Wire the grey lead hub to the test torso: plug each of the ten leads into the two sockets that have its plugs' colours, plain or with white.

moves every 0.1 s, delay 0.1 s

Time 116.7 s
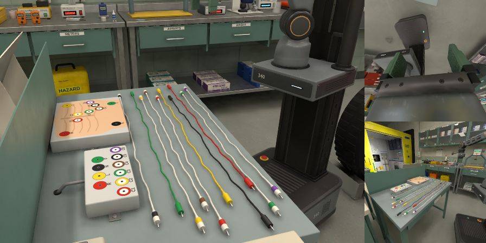C526 R520539584499600500439500579094e604474581

hold
R500497500
R500490500e500491500
R500482500e500482500
R500476500e500477500
R500476500e500478500
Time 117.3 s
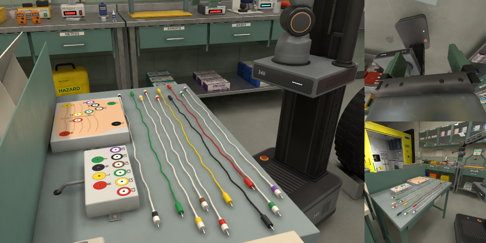C526 R520534584499600500439500579094e604470581

R500479500e500478500
R500487500e499482500
hold
hold
hold
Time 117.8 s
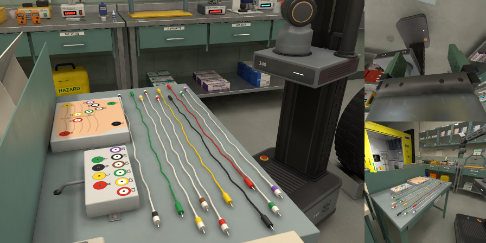C526 R520527584499600500439500579094e604461581

hold
hold
B501500502
B502500509
B505500520
R500500499 B509500533
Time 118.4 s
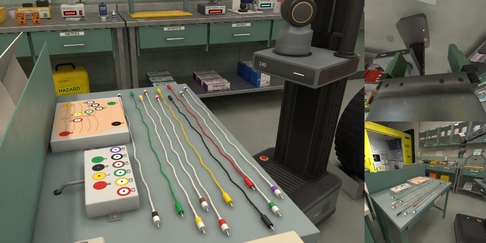C526 R520527583499600500438500579094e604461581

B512500543
B514501553
B516501562
R500500499 B519501569
B521501573
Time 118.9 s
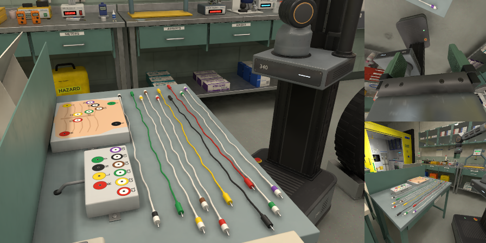C526 R518527562499600500426500568094e601461573

B522502579
B523502584
B522502583
B523502582
B522502580
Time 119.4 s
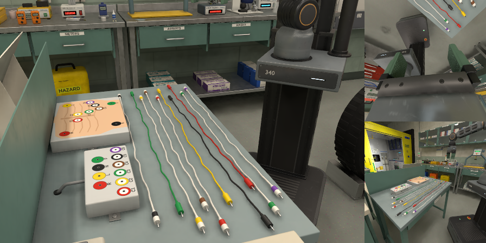C526 R522527525499600500410500544094e599461559

B521502576
B520502572
B518501565
B517501558
B514501549
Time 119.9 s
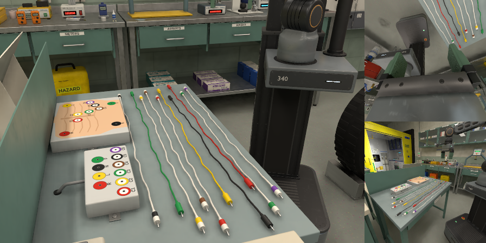C526 R536527491499600500402500518094e601461545

B511501540
B507501529
B505501518
R499500501 B503501506
R499500501 B508500492
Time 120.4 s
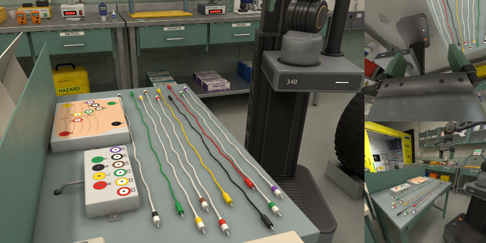C526 R546527477499600500400500505094e603461538

B520500476
R499500499 B535499459
B547498443
B555497432
R499500501 B562496426
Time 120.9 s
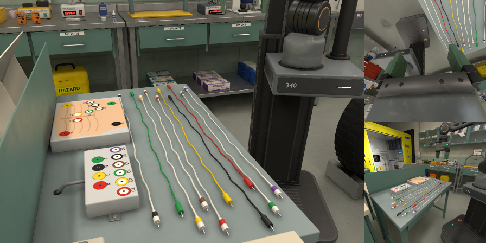C526 R537527471499600499401499514094e600461526

B565495423
B563495426
B559496432
B551497442
B542497453
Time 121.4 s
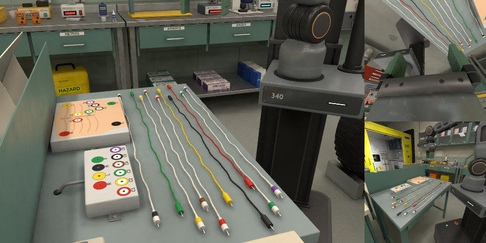C526 R511527461499600500408500539094e586461499

B529498468
R501499501 B515499485
R502499500 B504499495
B500499490
R500500500 B500499476
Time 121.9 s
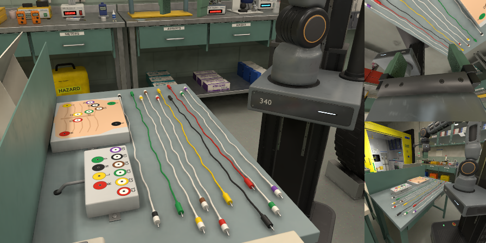C526 R500527459499600500413500549094e578461488

B501499461
B502499450
R500500501 B502499442
R500500501 B502499435
R500500501 B502499427
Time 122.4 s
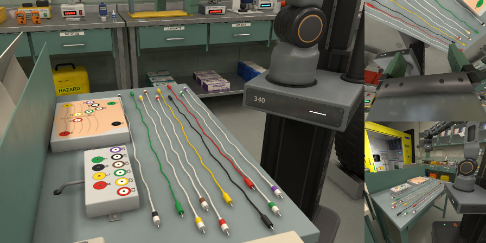C526 R494527472499600500420500560094e576461490

B503499422
B503499419
B503499419
R500500501 B503499419
B503499422
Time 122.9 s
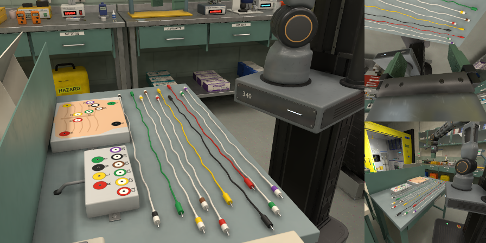C526 R488527500499600500440500580094e571461495

B502499427
B502499432
B502499440
R500500499 B502499448
B501499460
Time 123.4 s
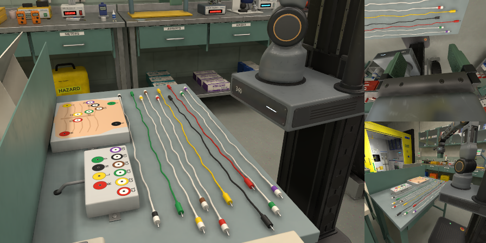C526 R489527527499600500463500593094e568461500

B500499471
B500499481
R499500499
hold
hold
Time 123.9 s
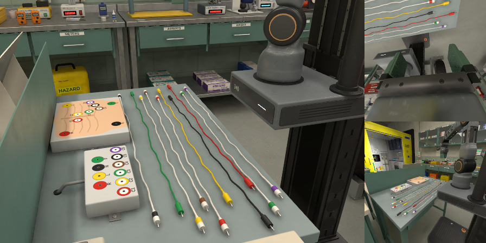C526 R491527536499600500472500596094e568461502

hold
R496505492500504498460 B500500500
R492510482501508495460
R488514475501512493460
R486515472501514493460
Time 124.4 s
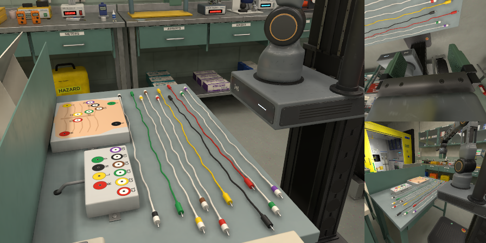C526 R490529532503600501477500597091e566461502

R485516469501515493460
R484517466501515492460
R485517464500516491462
R485516464499516491500
R486515463499517491500
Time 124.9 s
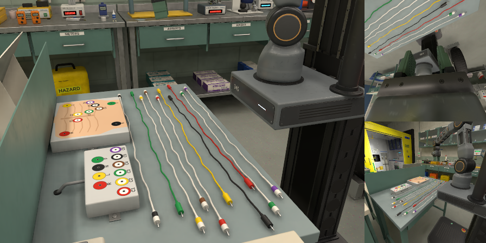C526 R482537516517599500504500600046e554464502

R487514462499517491500
R488513462498516492500
R489512462497516492500
R490510461496516492500
R491509460496517492500
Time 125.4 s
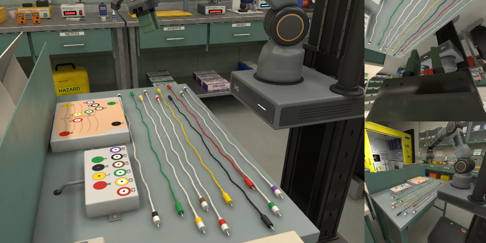C526 R475544496531595490533499594026e540470499

R492509459496517492500
R494510459495517493500
R496511458494516493500
R499511458494516493500
R501513457494517494500
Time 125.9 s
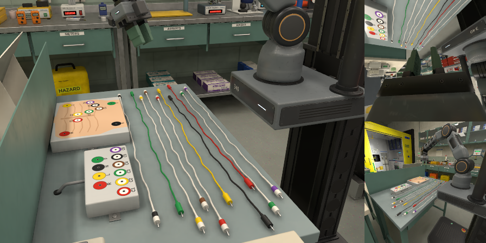C526 R472550475538588472559500581026e532475495

R503515457494517494500
R506517456493517494500
R508519456493516495500
R510520455492516496500
R512521455492517496500
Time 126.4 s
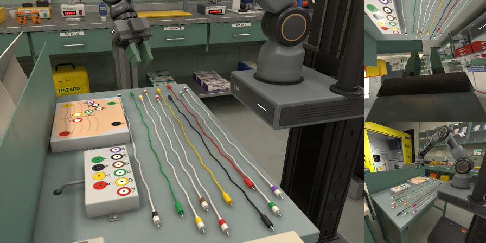C526 R474558452537580452580499560026e529477489

R514523454492517496500
R515524454492517496500
R515525454491517497500
R515524456491517498500
R515524458491517499500
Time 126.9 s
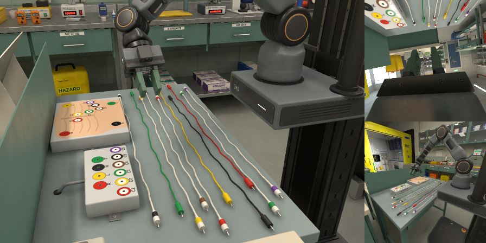C526 R481570428525569432594499534026e529479482

R514524459491517499500
R512525462491517499500
R510524465491516500500
R506521473492515501500
R503518480493514501500
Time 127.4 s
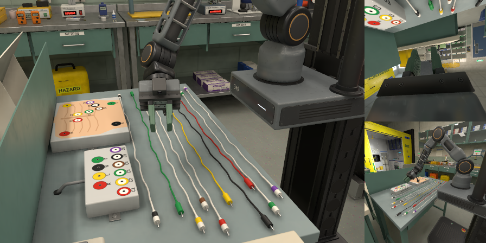C526 R488582407504556417600499505026e528484471

R501514487494511501500
R500510492496507501500
R500505497498504501500
hold
hold
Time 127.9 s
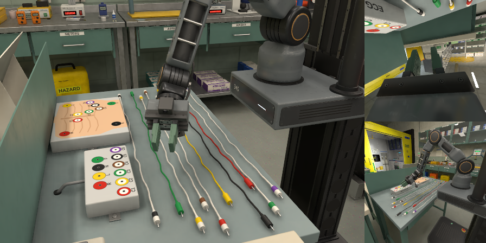C526 R488589400490548413599500488026e526489465

hold
R498509491
R497519481500501500500
R496527476500502500500
R496529477500502500500
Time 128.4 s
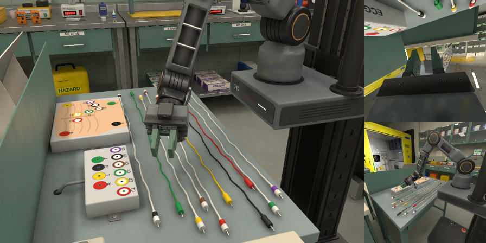C526 R488592396489548413599500487026e525493462

R496530478500502500500
R497530480
R499519488500501500500
hold
R500500500
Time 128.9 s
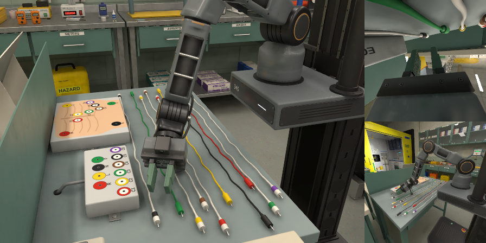C526 R486607386487549414599500484026e522506453

R500500500
R499501498
R498504488500499500500
R497509478500497500500
R497513475500497500500
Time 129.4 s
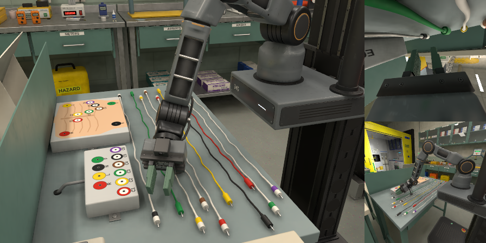C526 R486607384487548413599500485026e522507452

R498515481500498500500
R501514490
R502513497
R501507500
hold
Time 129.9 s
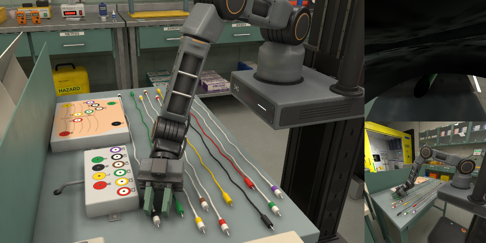C526 R486614376489548413599500488026e521516448

R500503500501500500474
hold
hold
hold
hold
hold
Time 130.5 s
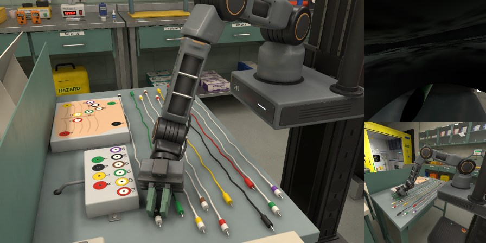C526 R486614376489548413599500488013e521516448

hold
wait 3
R499493501503497500500
R498482501506494499500
R496471503509490499500
R494468506511487499500
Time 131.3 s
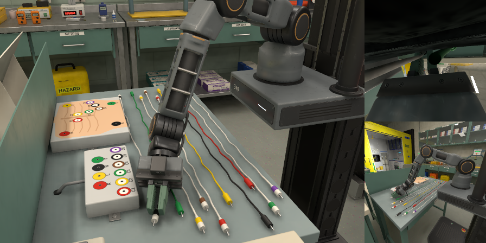C526 R485611376493552415600500492012e522513449

R492470508513486500500
R491472509514486501500
R492475510514485502500
R492478511514485502500
R491481512513485503500
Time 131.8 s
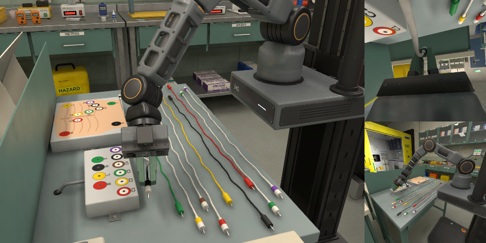C526 R481596380511569429599500516012e523503454

R490482513513485504500
R490483514513486504500
R490485515513486505500
R489487516513485506500
R489488517512485506500
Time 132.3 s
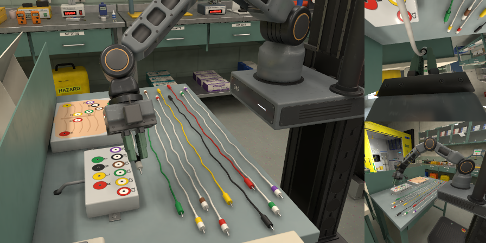C526 R476586387522584451591500541012e523501456

R489490519512485507500
R489491520511486507500
R489493521511486508500
R488494522510486509500
R488495523510485509500
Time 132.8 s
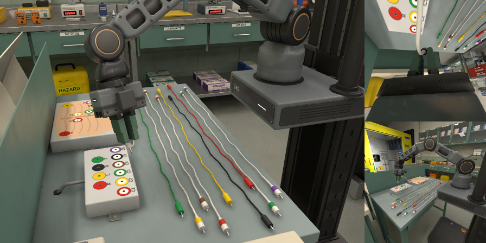C526 R470581397520595476577500563012e522501457

R488496523510485510500
R489498523509485510500
R490499523508486510500
R490500523508486511500
R491501522507486512500
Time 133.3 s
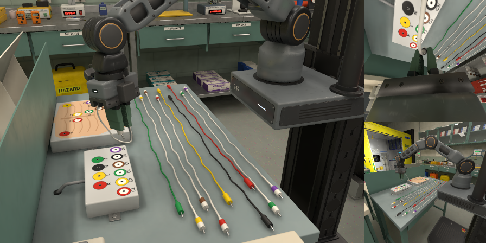C526 R464580408506600495558500581012e524497458

R492502519507485512500
R493503518506485512500
R495506515505486512500
R496508514505486513500
R498511510504486513500
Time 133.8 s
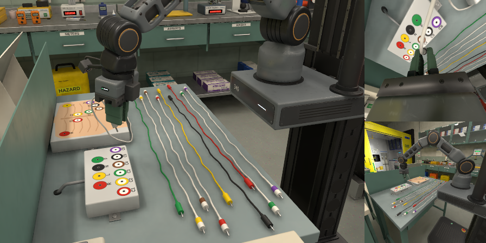C526 R460581418485599505535500594012e527491461

R500513507503486513500
R501517505503486514500
R501519504502486514500
R501522504501488512500
R501523503501490509500
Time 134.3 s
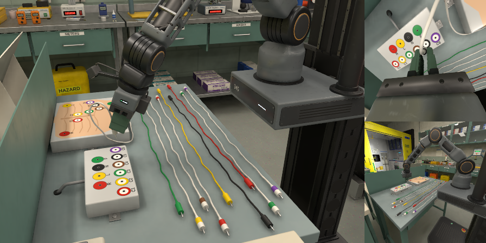C526 R460589422460591504510500600012e530488461

R501519501500493505500
R501514500500496503500
R500507501500499501500
hold
hold
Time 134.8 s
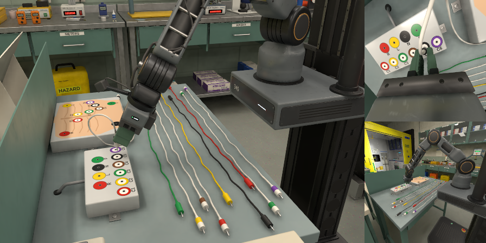C526 R461597423451587499499500600012e529491459

hold
hold
hold
R499503498
R498507497
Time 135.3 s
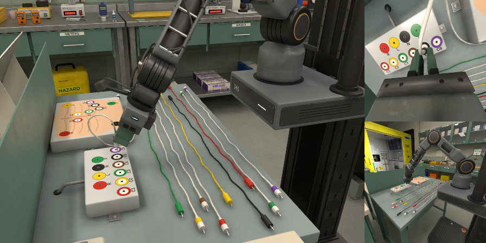C526 R461597423452587500499500600012e529491459

R499509497
R500507499
R500506500
R500507500
R500507500
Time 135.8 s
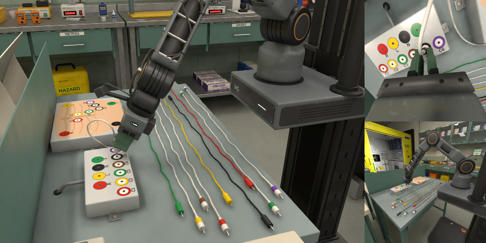C526 R460601422452587500499500600012e527493458

R500506500
R500505500
hold
hold
hold
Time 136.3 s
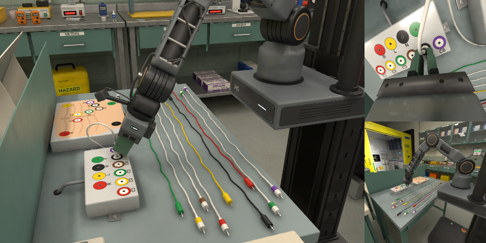C526 R460603422451587500499500600012e527495457

R501506501500500498500
R501510501500500497500
R502512501500500495500
R502514501500500494500
R502514501
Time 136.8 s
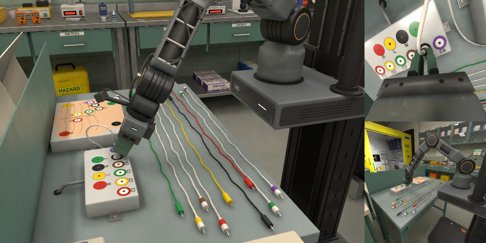C526 R460604422453588499499500600012e526496457

R502512502501500496500
hold
R502512502
hold
hold
R501508501500500498500
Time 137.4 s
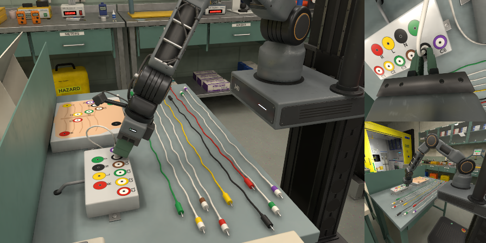C526 R460605422455589500499500600012e525496457

R501504501500500499500
R500501500500500500500
R500499500500500500510
R500498500
hold
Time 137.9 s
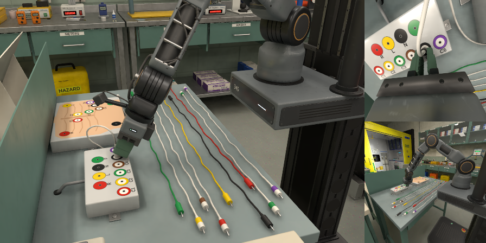C526 R460605422455589500499500600012e526496457

hold
R500498500
R501489501501498499500
R503478501501496498500
R503467503500494497500
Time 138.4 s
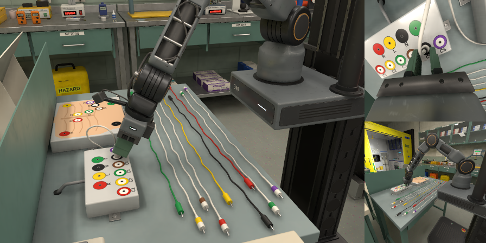C526 R460603422456590499499500600022e526495458

R502462505500492495500
R500457508501490493500
R499456511501488492500
R496458517501486492500
R495462524502484491500
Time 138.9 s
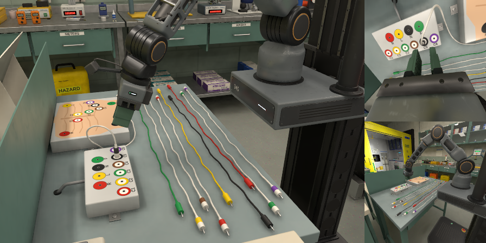C526 R461583425464593494483500599022e532483467

R494471532503483490500
R493479538503483491500
R492486544504483491500
R492490548505483491500
R492492551505483491500
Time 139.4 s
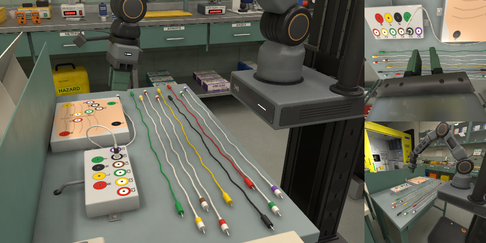C526 R458568443482598491456500590022e533477478

R492494552505483492500
R491496553506484493500
R490498554507484493500
R490500555507484493500
R490501556507483494500
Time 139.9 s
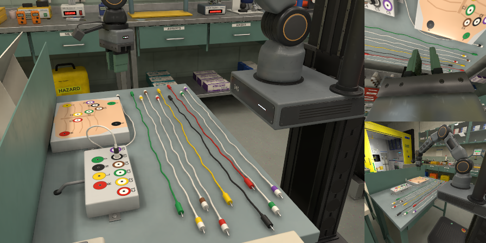C526 R453565470498600498431500572022e528478488

R491502556508483494500
R490502556509483494500
R490504555509484495500
R490506553509484496500
R490508550509484497500
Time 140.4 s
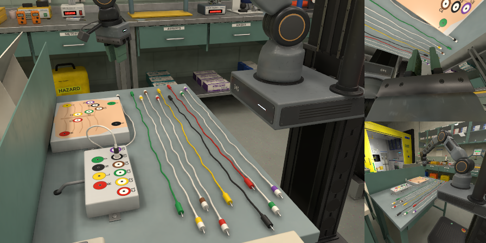C526 R448566499508599513413500549022e522483496

R490510549509483497500
R491513545509483497500
R491516542510483498500
R491520539510483499500
R492522536510484499500
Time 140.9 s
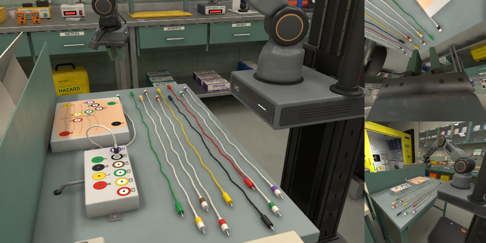C526 R443572524507595530402500521022e517489503

R493527532510483500500
R493532527510483500500
R494538520510484501500
R495542515509484502500
R496541509508486502500
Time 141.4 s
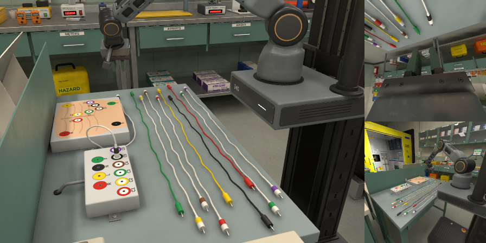C526 R440587540497588547400501492022e512496507

R497537504507488502500
R498529501505491502500
R499519501503494501500
R499508501502497501500
hold
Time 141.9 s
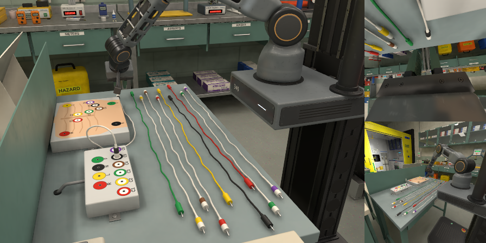C526 R438604543485582555404500473022e507504508

hold
hold
R495509506
R489518512
R488524514
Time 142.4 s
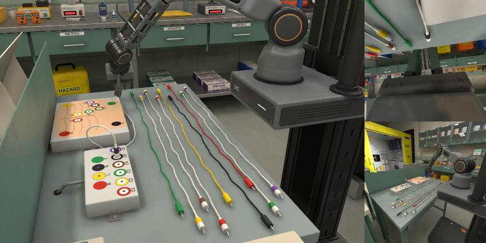C526 R438605544484582555404500472022e506506508

R491522511
R496519506
R498515503
hold
R500505500
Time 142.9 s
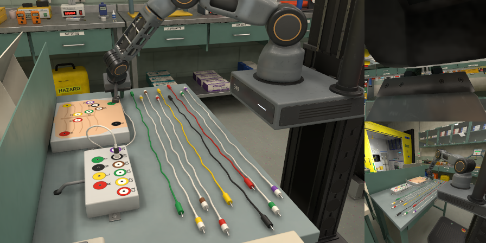C526 R434616549484582555404500472021e503516511

R500505500499500500479
hold
hold
hold
hold
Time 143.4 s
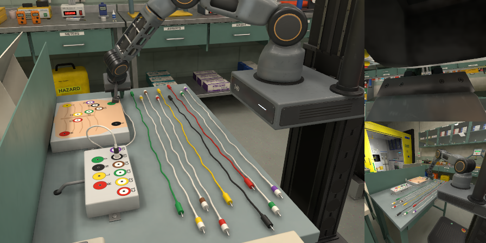C526 R434616549484582555404499472018e503516511

hold
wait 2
R500499508
R502494516
R503492524
R503495524
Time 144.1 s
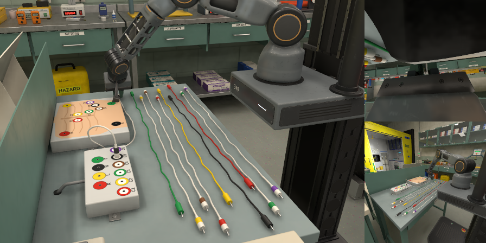C526 R434615552484582554404500472012e503516513

R502502522
R502507519501500500510
R502505512501500500509
hold
hold
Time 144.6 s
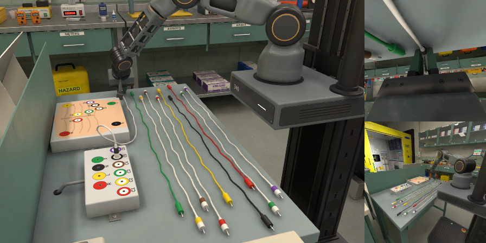C526 R435615562484582555404500472012e504517518

hold
hold
R500500499
R501496497505500501500
R502492493510500502500
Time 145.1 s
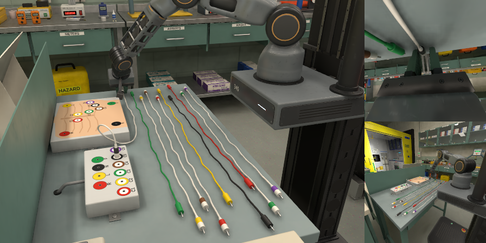C526 R435615562484582555404500472021e504517518

R502489489513500504500
R503488488514500504500
R504490487515500504500
R504491486516500505500
R503493485515500505500
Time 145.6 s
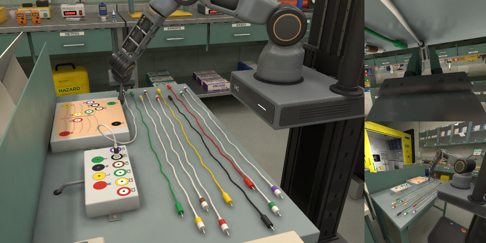C526 R437610557480567571404500472021e504514511

R503495485512500504500
R503498488509500503500
R502499492507500502500
hold
hold
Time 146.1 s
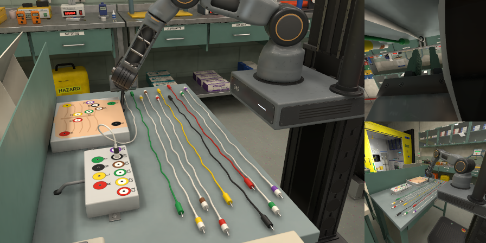C526 R438608550475550583404500472021e502516504

hold
hold
R499502510
R498505520
R497509525
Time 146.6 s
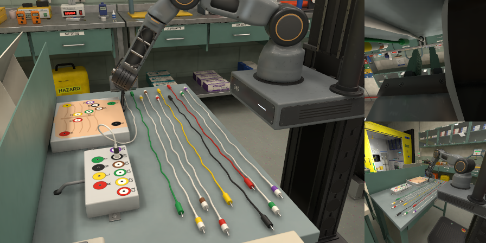C526 R438608553475549584404500472021e502516505

R498511521
R498512512
R499512505
R500508500
hold
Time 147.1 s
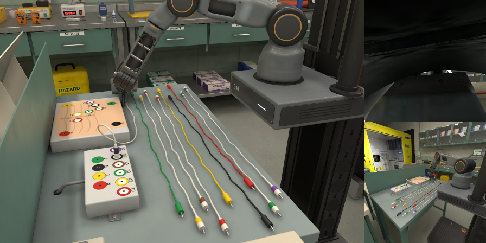C526 R437614560476549584404500472021e501522510

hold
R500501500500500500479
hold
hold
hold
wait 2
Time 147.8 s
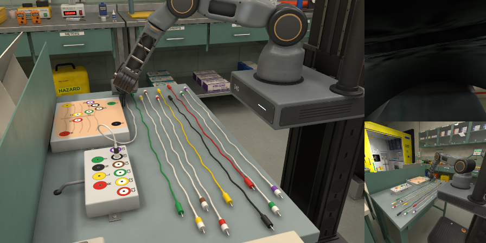C526 R437614560475548584404500472012e501523510

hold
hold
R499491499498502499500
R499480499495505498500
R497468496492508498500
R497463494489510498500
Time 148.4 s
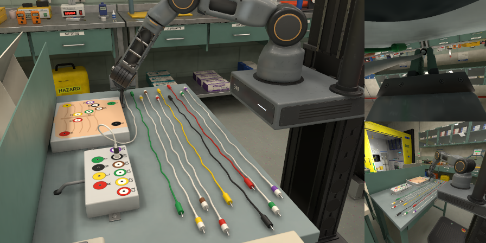C526 R437609559480553583403500476012e502520510

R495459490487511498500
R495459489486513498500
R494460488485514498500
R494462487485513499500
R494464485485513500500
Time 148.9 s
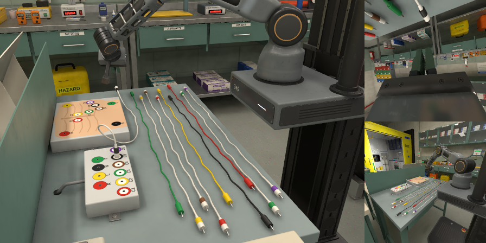C526 R434588554499572570400500498002e506508509

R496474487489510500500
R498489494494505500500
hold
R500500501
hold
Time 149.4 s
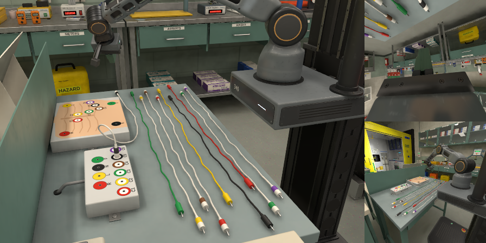C526 R433579550506580559400500509000e507505509

R500496500501498500523
R501486500503494500500
R502477500506489500500
R503474500508487500500
R502476500509485501500
R502480500509485501500
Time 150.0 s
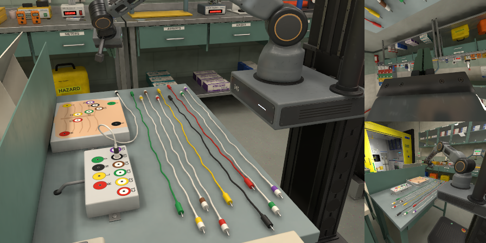C526 R433572550497576565400500496006e511498507

R503485500509485501500
R503491500509485502500
R503499500509485503500
R504511499508485503500
R503524499508485503500
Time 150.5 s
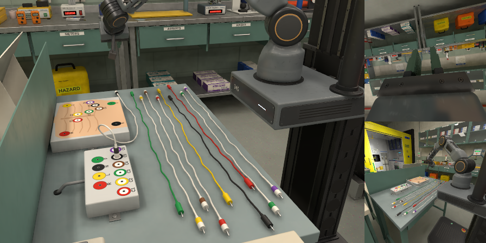C526 R435565550476564573405500469023e518488505

R503537499507487503500
R502544499506489503500
R501546499504491503500
R500546499503492502500
R500544500503494502500
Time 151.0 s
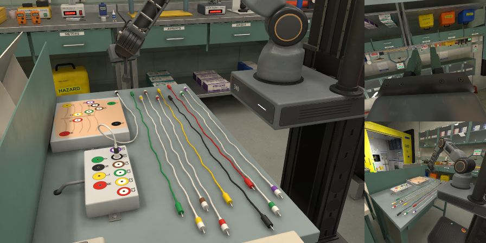C526 R436584550457554572414500449023e514493506

R500542500503495502500
R500538499502496502500
R500531499501496501500
R500522500501497501500
R500515500
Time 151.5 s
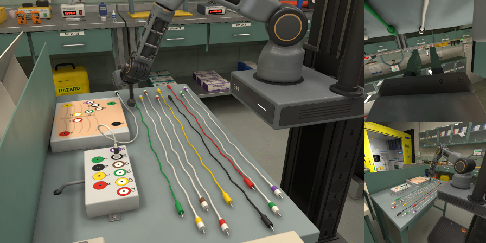C526 R436604549449549570419500441023e506507508

hold
R500501500
hold
hold
R495503509
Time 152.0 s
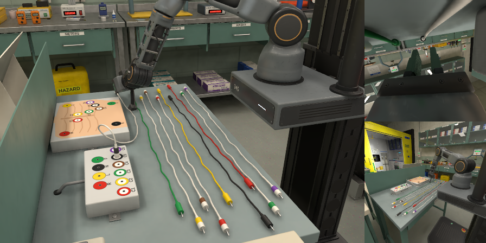C526 R436608549448549570420500440023e505510509

R489505517
R488509519
R489510515
R494512509
R497512503
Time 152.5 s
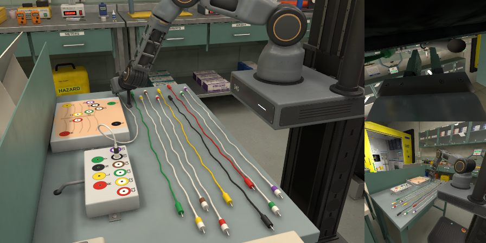C526 R431612557448549570420500440023e503516513

R500508500
R500503500
hold
R500502500500500499477
hold
hold
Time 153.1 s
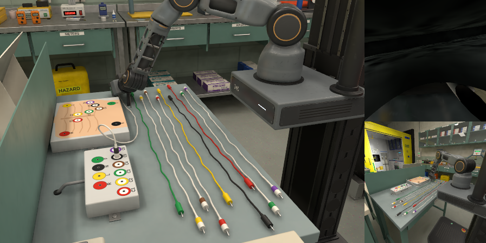C526 R431614557448548570420500440023e502519513

hold
hold
hold
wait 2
R501492500498503498500
R500481500496506497500
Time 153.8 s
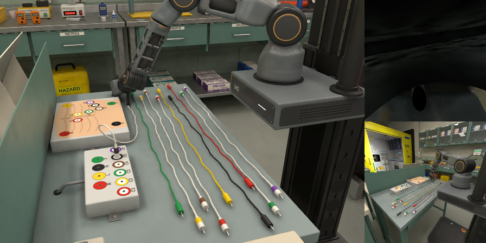C526 R431614557448548570420500440012e502519513

R497468497494509496500
R497464493492511494500
R496463491490513494500
R496463490488514495500
R496464488488515495500
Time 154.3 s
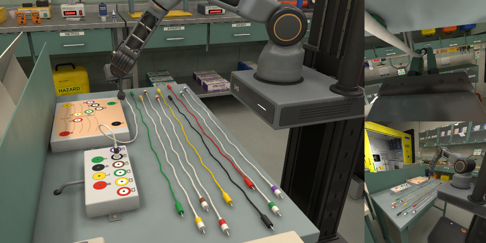C526 R430599555463560571411500454012e506508510

R496465487488515495500
R496468487487515495500
R496469487487515496500
R496472486487515497500
R496476485487514498500
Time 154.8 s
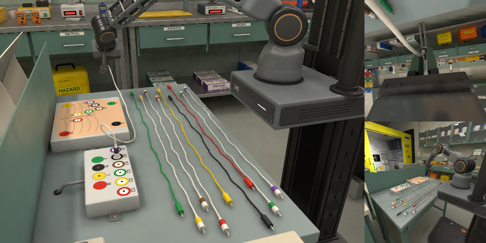C526 R427581548487577562402500479012e508502508

R497479484487514499500
R497481483487514500500
R496483481487515500500
R497486480487515500500
R497488479487515501500
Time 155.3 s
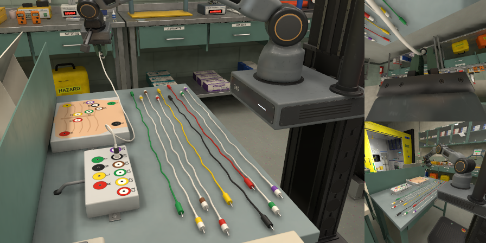C526 R426570540502590544400500504012e506506507

R498490479487514502500
R499492478487514503500
R501495477488514503500
R500496476488515504500
R497498477488515504500
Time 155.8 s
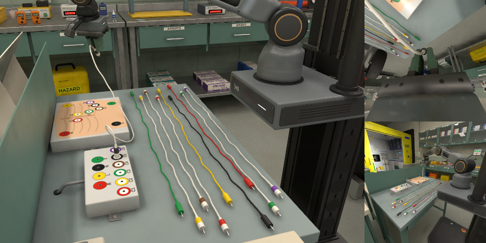C526 R425565528506598521405500530012e505508507

R496500478488514505500
R497502479489514506500
R499504480489514507500
R499506481489514507500
R500509483489514508500
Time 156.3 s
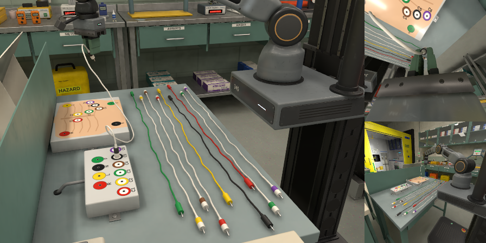C526 R424566517499600500416500554012e507504507

R501512485490514508500
R502516488491514509500
R501521490491515509500
R502525493491514509500
R502530495492514510500
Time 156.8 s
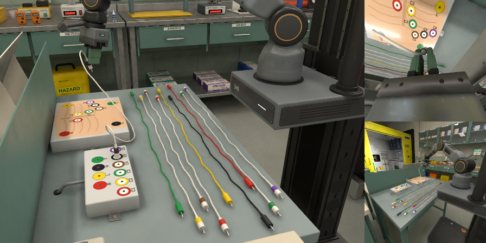C526 R424573509482597484433500574012e512496507

R503535497493514511500
R503537497493514511500
R503535499495512509500
R502530500497509507500
R501523499498505504500
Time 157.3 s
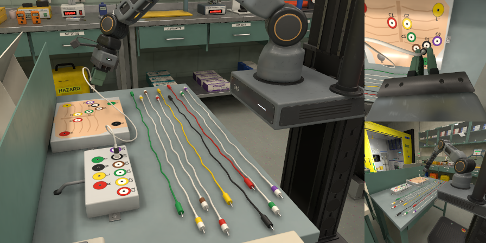C526 R425591507461590479453500588012e512495508

R500514499499502502500
R500507500
R500502500
hold
hold
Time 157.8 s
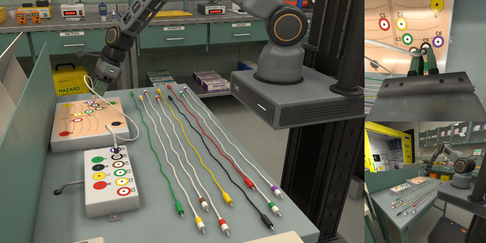C526 R425598507456588479457500590012e511498508

hold
R500503499
R500506499
R500508499
R500507500
R500507500
R500507500
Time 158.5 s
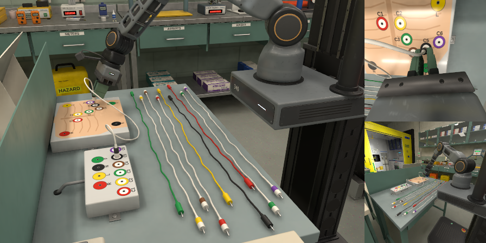C526 R425600507456588479457500590012e510500508

R500507500
R501506500
R501505500
hold
hold
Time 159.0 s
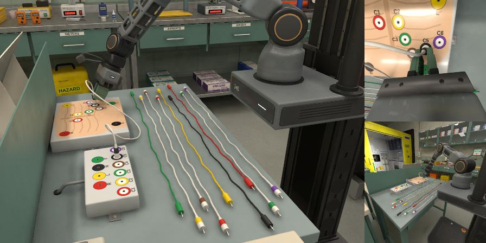C526 R425602507456587479457499590012e509501508

hold
R501509500501500497500
R501513500501500496500
R502515500502501495500
R503516500502501495500
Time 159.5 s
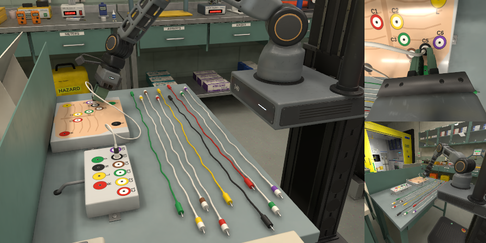C526 R425604507457588480457500590012e508502508

R504517500502500495500
R503516499
R503513499
hold
hold
R502509499
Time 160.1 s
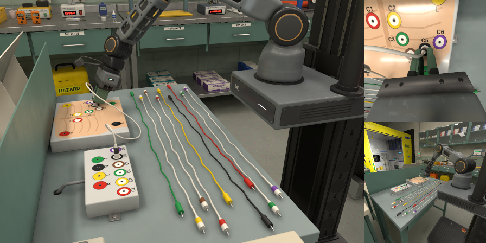C526 R425605507459589482457499590012e508503508

R501505500500500499500
R500502500
R500499500500500500510
R500498500
hold
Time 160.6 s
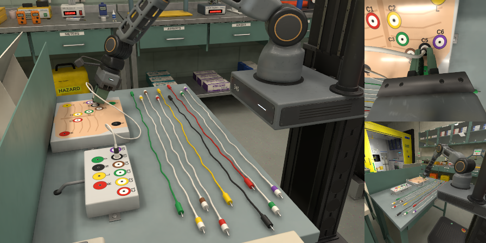C526 R425605507459589481457499590012e508503508

hold
hold
hold
R500499500
R501489500500501499500
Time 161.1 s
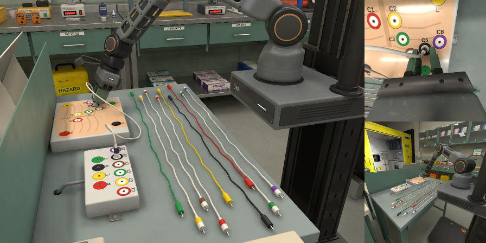C526 R425605507459589481457499590022e508503508

R503477500500503497500
R505467499501506495500
R505462497503508494500
R505458493503510492500
R506456490503511490500
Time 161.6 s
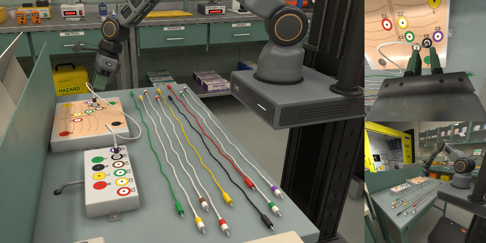C526 R427590506464592487466500594022e512495506

R508458486503513489500
R511463480503514488500
R516474473503515487500
R519483467502515487500
R522490462501514487500
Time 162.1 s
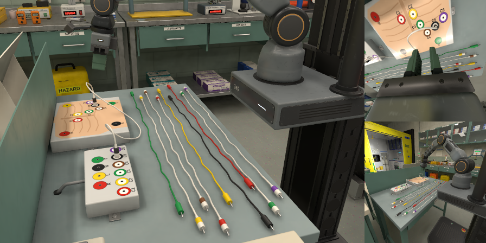C526 R433572496482598498489500599022e519486499

R525494459500514487500
R526498457499514487500
R527501455499514487500
R528503453498515487500
R529504452497515488500
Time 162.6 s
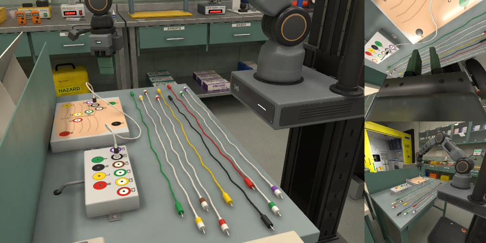C526 R447570474505600500515500599022e520485489

R529506453497514488500
R530507452496514488500
R530508450495514487500
R530508451495514488500
R529510451494515489500
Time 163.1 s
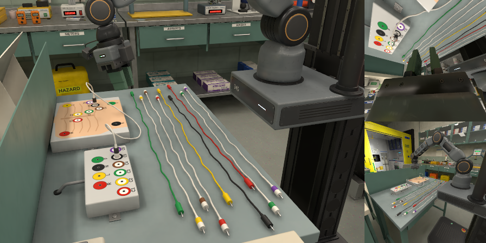C526 R462573449525596489540500592022e521487480

R529510452493515489500
R528511453492515489500
R527512455492514489500
R525513457492514490500
R524514459491514491500
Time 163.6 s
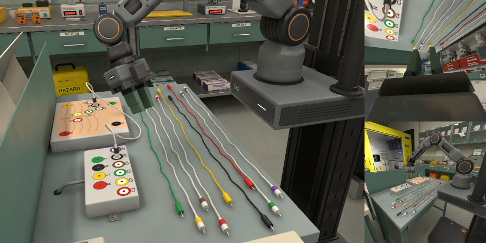C526 R477579424538588471562499578022e522489472

R522515461490515491500
R521517464490515492500
R519518467490515492500
R517519469490515493500
R515521473489515493500
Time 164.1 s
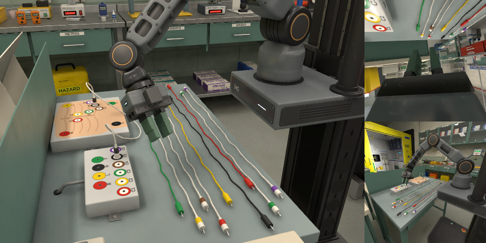C526 R488587405540575447580499560022e522493465

R513524476488515494500
R510526482488515495500
R507529486488515495500
R504529491489514496500
R502527494490512497500
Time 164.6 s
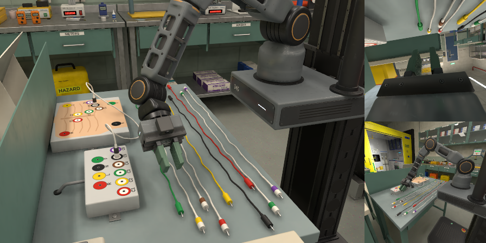C526 R494600394531557424593499537022e520501460

R501520497492509498500
R501514498495506499500
R500507499498504500500
hold
R500500500500500500500
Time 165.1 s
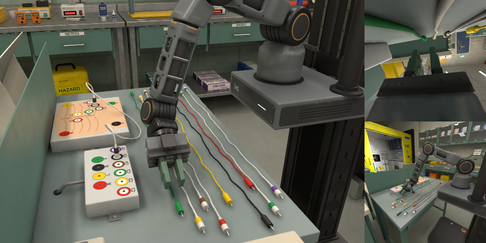C526 R495608393522549415597500525022e517509458

hold
hold
R503503490
R505506480500499500500
R506509477500498500500
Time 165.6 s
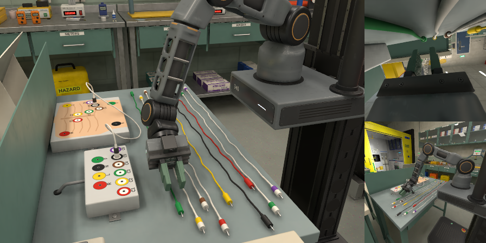C526 R496609390523549416597500526022e517509457

R505510481
R503512488
R502512494
R500508499
hold
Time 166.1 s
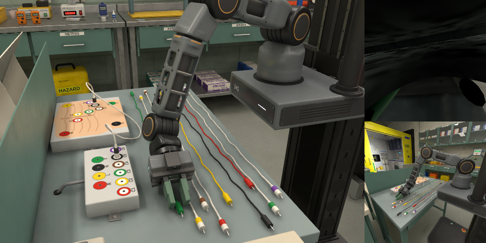C526 R498614383524548416596500527022e518516451

hold
R500502501500500500479
hold
hold
hold
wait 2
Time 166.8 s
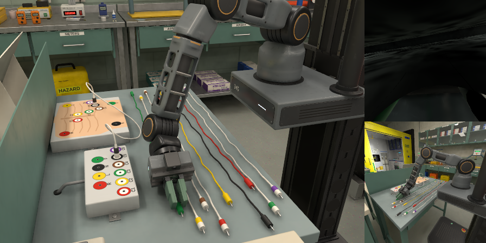C526 R498614383524548416596500527012e518516451

hold
hold
R499492500503499501500
R499481501506498501500
R496468502508496502500
R493463504510495503500
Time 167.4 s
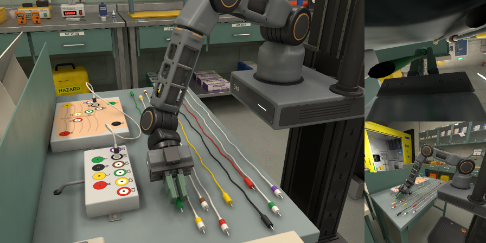C526 R497609383525553419596500529012e519512452

R490460506512494504500
R488457507514493505500
R485455509515493506500
R483456510516493507500
R481458511516492508500
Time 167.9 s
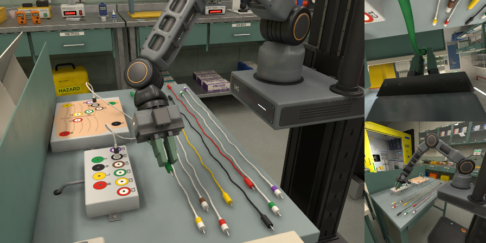C526 R491587387527572436592500540012e526496457

R479463513516492508500
R476469516517492508500
R474474518517492509500
R472479519516492509500
R471484520515492509500
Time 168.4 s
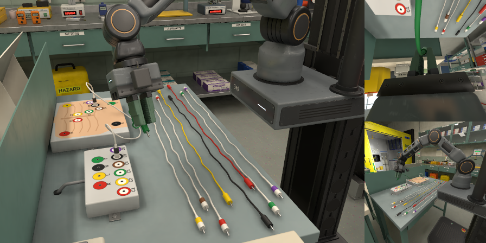C526 R479570395522591464585500552012e529490461

R469489522515492510500
R467492523515492511500
R468496523514492511500
R468499523514492511500
R470503522514492512500
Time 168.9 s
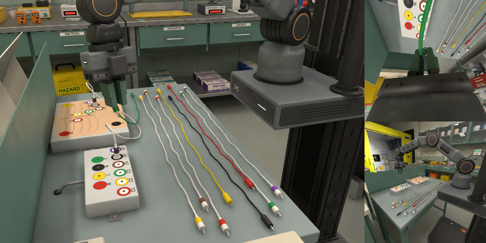C526 R463565406508599491577500564012e525494460

R472508520513492513500
R477513517513492513500
R481520515512492513500
R487529510512492513500
R491536507512492513500
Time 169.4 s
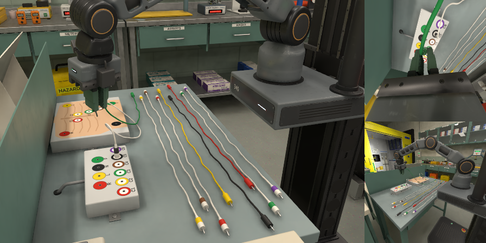C526 R450572416485598513567500574012e523499458

R496543503511492513500
R499545501510493513500
R500541501507495511500
R500533500505496507500
R500523501503497504500
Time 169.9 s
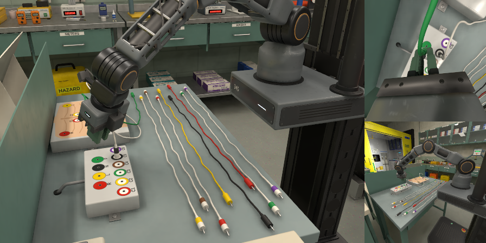C526 R448592417463589526558500581012e523506452

R501515500
R501507500
hold
hold
hold
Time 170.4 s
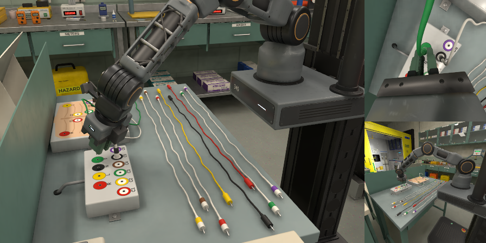C526 R448598417460587527557500582012e522509451

R500504500
R500508500
R500509500
R500508500
R500507500
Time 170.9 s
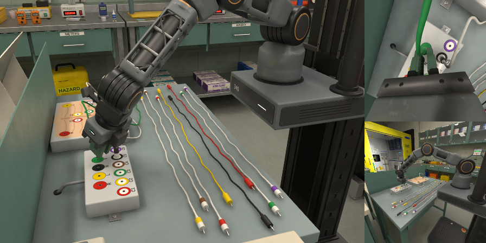C526 R448601417460588527557500582012e522511450

R500507500
R500506500
R501507500
hold
hold
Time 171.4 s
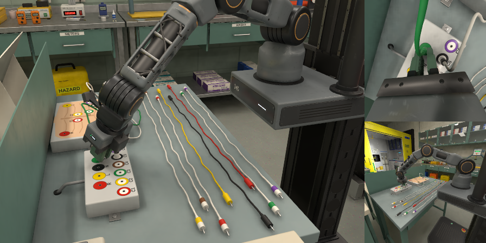C526 R448604417460587528557500582012e521513450

hold
R501507500498500496500
R501511500496500494500
R502514500494500491500
R503514500493500490500
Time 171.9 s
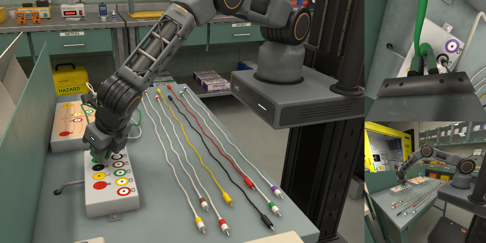C526 R448605417463590525557500582012e520513450

R503513501495500492500
R502514501
R502515502
hold
hold
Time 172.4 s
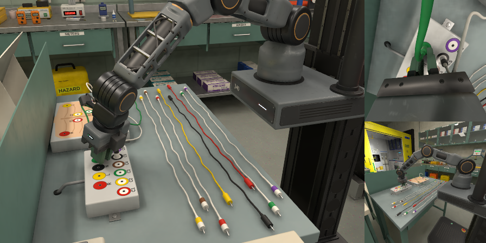C526 R448606417469593520557501582012e519514451

hold
R502509501499500498500
R501505501500500499500
R500502501
R500499500500500500510
hold
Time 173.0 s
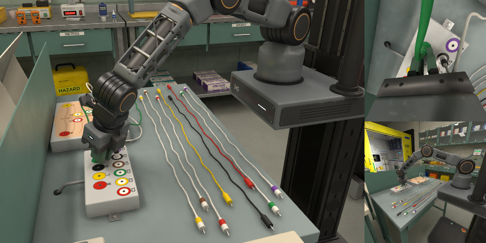C526 R448606417469593520557501582012e519513452

hold
hold
R500498500
R501488500500498498500
R503477500499496497500
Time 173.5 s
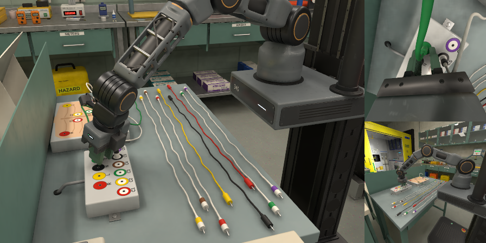C526 R448605417469593520557501582022e519513452

R503466502498492496500
R503460505497489494500
R502456508496487492500
R502457511496485491500
R501460514497484491500
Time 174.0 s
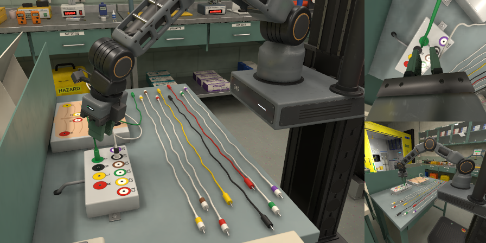C526 R450588419474596512543500590022e522500457

R501465518497483491500
R501472524498483490500
R502478529498483490500
R502484533499484490500
R502488536499484490500
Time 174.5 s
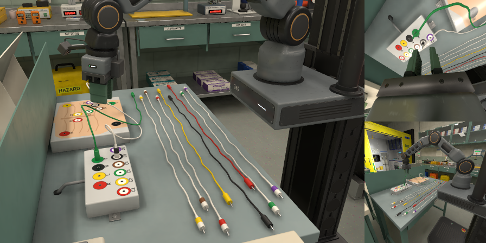C526 R450571429489599502514500599022e524489468

R501491539500483489500
R502492540500483489500
R502494541501483490500
R501495542502483490500
R501496544503483490500
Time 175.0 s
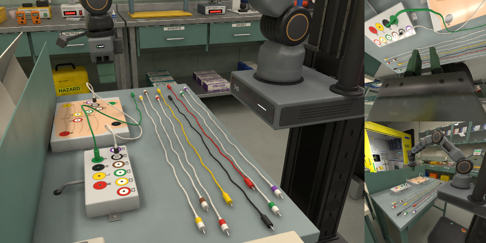C526 R451566449507600500485501599022e522486478

R501497544503483491500
R502498544504483491500
R501499545504483491500
R501500546505483491500
R501500546505484491500
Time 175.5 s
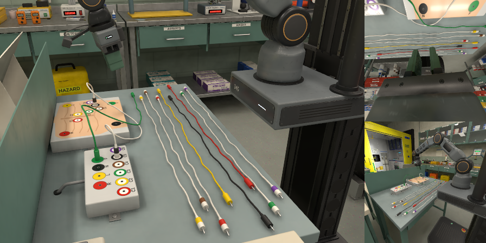C526 R452564473522597511455500589022e519487485

R501501545506484492500
R500502544507483492500
R500503544507483492500
R500504543507483493500
R500505541508483494500
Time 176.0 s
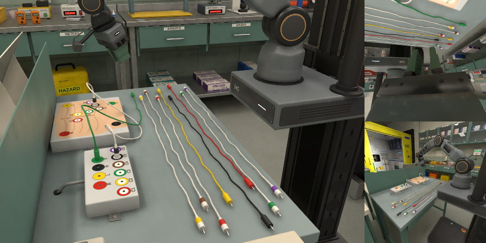C526 R452565496530591529431500572022e516490491

R500506540508483494500
R499508538509483494500
R500510537509483495500
R500512534509483496500
R500514533509483496500
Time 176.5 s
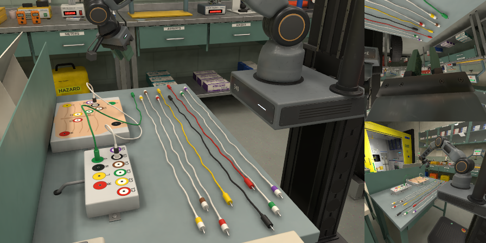C526 R452569517528582550412500548022e515491495

R499517531510483497500
R499519528510483498500
R500521526510483498500
R500524524510484498500
R499528521510484499500
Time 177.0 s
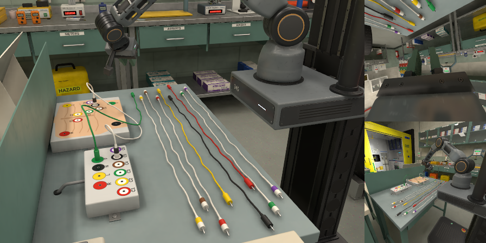C526 R452578533513570570402500519022e514492498

R499533517510483500500
R499537513510483500500
R499540509510483501500
R499540506509484502500
R499537504507486502500
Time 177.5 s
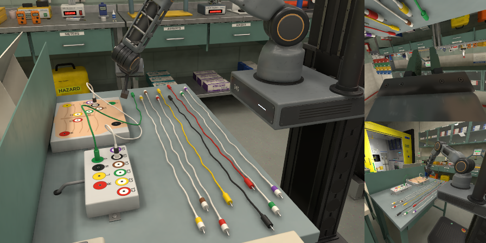C526 R452595541491556582401500489022e509500499

R499527503505490501500
R500518502504493501500
R500509501
hold
hold
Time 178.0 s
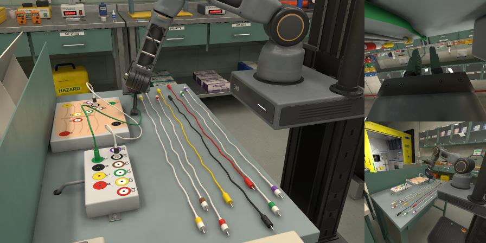C526 R452608543477549584404500473022e504509500

hold
R497502510
R495505520500499500500
R494509523
R495511519
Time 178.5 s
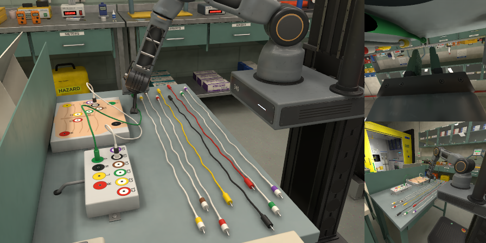C526 R450610548476549584404500473022e504511502

R497512511
R499512505
R499507501
R500503500
R501503500500500500479
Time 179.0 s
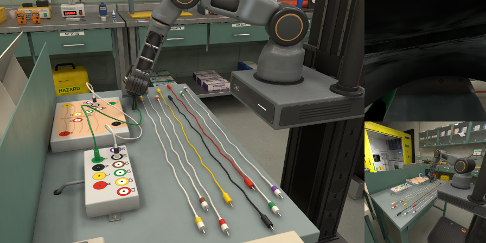C526 R449614552476548584404500472021e502516506

hold
hold
hold
hold
hold
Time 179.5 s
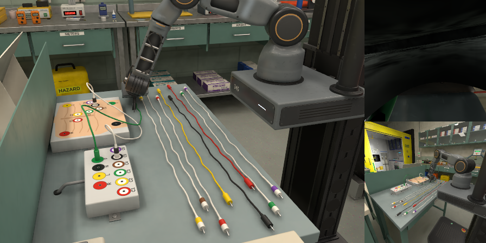C526 R449614552476548584404500472013e502516506

hold
hold
hold
hold
hold
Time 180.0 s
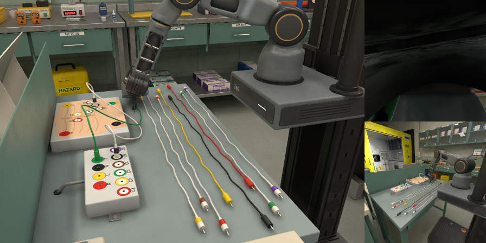C526 R449614552476548584404500472012e502516506

hold
R500491500498502499500
R499480499495504498500
R497468497492507498500
R496463495489510498500
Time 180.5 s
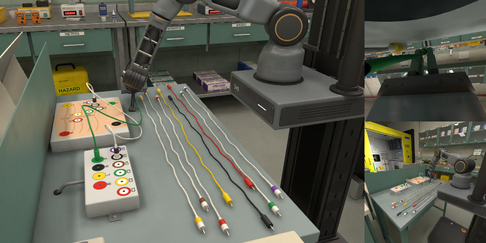C526 R448609552479552583403500476012e503513506

R495459493487512498500
R495459491486513498500
R495459490485514498500
R494460489485514499500
R495463488485513500500
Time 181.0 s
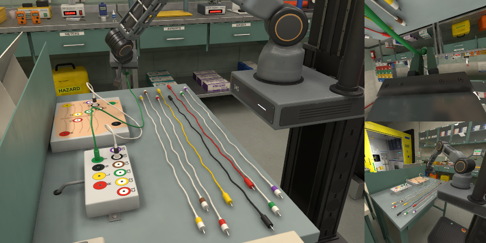C526 R446588547499571570400500498012e510498505

R495468488485513501500
R495471487485513501500
R494474485485514502500
R494479483486513503500
R494482482486513504500
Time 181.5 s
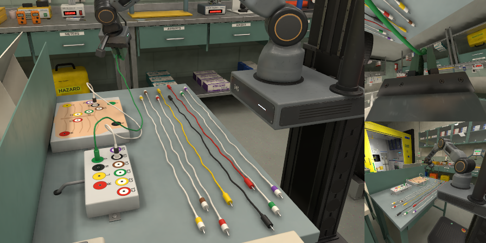C526 R443572540510587548402500521012e514493507

R495485481486513504500
R495488480486514505500
R495491479486514505500
R495493478486513506500
R495496478487513507500
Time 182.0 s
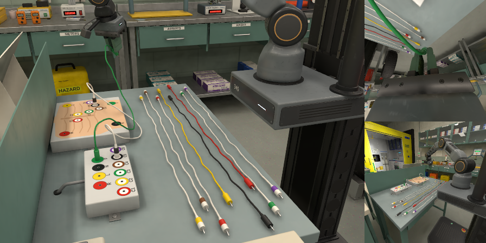C526 R440565530511597522410500544012e515492507

R495498477487513508500
R496501478488513508500
R496503480488513509500
R498507481488513509500
R498511483489513510500
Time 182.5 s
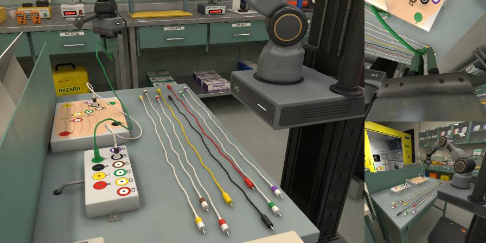C526 R438566519498600499423500564012e518488507

R499515485489513510500
R500519488490513511500
R501526491490513511500
R501533494491513512500
R502538496492513512500
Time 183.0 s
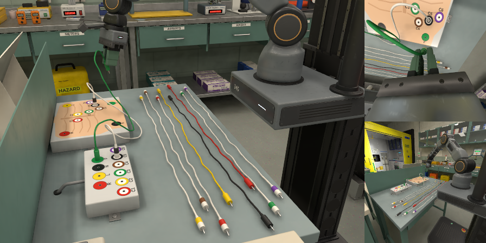C526 R438576512477596483440500580012e521485508

R503540497492513512500
R503537498494510510500
R502534500496508508500
R501523500498505505500
R501515500
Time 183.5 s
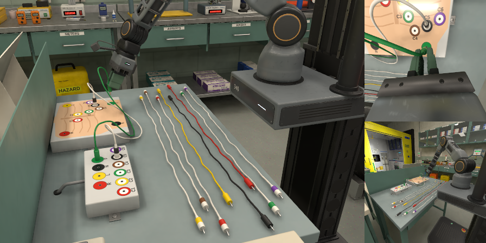C526 R439595511458588479456500590012e518489510

R500506500
hold
hold
hold
hold
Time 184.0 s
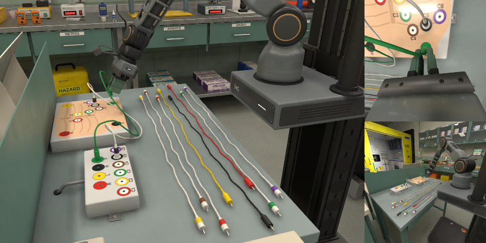C526 R439597511456588479457500590012e516491511

hold
hold
R500504500
R499508500
R499509500
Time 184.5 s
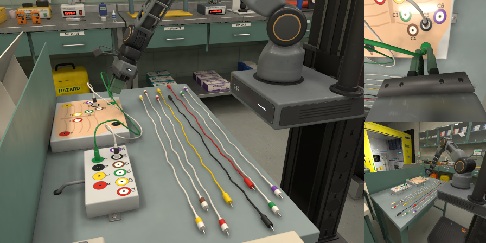C526 R439598511457588479457500590012e516491511

R500507500
R500506500
R500506500
R500507500
R501507500
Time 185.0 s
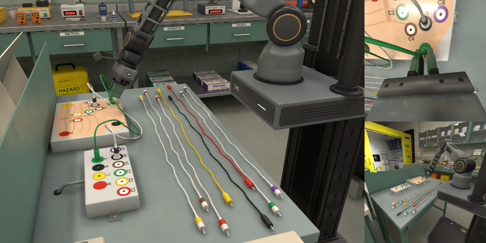C526 R439602511457588479457500590012e514493511

hold
hold
hold
R501506500501500498500
R501510500501500497500
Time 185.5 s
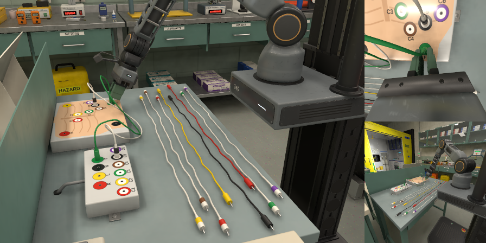C526 R439603511456588479457500590012e514494511

R502513500502500496500
R503514500502501495500
R503513500502501495500
hold
R503513500
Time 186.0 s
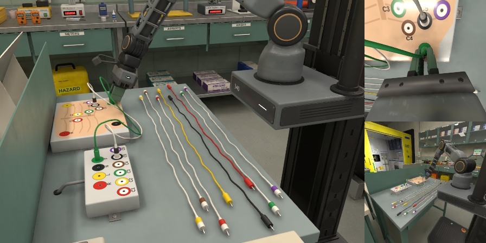C526 R439605511459589481457499590012e513496511

hold
hold
hold
R502508500501500498500
R501504500500500499500
R500501500
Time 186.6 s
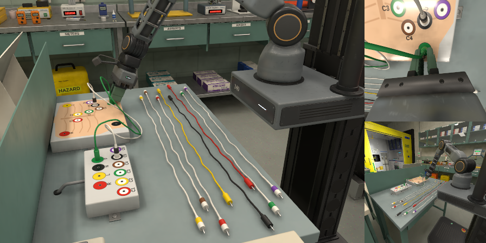C526 R439605511459589481457499590012e513496511

R500499500500500500510
R500498500
hold
hold
hold
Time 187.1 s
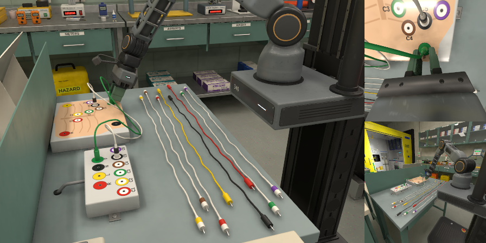C526 R439604511459589481457499590022e513495511

hold
R500499500
R502489500500501499500
R503477500501503497500
R504466499502506495500
R505462496503508493500
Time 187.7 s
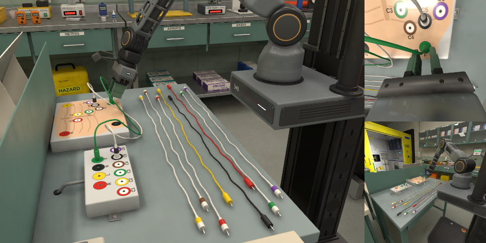C526 R439600511460590482459500591022e515492510

R506457492503510492500
R507456489503511490500
R508459484503513489500
R510465477503514488500
R515474468503515487500
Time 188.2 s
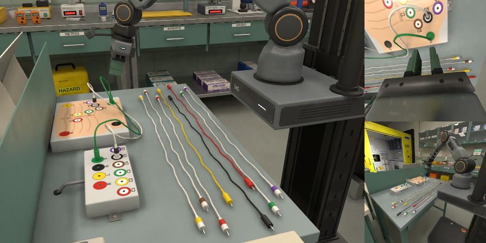C526 R443578507472596493476500597022e525480503

R519483461502515487500
R523490455501515486500
R525494452500515487500
R525499450499515487500
R526501449499514487500
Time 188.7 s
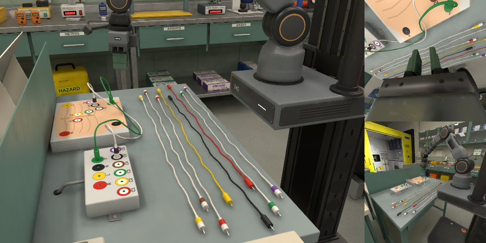C526 R453569486494600500502500600022e529477493

R526503448498514487500
R527505448497514488500
R527506448496514488500
R526507448496513489500
R526508447496513489500
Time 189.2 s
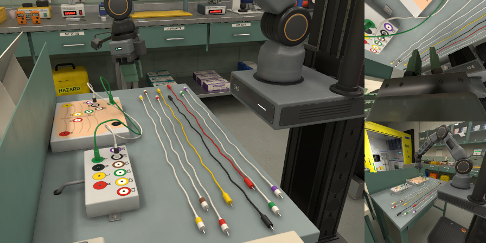C526 R467571459516599496527500596022e529479483

R526508447495513489500
R526509447494514489500
R526510447493514489500
R525511448493514489500
R525512449492514490500
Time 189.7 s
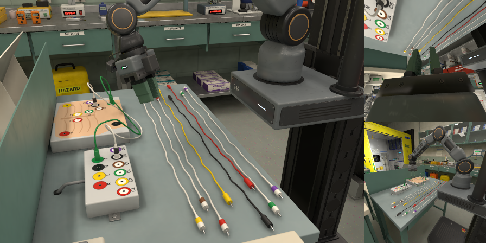C526 R481575432532593483549499587022e528483473

R524514450491515490500
R523515452491515490500
R522516453491516490500
R521516456490515491500
R519518459489515492500
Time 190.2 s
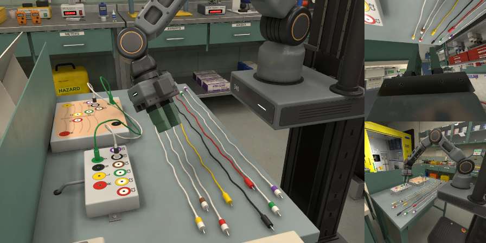C526 R493582406541582461569499572022e527488464

R517520462489516492500
R514523467489516493500
R513525471488515494500
R509527477488515494500
R507529482488515494500
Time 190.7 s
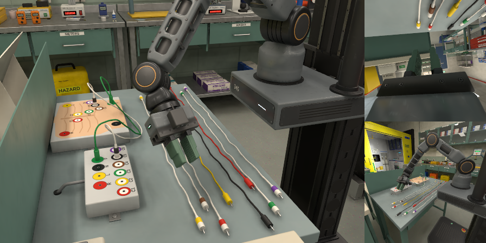C526 R503592387539567437586500552022e527496456

R503530488488515495500
R501528493490513497500
R500522497493510498500
R500515498495507499500
R500508500497504500500
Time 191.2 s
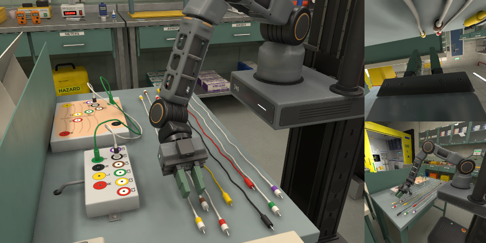C526 R505606381527551418595499531022e523507451

hold
hold
R499500500
R500501498
R503503490
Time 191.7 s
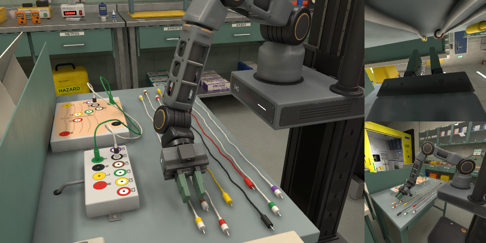C526 R505608381524549416596500528022e523509450

R506505481500501500500
R506508478
R506511481500501500500
R503512489
R502512495
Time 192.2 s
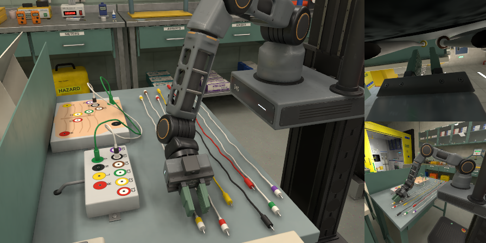C526 R507611373524549416596500527022e525513445

R500508499
hold
hold
R500502500500500500478
hold
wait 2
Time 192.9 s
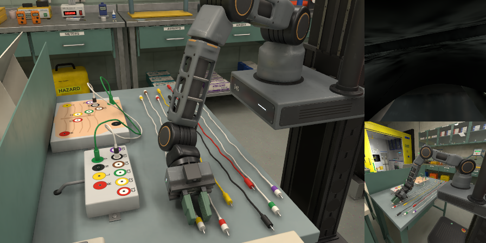C526 R508614372523548415596500527022e525516444

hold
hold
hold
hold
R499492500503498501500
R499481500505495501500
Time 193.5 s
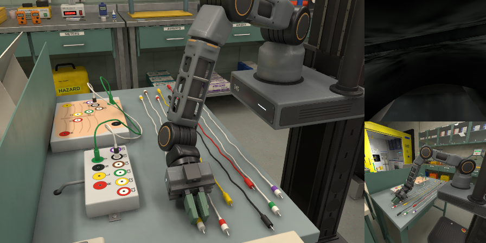C526 R508614372524548416596500527012e525516444

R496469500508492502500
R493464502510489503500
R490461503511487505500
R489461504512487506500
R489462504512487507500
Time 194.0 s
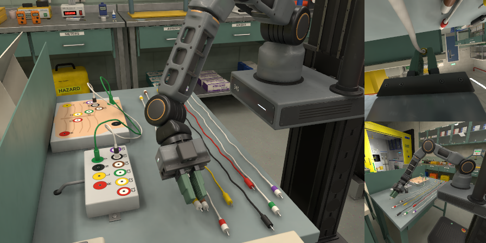C526 R505599372533561428591500541013e527504448

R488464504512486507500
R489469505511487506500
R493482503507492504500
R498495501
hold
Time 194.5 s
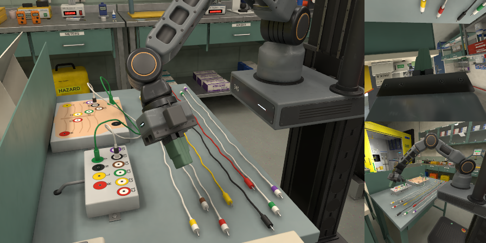C526 R500583374538576448581500559000e530497451

R500501500500500500500
hold
hold
R501509502497504498521
R502519504493509495500
R502527507490512494500
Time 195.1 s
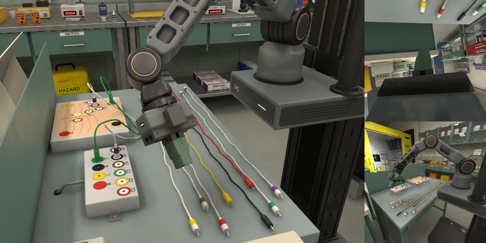C526 R500584374538575446581500558000e530498451

R503529507489513494500
R503531507489514494500
R503531507488514494500
R503528507489513496500
R502524506490511497500
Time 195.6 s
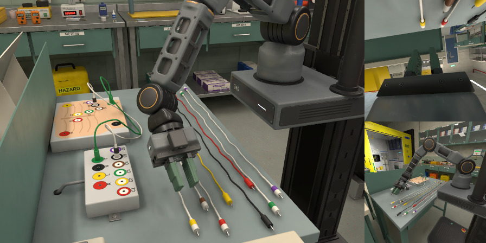C526 R502599378531559426593500538021e525503451

R501518505492508498500
R501513504495506498500
R501506502
R501502500499501500500
hold
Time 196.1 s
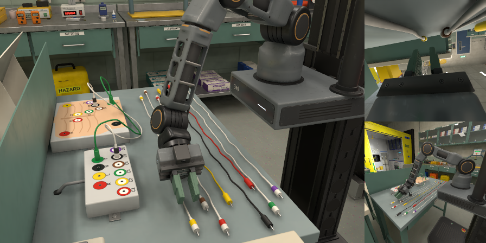C526 R502608380522549416597500525021e522510450

R500500500
R500500498
R502502490500499500500
R506505480500498500500
R506508477500498500500
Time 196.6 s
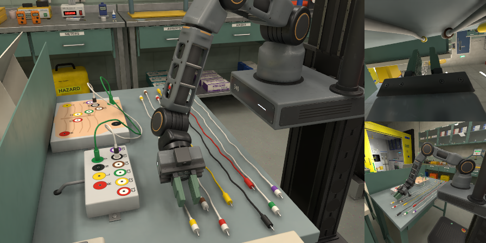C526 R503609377523548415597500526021e523510449

R505510480500498500500
R503512488
R502513494
R500508499
hold
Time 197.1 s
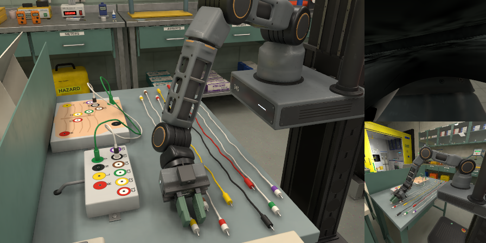C526 R505614370525548416596500528021e524518444

hold
R500502501501500500479
hold
hold
hold
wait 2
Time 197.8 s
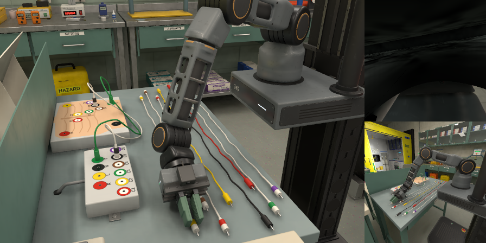C526 R505614370524549416596500528012e524518444

hold
hold
R500492500502497500500
R499481500505495501500
R496469501508492503500
R494464503510490504500
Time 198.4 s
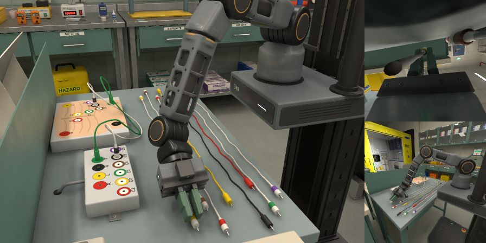C526 R505609370528553420595500533012e524515445

R491461503511488505500
R490462504512486505500
R489463504512486506500
R489464505512486507500
R488465506512486508500
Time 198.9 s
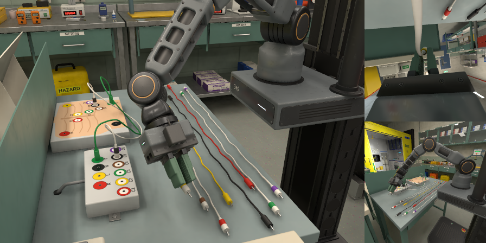C526 R500590372538570439585500553012e527503449

R488469506512486509500
R487472506511486509500
R487475507510487509500
R485479509510487510500
R484481510509486510500
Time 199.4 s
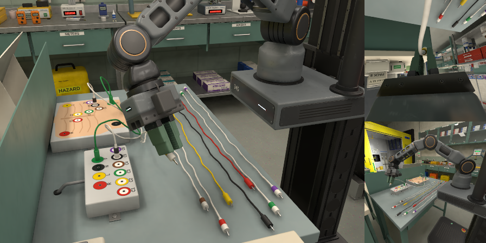C526 R493574375537586464570500572012e529500450

R483484510509486510500
R483487511508487511500
R483490512508487512500
R482492513507486512500
R481494513507486512500
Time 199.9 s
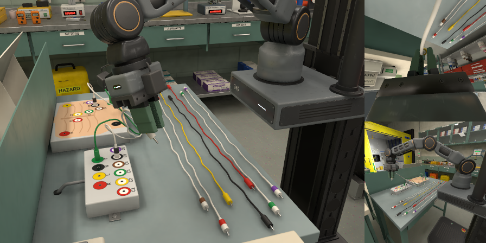C526 R484567381525596486550500587012e529501448

R481496514506487512500
R482498514505487513500
R482500514505486513500
R484503513504486513500
R485505513503487513500
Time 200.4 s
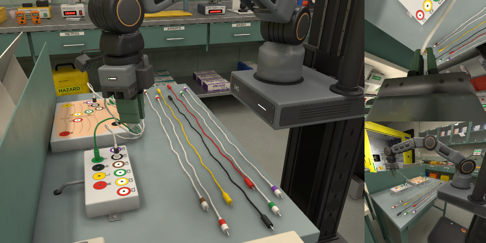C526 R474566388504600499527500596012e530500449

R487508512502487514500
R488511511502487514500
R491516509502487514500
R492520508501486514500
R495526507500486514500
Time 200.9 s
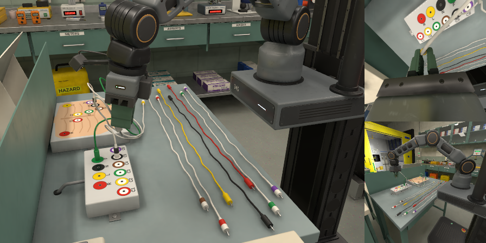C526 R468572394480598501504500600012e533494451

R498532506499487514500
R500536504498487513500
R500539503498487513500
R500536503498489511500
R501532502498492508500
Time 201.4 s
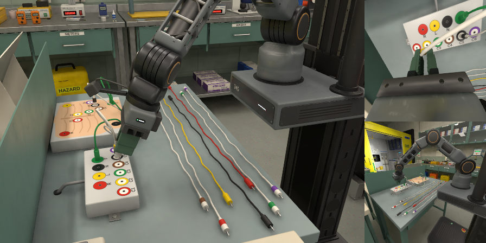C526 R467590396458590491480500598012e534493451

R501522501499495504500
R500514501500498502500
R500506500
R500502500
hold
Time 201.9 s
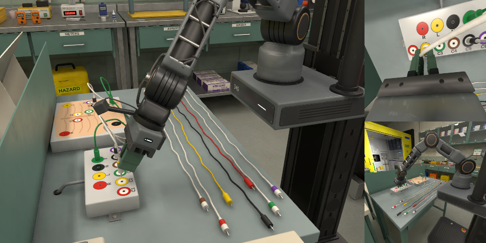C526 R468598396453587487474500596012e532497449

hold
R500503500
R500506500
R500507499
R500506500
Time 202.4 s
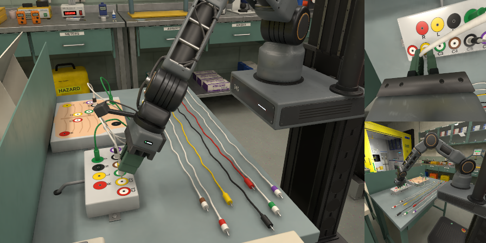C526 R468600396453588488474500597012e532498449

R500506500
R500506500
R500507500
R500507500
R500505500
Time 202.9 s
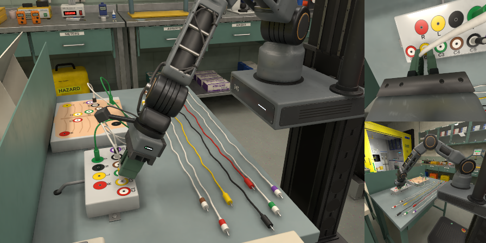C526 R468603396453587488474500597012e531500448

hold
R500502500
hold
R500503500500500499500
R501506500500500497500
R501510501501500494500
R502513501502500491500
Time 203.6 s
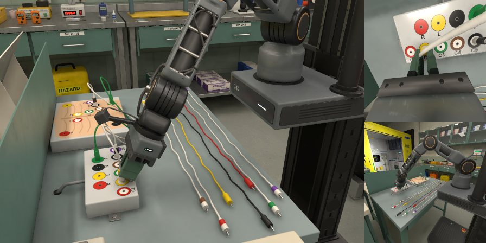C526 R468604396454588488474500597012e531501447

R503513501503500490500
R503513501
R503514501501499495500
hold
R502514501
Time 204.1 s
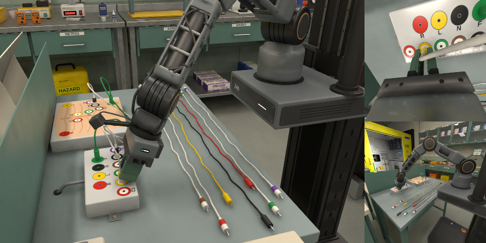C526 R468605397461592489474500597012e529502447

hold
hold
R501509501501500498500
R501505501501500499500
R500502500500500499500
R500499500500500500510
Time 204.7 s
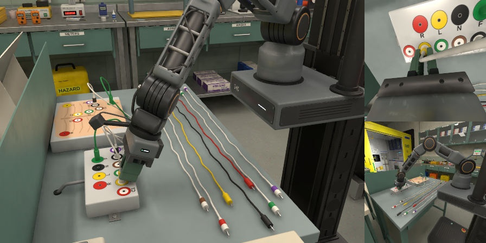C526 R468606397462592489474501596012e529502448

hold
R500498500
hold
R500499500
hold
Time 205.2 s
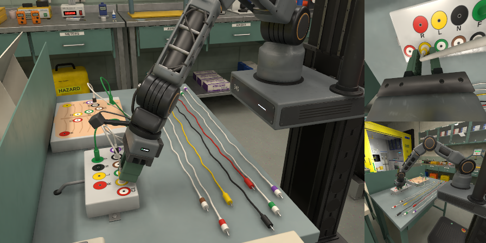C526 R468605397462592489474501596022e530502448

R500499500
R501489501500499499500
R503477501501497497500
R503467503502496496500
R502462505502494494500
R501458508503493492500
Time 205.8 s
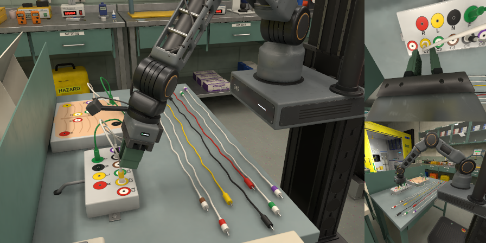C526 R469595397466593489469500595022e531497450

R499456511503491491500
R498456516504490489500
R498459523505488488500
R498467533507487488500
R497476542507487488500
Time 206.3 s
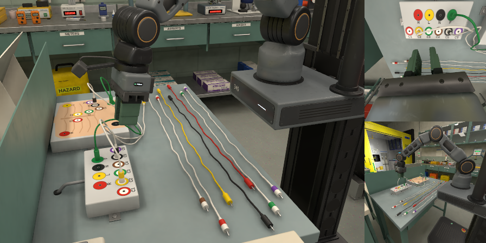C526 R468573406485598491453501588022e533487459

R497483548508487488500
R497488553509487488500
R498492556509487489500
R498494558509487489500
R497496558510488490500
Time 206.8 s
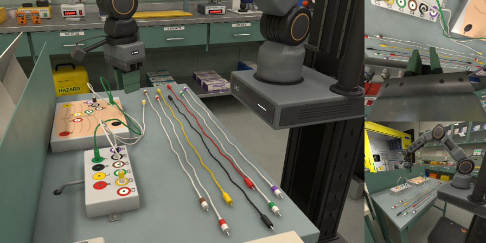C526 R467565432506600504433501575022e531482469

R497498559511488491500
R497499559511488492500
R498500560511488492500
R497502559512487492500
R497504560512487492500
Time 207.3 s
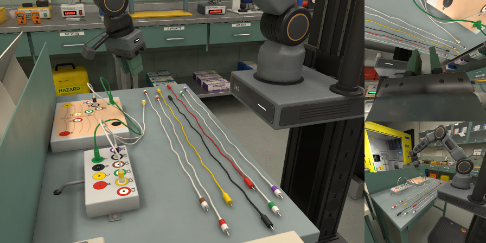C526 R466564462518595524419501558022e528481478

R497506558513487493500
R497507558513487494500
R497510555513487494500
R497513552514487495500
R497517549514487496500
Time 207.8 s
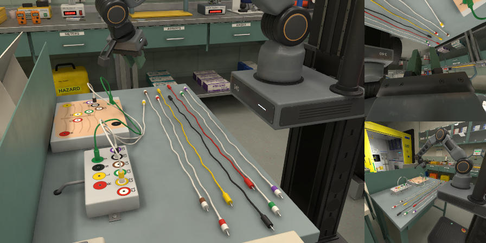C526 R464568491521585548408501538022e525482485

R497521546514487496500
R497525542514487497500
R497530538515486498500
R497536532515486498500
R498541526514487499500
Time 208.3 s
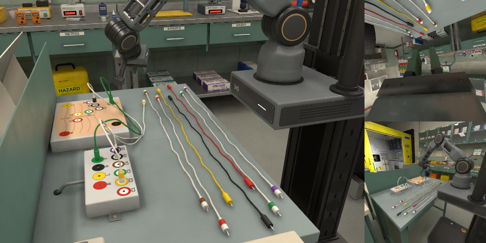C526 R463580513512569572401500516022e519487488

R498544519512488500500
R498545512511488500500
R498542507510490500500
R498538504508492501500
R499528502506494501500
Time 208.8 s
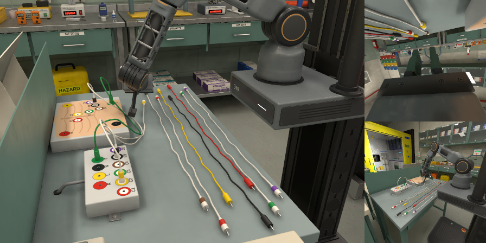C526 R462601521498553585400501497022e509502487

R500519501504496500500
R500509500
hold
R500500500500499501500
hold
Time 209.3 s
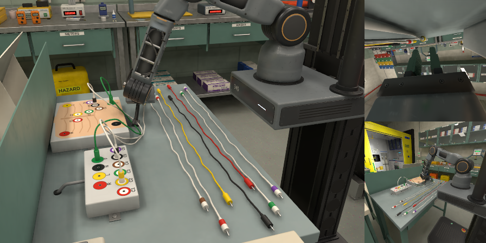C526 R462608521494549587400500493022e505509485

hold
R500502511500499500500
R500505522500497500500
R500508526499496500500
R499510522500497500500
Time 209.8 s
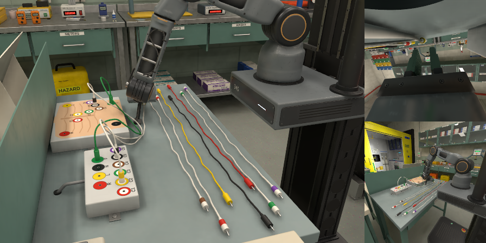C526 R462610527490548587401500489022e505509488

R499512514500498500500
R500513506
R500508501
hold
hold
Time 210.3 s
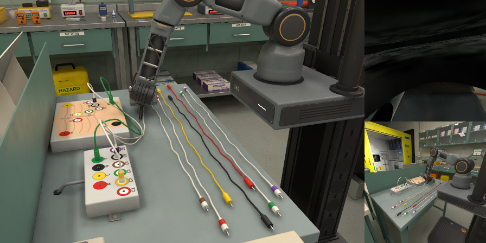C526 R462614532488548587401500487022e503513492

R500502500500500500478
hold
hold
hold
hold
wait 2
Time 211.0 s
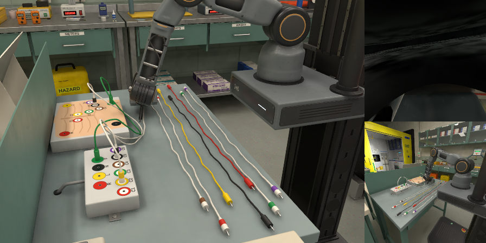C526 R462614532488548587401500487012e503513492

hold
R499492500497502499500
R498481500494504499500
R495469498492507499500
R493463495490509499500
R489460492488511500500
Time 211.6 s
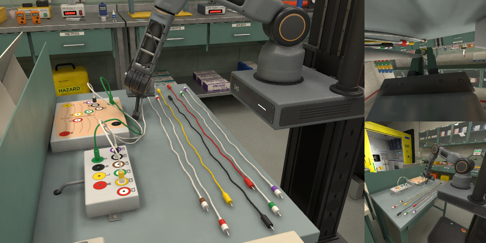C526 R461605531495556583400500494012e506506493

R488459491486513500500
R487460490485513501500
R485461489485513501500
R485463489485513502500
R483467487485513503500
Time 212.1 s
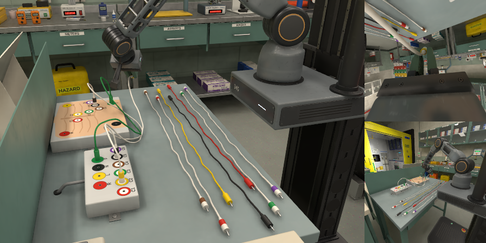C526 R454584526511575565401500516012e513493496

R482471486486512503500
R481475484486512504500
R480479483486513505500
R479482481486513505500
R477485480487513506500
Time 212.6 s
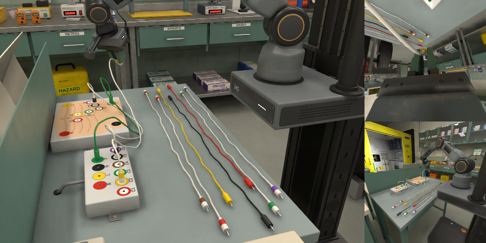C526 R444571518517590541408500538012e514492498

R476488479487512507500
R476491477487512507500
R476494476488512507500
R475496475488513508500
R475498476488513509500
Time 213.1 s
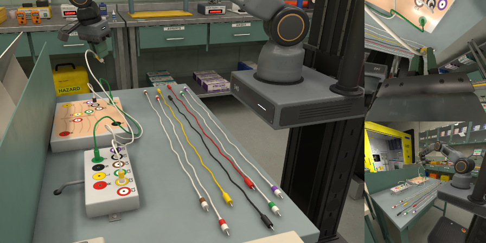C526 R432565506512598516418500558012e509499498

R476501477488513510500
R478504478489512511500
R480507479490513511500
R483511481490513511500
R486516484490512512500
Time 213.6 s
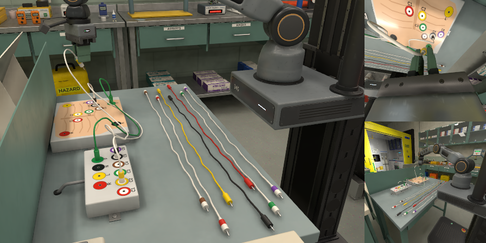C526 R420567495495600495434500575012e506504498

R488520487491512513500
R492527491492513513500
R495533493492513513500
R499538496493513513500
R500540498494512513500
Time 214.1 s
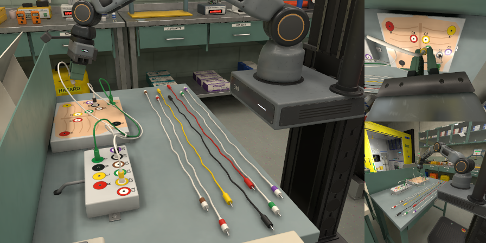C526 R415580489470594484452500588012e508501498

R501538499495510511500
R501533499497507508500
R501524499498504504500
R501515499499502502500
R500506500
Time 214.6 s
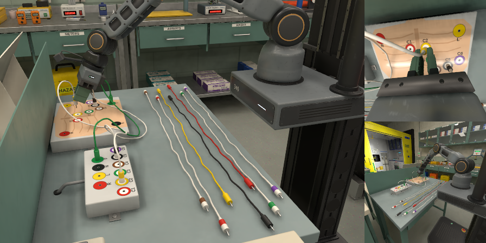C526 R415597488455588483465500594012e507503498

hold
R500500500
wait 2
R500504500
R500508499
R500509499
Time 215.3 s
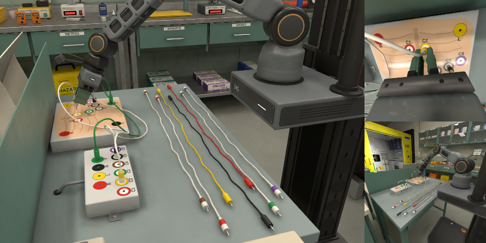C526 R416598488454587483465500594012e507504498

R500507500
R500506500
R500506500
R500507500
R500507500
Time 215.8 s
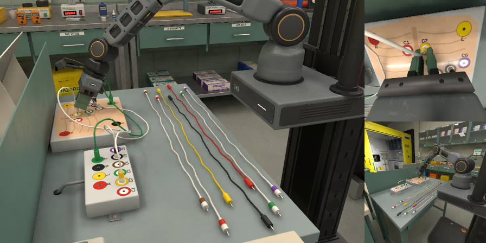C526 R416602488454587483466500594012e505507497

R500506500500500499500
hold
hold
R501507500501500497500
R502512500502500495500
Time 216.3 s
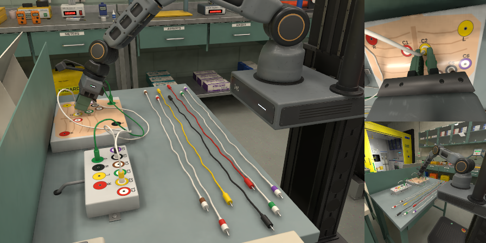C526 R416603488455587483465500594012e505507497

R503515500503500493500
R503517501503500491500
R503518501
R503515500501500495500
R503515500
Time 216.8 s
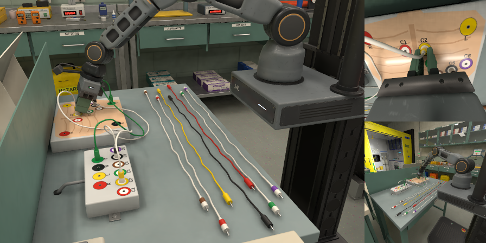C526 R416605488461591486465500594012e504510497

hold
hold
R502510500501500497500
R501506500500500498500
R501502500500500499500
R500499500500500500510
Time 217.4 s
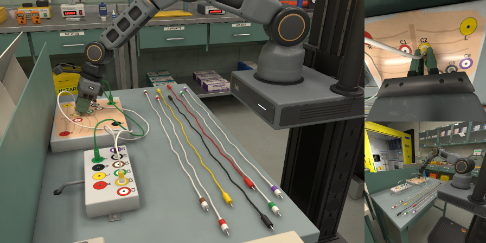C526 R416605488461591486466500594012e504510497

hold
hold
hold
R500498500
R501488500500501499500
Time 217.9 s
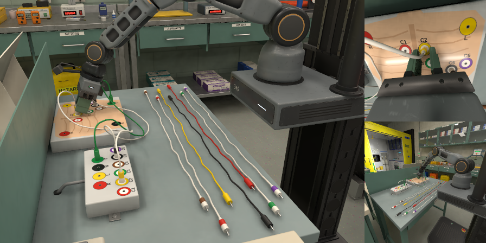C526 R416605488461591486466500594022e504510497

R503476500501503497500
R505465499501505495500
R506460497502507494500
R507456494502510492500
R508454491503512490500
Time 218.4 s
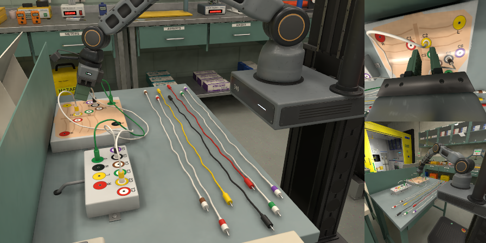C526 R417592488466593490472500596022e508502496

R511457487503513488500
R516463481502514487500
R524474475501515487500
R529483470500515487500
R533492466500515486500
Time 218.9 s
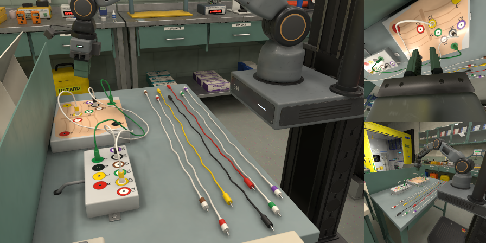C526 R425572479484599499495500600022e513495490

R535496464499514486500
R538500462498514487500
R540502461497515487500
R541504460497515487500
R541506459496514487500
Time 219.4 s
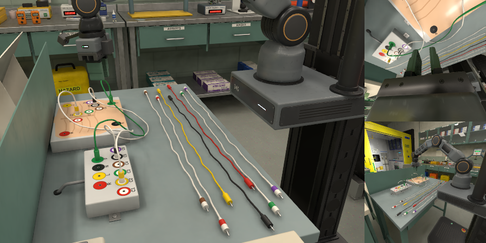C526 R444570461507600498522500598022e517491482

R541507458495514487500
R542508458495515487500
R542509458494515488500
R542510458493515488500
R541511460492514489500
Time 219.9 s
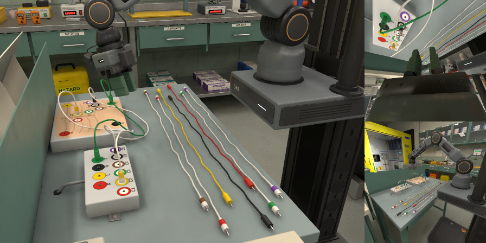C526 R465573439527595486547500588022e522488475

R540513460492515489500
R538513462491515490500
R536514463491515490500
R534516466490515490500
R532517467490515491500
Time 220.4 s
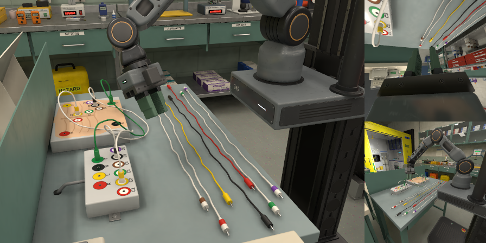C526 R486579419538585465568500573022e526486470

R529519470489515492500
R528520472488515492500
R525522475488515493500
R521524479488515494500
R516528483488515494500
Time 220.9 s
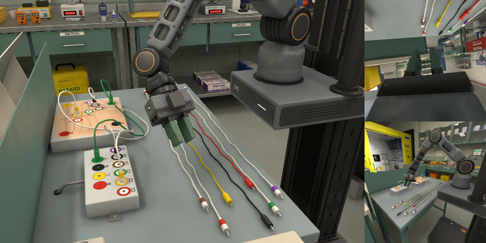C526 R501589403538570440585500553022e527489464

R512531487488515495500
R508531492489514496500
R505529496490513497500
R502523498492510498500
R501515498494507499500
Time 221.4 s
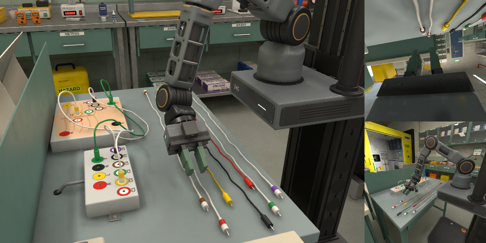C526 R508604397526553419595500530022e522500458

R501508499
hold
hold
hold
R503502489
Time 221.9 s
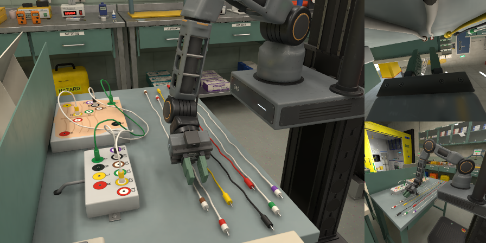C526 R508608397521549415597500524022e520504456

R505505478500499500500
R506510475
R503512481500499500500
R500512489
R497510495
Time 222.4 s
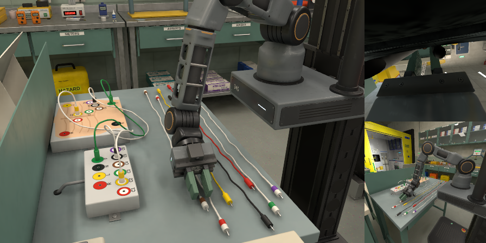C526 R510612387522549415597500526022e522508451

R497506499
hold
hold
R500502500500500500478
hold
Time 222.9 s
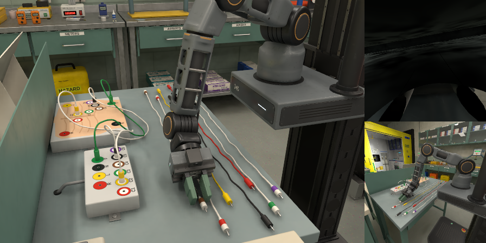C526 R509614387523548415597500526022e521511450

hold
R500502500501500500500
hold
hold
hold
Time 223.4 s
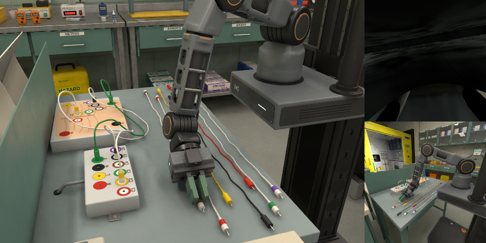C526 R509614387523548415597500526012e521511450

hold
R500491500503498501500
R499480500505495501500
R495468501508493502500
R492463503510490503500
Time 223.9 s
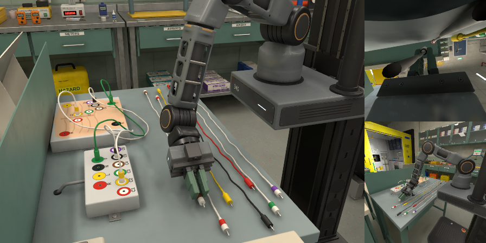C526 R509609387526552419595500530012e523508451

R489459504512488505500
R488459505513487506500
R487460505513487507500
R486462505513487507500
R485465506513487507500
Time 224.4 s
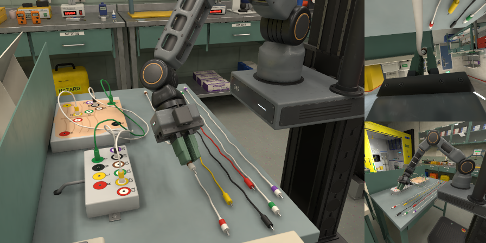C526 R503588389534571438587501549012e529492457

R483467507513487508500
R482471509513486509500
R481475509512487510500
R480479510511487510500
R479482511511487510500
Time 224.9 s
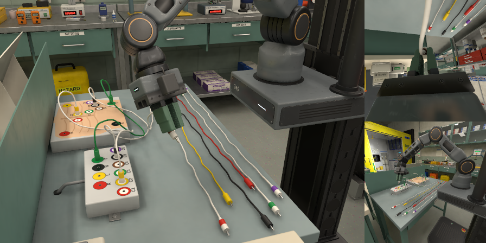C526 R493573393533587464573500568012e532487460

R477486513510486511500
R477489513509486512500
R476491514509487512500
R475493514509487512500
R475496515508487512500
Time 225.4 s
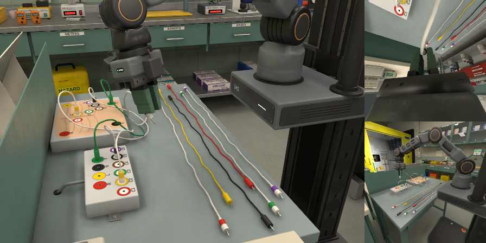C526 R481566400520597487555500584012e532488459

R475499515507487513500
R477501515506487514500
R478504514505487514500
R480507514505487514500
R482510513505487514500
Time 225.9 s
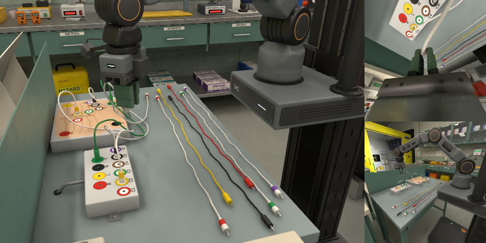C526 R469566407498600500533500594012e531489459

R486514511504487514500
R489520509503487515500
R492527507502487515500
R495532505502487515500
R498537504501487515500
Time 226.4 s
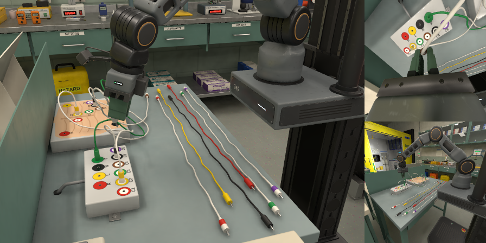C526 R463577412472596503510500599012e532487460

R500540503500488514500
R501538503500490511500
R501533502500492509500
R501524501
R500514500499498502500
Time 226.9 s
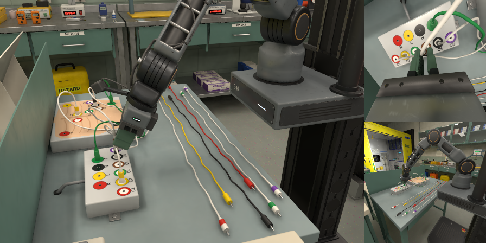C526 R463596413453588496492500600012e531491456

R500506500
R500502501
hold
hold
hold
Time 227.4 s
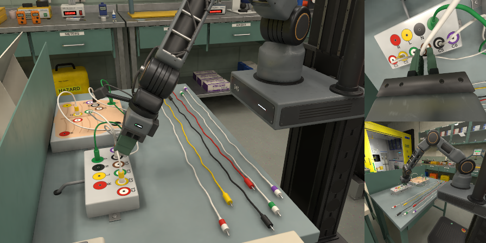C526 R463598413452588495491501600012e530493455

R500503501
R500506501
R500508501
R500507500501500501500
R500506500
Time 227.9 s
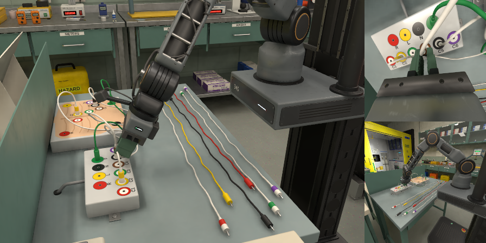C526 R463600414452588495491500600012e529494455

R500506500500500500500
R500507500
R500507501
hold
hold
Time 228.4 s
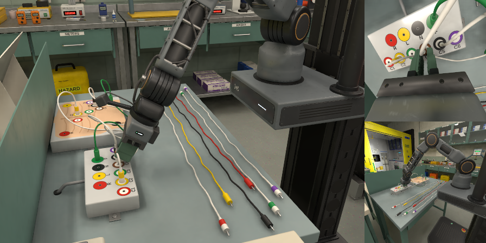C526 R463603413451587495491500600012e528496454

hold
R501509501501500497500
R501513502501500495500
R502513502501500494500
R503515503501500493500
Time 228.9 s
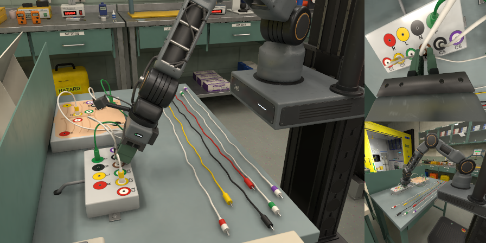C526 R463604413454588495490501600012e528497454

R503516503
R502514503
hold
hold
R502509502
R501505501501500499500
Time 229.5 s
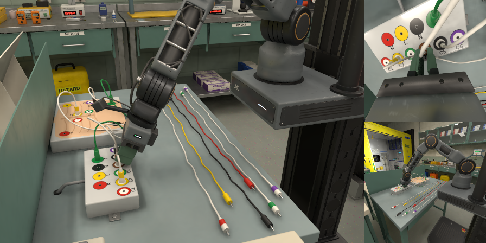C526 R463605413456590495490501600012e527498454

R500502501
R500499501500500500510
hold
R500498500
hold
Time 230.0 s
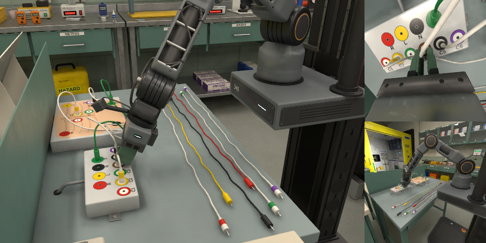C526 R463605413456590495490501600012e527497454

hold
hold
R500499500
R502489501500499499500
R503477502501497497500
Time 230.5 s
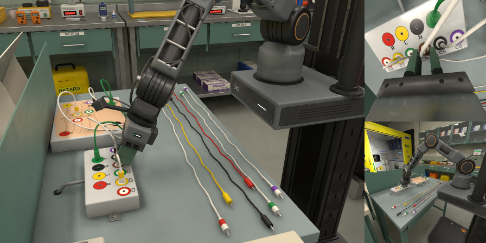C526 R463604414456590495490500600022e527497454

R503465503501494495500
R503460506501493493500
R501455509502491491500
R500454512503489489500
R499456518503487488500
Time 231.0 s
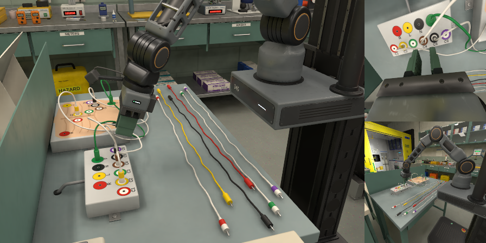C526 R464584417467594493478500598022e532486461

R500462526504486487500
R500471535505485487500
R500480542505485487500
R500486548506486487500
R501489552507486487500
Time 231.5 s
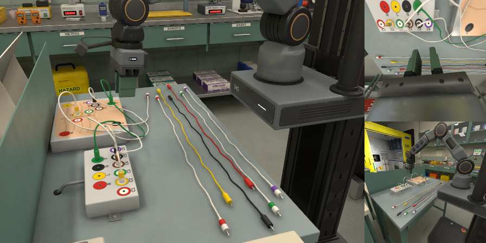C526 R464568433491599495454500589022e534479472

R501493554508485488500
R501495555508485489500
R501497558509486489500
R501499559510486490500
R501501560510485490500
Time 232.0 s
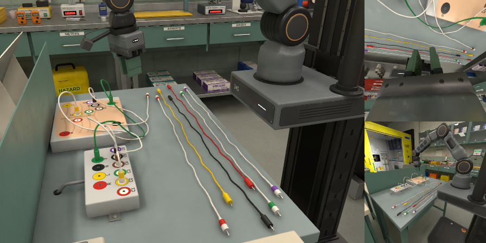C526 R465565462511599509433501575022e531477481

R501501561511485491500
R501502560512486491500
R500504560512486492500
R500507558512485493500
R501508557513485493500
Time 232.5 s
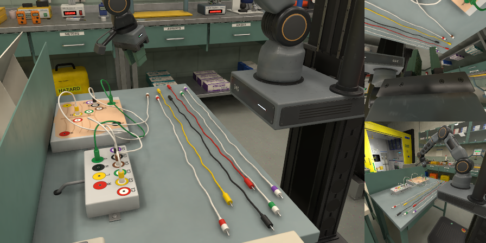C526 R465566492521593531416501555022e528478489

R500510553514485494500
R500513551514485494500
R500516549514485495500
R500518545514485496500
R499523541514485497500
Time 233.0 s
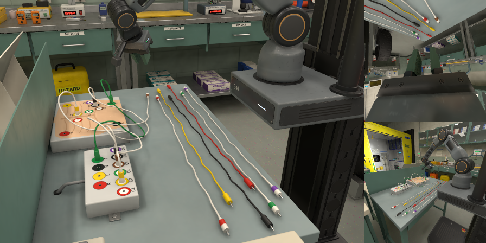C526 R466572519519581556405501532022e525481495

R499527538514485497500
R499532533514485498500
R498536528514484499500
R498542520514485500500
R498546514513486501500
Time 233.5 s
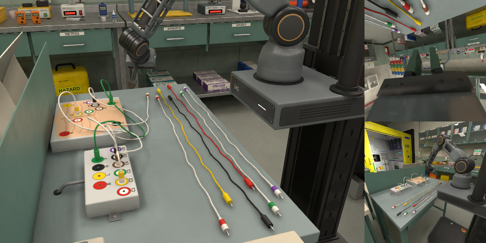C526 R466587537505564577400501506022e517488498

R498544508511487501500
R499539504509489501500
R499529502507492501500
R499520501505495501500
R500510501
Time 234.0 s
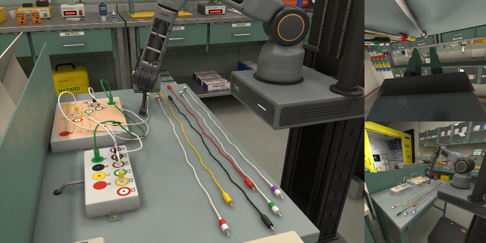C526 R465606540490549586401500489022e507504498

hold
hold
R500500500
R499501501
R498503510500499500500
R498505520
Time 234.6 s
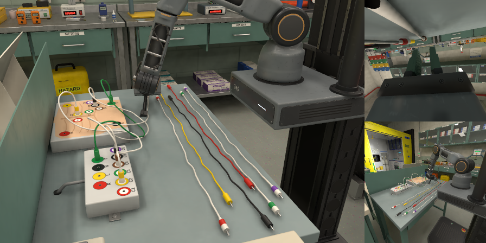C526 R465608541489548587401500487022e505507498

R498508524
R497510521
R498512512
R499512505
R500508501
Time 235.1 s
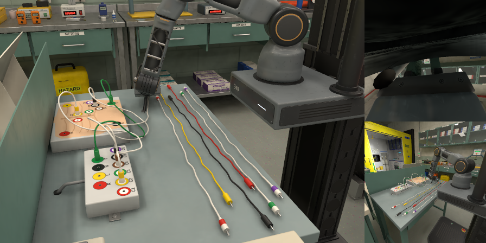C526 R464613550488549587401500487022e504511504

R500503500
hold
R500502500499500500478
hold
hold
hold
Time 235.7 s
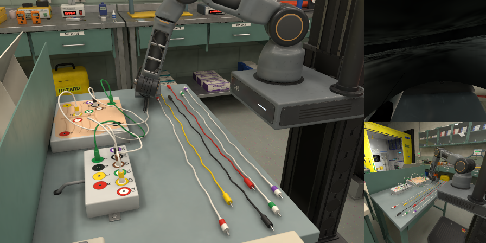C526 R464614550489549587401500487018e503512504

hold
hold
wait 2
R499492500498503500500
R498481500495507499500
R495469498492511499500
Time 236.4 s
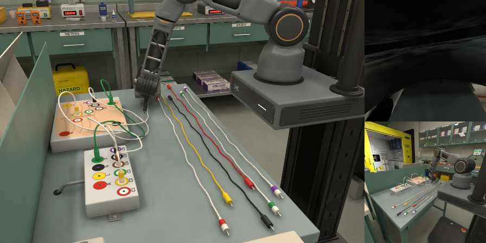C526 R464614550490549586401500488012e504511504

R494466495490514500500
R491465492489515501500
R491467491489516501500
R490467491489516501500
R491469491489516501500
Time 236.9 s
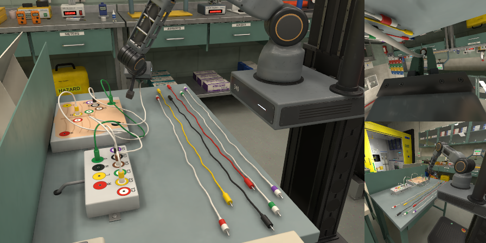C526 R460597547509564577401499512012e510499504

R491470491489516503500
R491472491489516504500
R490474490489516504500
R490476489489516504500
R489478488490516505500
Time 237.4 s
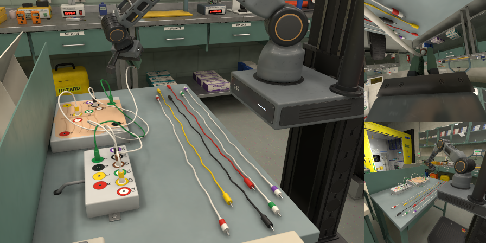C526 R455581543525578557408500540012e513494506

R489480487491516506500
R488482486491516506500
R488484485491516507500
R488487483491516508500
R488489482492516508500
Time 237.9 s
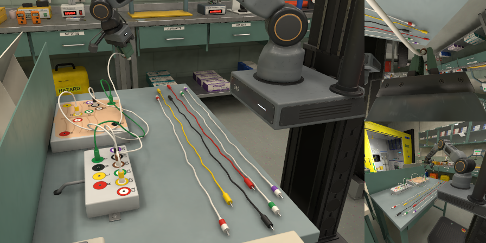C526 R449571535529589535424500564012e513495507

R488490482492516508500
R487492481493516509500
R487494480493516509500
R487495479494516509500
R487497478494516510500
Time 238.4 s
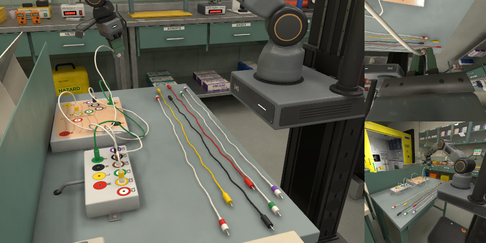C526 R443566526522596515445500584012e513495507

R487497477495516511500
R487499478496516511500
R488501479496516511500
R489503480497516511500
R490504480498516511500
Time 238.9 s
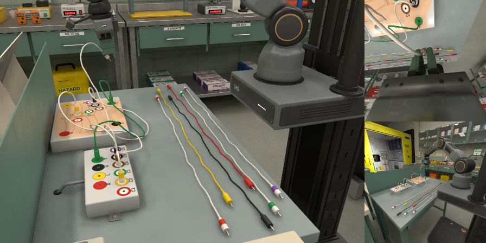C526 R436565514506600502472500596012e514492505

R491506481498515511500
R492508482499515511500
R493511484499516512500
R494514485500516512500
R496517488501516511500
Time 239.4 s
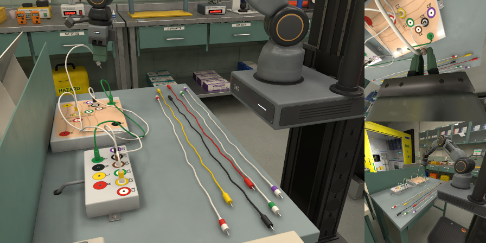C526 R432569505486599500500500600012e517488501

R497521490502516511500
R498525492502516511500
R500528494503516511500
R501532496504516511500
R500533496504515511500
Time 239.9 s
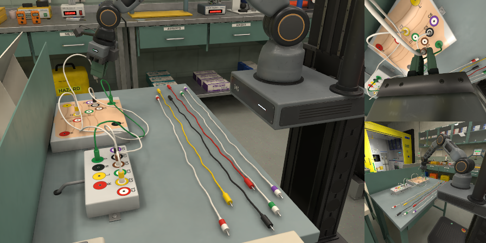C526 R430580500468594510529499596012e518488497

R500533496504514509500
R500530496503511507500
R500522498502507505500
R500514500
R500507500
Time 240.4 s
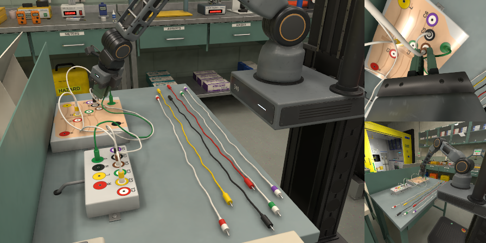C526 R430596498458588523548500588012e513494492

R500502500500501500500
R500500500
hold
R500501500
R500504499
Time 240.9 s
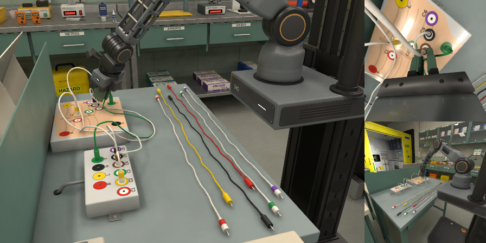C526 R430598498458587524549500587012e512495492

R500507498
R500508498
R500507499
R500507500
R500507501
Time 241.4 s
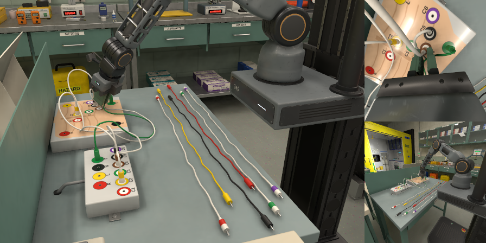C526 R430601497458587524550500587012e511497491

R500507501
R501507500
hold
hold
hold
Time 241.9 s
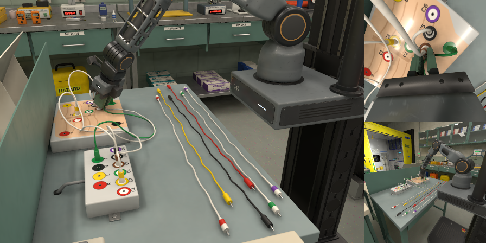C526 R430603497457587524550500587012e510498491

R501507500499500497500
R502511500497500494500
R502513500496500492500
R503515500495500491500
R504516500
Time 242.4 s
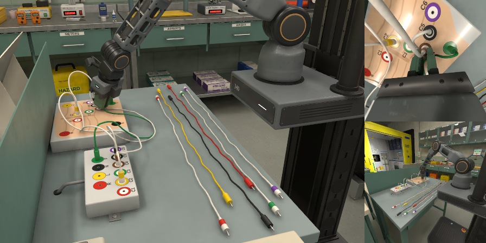C526 R430604497462590521550500587012e509500492

R503515500498500495500
R503514500
hold
hold
R502509500499500498500
R501505500500500499500
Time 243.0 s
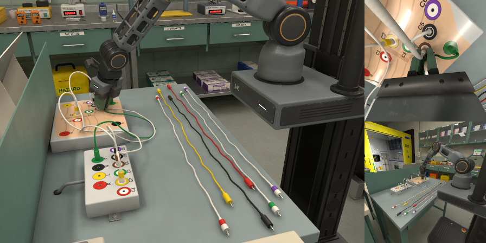C526 R430605497465592520550500587012e509501493

R501502501
R500499501500500500510
hold
hold
hold
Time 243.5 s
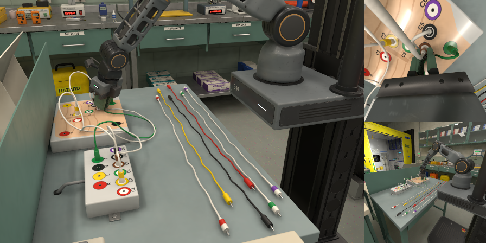C526 R430605497465592520549500587012e509500493

hold
R500500500
R500498499
R501489499500501499500
R503478498499501498500
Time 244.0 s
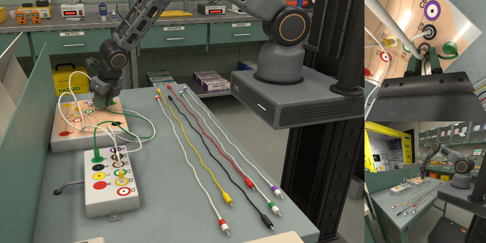C526 R430604497465592520550500587021e509500493

R504468496498502496500
R505462495497503494500
R505457493496505493500
R506456490495506492500
R509457484493506490500
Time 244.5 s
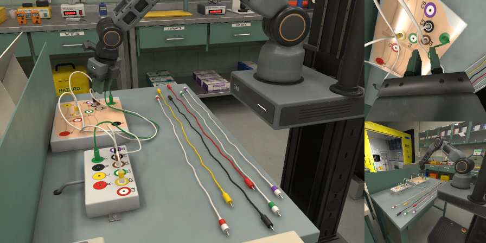C526 R433588495473595518554500584022e515491493

R515461478492507489500
R522470468491508489500
R528482460491508489500
R532492455492508489500
R534496454492507490500
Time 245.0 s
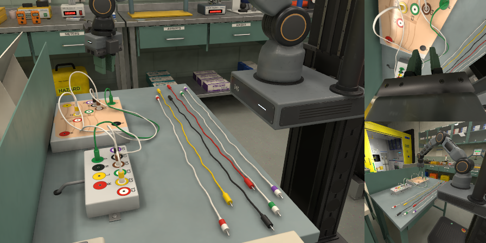C526 R442570482492600506564500577022e521484490

R534500454491507490500
R534502454491507491500
R534505454491507491500
R535505453491507492500
R535506454491507492500
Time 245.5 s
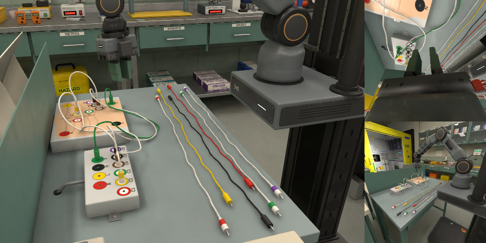C526 R459570458509599491573500568022e527480484

R534507454492506493500
R534508454492506493500
R534509454491506493500
R534510455490506493500
R534511455490507493500
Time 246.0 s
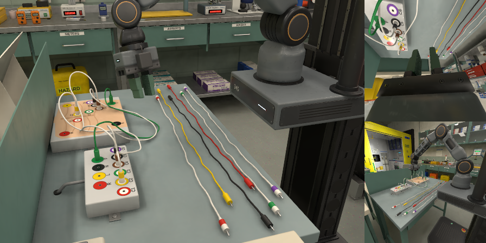C526 R477573434519595474580500560022e531479477

R533512456490507494500
R533513456490507494500
R533514456489507494500
R532515457489507494500
R531517458488507494500
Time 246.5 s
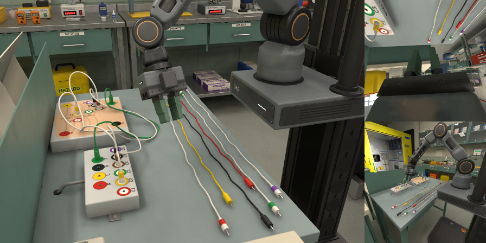C526 R495579410526586455587500550022e534480469

R530519459488508494500
R529522460487508494500
R527525463486508494500
R524531468485509494500
R520535474485510495500
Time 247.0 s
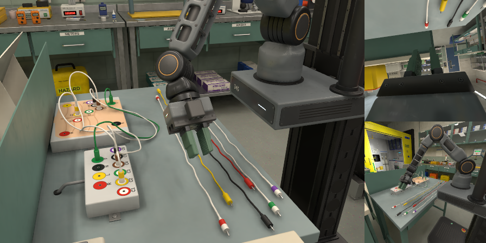C526 R510589389527570434593500538022e534487458

R513536483486509496500
R508534491487508497500
R504528495490506498500
R502519497493504499500
R501510499
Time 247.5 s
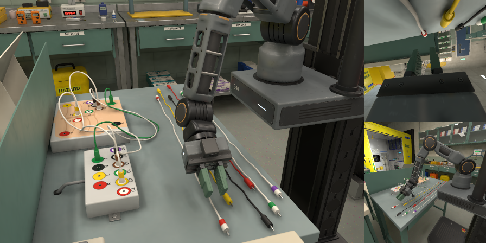C526 R517606381521551417597500524022e530502447

hold
hold
hold
R503502490
R506505480500499500500
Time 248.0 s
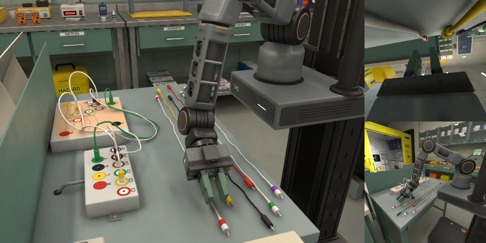C526 R517608380520549415597500523022e529505446

R507509477500498500500
R506511481
R503512489500499500500
R501512495
R500508499
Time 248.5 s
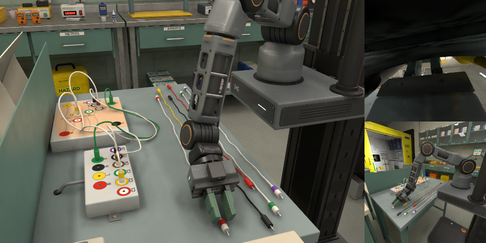C526 R520613371522549415597500525022e531511441

hold
R500502500
R500502500500500500478
hold
hold
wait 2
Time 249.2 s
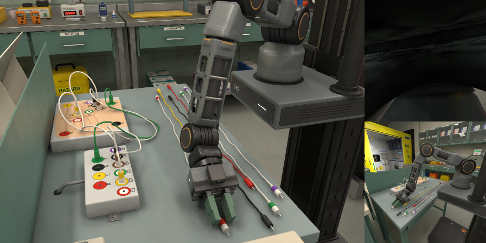C526 R520614371522548415597500525019e531513440

hold
hold
hold
R499492500503498500500
R498481499505495501500
R495468499508492502500
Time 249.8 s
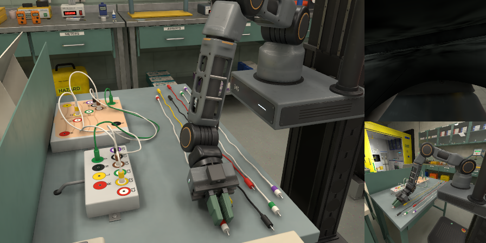C526 R520614371523549416597500526012e531512441

R493464501510489503500
R489461502511487505500
R487461503512486505500
R486461502513486506500
R486463503513486507500
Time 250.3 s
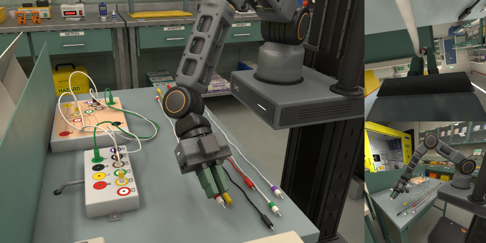C526 R515595371534564431590500544012e534498447

R485467503512486508500
R484469504511486508500
R482472504511486508500
R481474505511486509500
R480479506511486510500
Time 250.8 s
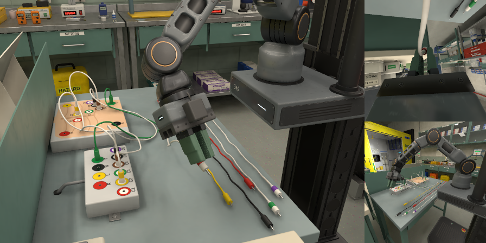C526 R507578373538581456576500565012e535493450

R480482506510486510500
R479485506509486510500
R478486507508487511500
R477489508508486511500
R476491508507486511500
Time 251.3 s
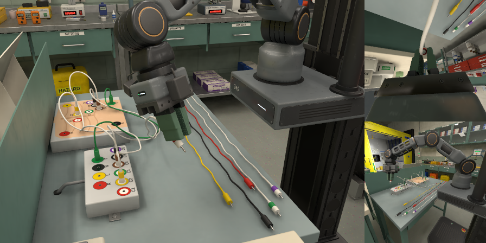C526 R496568376529593479558500582012e534496448

R475495508507486512500
R475496509506486513500
R476498509505486513500
R477500509504487513500
R478503509504487513500
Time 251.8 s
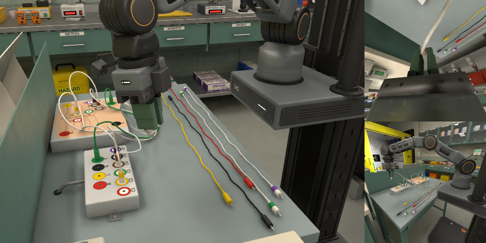C526 R484565380511599496536500593012e532501446

R479505509504486514500
R482508508503486514500
R484511508502486514500
R487515507501486514500
R490520506501486513500
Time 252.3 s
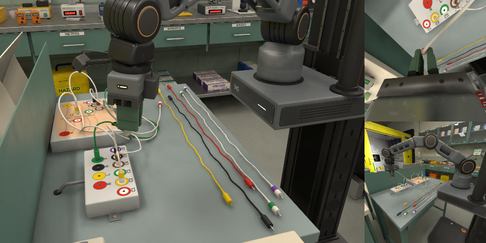C526 R473568385487599501511500599012e533499447

R494526505500486513500
R496532504500487514500
R498536503499487514500
R500538503498487513500
R501536503497489511500
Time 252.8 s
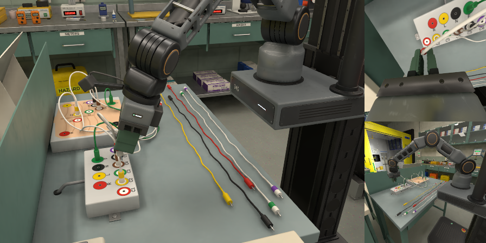C526 R470583387463593496487499599012e535496447

R501531502498491508500
R500522501499495504500
R500515500499498502500
hold
R500502501
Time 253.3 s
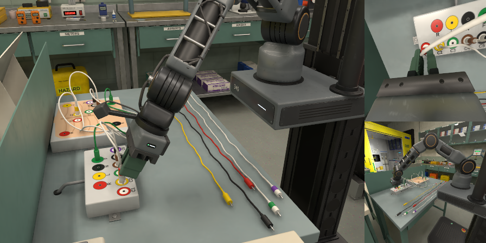C526 R470597388453588487474500596012e534499445

hold
hold
R500500500
hold
R500503500
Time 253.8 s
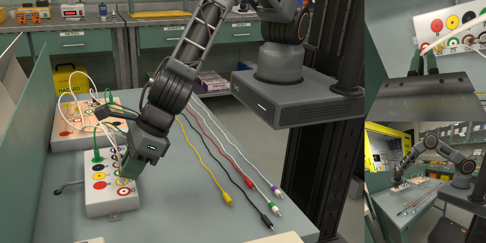C526 R470598388453587487474500596012e534500445

R500506501
R499508501
R499507501
R500506500
R500506500
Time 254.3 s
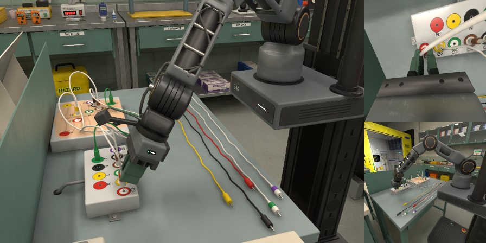C526 R470601388453587487474500597012e534501445

R500507500
R500507501
R500505501
R500504501501500499500
hold
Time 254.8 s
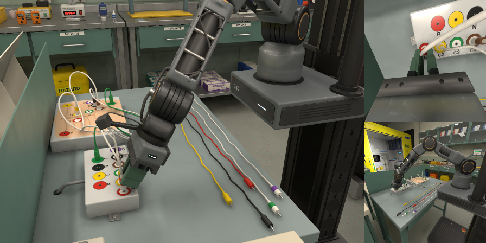C526 R470603388453587487474500596012e533503444

hold
R501507502501500498500
R501511502501500497500
R502514502502500495500
R502516502502500494500
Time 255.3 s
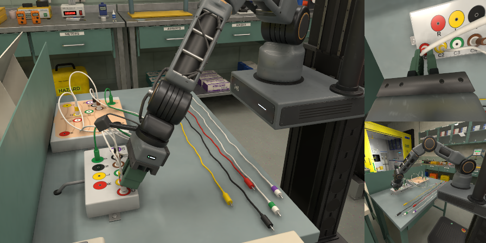C526 R470604388454588487473501596012e533503444

R502516503502500495500
R502514503
hold
hold
hold
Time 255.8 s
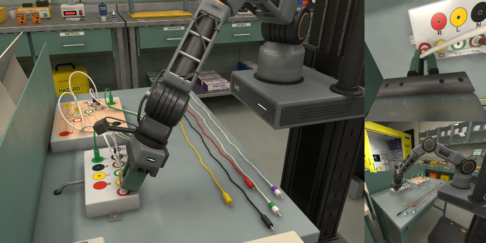C526 R470605388457589487473501596012e532505444

R501509502502500498500
R500505501501500499500
R500502501
R499499500500500500510
hold
hold
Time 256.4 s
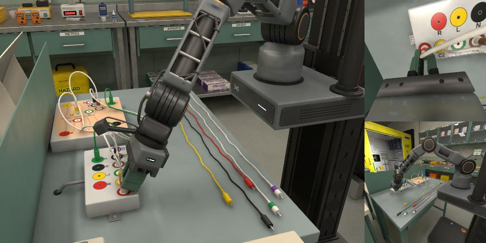C526 R470605388457589487473500596012e532504444

R500499501
R501498500
R502488501501499499500
R503478501501498498500
R503467503502496496500
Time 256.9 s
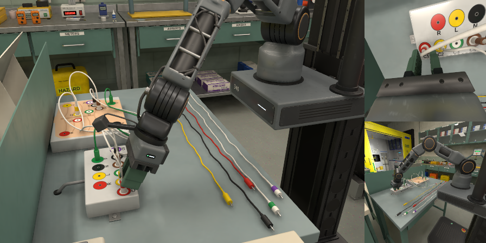C526 R470602388457590488472500596022e533503444

R502462506502494493500
R501458508503492491500
R501457511504491490500
R501458516505490489500
R501461523505489488500
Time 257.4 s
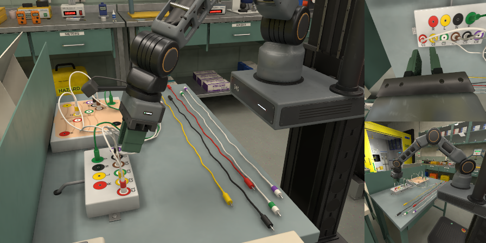C526 R471581392471595488460500592022e535492452

R501470534506488488500
R502479542507487488500
R503486549508487488500
R503491553508487488500
R504495557509487489500
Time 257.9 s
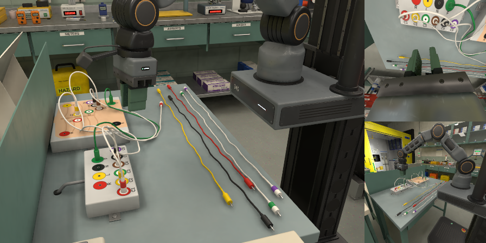C526 R472568412494600495441500581022e535483462

R504498558510488489500
R504500558511488490500
R504502558511488490500
R504502560511488491500
R504503560511488492500
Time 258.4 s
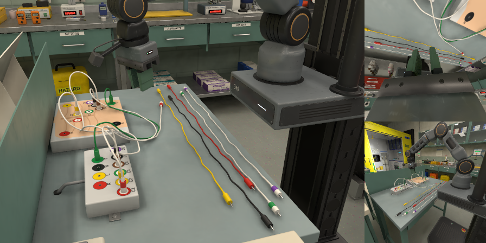C526 R475567442511599513425500566022e534479472

R504505559511488492500
R504506558512488492500
R503508560513488493500
R503509559513488494500
R504511557513487494500
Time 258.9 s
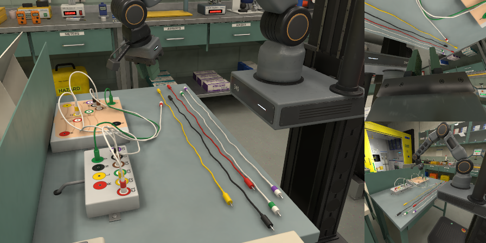C526 R477570472519592535412500548022e533477480

R503513554514487494500
R503516553514487495500
R502518549514487496500
R502520546515487497500
R502523541515487497500
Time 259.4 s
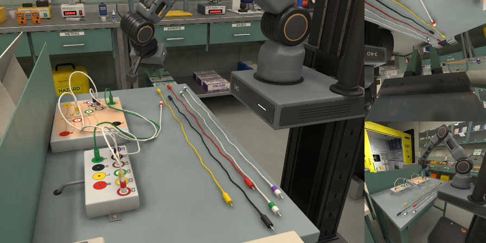C526 R478578498517579559404500528022e529478485

R502528537515487498500
R501532531514486498500
R500537525514486499500
R500541518514487500500
R499540511512488501500
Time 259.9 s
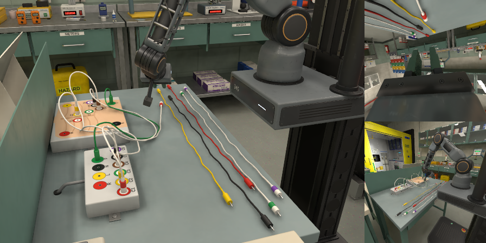C526 R479593515504561579400500505022e519487485

R499537506510490501500
R499528503508493501500
R500518502505495500500
R500509501502497500500
hold
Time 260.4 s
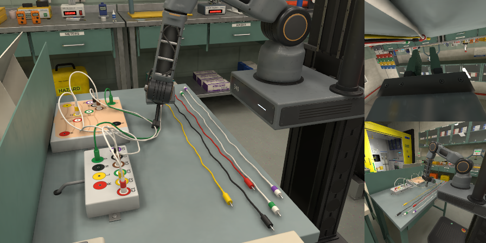C526 R479608518493549587400500492022e509503481

hold
hold
R500503510500499500500
R499505521
R499509525500499500500
R499511521500499500500
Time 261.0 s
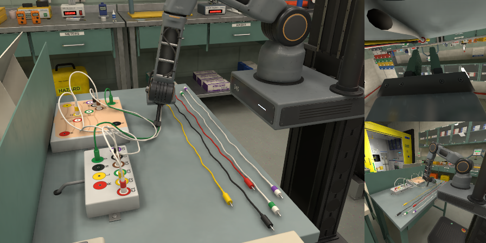C526 R479609522492549587400500491022e508504484

R500512512
R500512505
R500508500
hold
hold
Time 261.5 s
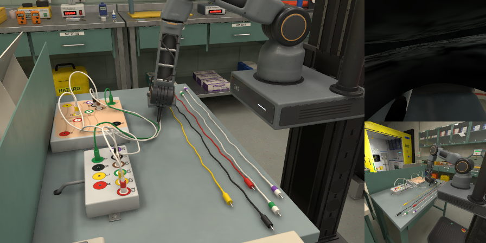C526 R479614528491548587401500490022e505508488

R500502500500499500478
hold
hold
hold
hold
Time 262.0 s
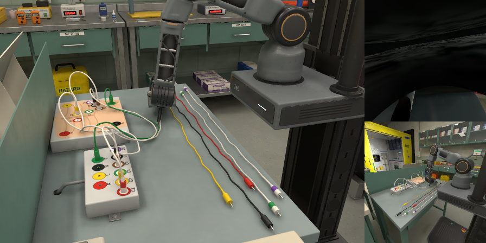C526 R479614528490548587401500489016e505508487

hold
hold
hold
R499492500497502500500
R498481500494504499500
R495470498492507499500
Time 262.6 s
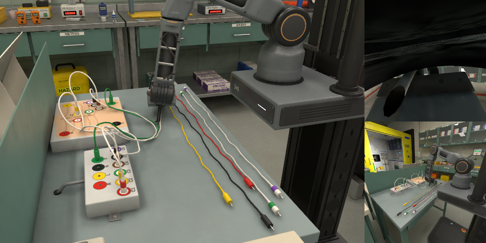C526 R479612528492550586400500491012e506507488

R492465495490508499500
R488462492488510500500
R486461490487511500500
R484461488486511501500
R482461487486511501500
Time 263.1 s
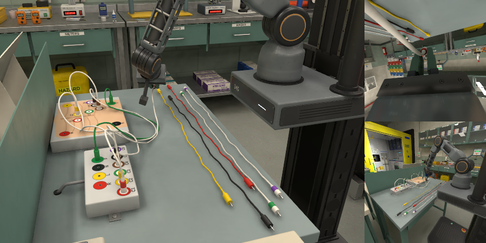C526 R473593524505567574400500507012e516490491

R481463487485512502500
R479466486485512503500
R477470483486512503500
R476473481486512504500
R474478479486512505500
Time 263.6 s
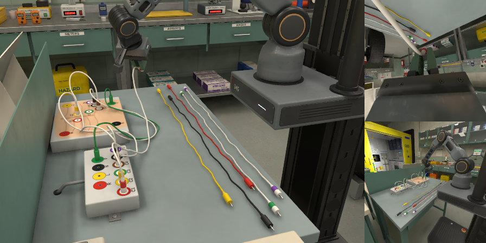C526 R462575516515584552404500528012e523483494

R473481479486511505500
R471485477486511505500
R469488475486512506500
R468491473487512507500
R467493472487512508500
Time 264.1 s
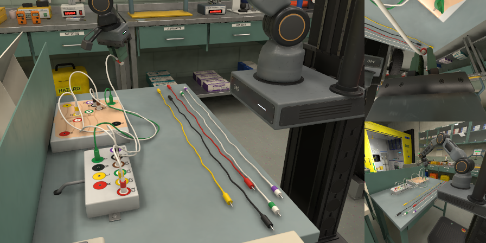C526 R447567504514595527412500547012e519486495

R467496471487512509500
R467499472487512509500
R469502473488511509500
R471504474489511510500
R473508475489512511500
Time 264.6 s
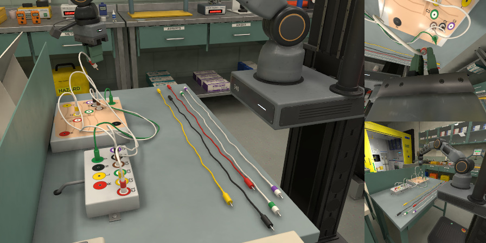C526 R431565489503600503424500564012e512495494

R476511478489512511500
R480517482490512511500
R484521485490512512500
R490528489491512512500
R494534493491512513500
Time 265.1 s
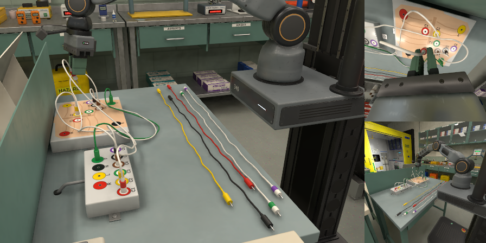C526 R420573479482597486439500579012e510499493

R497540496492512513500
R499542498493512512500
R501539499495509510500
R501533500496506508500
R501523500498504505500
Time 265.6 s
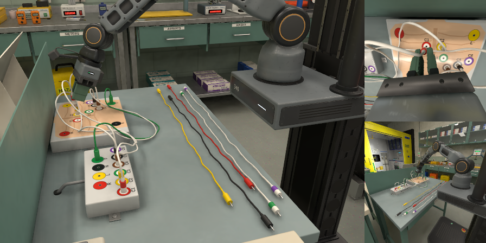C526 R418592477459589480455500589012e509500493

R501515500
hold
R500502500
hold
R500500500
hold
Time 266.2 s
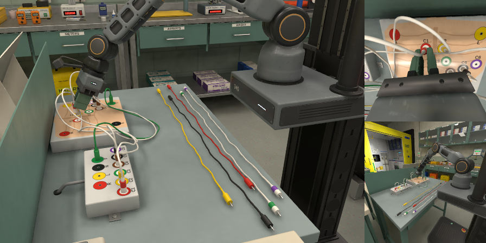C526 R418598477456587480457500590012e508502493

R501504500
R501507500
R500508500
R500507500
R500507500
R500507500
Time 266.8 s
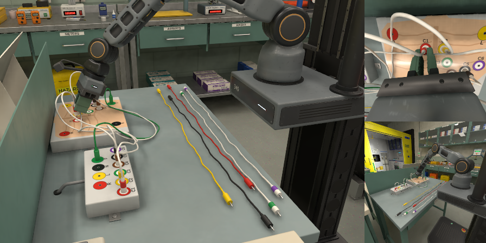C526 R419601477456588480457500590012e507504493

R500506500
R501506500
R501506500
hold
hold
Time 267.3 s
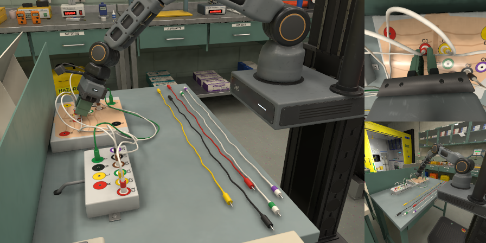C526 R419603477456587480457499590012e506505493

R500502500500500499500
hold
hold
R501507500501500498500
R502511500501500496500
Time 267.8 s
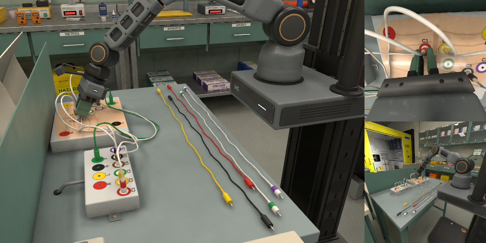C526 R419603477456587480457500590012e506506493

R502514500502500495500
R503517501503500494500
R503517501
R503515501501500496500
hold
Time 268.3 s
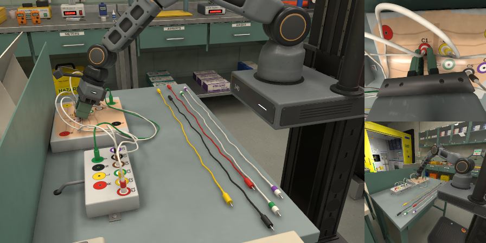C526 R419605477459589482457499590012e505508492

hold
R502510500501500497500
R501506500501500499500
R500502500500500500500
R500499500500500500510
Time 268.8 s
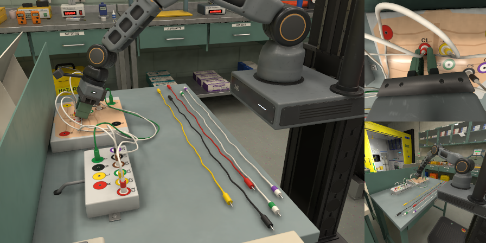C526 R419605477459589481457499591012e505508492

hold
hold
hold
hold
hold
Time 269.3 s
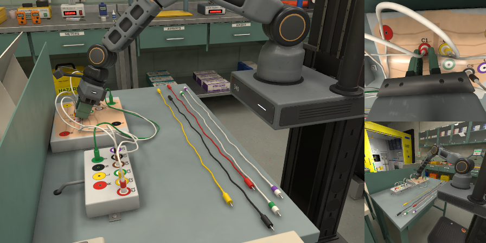C526 R419605477459589481458500591021e505507492

R500498500
R501488501500501499500
R503477501501503497500
R505467500502506495500
R506462497502507494500
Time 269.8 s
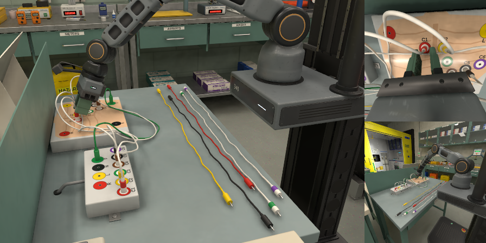C526 R419600478460590482459500591022e507504492

R507457495503509492500
R509456493503511490500
R512458490504514489500
R516463486503514488500
R522473481503514488500
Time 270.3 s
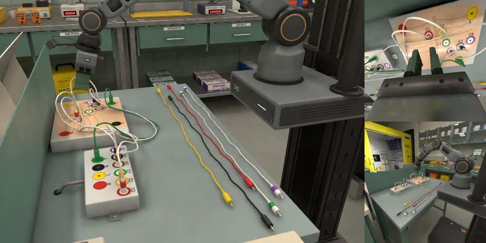C526 R424579474472596493476500597022e513494489

R528483477502514487500
R534490474501515487500
R537495473500515487500
R539498470499514487500
R540501469499514487500
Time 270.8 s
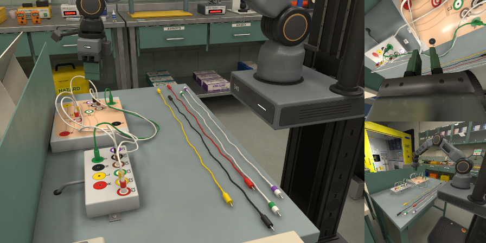C526 R439569463493600500502500600022e519489483

R541502468498514487500
R543504468497514487500
R544506468497514487500
R544507467496514488500
R544508466495514488500
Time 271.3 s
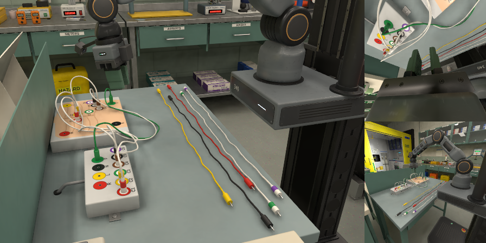C526 R460571446515599496527500596022e524485477

R544509467495515488500
R544510468494515488500
R543511468493514488500
R541511469493514489500
R540512470492514489500
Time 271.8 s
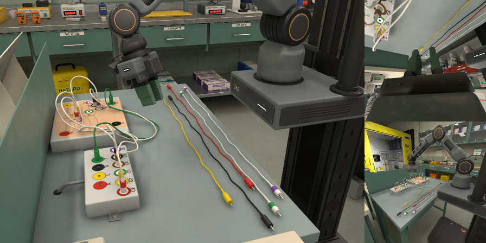C526 R483575429533593481551500586022e529482473

R538513471492514490500
R536514472491515491500
R533515474491515491500
R532516476490515492500
R530518478489515492500
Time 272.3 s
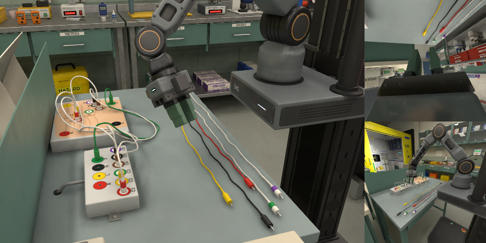C526 R503582414541582459571499570022e532481468

R528520479489515492500
R523522482489514493500
R520524484489514494500
R516526488489515494500
R512529491489515495500
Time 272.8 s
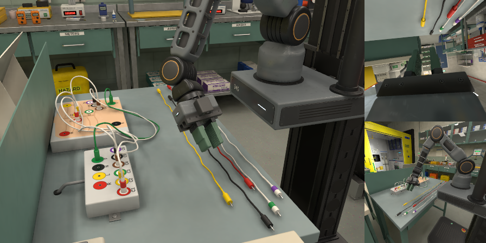C526 R517593404538566435587500550022e531486463

R507529495489514496500
R504527497490512497500
R503521498492509498500
R502515499495506499500
R501507500497503499500
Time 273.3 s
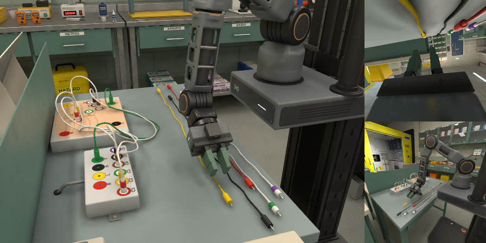C526 R521606401525551418596500529022e525499456

hold
R500500500500501500500
hold
hold
R503502489
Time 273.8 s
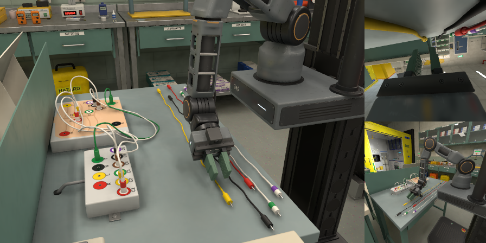C526 R522608401523549416597500526022e524501455

R505504479500499500500
R507508476
R505510480
R503512488
R502513495
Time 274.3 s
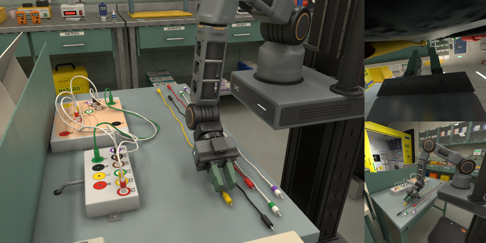C526 R524611392524548416596500527022e526505449

R500508500
hold
R500502500
R500502500501500500478
hold
hold
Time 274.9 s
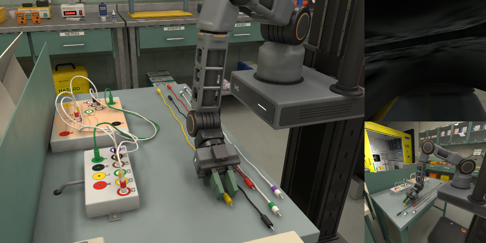C526 R524614391523548416596500527022e526508447

R500502500500500500500
hold
hold
hold
hold
R500492500503498501500
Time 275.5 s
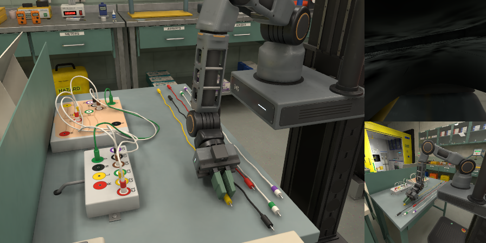C526 R524614391523548416596500527012e526508447

R498481500505495501500
R494469499507492502500
R490464500510489503500
R486462500512488505500
R484462501512487506500
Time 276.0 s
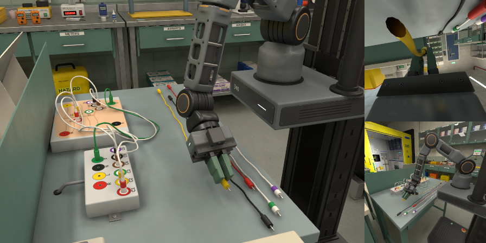C526 R521602391531559426592500539012e530496452

R482462501512486506500
R481464501512486506500
R480466502512486507500
R479468502511486508500
R476471503511486509500
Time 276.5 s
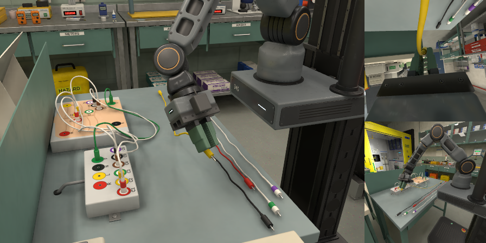C526 R511582391538577449580500560012e536485459

R474475503511486510500
R473479503511487510500
R472481503510486510500
R471485504509486510500
R468487504508486511500
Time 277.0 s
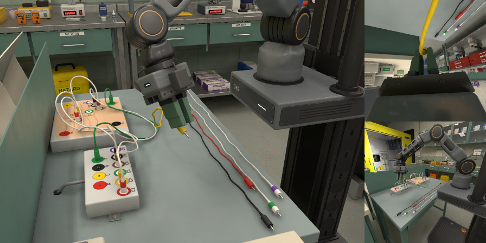C526 R497570393533590473563500578012e535485459

R467490504507487511500
R466491505507486512500
R465494506507486512500
R465496506506487512500
R465499506505487513500
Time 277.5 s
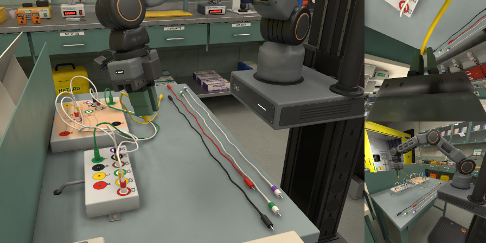C526 R480565396518598492542500591012e531492455

R466501506504486513500
R468503506504486513500
R470505506504487514500
R473508505503487514500
R476511505502486514500
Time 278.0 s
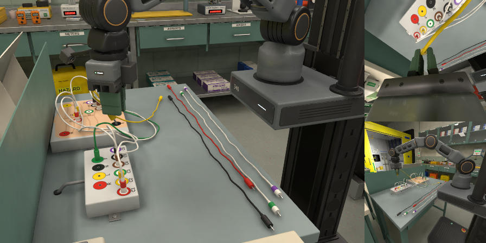C526 R463567399495600501519500598012e527498453

R480516505501486514500
R484520505500486514500
R490526503500486514500
R494532503499487514500
R497537502498487514500
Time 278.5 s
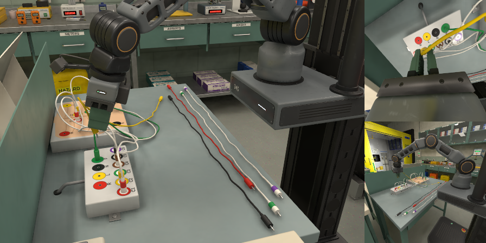C526 R454577401470595498493500600012e527497454

R498538503498487513500
R500537502498489511500
R500532501498492508500
R500523501499495505500
R500514501
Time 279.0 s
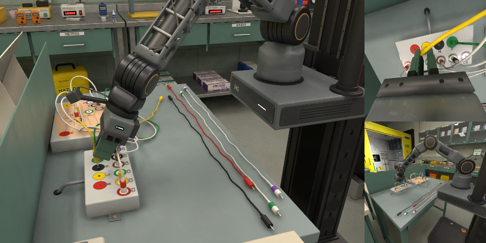C526 R454596402454588488475500597012e527499453

R500506501
R500502500500500500500
hold
R500500500
hold
R500503500
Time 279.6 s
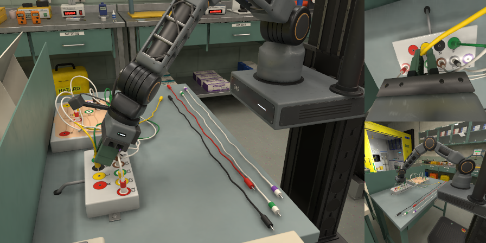C526 R454598402453588487474500596012e526501452

R499506500
R499508500
R500507500
R500507500
R500507499
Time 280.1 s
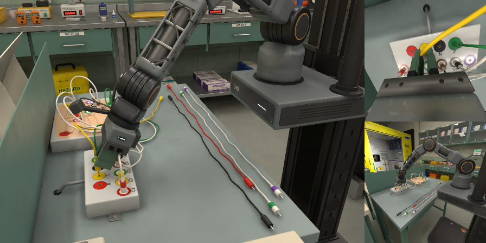C526 R453601402453588487474500596012e525502452

R500507499
R501508500
hold
hold
hold
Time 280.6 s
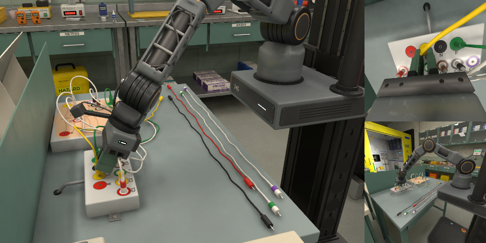C526 R453603402453587487474500596011e525504451

hold
R501508501501500497500
R502512501501500495500
R502514501502500494500
R503516501503500493500
R502516501503500494500
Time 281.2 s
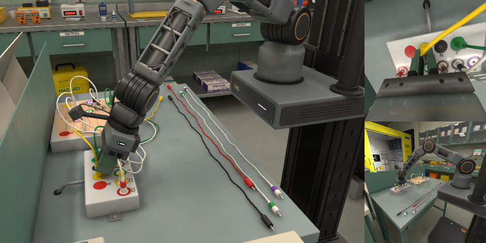C526 R453604402456589487474501596011e524505451

R503514502
R502515502
hold
hold
R502510501501500498500
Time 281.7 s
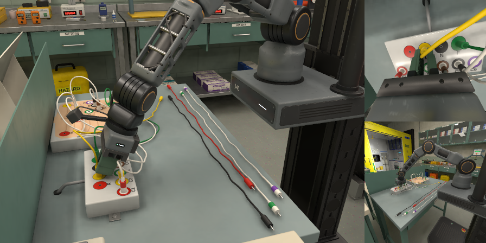C526 R454605402458590488473500596012e523507451

R501505501501500499500
R500502500
R500499500500500500510
hold
hold
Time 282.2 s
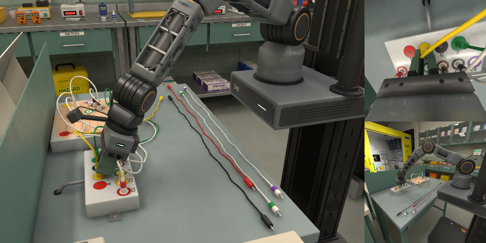C526 R454605402458590488473501596012e523506451

R500499500
R500498499
R502488500501499499500
R503477501501498497500
R504465503502496495500
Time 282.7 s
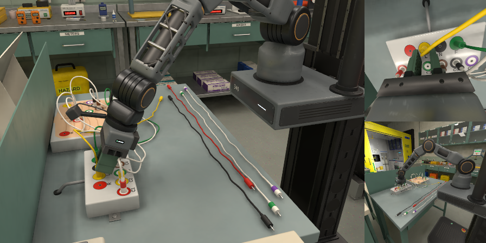C526 R454602402459591488472500596021e524505452

R504459505502495494500
R502455508503494492500
R501454512504492490500
R502456520505490488500
R504460529506489487500
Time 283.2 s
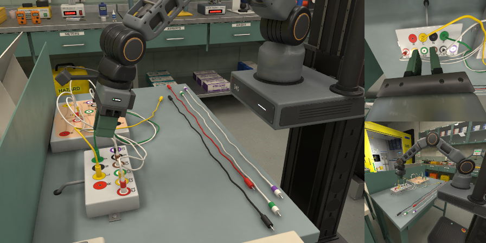C526 R455580406473596489461500592022e527494458

R506471540506489486500
R508481549507489486500
R510489556508489486500
R510493558509489487500
R510497559509489488500
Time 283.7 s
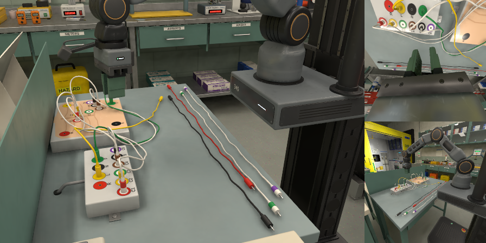C526 R459568430498600498444500583022e528485469

R511499560509489489500
R511501561510489489500
R511502561510490490500
R511504560510490490500
R511505560510490491500
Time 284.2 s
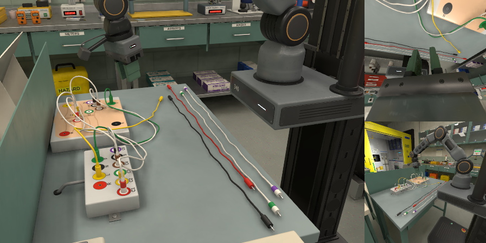C526 R465568460516598515429500571022e528481479

R511506561511490491500
R510507561512490491500
R510509560513489492500
R510512559513489492500
R510514558513489492500
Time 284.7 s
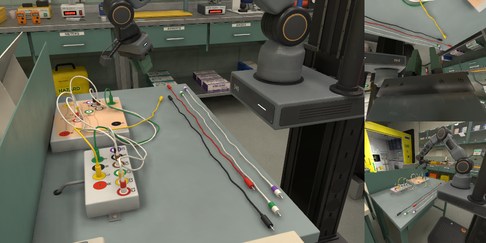C526 R470571491525589537417500556022e527480487

R510517557514488492500
R509521554515488493500
R508524550515487494500
R507528544515487495500
R506533538515488495500
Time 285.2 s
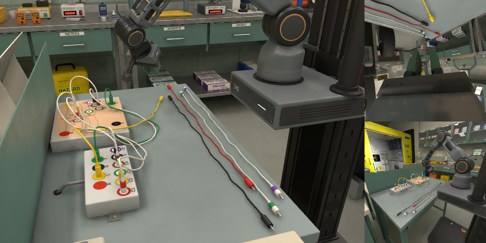C526 R475581518526574562407501537022e522483492

R504539530515488496500
R502543522515488496500
R502542514514489497500
R500538508511491499500
R500529504508493500500
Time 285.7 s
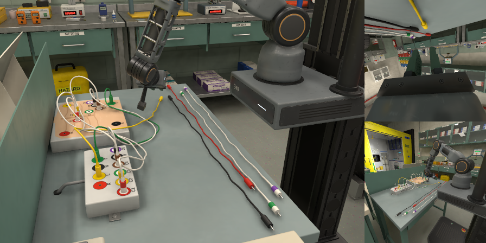C526 R477601530516554583402501519022e510498493

R500519502505496500500
R500510501
R500504501500499500500
hold
hold
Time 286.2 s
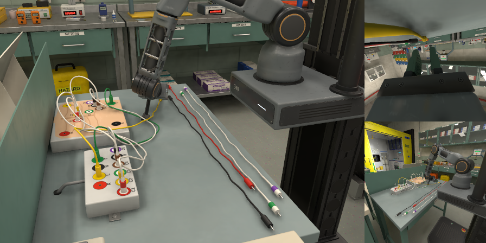C526 R477608531512549587401500514022e506507492

R501502510500499500500
R503505520
R504508525500499500500
R502510521500499500500
R501512512
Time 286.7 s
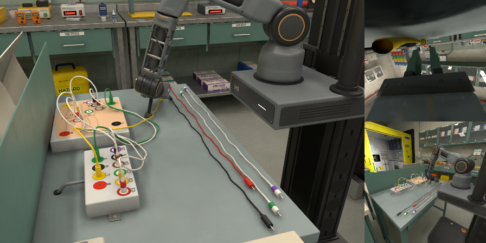C526 R478611539511549587401500513022e505507496

R500513505
R500508501
hold
hold
R500501500500499500478
hold
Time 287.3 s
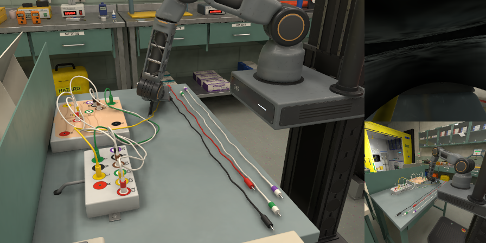C526 R478614541511548587401500512022e504511498

hold
hold
hold
hold
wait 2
R500491500498502500500
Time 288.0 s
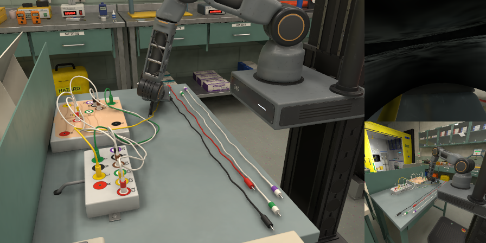C526 R478614541510548587401500511012e504511498

R499480500495504500500
R495469499492505501500
R490465496490507502500
R485461494488508502500
R482460493486509503500
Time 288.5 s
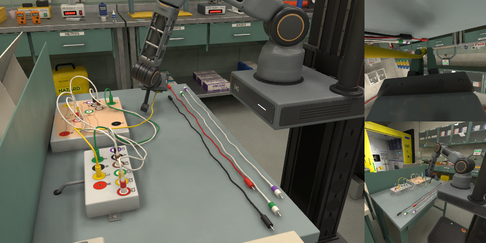C526 R476603540515557581402500518012e509500500

R479459493485510504500
R477459491485510504500
R474461490485510505500
R471463489485511506500
R468468487485511507500
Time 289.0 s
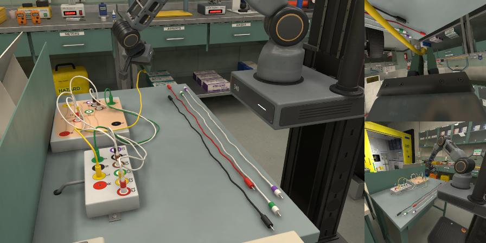C526 R465582536522577560406500534012e517488502

R466474485485511507500
R462478483485511507500
R459482483485510508500
R458486481486510509500
R456489479487511510500
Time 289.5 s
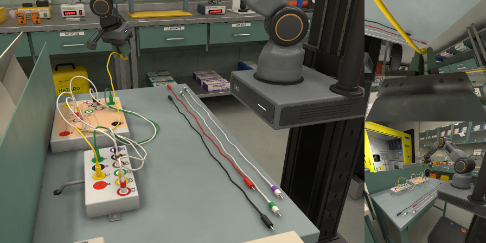C526 R446569528520592533415500552012e515492504

R456493478487511510500
R457497477487510510500
R466500477488510511500
R475503477488511511500
R479506479488511512500
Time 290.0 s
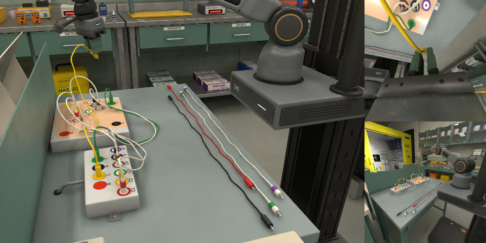C526 R425565517507599508426500567012e505508505

R478510481489511513500
R476516484490511513500
R474521487490511513500
R472530492490511513500
R472537496491511514500
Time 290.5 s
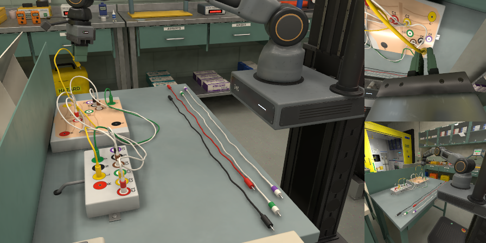C526 R413571507485598489440500580012e504511505

R475541499492510514500
R479542500493509513500
R487540501494508511500
R495535500496506508500
R500525500498504505500
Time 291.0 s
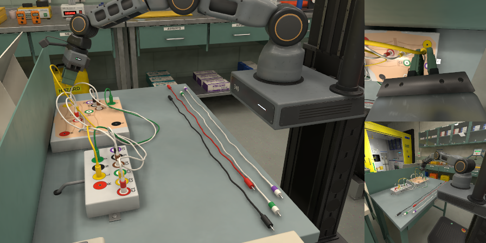C526 R401590506461590479454500589012e501521507

R501516500
R501507500
hold
hold
R500500500
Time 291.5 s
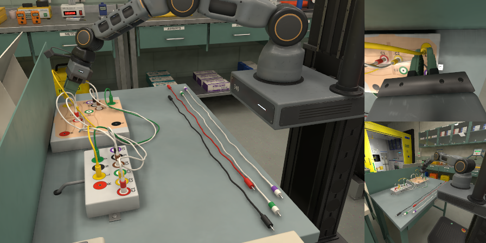C526 R401598506456587479457500590012e501522507

R500501500
R501504501
R501508501
R501509501
R500507500
R500506500
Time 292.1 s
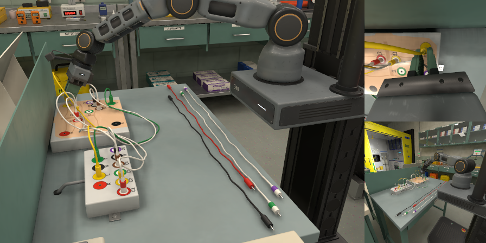C526 R401601507456588479457500590012e501523508

R500506500
R501507500
R501510500
hold
R501510499501500498500
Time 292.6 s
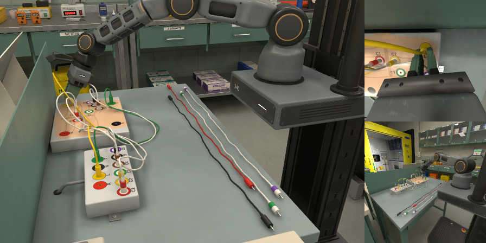C526 R401601507455587479457500590012e500524508

hold
hold
R501504500
R501498500
R502497500
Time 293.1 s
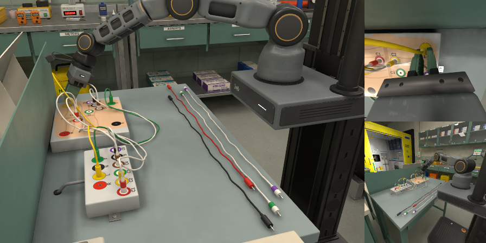C526 R401601506456587479457500590012e500524508

R503498501500500500500
R502502501
R501504501
R501507500
R501508500
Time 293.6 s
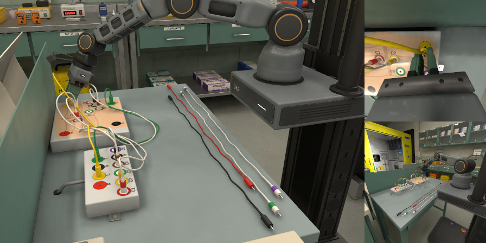C526 R402601507456587479457500590012e501523508

R501509500
hold
hold
R501503500
R500498499
R498497498
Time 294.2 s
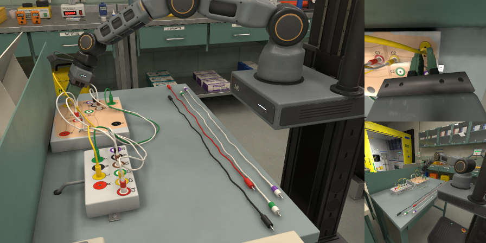C526 R402601507455587479457500590012e501523508

R496498497
R496502498
R498504500
R500506500
R500508500
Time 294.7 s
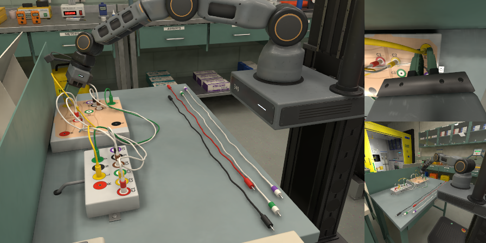C526 R401602506456588479457500590012e500525507

R501507500500500499500
hold
R501504500
hold
R501505500
R501510500501500497500
R502515500502500496500
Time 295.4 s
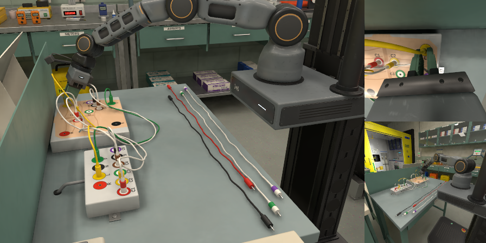C526 R400603506456587479457500590012e500526508

R502517500502500495500
R502520500503500493500
R503521500
R503522500
hold
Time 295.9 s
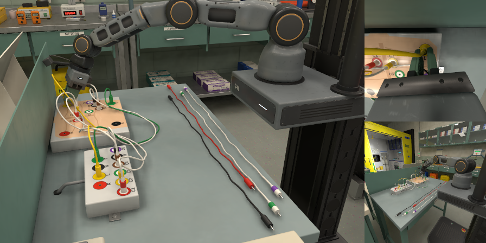C526 R400604506459589481457499590012e499530507

R503521500501500495500
hold
hold
R502510500501500498500
R501506500500500499500
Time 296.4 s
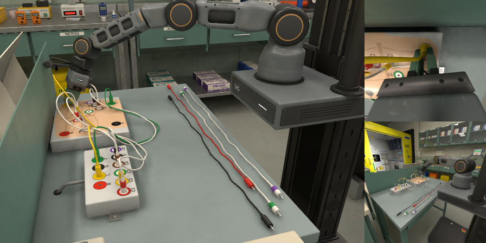C526 R401605506460590481457500590012e499532507

R500503500
R500500500500500499510
R500500500501500500509
hold
hold
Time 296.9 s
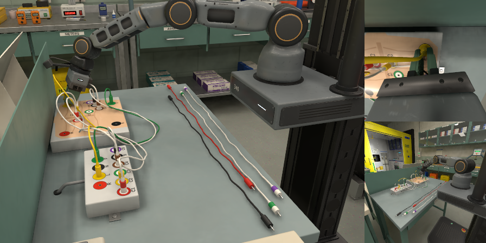C526 R401605506460590481456500590012e499530507

hold
hold
R500499500499500500500
R500492500498500502500
R501486501497501504500
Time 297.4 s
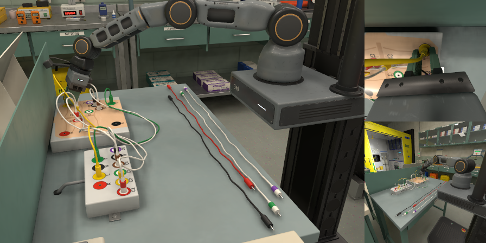C526 R401605506460590481456499590021e499530507

R501485501498501504500
R501491500
hold
hold
R500500500500500500479
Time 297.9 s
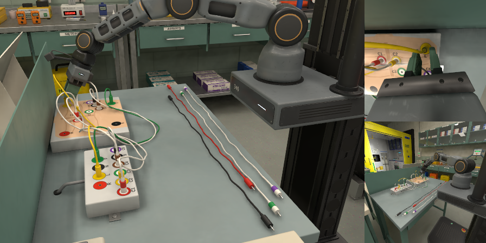C526 R401600506456587479457500590021e500523508

hold
hold
hold
hold
hold
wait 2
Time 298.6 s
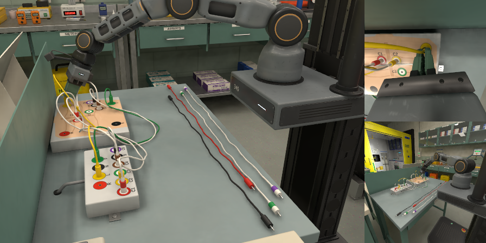C526 R401600506456587479457500590004e500524508

R500501500
R500505500
R501511500501500499500
R502516500
R502521499501500497500
R503523499
R503524499
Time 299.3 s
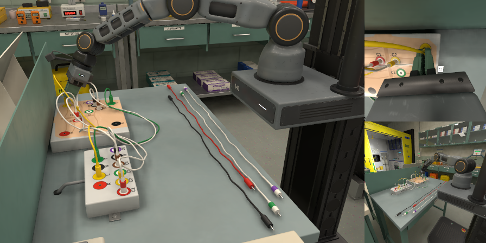C526 R401601506455587480457499590004e500524508

R504525499501500495500
hold
hold
hold
R502516499500500496500
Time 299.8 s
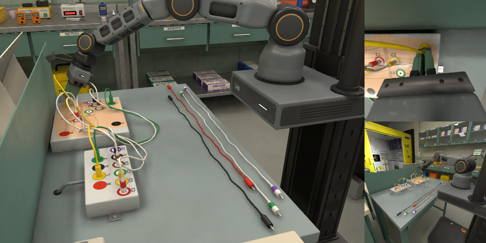C526 R401601507454587480457498590005e500525508

R501509499500500498500
R500504499501500499500
R500500499501500500516
R500499500
hold
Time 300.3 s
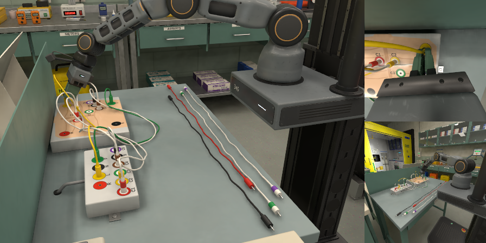C526 R401601506454587480457498590005e501523507

R500499500
hold
hold
R500498500
R501489500500501499500
R503477500500503497500
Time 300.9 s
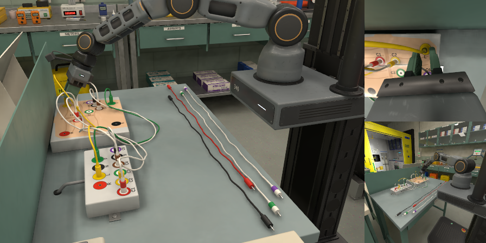C526 R401600506454587480457498590021e501523507

R506467498501506494500
R508461496502508493500
R510458492503511491500
R514458488503513489500
R519463481504514487500
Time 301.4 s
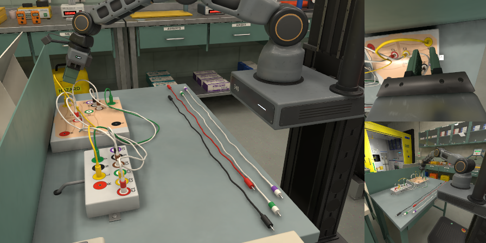C526 R404584505461591487468500595021e504512505

R526471475503514487500
R533481469502514487500
R539489465502513487500
R542494462501512487500
R544497460500512488500
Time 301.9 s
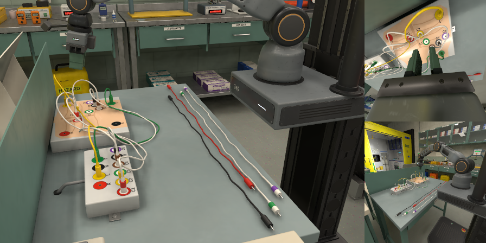C526 R418570491481598499492500600021e510499496

R544500461500512489500
R544501460499511489500
R544503459499511488500
R544504460498511489500
R545505459498511489500
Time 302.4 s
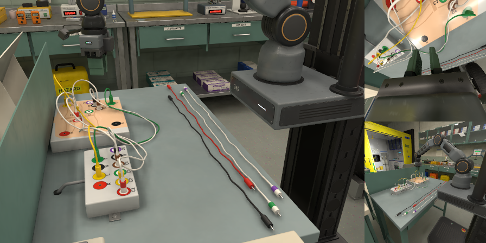C526 R441569471500600500513500599021e518488487

R545504460497511490500
R545505459497511490500
R544506460496510490500
R545507460496510490500
R544506460496510491500
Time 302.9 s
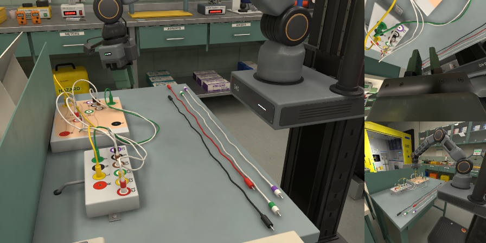C526 R464572450517598494533500595021e525483479

R545507459496511491500
R544507460495511491500
R544508460494511490500
R544509460494511491500
R543510460494511491500
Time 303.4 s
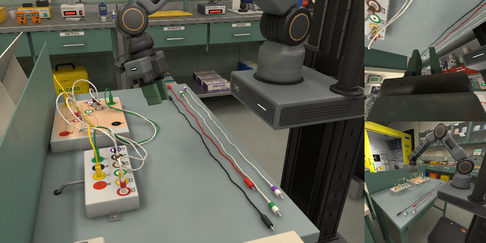C526 R487575430531594482550500587021e532480473

R543510460493511491500
R542511461492512491500
R542512461492513491500
R542514462491513491500
R540515463490513492500
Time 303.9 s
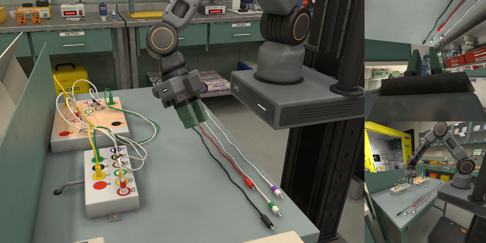C526 R509581410539585465567500574021e537480466

R539517465490513492500
R538519466489514492500
R533522469489515492500
R529524472488515493500
R523527477488515493500
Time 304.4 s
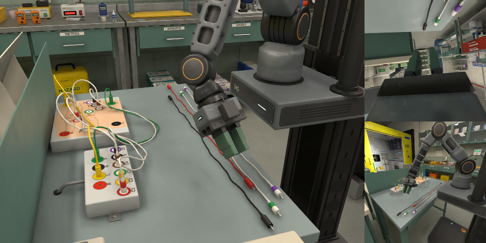C526 R529590392540571442583500556021e540484456

R518529483487515494500
R512530489488514495500
R507528493489513497500
R503522496492510498500
R501515498495506499500
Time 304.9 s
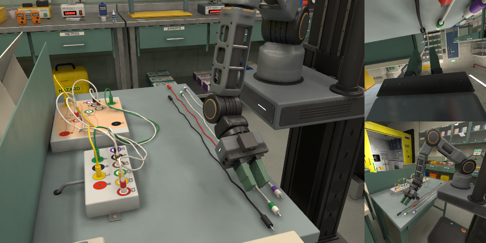C526 R539604384529553420594500534021e538497444

R500507499497503500500
hold
R501500500
hold
R501501498
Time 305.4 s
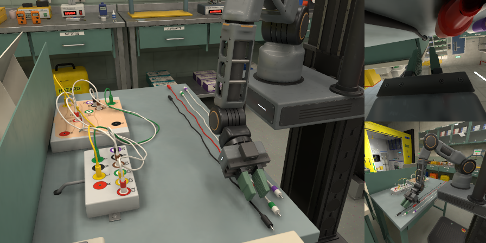C526 R539608383525548416596500529021e538501441

R503503490
R506505481
R507508477500499499500
R506510480
R504513488
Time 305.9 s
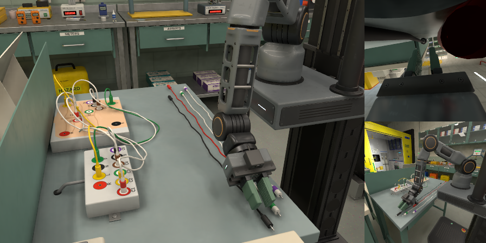C526 R541610376526548416596500529021e540504438

R502513495
R500508499
hold
hold
R499502501501500500479
hold
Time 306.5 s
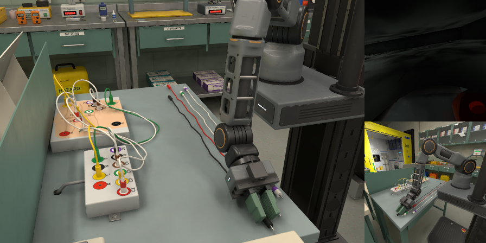C526 R542614373526548416595500530021e541509435

hold
hold
R500502501
R502502501
hold
hold
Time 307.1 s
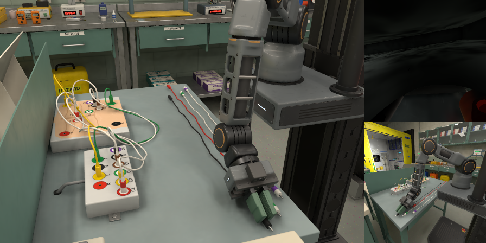C526 R542614373526548416596500529012e540509436

R501492501503498501500
R499481501505495502500
R494470501507492502500
R489466503509490503500
R483463504511488505500
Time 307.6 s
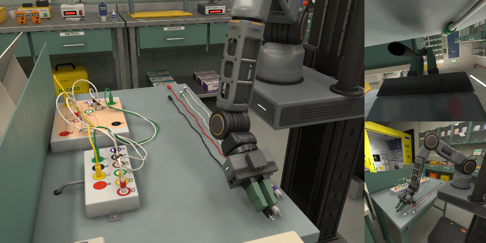C526 R540606373531555423593500537012e541502439

R480462506512487506500
R477462507512486506500
R476464508512486507500
R475466508512486508500
R474468509511487508500
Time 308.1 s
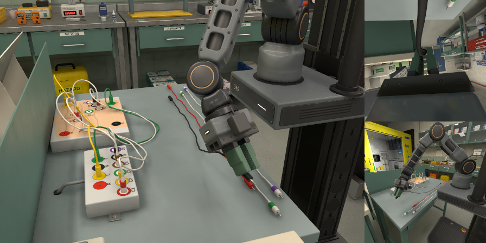C526 R529586377539573444582500558012e542487450

R472472510511487509500
R468475512511486510500
R466479513510486510500
R464482514510486510500
R461484515509487511500
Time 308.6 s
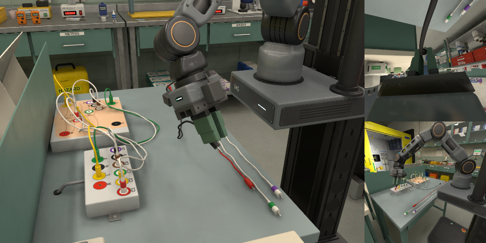C526 R513573382536588468565500576012e541484454

R460487516508487511500
R458490517508486511500
R456492517507486512500
R455495518506487512500
R454496520506487513500
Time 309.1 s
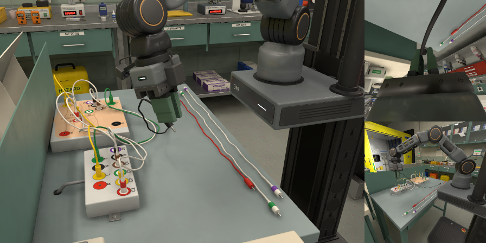C526 R491566391522597489545500589012e536489454

R454499520506486513500
R455500519505486513500
R458503518504486513500
R461505517503487514500
R465509516502487514500
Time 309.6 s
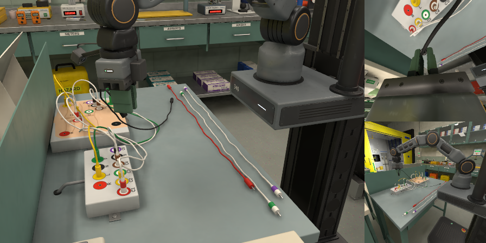C526 R468566401501600500522500598012e529494455

R469512515501486514500
R474517513501486514500
R478521511501486514500
R486527508500487514500
R491532506499487514500
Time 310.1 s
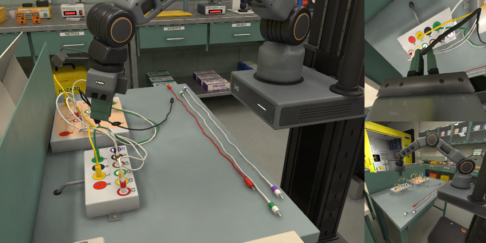C526 R453575408476597500498500600012e527495457

R495536505498487514500
R496539505498487514500
R498537504498489511500
R500532502498492508500
R500523501498495504500
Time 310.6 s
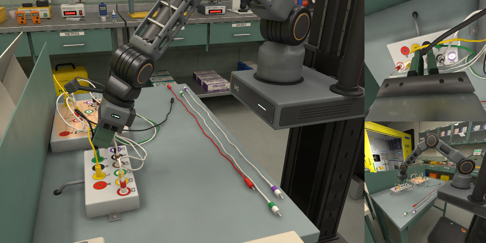C526 R451593410456589490476500597012e526496457

R500515500499498502500
hold
R501503500
hold
hold
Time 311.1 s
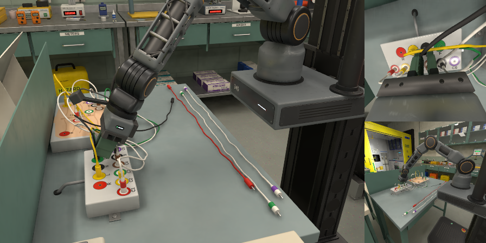C526 R451599410453588487473500596012e524499456

R500503500
R500506500
R500508500
R500508500
R500508500
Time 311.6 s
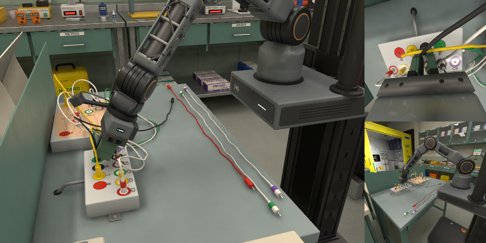C526 R451601411453588487473500596012e524500456

R500508499
R501508499
R501509500
hold
hold
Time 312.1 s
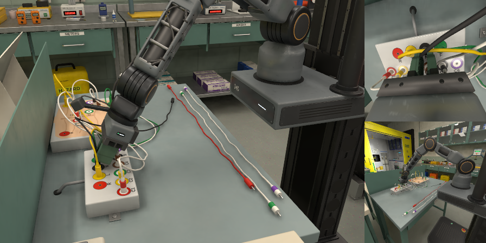C526 R451603411453587487473500596012e523501456

hold
hold
R502511501502501495500
R503516501503501490500
R504519502504500486500
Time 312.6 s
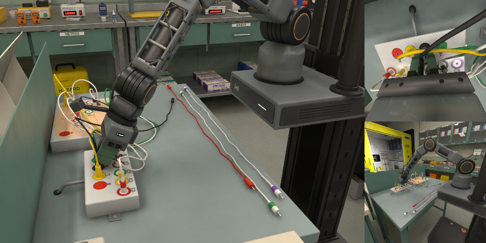C526 R451604411456589488474500596012e522502455

R505519502504500485500
R505520502504500488500
R504517502503500492500
R504517502
hold
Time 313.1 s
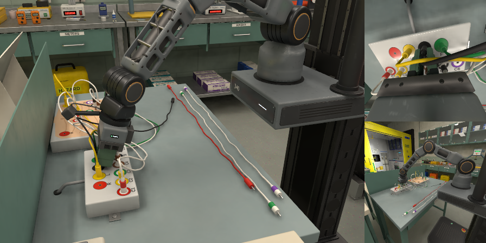C526 R451605411469594491474500596012e520506455

hold
R502511501501500498500
R501506500
R501503500500500499500
R500500500500500500510
R500499499
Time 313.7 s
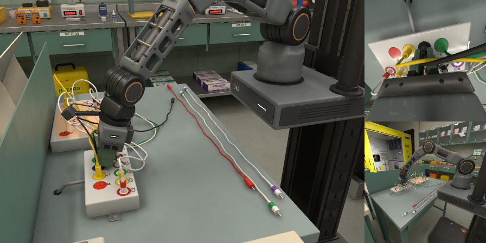C526 R451605411468594491474500596012e520506455

hold
hold
hold
hold
R500498501
R501488501500499499500
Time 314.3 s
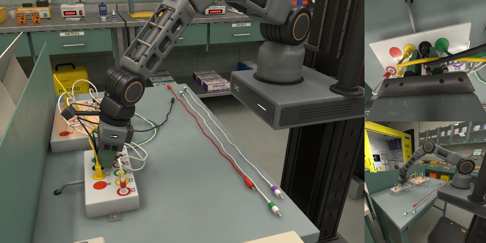C526 R451605410469595491474500596022e520506455

R503476502501498498500
R503465503501496496500
R504459506502494494500
R502454508503492492500
R503453511504491490500
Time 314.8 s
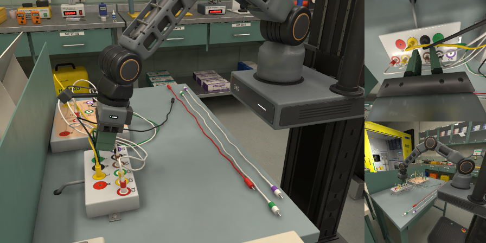C526 R453592412474596491468500595022e523498459

R504456518505490489500
R507461527506488488500
R511471539506487487500
R514484547507487486500
R517493553508487487500
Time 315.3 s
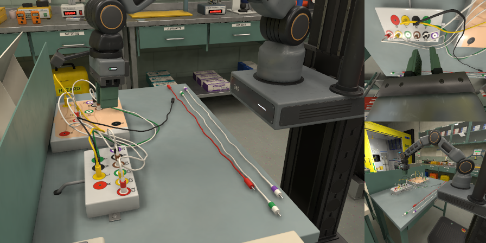C526 R456571423494600497451500587022e525489466

R518498557509487488500
R519501558510488488500
R519504559510488489500
R519507559510488490500
R519508558510488490500
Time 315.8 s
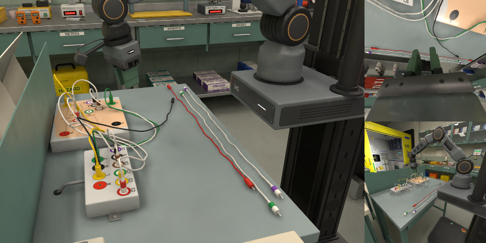C526 R465569452514598513432500574022e527482476

R519510559511488490500
R519511559511488491500
R519512558512487492500
R519514558512487492500
R518516557513487493500
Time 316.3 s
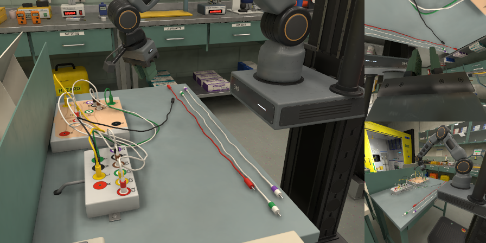C526 R475574482525591534418500557022e528479484

R517518555514487493500
R516519551514487494500
R516522549515486494500
R514525545515486495500
R512528540515486495500
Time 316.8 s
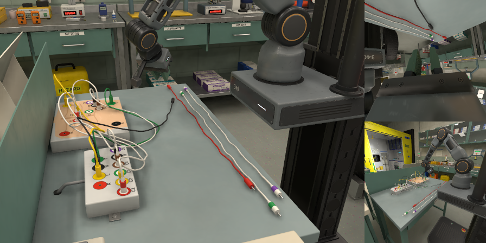C526 R484583509524577560407500537022e526480489

R510532532515486496500
R508535525515486497500
R505537517513487499500
R502535510512488499500
R502529505509491499500
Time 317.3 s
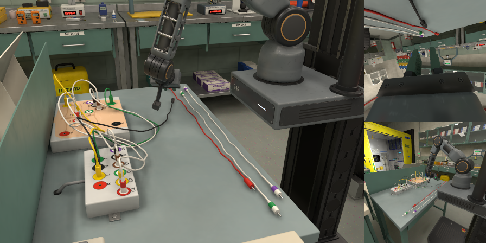C526 R488599525512557581401500514022e514492489

R501520503506494500500
R500510502503497500500
hold
hold
hold
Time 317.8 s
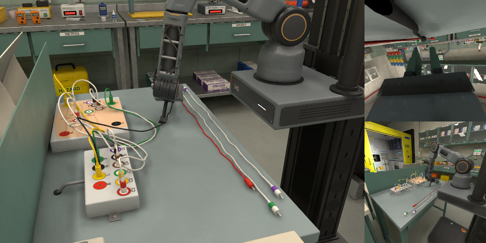C526 R489608527505548587400500505022e508502487

R501502510500499500500
R502505521500497500500
R502508525
R501510522500498500500
R501512513500498501500
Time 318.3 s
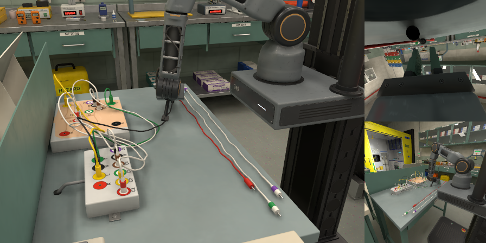C526 R489610533502548587400500502022e507503492

R501513505
R500509501
hold
R500502500499500500478
hold
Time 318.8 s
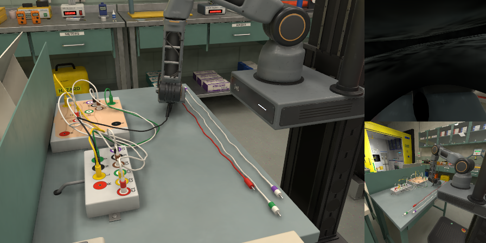C526 R490614537500548588400500501022e505507494

hold
hold
hold
hold
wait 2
R497492500497501500500
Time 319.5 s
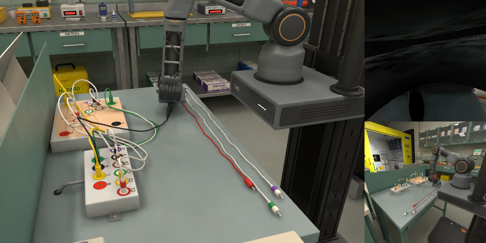C526 R490614537501548588400500501012e505507494

R497480500495502500500
R496468497492504500500
R495463492489506501500
R491460488487507501500
R490458486486507501500
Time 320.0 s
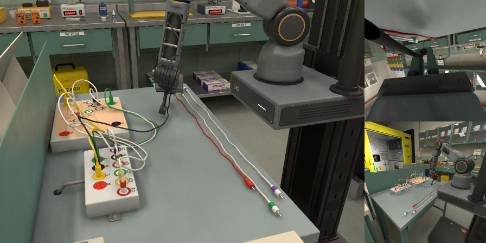C526 R488603535505558581400500506012e513494496

R488457483485508501500
R486456480483509502500
R485459477482509503500
R482462474482509504500
R481469471483509504500
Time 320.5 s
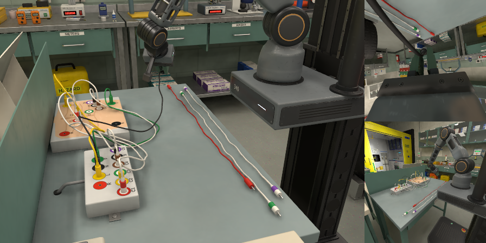C526 R482581526512579561402500520012e530476497

R479474468483509504500
R477479464483509505500
R476483461483509506500
R475488459483508506500
R474492457484508507500
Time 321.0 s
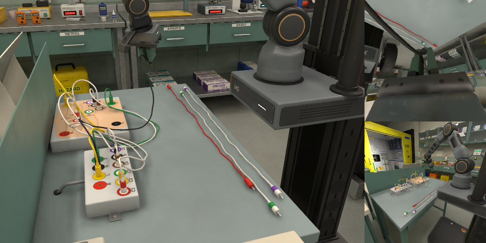C526 R470567508512594532407500536012e535473496

R474497455484509508500
R474500456484510508500
R476504459483509509500
R478508462484509509500
R481514466485509510500
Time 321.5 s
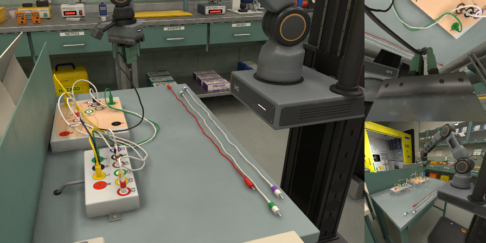C526 R457565486501600503413500549011e531475493

R484520471485509510500
R489529479485509510500
R494536486485509510500
R498544492486509511500
R500547495487508511500
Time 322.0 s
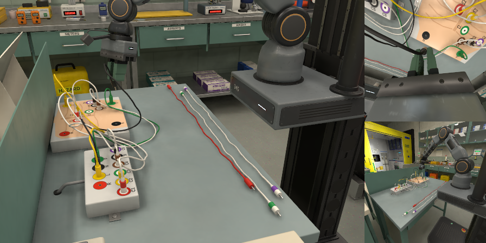C526 R450576472482596477422500562011e527479492

R501544499491507509500
R501536501494505506500
R501526501497503503500
R501516501
R501507500
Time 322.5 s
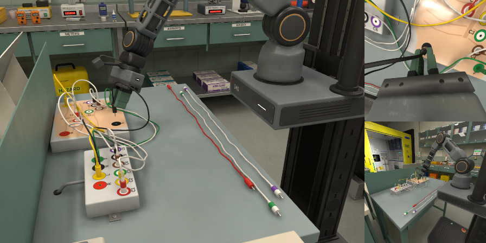C526 R450596471466588466429500570011e519486493

hold
hold
hold
R500504500499500501500
R500507501
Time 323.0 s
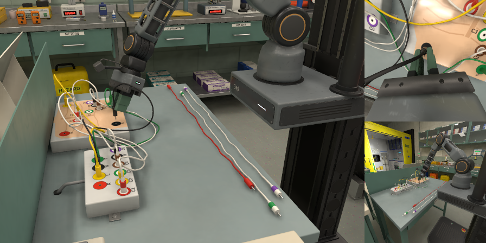C526 R450598471466588466429500570011e519487493

R500509501
R499507500
R500506500
R500506500
R501507500
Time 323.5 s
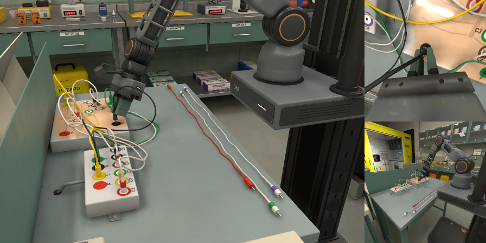C526 R450602471466587465429500570011e517489493

R501507500
hold
R501504500501500499500
hold
hold
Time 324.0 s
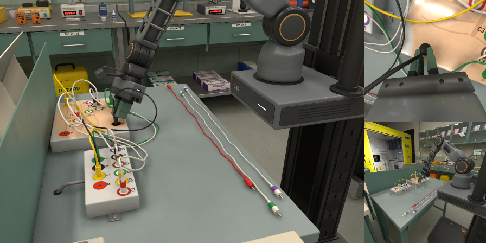C526 R450603471465587466429500570011e516490493

hold
R501506500501500498500
R501510500502500497500
R502512500503500497500
R502513501504500496500
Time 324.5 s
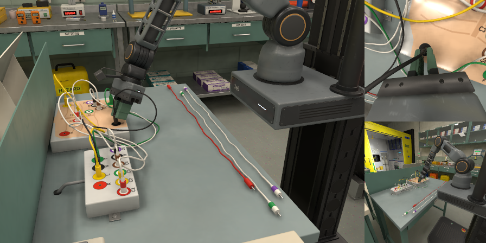C526 R450604471467588466429500570011e515491493

R503512501
R503513500
hold
R502512500502500497500
hold
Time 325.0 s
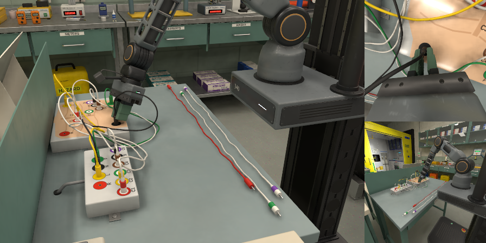C526 R450605472468589468429499570012e515492492

hold
R501508500501500499500
R501505500
R500502499500500500500
R500499499500500500510
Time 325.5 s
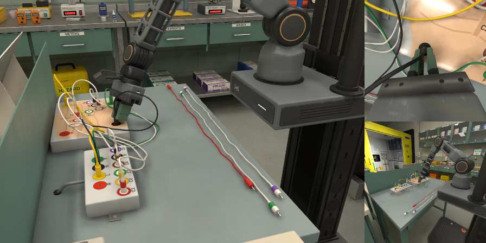C526 R450605472468589468429499570012e515491492

hold
hold
hold
hold
hold
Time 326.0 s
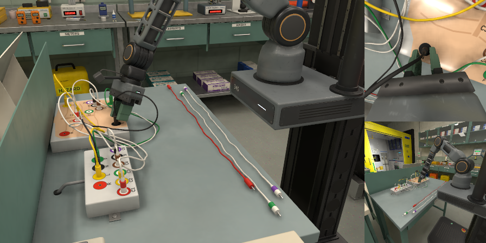C526 R450605471468589468429499570022e515491492

R500498501
R501488502501502499500
R503477502502504498500
R505466500503507496500
R506460498504509494500
R507455496505512492500
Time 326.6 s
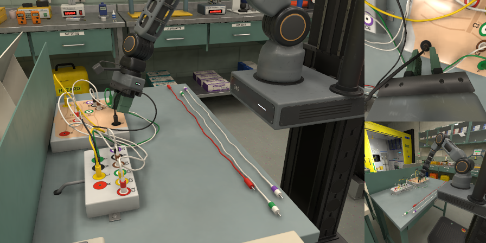C526 R451596472469591472433500574022e520485492

R509455495507514491500
R511460493507516491500
R514466490507516490500
R518475487506516489500
R523483484505516489500
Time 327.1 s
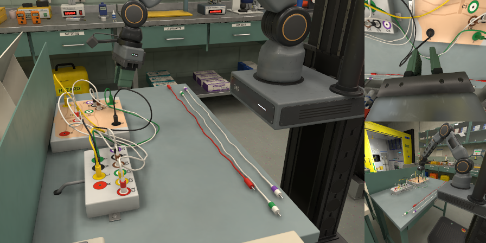C526 R456575468478597488453500588022e533475489

R527491482504516489500
R529494481504516489500
R530498480503516488500
R532500478502516488500
R533502478501516488500
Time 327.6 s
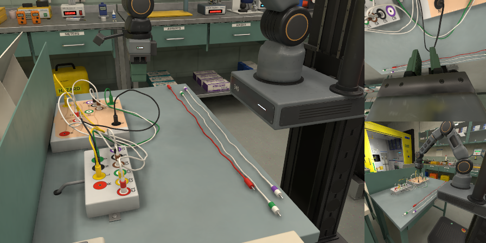C526 R470570459496600500480500598022e538472484

R534503478501516488500
R533504478500516488500
R534505477499516488500
R535506477499516488500
R535507477498516488500
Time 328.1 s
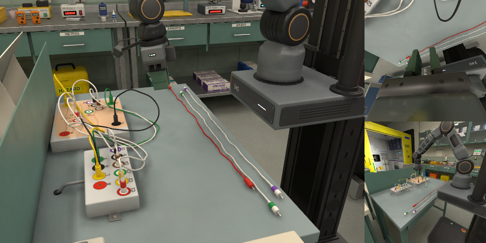C526 R488571447517599499509500600022e540472479

R534508477497516488500
R534509477496516488500
R533510478496515489500
R532511478495515489500
R531511479495516489500
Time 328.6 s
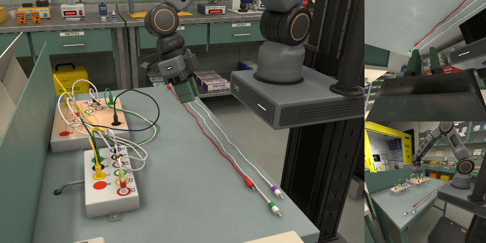C526 R506576435535593487536500593022e541473476

R530512480494516489500
R528513481493516490500
R527514482493516490500
R525514483492516491500
R523516484492516492500
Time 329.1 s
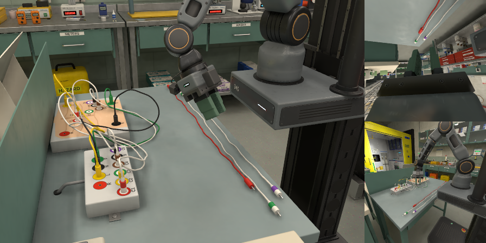C526 R521582425545582466561499579022e541474472

R521517485491516492500
R519518487490516492500
R517520489490516493500
R514522490490516494500
R511525492490516494500
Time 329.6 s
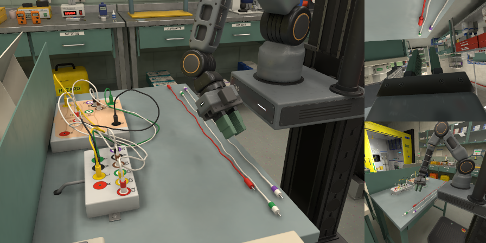C526 R532591417543568441581500559022e537479467

R508527494490516494500
R505526496490515495500
R502524498491513497500
R501519499493510498500
R501513500495507499500
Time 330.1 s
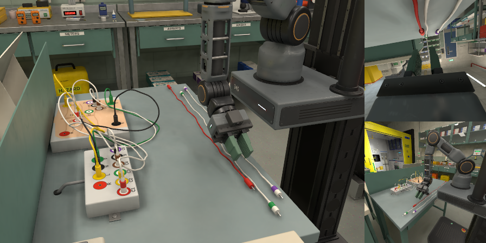C526 R536605415530553421594500535022e526494459

R501506500
hold
R500500500
hold
R500501498
R503502490
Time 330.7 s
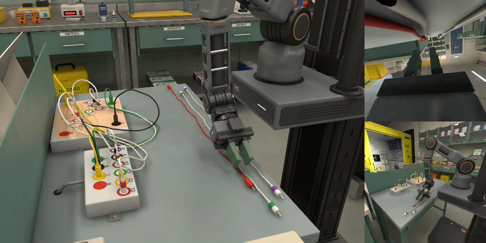C526 R537608414526549417596500530022e524499457

R505505481500499499500
R506508478
R505511481500499500500
R503512489
R501512496
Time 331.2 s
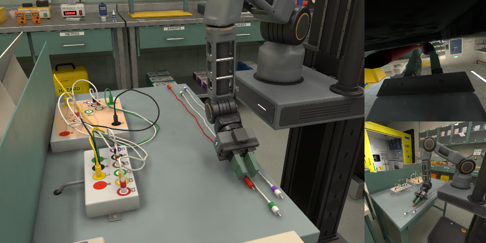C526 R539612406527549417595500531022e527502450

R500508500
hold
R500504500501500500478
hold
hold
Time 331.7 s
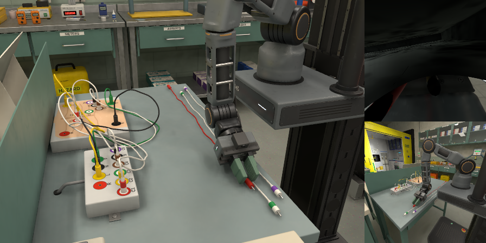C526 R539614405528548417595499531022e526505448

hold
R498504499501500502500
hold
hold
hold
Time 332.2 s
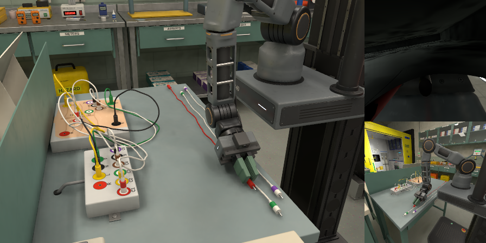C526 R540614405528548417595499532012e527505448

R497494499503498502500
R496484498505496503500
R493472497507493504500
R490465498509490504500
R485462497511488505500
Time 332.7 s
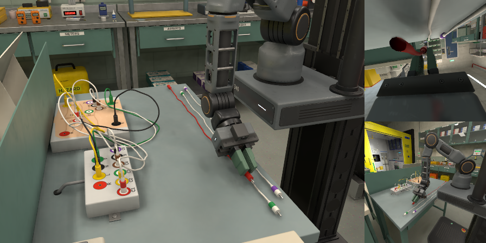C526 R537606405532555423592500538012e530497452

R481462496512487506500
R480462496512487507500
R479463496512487507500
R478465495511487507500
R475467495511486508500
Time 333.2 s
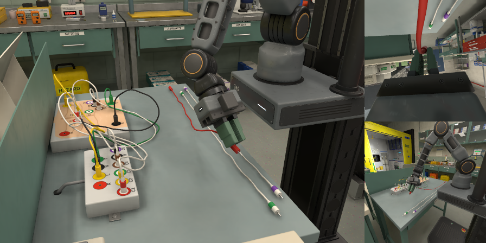C526 R527586402539573445581500558012e540479462

R473471495511486509500
R471475496511487510500
R470479495510487510500
R468481495509486510500
R465484494509486511500
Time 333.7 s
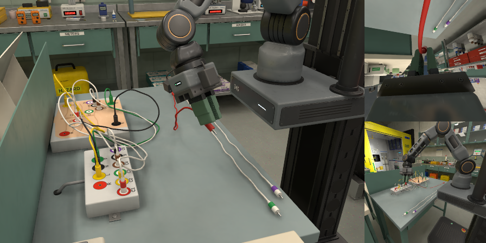C526 R513572399536588469565500576012e543477464

R462486494509487511500
R461490494508487512500
R460492495507487512500
R459494495506486513500
R457496495505486513500
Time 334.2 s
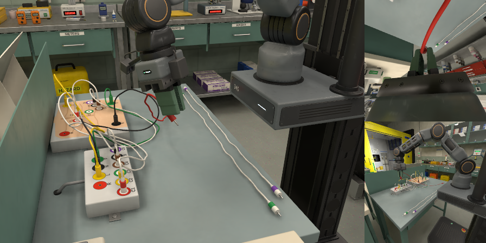C526 R493566397522597489545500589012e537484458

R458499495505487513500
R460501495504487513500
R463504495504487513500
R465506496503486514500
R468509496502486514500
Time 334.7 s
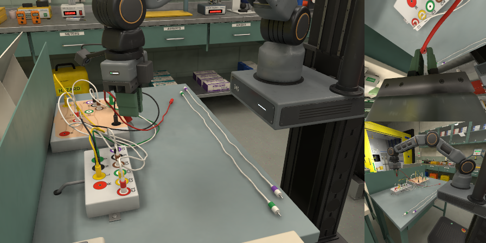C526 R472566394500600500523500597012e531495453

R472512497501486514500
R476517498501487514500
R481521498500487514500
R487528499500486514500
R492533500499486514500
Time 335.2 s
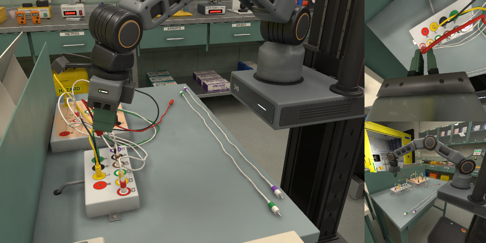C526 R459574393475597500498500600012e528500450

R496538501498487514500
R498539501498487514500
R500537501498489511500
R500532501498492508500
R500523501498496504500
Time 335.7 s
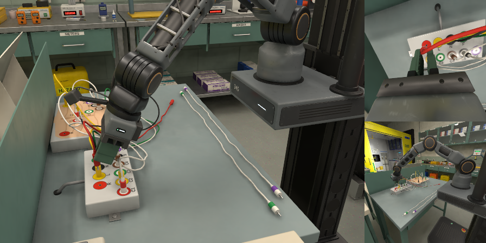C526 R457593393455589489476500597012e529501449

R500515501499498502500
hold
hold
hold
hold
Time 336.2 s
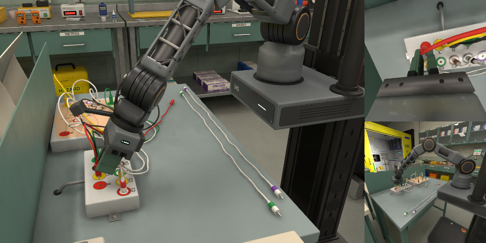C526 R457598393453587487474500596012e528503448

hold
R500504500
R499508501
R499510501
R500509500
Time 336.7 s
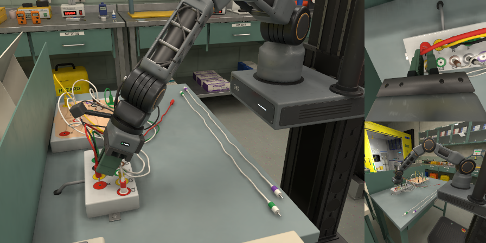C526 R456599394453587487474500596012e527504448

R501508499
R501508499
R501509499
R501510500
R501510500
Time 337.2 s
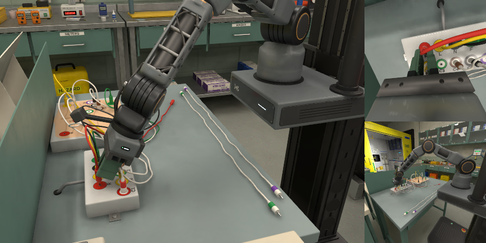C526 R456602394453587487473500596012e527506448

R501509500501501499500
hold
hold
hold
R502513501502500496500
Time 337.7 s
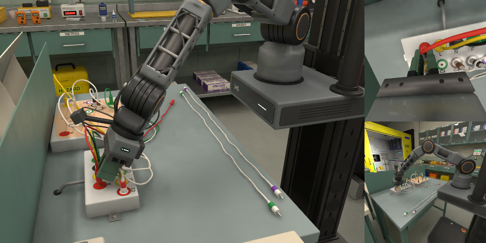C526 R456602393453587487474501596012e526506448

R503518502503500493500
R504521502504500489500
R504522502504501488500
R504523503504501490500
R504523503
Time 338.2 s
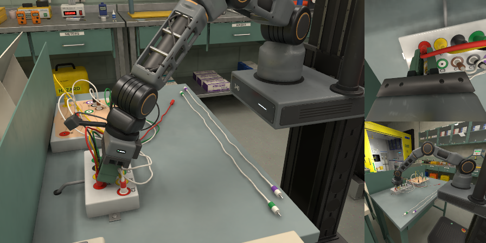C526 R457605394464593489474501596012e525510447

hold
R503520503502500497500
hold
hold
hold
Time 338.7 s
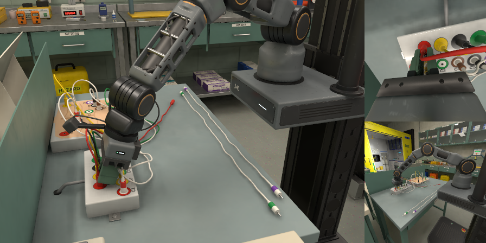C526 R457605394465593490473501596012e524511447

hold
hold
R503518502
R502513502501500498500
R501507501501500499500
R501503500
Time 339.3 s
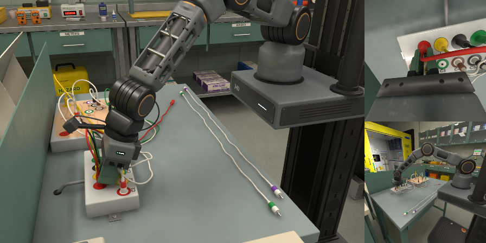C526 R457605394465593489473501596012e524511447

R500499500500501500510
hold
hold
hold
R501499500
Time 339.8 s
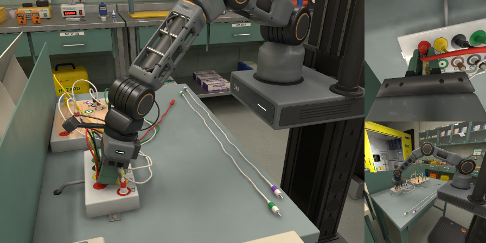C526 R457605394465593490474501596021e524510448

R502489500501499499500
R503477501501498498500
R503465502502496496500
R503459505502495494500
R502457508503494492500
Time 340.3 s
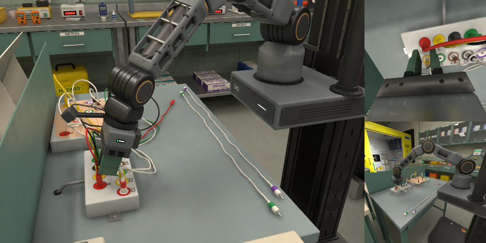C526 R458597394468594490471500596022e526505449

R502456512503493491500
R503457518504491489500
R505460527505490488500
R508471539506490487500
R510481549507489487500
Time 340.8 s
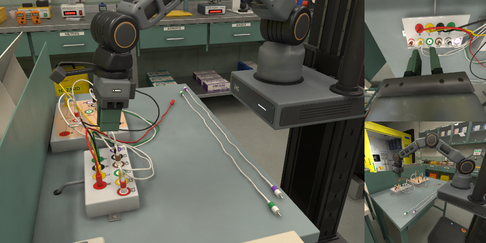C526 R460574402486599493457500590022e527495457

R512490554508489487500
R513495556508490488500
R514500557508490488500
R514502558508490489500
R514504558509490490500
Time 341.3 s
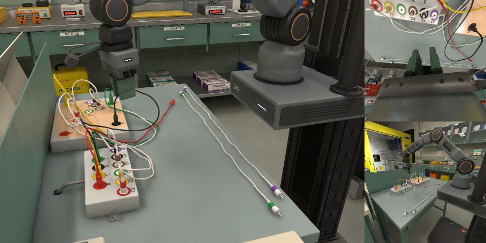C526 R466568429507600505441500581022e528485468

R514505558509491490500
R514507558509491490500
R513508559509491491500
R513509559510491492500
R514509558510491492500
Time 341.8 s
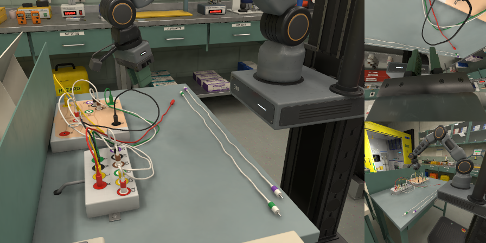C526 R473571459522595522428501570022e529481477

R514511558511490492500
R513512556511490492500
R513515557512490492500
R512516555512489492500
R512519553513489493500
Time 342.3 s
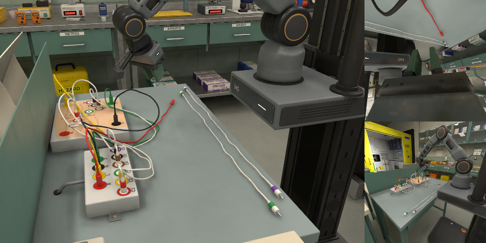C526 R480577488530585543418500557022e528479484

R512522551514489493500
R511526548514488493500
R509529544514487494500
R508534536515488495500
R505538527515488495500
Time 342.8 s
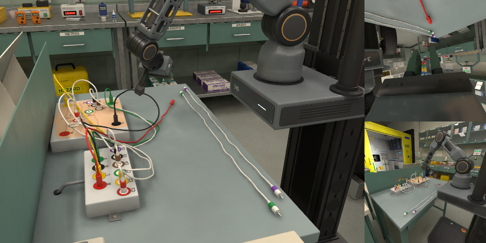C526 R485588513528569567408500539022e521485489

R503539517514489496500
R501536510511490497500
R501528505508493498500
R501519503505495499500
R500510502503497500500
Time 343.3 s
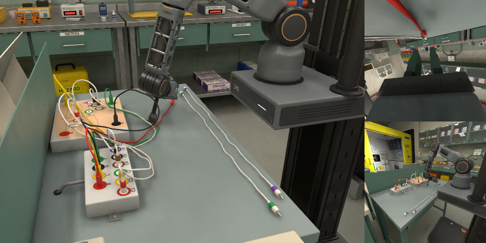C526 R487606522520551584403501523022e509502486

R500504501
hold
hold
R502502510
R504505520500498500500
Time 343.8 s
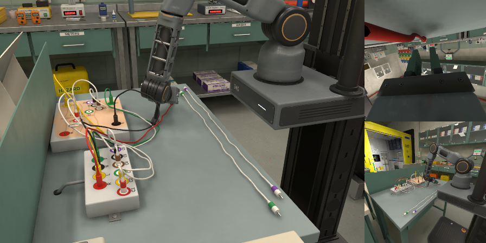C526 R487608523518548586402500520022e507505485

R505508524
R504510520500498500500
R503513513
R502513506
R500508501
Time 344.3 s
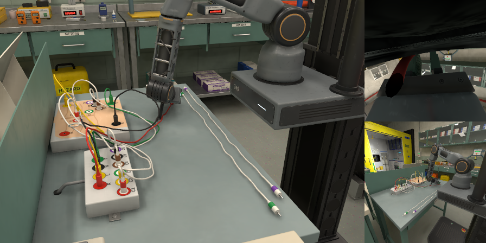C526 R489613532516548586402500518022e505507492

hold
R500503500499500500478
hold
hold
hold
hold
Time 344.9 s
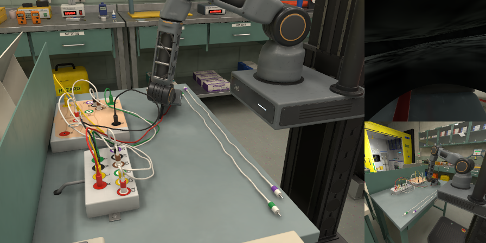C526 R489614532516548586402500518022e505509492

hold
hold
hold
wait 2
R499492500497501501500
R498481499495503501500
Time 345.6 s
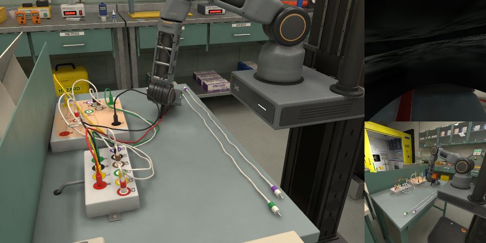C526 R489614532516548586402500518012e505509492

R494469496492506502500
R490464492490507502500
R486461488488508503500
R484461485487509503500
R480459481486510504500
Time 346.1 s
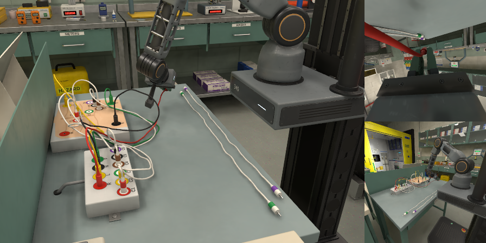C526 R485597528522563574404500529011e513493494

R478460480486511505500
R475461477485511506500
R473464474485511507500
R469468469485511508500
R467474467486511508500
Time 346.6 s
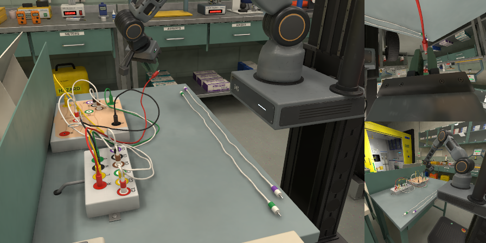C526 R472577516526582550411500546011e523482495

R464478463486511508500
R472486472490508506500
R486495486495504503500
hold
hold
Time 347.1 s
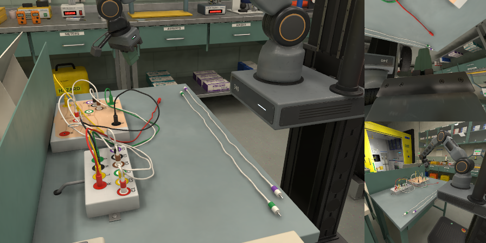C526 R459569503523592532418500558000e522483494

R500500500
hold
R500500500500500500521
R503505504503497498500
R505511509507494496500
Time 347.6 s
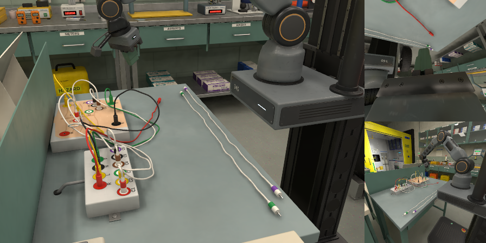C526 R459569504523592532418500558000e522483494

R507517512510491494500
R509519514511489494500
R510521515512489494500
R510522515512489494500
R510524515512489494500
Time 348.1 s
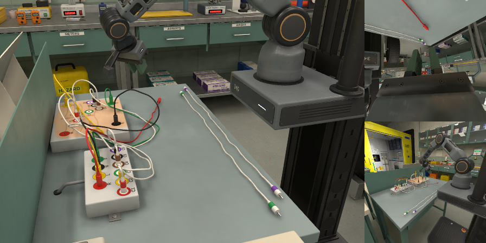C526 R464579510525581553410500543021e519486492

R511525516513489495500
R511526517513489496500
R511528517513489496500
R512531517513489497500
R513533517513489498500
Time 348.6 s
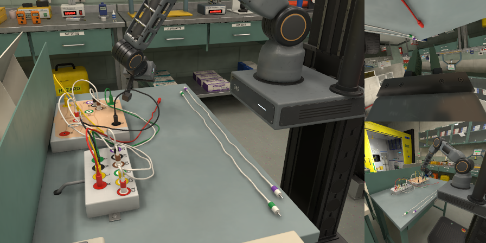C526 R469593519518564574403500524021e514493490

R513531517511491498500
R511528515510492498500
R508522511507494499500
R506516508505495500500
R503508504
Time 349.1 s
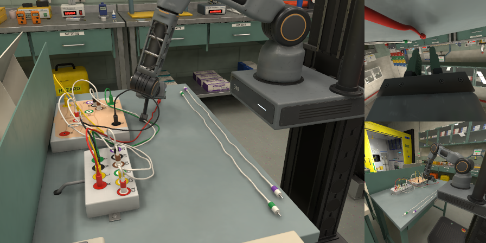C526 R475607526508550586400500510021e507505489

R502503502501499500500
R500500500
hold
hold
hold
R501502511
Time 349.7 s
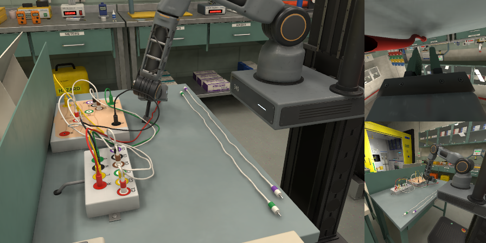C526 R476608527507549587400500508021e506506489

R502505521500499500500
R503509524500498500500
R502510520500498500500
R502512512
R501512505
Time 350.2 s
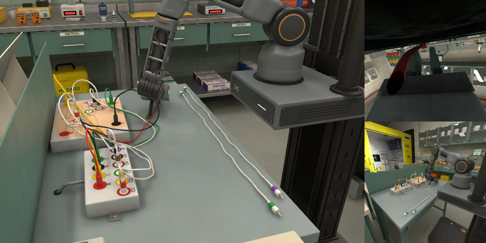C526 R476612537505549587400500506021e505508494

R500508501
hold
hold
R500502500500500500479
hold
hold
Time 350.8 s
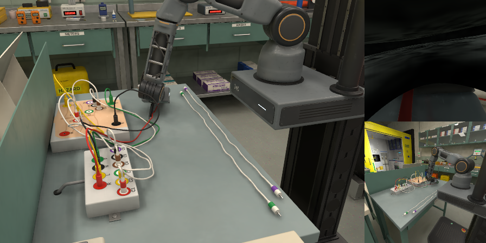C526 R477614537505548587400500506021e504511495

hold
hold
hold
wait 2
R499492501497501500500
R498482500495503500500
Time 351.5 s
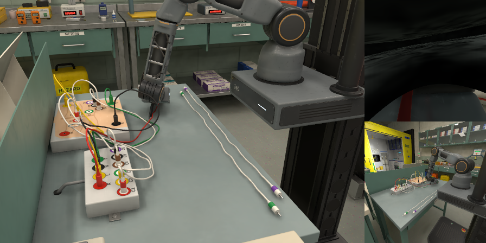C526 R477614537505548587400500506012e504511495

R495471496492506501500
R493466491490507501500
R489463488489509501500
R486462485488510502500
R484461482487510503500
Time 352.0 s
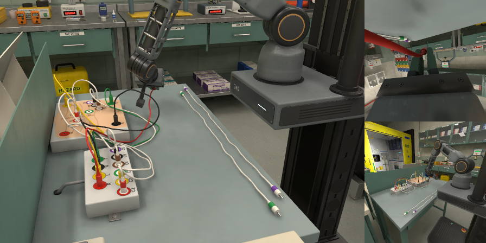C526 R473598534514562577402500518012e511497496

R483461480486511503500
R481463478485511504500
R479465476485511505500
R478469473486511505500
R476473469486511506500
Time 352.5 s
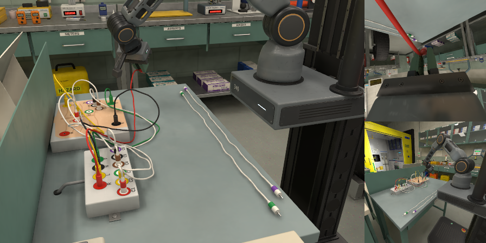C526 R463579522521581555407500536012e519486497

R473478466486511506500
R471481463486512507500
R471485462487511507500
R469487459488511508500
R468491456488511509500
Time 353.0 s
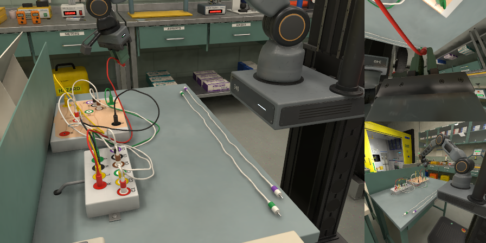C526 R449568503519593530416500554012e518488494

R466494454488511509500
R466497454488511510500
R466499454488512510500
R468501455489512511500
R470504457490511512500
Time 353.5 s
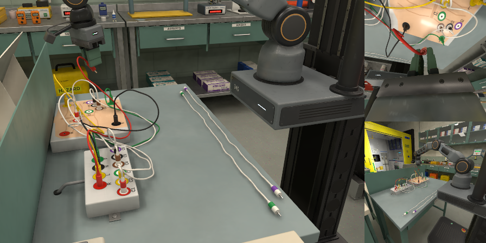C526 R431565479507600506429501570012e511497489

R472508460490511512500
R475512465490511512500
R478517469491512513500
R483522474491512513500
R489529481492512513500
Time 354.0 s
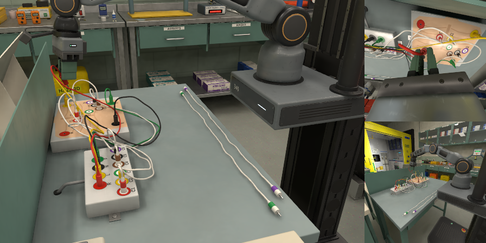C526 R419570460485598490444500583012e507506484

R493536488493511514500
R497541492493511514500
R499542496494511513500
R500539498496509511500
R501533498497506508500
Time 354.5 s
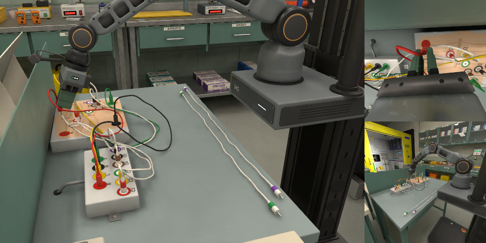C526 R416589455461590483461500592012e508504482

R501523499498503505500
R501515500
R500507500
R500502500
hold
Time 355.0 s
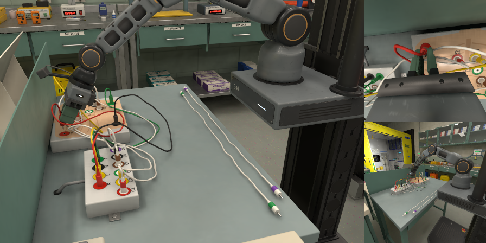C526 R416598454455587483465500594012e507507481

hold
R500503500
R501507499
R501509499
R500508499
R500507500
R500506500
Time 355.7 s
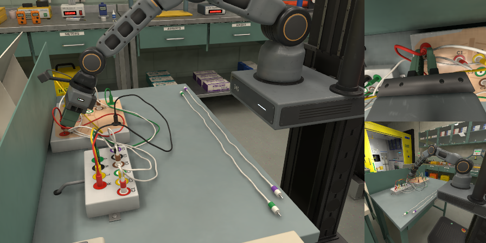C526 R416601454455587483465500594012e506509480

R501506500
R500507500
hold
hold
R500503500
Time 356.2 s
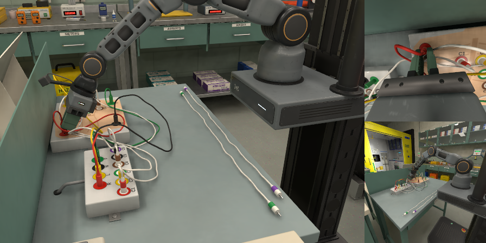C526 R416603454454587483465500594012e506511480

hold
R501504500501500499500
R501508500501500496500
R502512500502500494500
R503515501503500492500
R504517501504500490500
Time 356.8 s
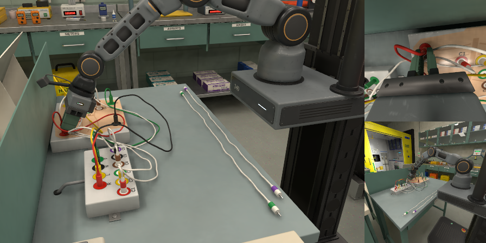C526 R416604454457589484465500594012e505512480

R503518501
R504518501502500495500
hold
R504518501
R504518501501500496500
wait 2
R502512501501500497500
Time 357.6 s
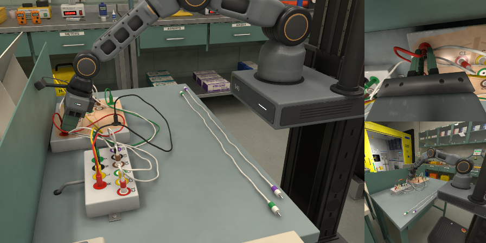C526 R416605454462591486465500594012e505515479

R501507501501500498500
R501502500500500499500
R500499500500500500510
hold
R500498500500500501500
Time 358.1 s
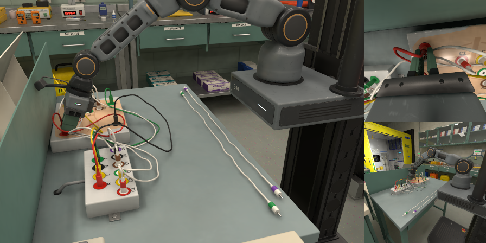C526 R416605454463592486465500594012e505514480

hold
R500500500
hold
R500499500
R501489501500501499500
R503478501501503497500
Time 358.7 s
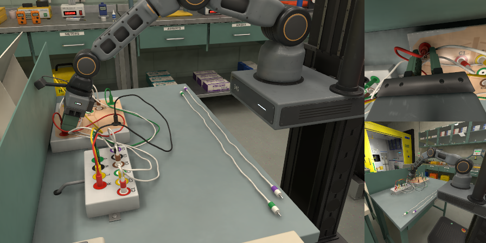C526 R416604454462591486465500594022e505514480

R505467500502505496500
R507462498502507494500
R508458496502509492500
R510456494502511490500
R515459491502512489500
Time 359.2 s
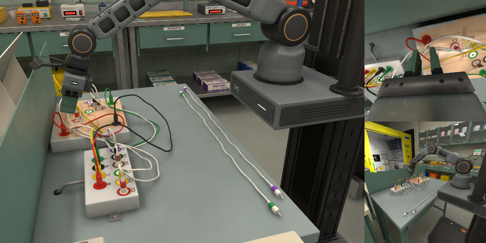C526 R419587454469595492475500597022e509505479

R520463488502513488500
R529473484502514488500
R537482481501514487500
R544490478500514487500
R547494477500514487500
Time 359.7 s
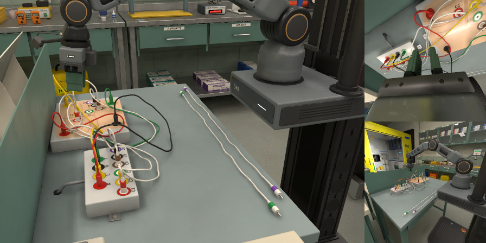C526 R431571447488599500498500600022e514498475

R550498476499514487500
R552501475498514487500
R553503474497514488500
R553505474497513488500
R552506475496513488500
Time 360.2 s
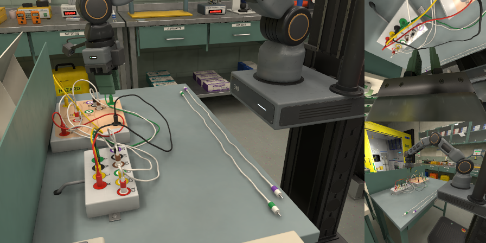C526 R457570434510599498523500597022e523489471

R552507476496513488500
R552508475496513489500
R553509475495513489500
R552510475494513490500
R551510476493513490500
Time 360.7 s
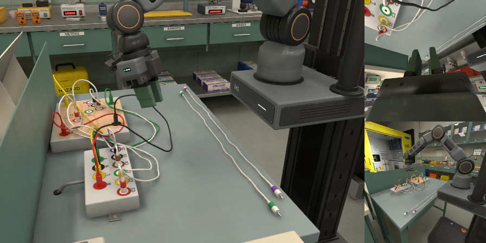C526 R484573421528595487545499589022e531482468

R551511476493513490500
R550512476493513490500
R549513476492513490500
R549514477491514490500
R546515479491515491500
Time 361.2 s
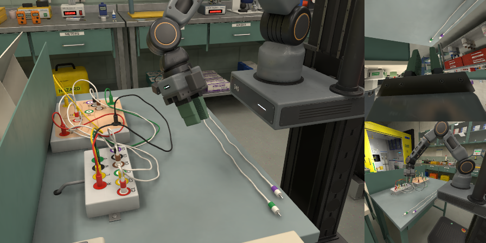C526 R510579409539586468564500577022e539478466

R544517480490515491500
R540518481490514492500
R537520483489514492500
R533522485489515493500
R529525487489515494500
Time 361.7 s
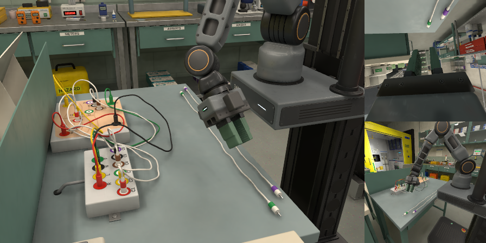C526 R533587399540573444581500558022e543479460

R522528490489514495500
R517530493488514495500
R511530496489514496500
R506528498491512497500
R504522499493509498500
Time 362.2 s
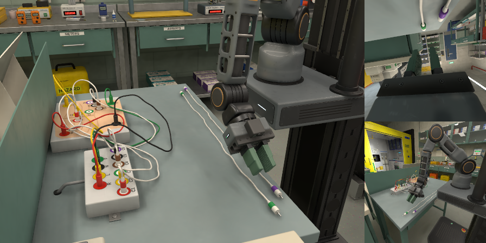C526 R544601394530556422593500536022e540491448

R502515499495506498500
R501508500497503499500
hold
R500500500
hold
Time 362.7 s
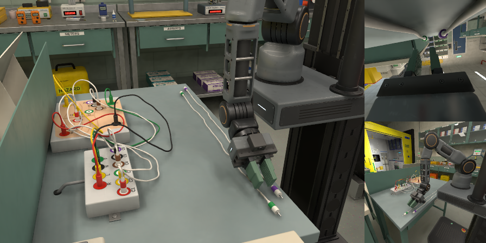C526 R545608393524548416596500527022e538500442

R501500498
R504502490
R506505481500498500500
R508508477
R506510480500498500500
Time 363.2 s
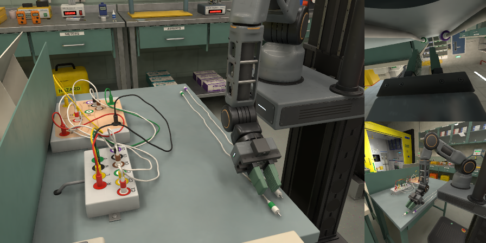C526 R547610388525548416596500528022e540501440

R504512488
R501512495
R500508500
R500503500
hold
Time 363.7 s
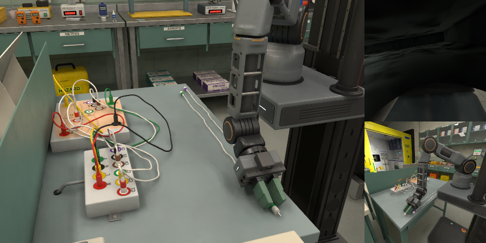C526 R548614383526548416596500529022e541506436

R500502501500500500478
hold
R500502501501500500500
hold
hold
hold
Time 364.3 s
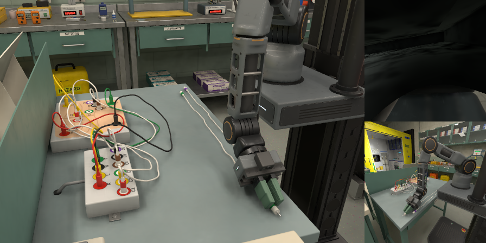C526 R548614383526548416596500529012e541506436

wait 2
R500492500503498501500
R498481500505496502500
R494470500507493502500
R490466501509491503500
R485463502511489504500
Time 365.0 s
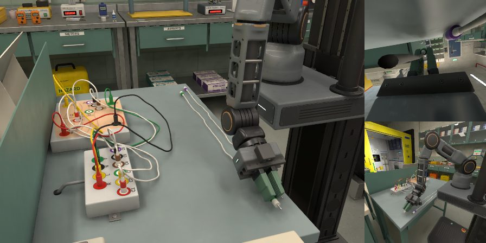C526 R547608383529553421594500534012e543498440

R482462503512488505500
R479462503512487506500
R479463503512487507500
R477465504512487508500
R476467505512487508500
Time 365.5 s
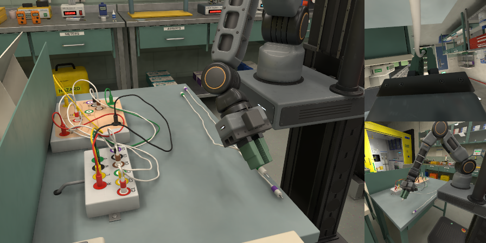C526 R538588385538571441585500553012e546482454

R473472506511487509500
R471475507511487509500
R468478508511487510500
R466481508510487510500
R465485509509487510500
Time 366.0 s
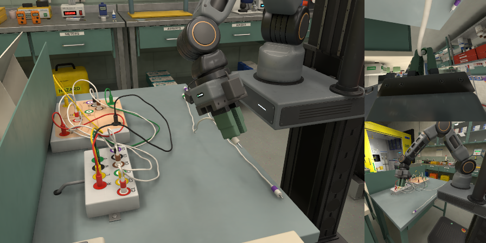C526 R523573388536587465570500571012e546478459

R463487509509487511500
R461489510509487512500
R459491511508487512500
R458494511507487512500
R457496512506487512500
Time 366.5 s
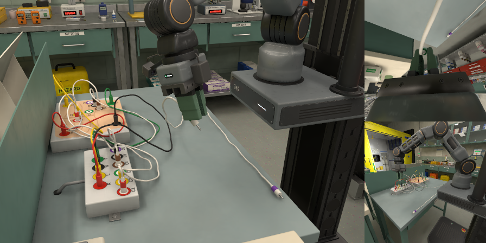C526 R503566392523596486552500586012e542482458

R458499512506487513500
R460501511505487513500
R462503511505487513500
R465505511504487514500
R468508510503487514500
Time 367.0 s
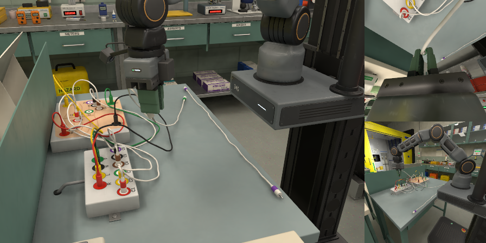C526 R482566399503600499530500595012e536487456

R471512509503487514500
R476517508502488514500
R480521507501487514500
R487526505501487514500
R492532504501487514500
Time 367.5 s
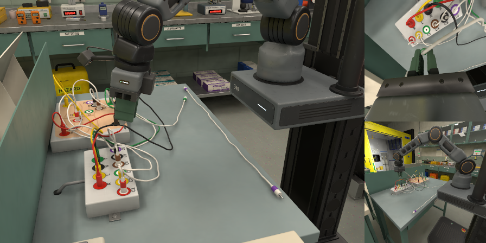C526 R468573403478597501508500600012e534488456

R496537503500488514500
R498539503499488514500
R499536502498490511500
R500531501498492508500
R500522501499496504500
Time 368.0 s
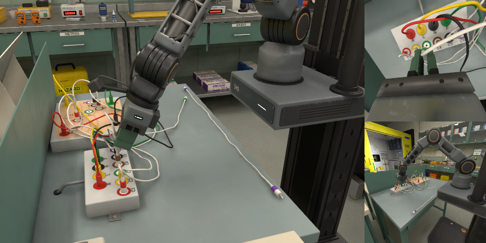C526 R465591405456589494486500599012e533492454

R500514501500498502500
R500506501
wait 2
R500500500
hold
R500503500
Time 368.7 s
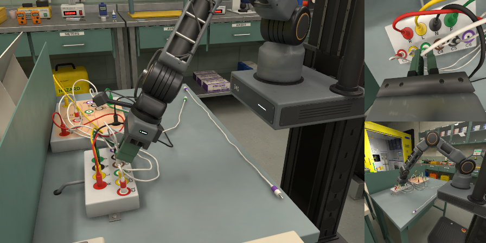C526 R465598405452588491482500598012e531494452

R500506500
R500508500
R500507500
R500507500
R500506500
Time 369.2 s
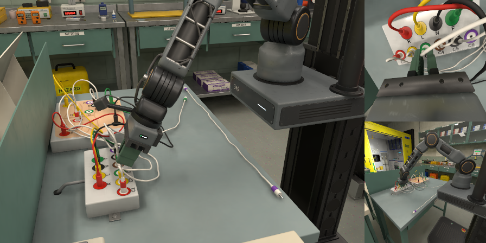C526 R465601405452588491482500598012e531496451

R500507501
R500506501
R500506501
hold
hold
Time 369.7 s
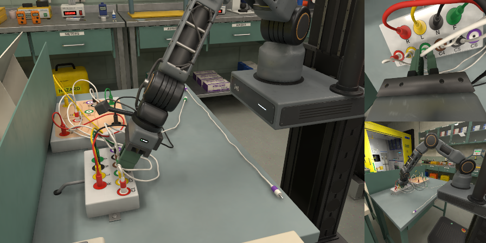C526 R465603405452587491482500598012e530498451

hold
R501506501501500497500
R501510501501500494500
R502513502501500492500
R503515502502500491500
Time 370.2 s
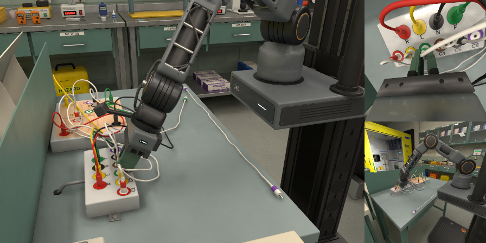C526 R465604405454589491482500598012e529498451

R503516502502500493500
R503513502
hold
hold
R502509502
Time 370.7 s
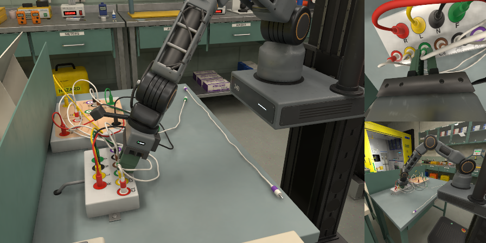C526 R465605405459591492482501598012e528500451

R501505501501500498500
R501501501500500499500
R500499501500500500510
R500498501
hold
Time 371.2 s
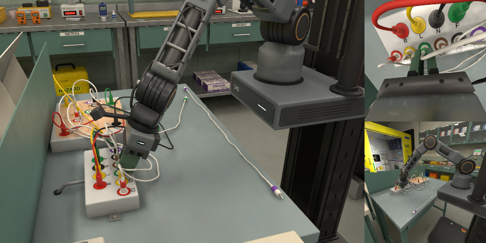C526 R465605405460591492482501598012e528499451

hold
hold
hold
R500499500
R502489500500499499500
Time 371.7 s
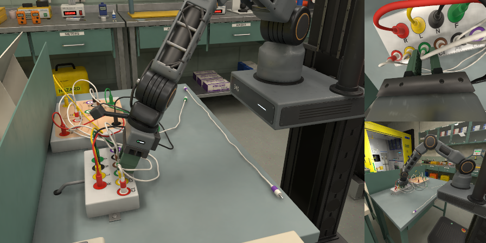C526 R465605405460591492482501598022e528499451

R503477501501498498500
R504466503501496496500
R504461506502495493500
R503457508502493491500
R503455511503492490500
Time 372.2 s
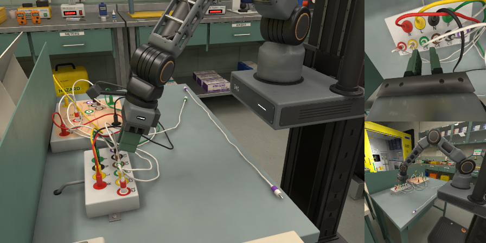C526 R467590407467594492476500597022e532491456

R504457517504490489500
R505462526504489487500
R509473537505488486500
R512484546506487486500
R515493552507487486500
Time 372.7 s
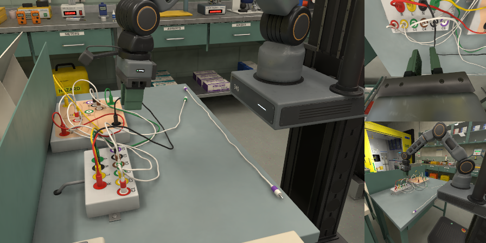C526 R470571420489599495458500591022e535481466

R515499555508488487500
R516503557508489488500
R516506557508489489500
R516508557509489489500
R516509557509489489500
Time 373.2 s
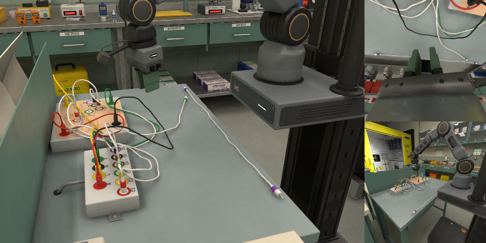C526 R478571449510599507440501580022e536475477

R516511558510489490500
R516512558510489491500
R516513557510489491500
R516513556510489491500
R515514556511489491500
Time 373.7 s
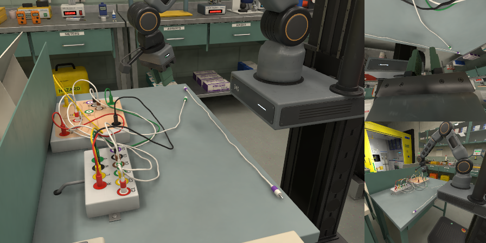C526 R487577478524594526425501566022e535474484

R515515556512489492500
R515517555513488492500
R515518555514487492500
R513519551514487493500
R513521548514487494500
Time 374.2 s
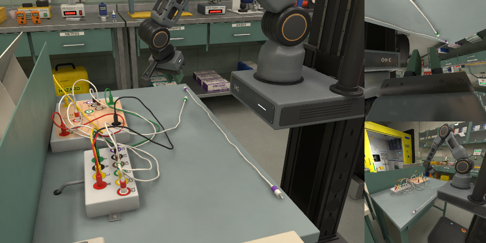C526 R494585506529582550413501550022e531476490

R512522544514487494500
R510524539515487495500
R507526531515487496500
R506528524515487496500
R503528517513488497500
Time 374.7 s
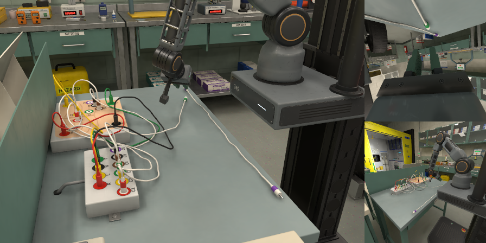C526 R500597526523563574404500529022e520485492

R501527510512489498500
R500521505509491499500
R500514503507494499500
R500507502
R500503500501499500500
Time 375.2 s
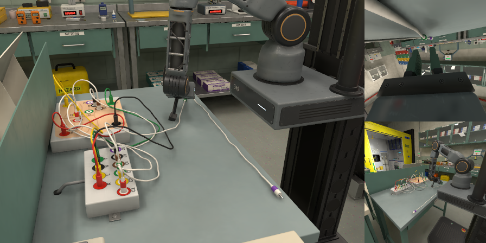C526 R501608530513549586401500515022e510499489

hold
hold
R502502511500499500500
R503505521
R504509525
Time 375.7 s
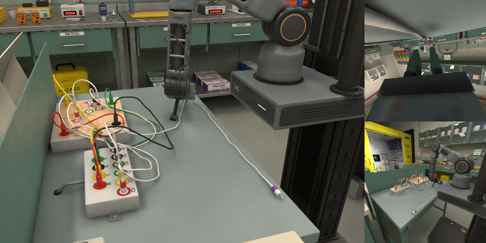C526 R501609533512548587401500514022e509500490

R503511521
R502512512
R501512505
R500508501500499500500
hold
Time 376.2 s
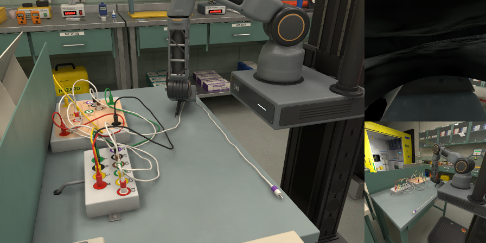C526 R502614540512548587401500514022e506505497

hold
R500502500500500500478
hold
hold
hold
hold
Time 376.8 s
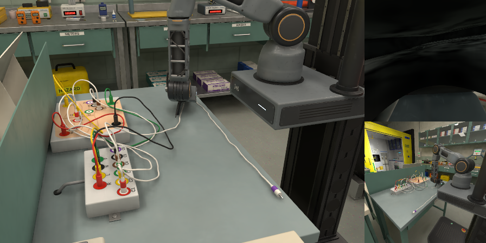C526 R502614540511548587401500513012e506506497

hold
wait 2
R498491501497503500500
R497480501494506501500
R493469498492510502500
R489465495490512502500
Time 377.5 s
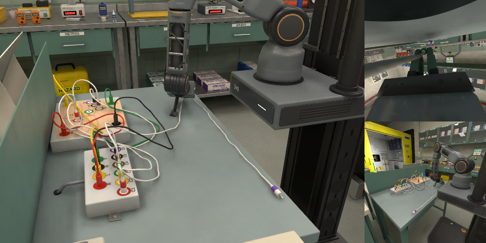C526 R502609540516553583402500519012e508501498

R484463493489514503500
R483464493488515504500
R481464492488515505500
R480466491488515505500
R479467490489516505500
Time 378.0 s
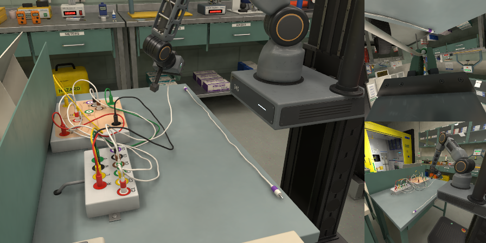C526 R493590536530570565410499543012e521484501

R478469490489516506500
R477472489490515507500
R475475488490515508500
R473478486490515508500
R471481485491515508500
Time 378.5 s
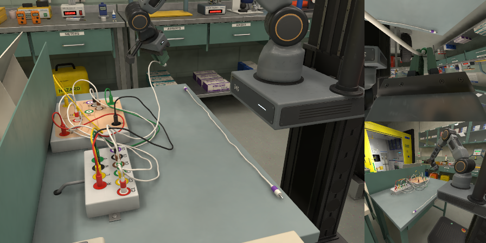C526 R481575530535584541425500566012e527478503

R470484483491515509500
R469486482492515510500
R467488481492515511500
R466490480493515511500
R465493479493515511500
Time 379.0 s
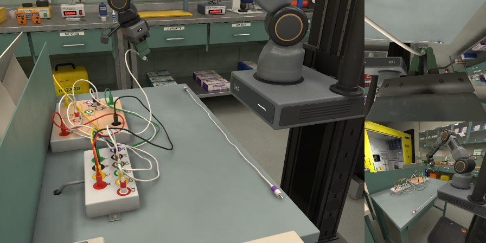C526 R464567521528594518445500584012e525480504

R464495478494515511500
R463497476495516512500
R464498476496515512500
R465500477496515513500
R466502478496515513500
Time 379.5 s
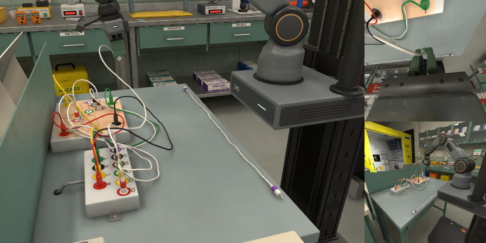C526 R446565509511599504470500595012e520485502

R468505478497515513500
R471507479498515513500
R475510482499515513500
R477512483500515514500
R480517485501515514500
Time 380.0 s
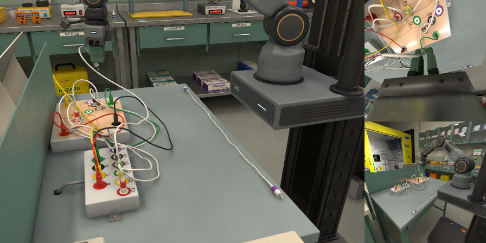C526 R430568499488599500497500600012e516489499

R484521487501515513500
R490526491502515513500
R495531493502515513500
R497535495503515513500
R498537496504515512500
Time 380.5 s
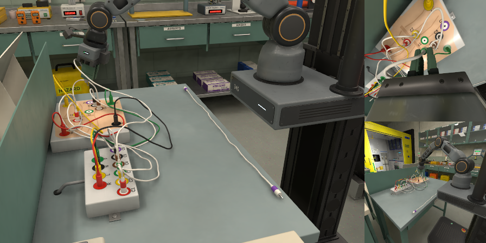C526 R424581493466594509525500597012e514491495

R499535496504513510500
R500532496503510508500
R499523498502506505500
R500514499
R500506500
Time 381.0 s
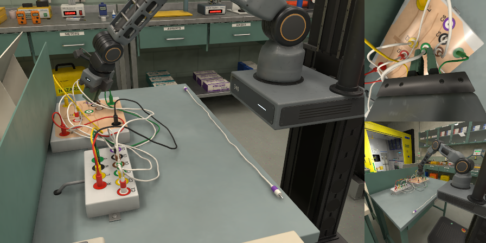C526 R423597492456588520541500591012e510498490

hold
hold
hold
hold
hold
R500503500
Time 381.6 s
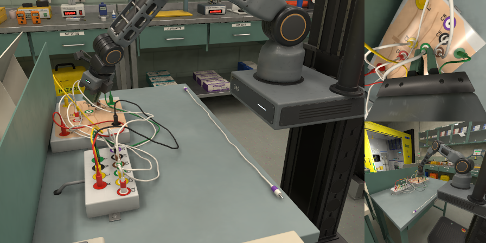C526 R423598492456588520541500591012e510499490

R500507499
R500509499
R500507499500501501500
R500506500
R500507500500500500500
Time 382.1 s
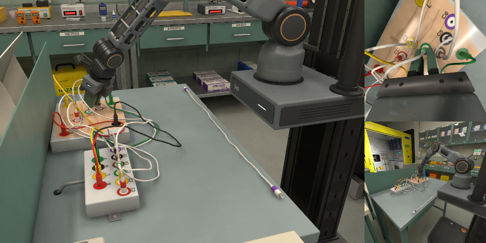C526 R423601491456587520542500591012e509501489

R500507501
R501507501
hold
hold
hold
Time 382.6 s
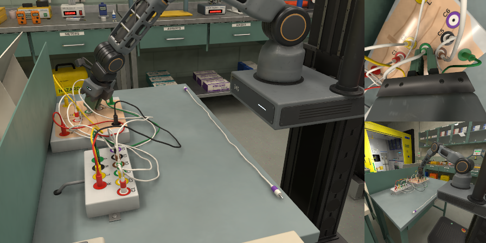C526 R423603491455587520541500591012e508503489

hold
R501506501499500498500
R502511500499500496500
R502513500498500495500
R503515500498500494500
R503513500
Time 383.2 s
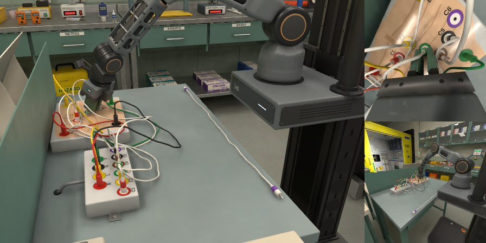C526 R423605491458589519541501591012e507504490

R503514501
R503515501
hold
hold
R503513501499501496500
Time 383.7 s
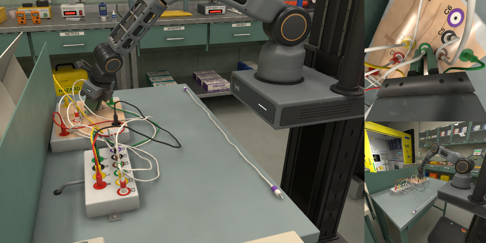C526 R423605491458589518541501591012e507504490

hold
hold
R502509501500500498500
R501505501500500499500
R501501500
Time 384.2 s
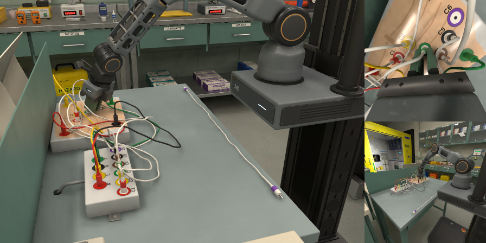C526 R424605491459589518541501591012e507504490

R500499500500500500510
R500498500
hold
hold
R501498500
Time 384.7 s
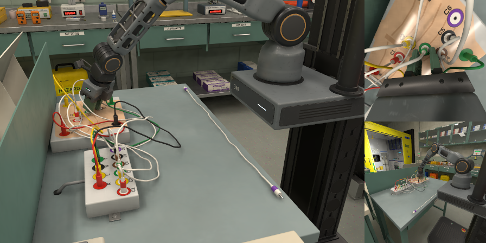C526 R424605491459589518541501591022e507504490

R502489499500501498500
R503477499499502497500
R504466497498503495500
R507460496497504494500
R508456493496505492500
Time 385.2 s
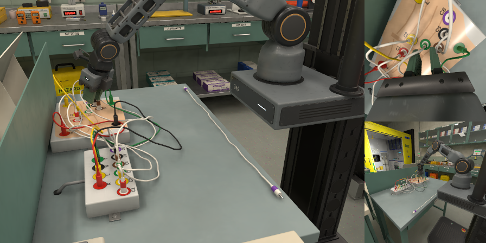C526 R425594490464592518545500590022e510499490

R511454492495506490500
R517457487494507489500
R525461481493509488500
R536472475492509487500
R544484471491509487500
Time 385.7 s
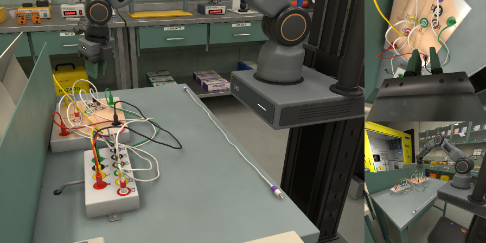C526 R434572484483598511555500583022e518488490

R548493468491508488500
R549497467492508489500
R550501467492508490500
R551503467492508490500
R550504467492507491500
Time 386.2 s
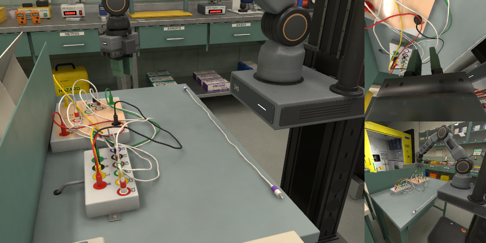C526 R459569467503600497567500575022e528478487

R551505467492507491500
R550506468492507491500
R550508467491508491500
R550509467491507492500
R550509468491507493500
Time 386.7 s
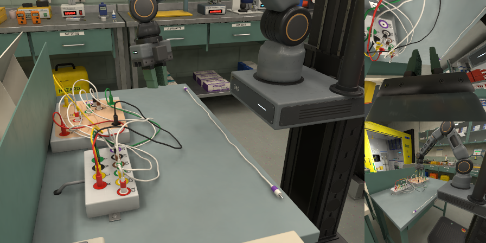C526 R485572450516597481576500565022e538472484

R550509468491507493500
R549510469491507492500
R549511469491507492500
R548512469490507493500
R548514469489508493500
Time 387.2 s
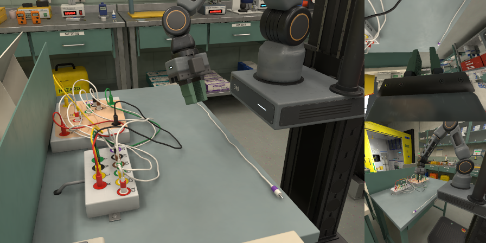C526 R511577433525590464583500556022e546469481

R548515469489508493500
R547517470488508493500
R546519471487508493500
R543522474487509493500
R540525476486510494500
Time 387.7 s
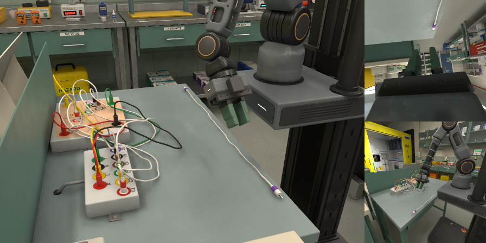C526 R535585417529576442590500544022e548470473

R536530478485510494500
R530534482485510494500
R520536488486509495500
R513536494487509496500
R507529498490507498500
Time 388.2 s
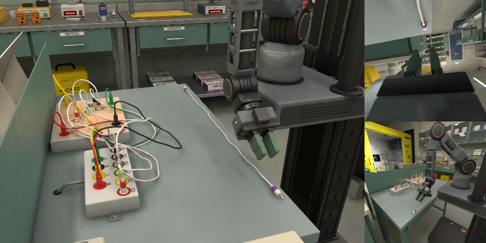C526 R550601408524556421596500529022e541486453

R504520500494504499500
R502509500497502499500
hold
hold
hold
R503503490500498500500
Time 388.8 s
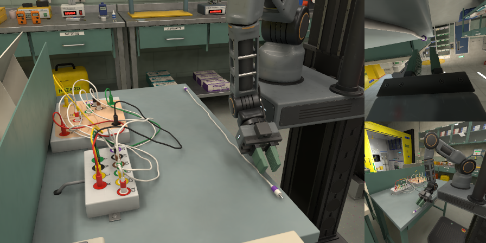C526 R551608407520549415597500523022e537499444

R505506480500497500500
R506509477500497500500
R505510480500497500500
R503512488
R501512495
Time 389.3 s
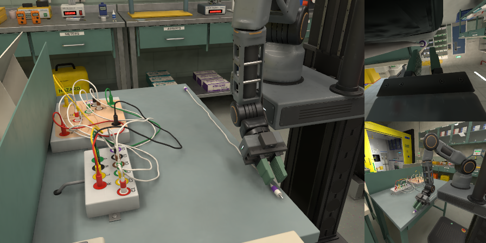C526 R553611399524549416596500527022e540502439

R500508500
hold
hold
R500502500501500500478
hold
hold
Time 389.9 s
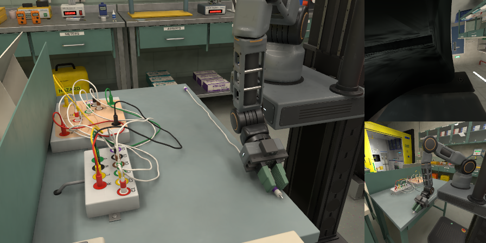C526 R554614398524548416596500528022e540505437

hold
hold
hold
hold
hold
R500492500502498501500
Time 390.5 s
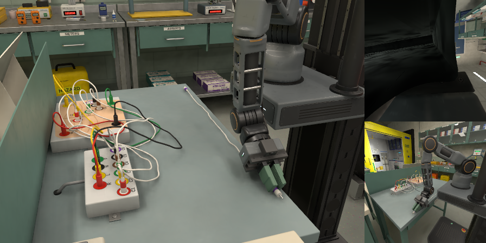C526 R554614398524548416596500528012e540505438

R499481500505496501500
R494470501507494502500
R489466503509493503500
R483463504511491504500
R480462505512490505500
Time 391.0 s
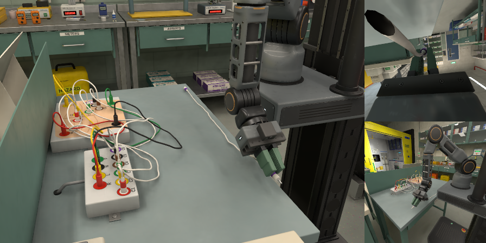C526 R551602398529558424593500536012e543491446

R476462507513489506500
R474462507513488506500
R472463508513488507500
R469465509513488508500
R465469510513488509500
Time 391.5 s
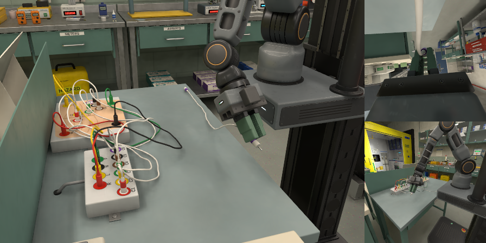C526 R537582402534577446584500554012e549474464

R462473512513488509500
R459477513513488509500
R457481514512488510500
R455485515511488510500
R452488517511488511500
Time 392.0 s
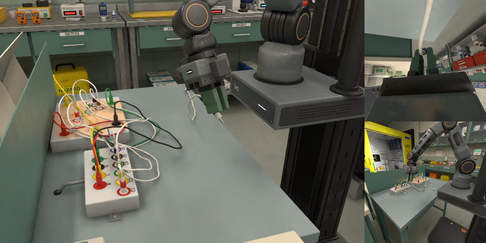C526 R516569408528591471571501570012e550471470

R450491518511488511500
R448494519511488511500
R446497520510488512500
R446500520509488512500
R449503519508488512500
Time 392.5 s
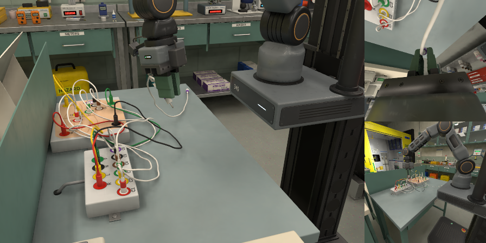C526 R489565418511599492555500583012e542475469

R453505517508488513500
R458508516507488513500
R462512515507488513500
R467518514506488514500
R472523512506488514500
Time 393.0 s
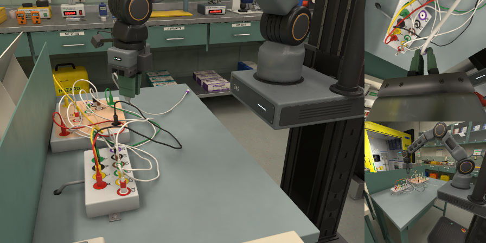C526 R466568426488599504537500593012e534480468

R481530509505488514500
R489536506505488514500
R494542504504487515500
R497543503503488514500
R500542503502490511500
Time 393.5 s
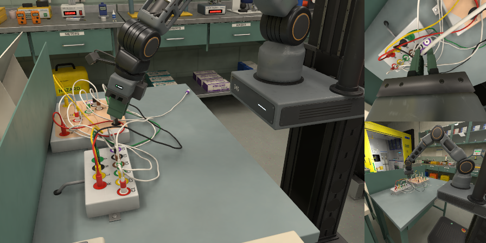C526 R458584430461592506517500599012e531484466

R501535501501493508500
R501525501
R501516501501498502500
hold
R501502500
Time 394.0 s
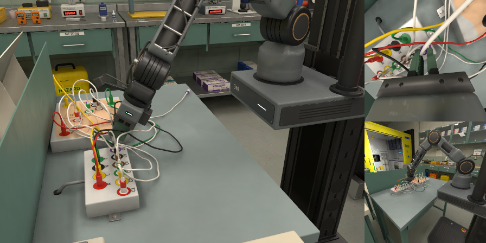C526 R458598430452587504508500600012e527490462

hold
hold
R500504500
R500507500
R500508500
R500507500
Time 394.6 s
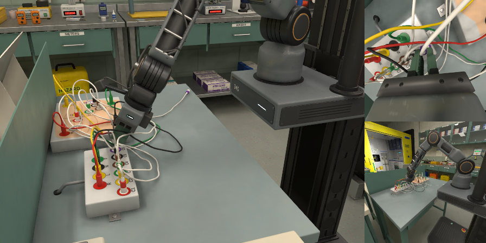C526 R458600430452587504508500600012e527491461

R500506500
R500506500
R500507500
R501507501
R501505501
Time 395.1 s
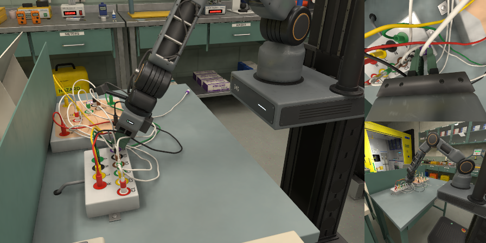C526 R458603430451587504508500600012e525494460

R501503501500500499500
hold
hold
R501506501500501497500
R502510501499500495500
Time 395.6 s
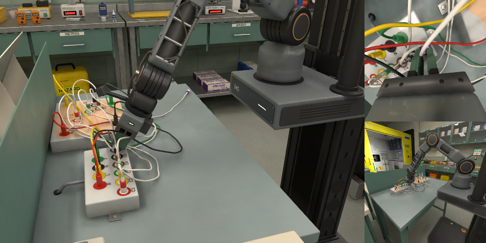C526 R458604430452587504508500600012e525494460

R502512501500500493500
R503513501500500492500
R503512501500500493500
R503513502
hold
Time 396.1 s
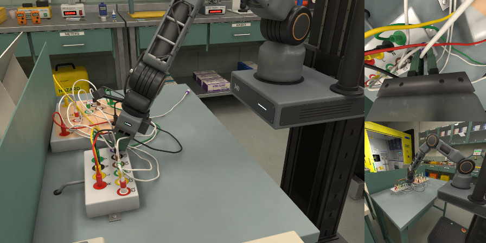C526 R458605430458591503508501600012e523495460

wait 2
R502509501500500498500
R501505501500500499500
R501502501
R500499501500500500510
hold
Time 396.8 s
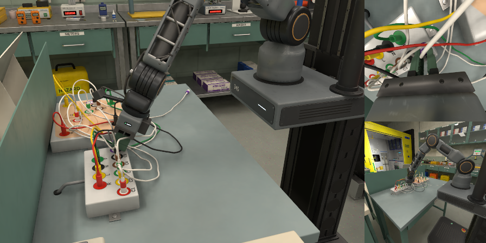C526 R458605430458591503508501600012e524495461

hold
hold
hold
hold
R500498500
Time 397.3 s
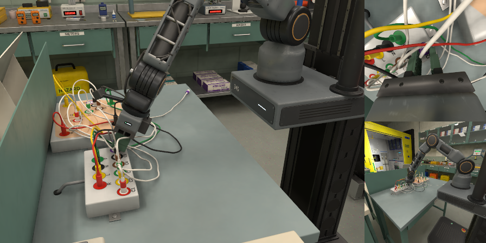C526 R458605430458591503508501600022e524495461

R502488500501499499500
R503477500501498497500
R504466502500496495500
R504460505500494493500
R504455508500492491500
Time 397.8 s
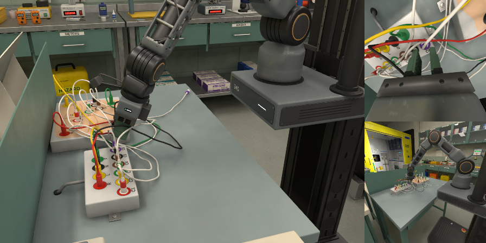C526 R459594431462593502504500600022e527490463

R505454511500490489500
R506458518500489487500
R508463525501487486500
R512474535502487486500
R515485544503486485500
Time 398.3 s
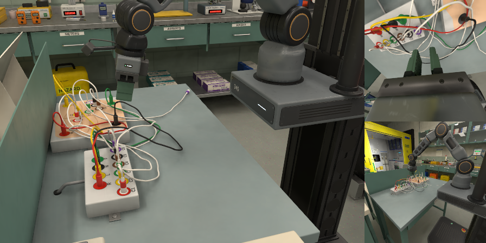C526 R462573440482598497485500599022e533478474

R518494551504486485500
R519499554504486486500
R521503555505487486500
R522506557506487486500
R521508557507487487500
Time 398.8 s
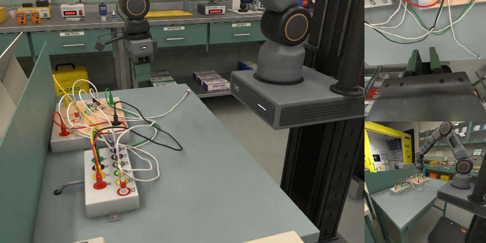C526 R472571466507600502462501592022e536474485

R521510557507488488500
R521511556508488488500
R521513558508488488500
R520513557509488489500
R520514556509487489500
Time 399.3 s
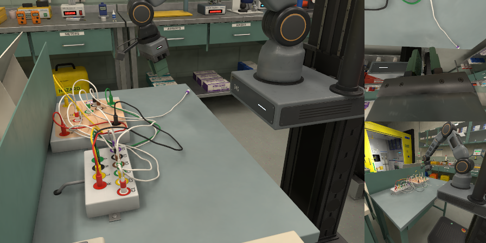C526 R483576496526595517443501582022e534473493

R520515556510487489500
R520516556511486489500
R519517553511486490500
R518518551512486491500
R516519548513486491500
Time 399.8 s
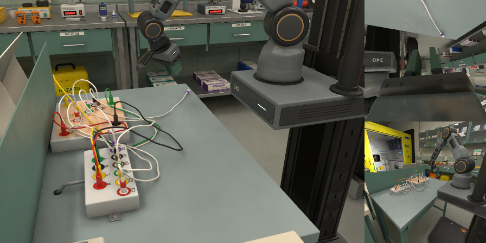C526 R493584523536584540425501566022e530476500

R515520544513486491500
R513522539513486492500
R512524535513486493500
R509526529514486494500
R507527523514486494500
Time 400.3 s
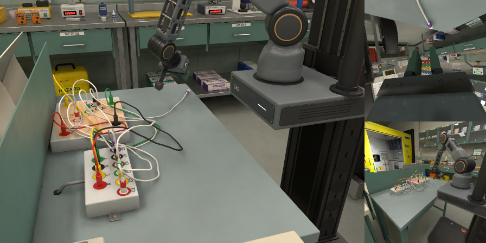C526 R501595544535567565412500547022e521484506

R504527515513487495500
R501526509511488497500
R500521505509490498500
R500514503506493499500
R500507501
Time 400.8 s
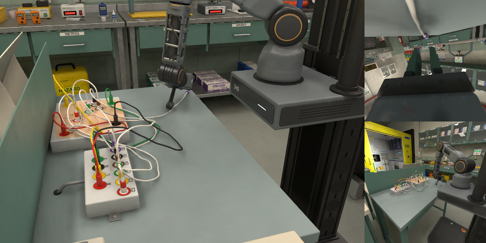C526 R503607550525550583404500529022e510499507

R500503500501499500500
hold
hold
R502502511
R505505521500501499500
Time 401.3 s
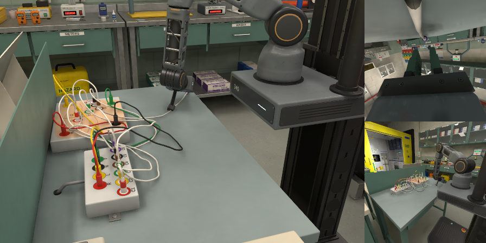C526 R502608551523549584404499527022e509501506

R506509524
R505511520
R503512512
R502512506
R500508501
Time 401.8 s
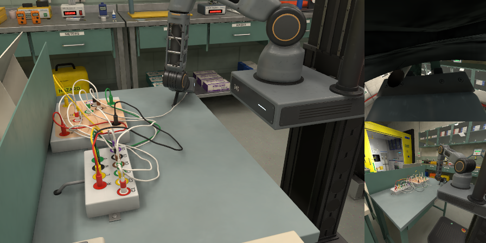C526 R505614560524548584404500528022e508505515

hold
R500502500500500500478
hold
R500502500499500500500
hold
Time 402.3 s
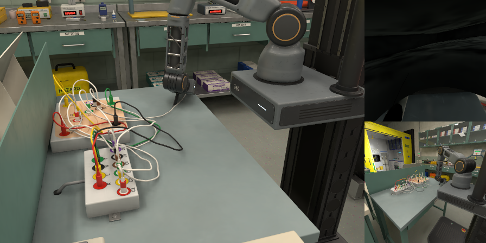C526 R505614561524548584404500528022e507507515

hold
hold
hold
hold
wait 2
R500492500497502501500
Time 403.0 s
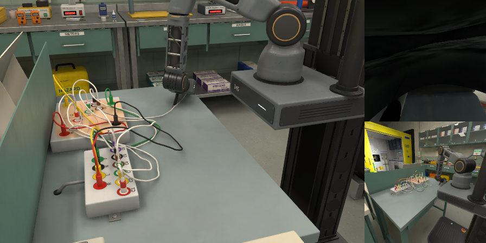C526 R505614560524548584404500528011e507507515

R499481500495503502500
R495470498493505502500
R489465495491506503500
R484462493489507504500
R482462491487508505500
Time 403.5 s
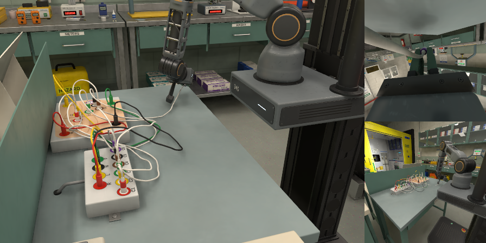C526 R502604560528557577406500534011e514495514

R479461490486509505500
R476460489486509506500
R472461487486509507500
R469463485486510508500
R465468482486510508500
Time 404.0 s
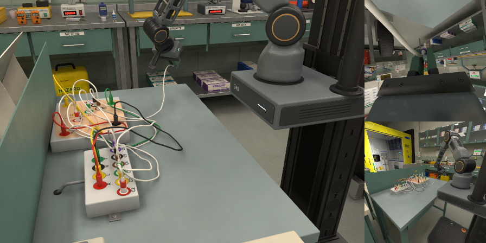C526 R491583554530576557412500547011e528479512

R463473480486510509500
R459477478486510510500
R456482477487510510500
R452486474487510510500
R451489473487510511500
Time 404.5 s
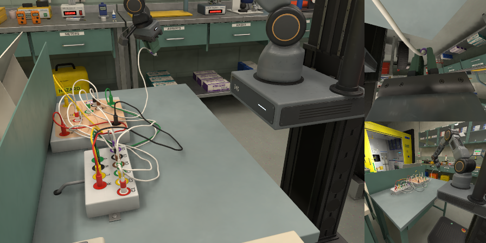C526 R471569544524592531422500563011e528479511

R450493472488510511500
R449496472489510512500
R448500471489510512500
R450502472489510513500
R454507473490510513500
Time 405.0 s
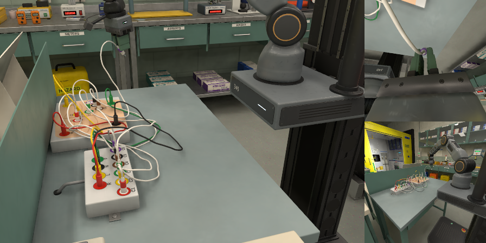C526 R444565529509599508434500575011e519488510

R458511475490510514500
R464516479490510514500
R470521483491510515500
R478529487492510515500
R486536491492510515500
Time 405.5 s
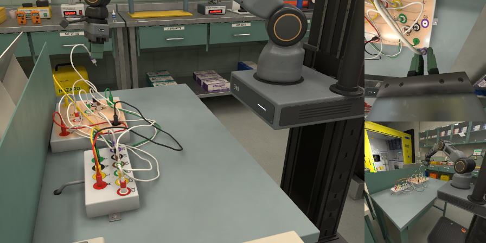C526 R424571517484598490448500585012e512497509

R493543495493510514500
R497546497494510514500
R499542498495508511500
R501535500497506508500
R501525501499503505500
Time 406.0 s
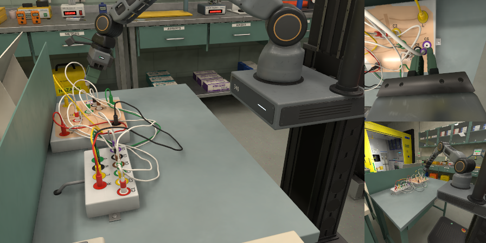C526 R419590513459590483463500593012e510500510

R501516500
R501508500
hold
hold
hold
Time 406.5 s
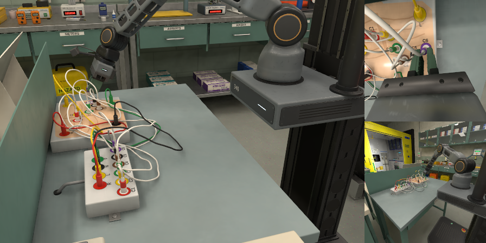C526 R419598514455588484465499594012e508503510

R501503500499500500500
R501507500
R501508500
R500507500
R500507500
R500507500
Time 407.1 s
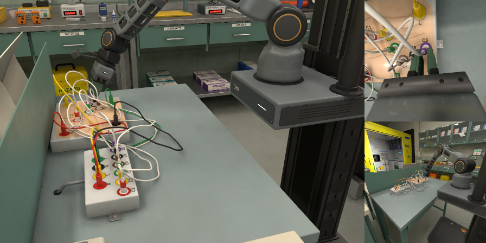C526 R419601514455587483465500594012e508504511

R500506500
R501507500
hold
hold
hold
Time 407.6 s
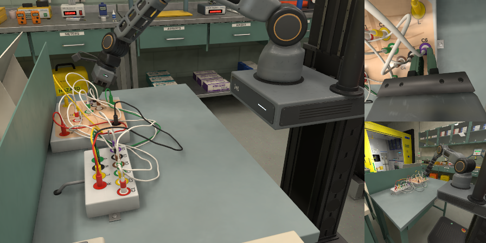C526 R419603514454587483465500594012e507506511

R501508500501500496500
R502512500502500494500
R503515500503500492500
R504517500503500491500
R504517500503500492500
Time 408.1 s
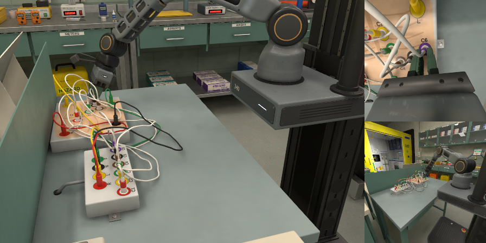C526 R419604514458589484465500594012e506508510

R504515500
hold
hold
R503510500500500497500
R502506500500500499500
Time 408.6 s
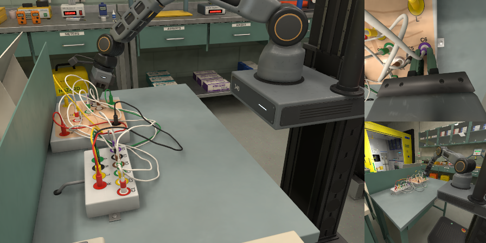C526 R419605514461591486465500594011e505509510

R501502500
R500499500500500500510
hold
hold
hold
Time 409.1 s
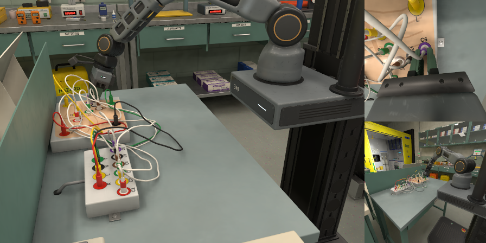C526 R419605514461591486465500594012e506508510

hold
R500500500
R500498500
R501489501
R503477501
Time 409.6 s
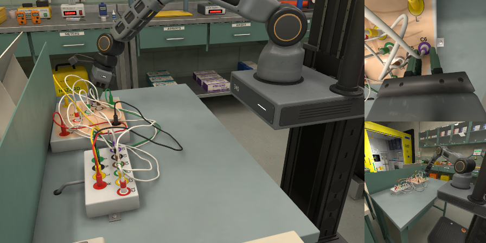C526 R420604514461591486465500594022e506508510

R505467501
R506462501
R506457502
R507455503500500499540
R510454503500500499540
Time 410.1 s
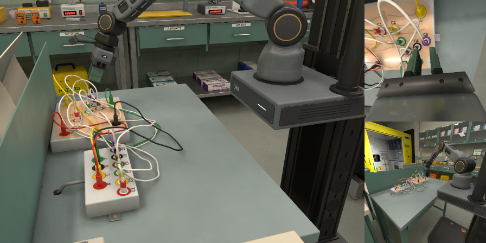C526 R422585515461591486465500594022e512497510

R514454504500500499540
R522458506501501497540
R530463508502501494540
R538470510503502492540
R543477511503502491540
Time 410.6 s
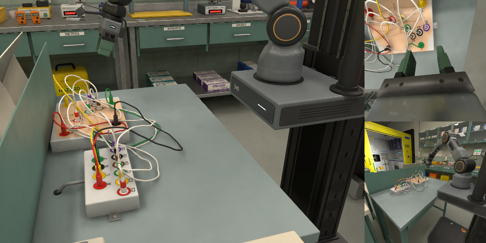C526 R433563518466593488466500594054e524482509

R543485511503502491536
R538490510503502492500
R529494508502501493500
R520497505501501495500
R510499503
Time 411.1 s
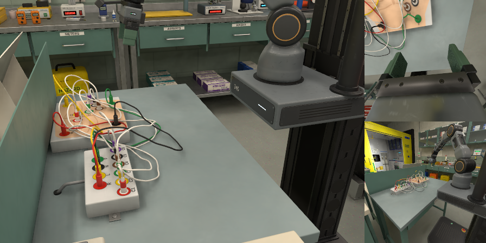C526 R452557523478597493469500595094e537472508

hold
hold
hold
hold
hold
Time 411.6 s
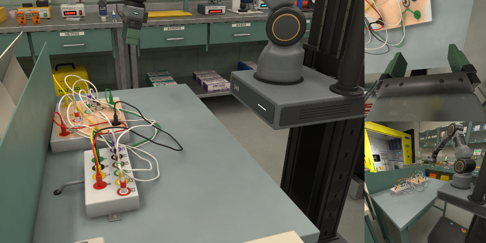C526 R454557523480598493470500595094e538471508

hold
hold
hold
hold
hold
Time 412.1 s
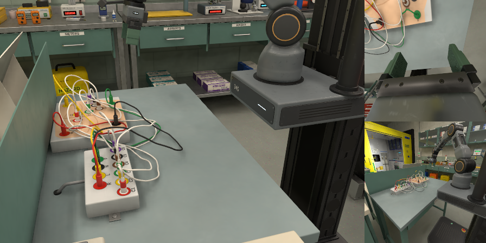C526 R454557523480598493470500595094e538471508

done
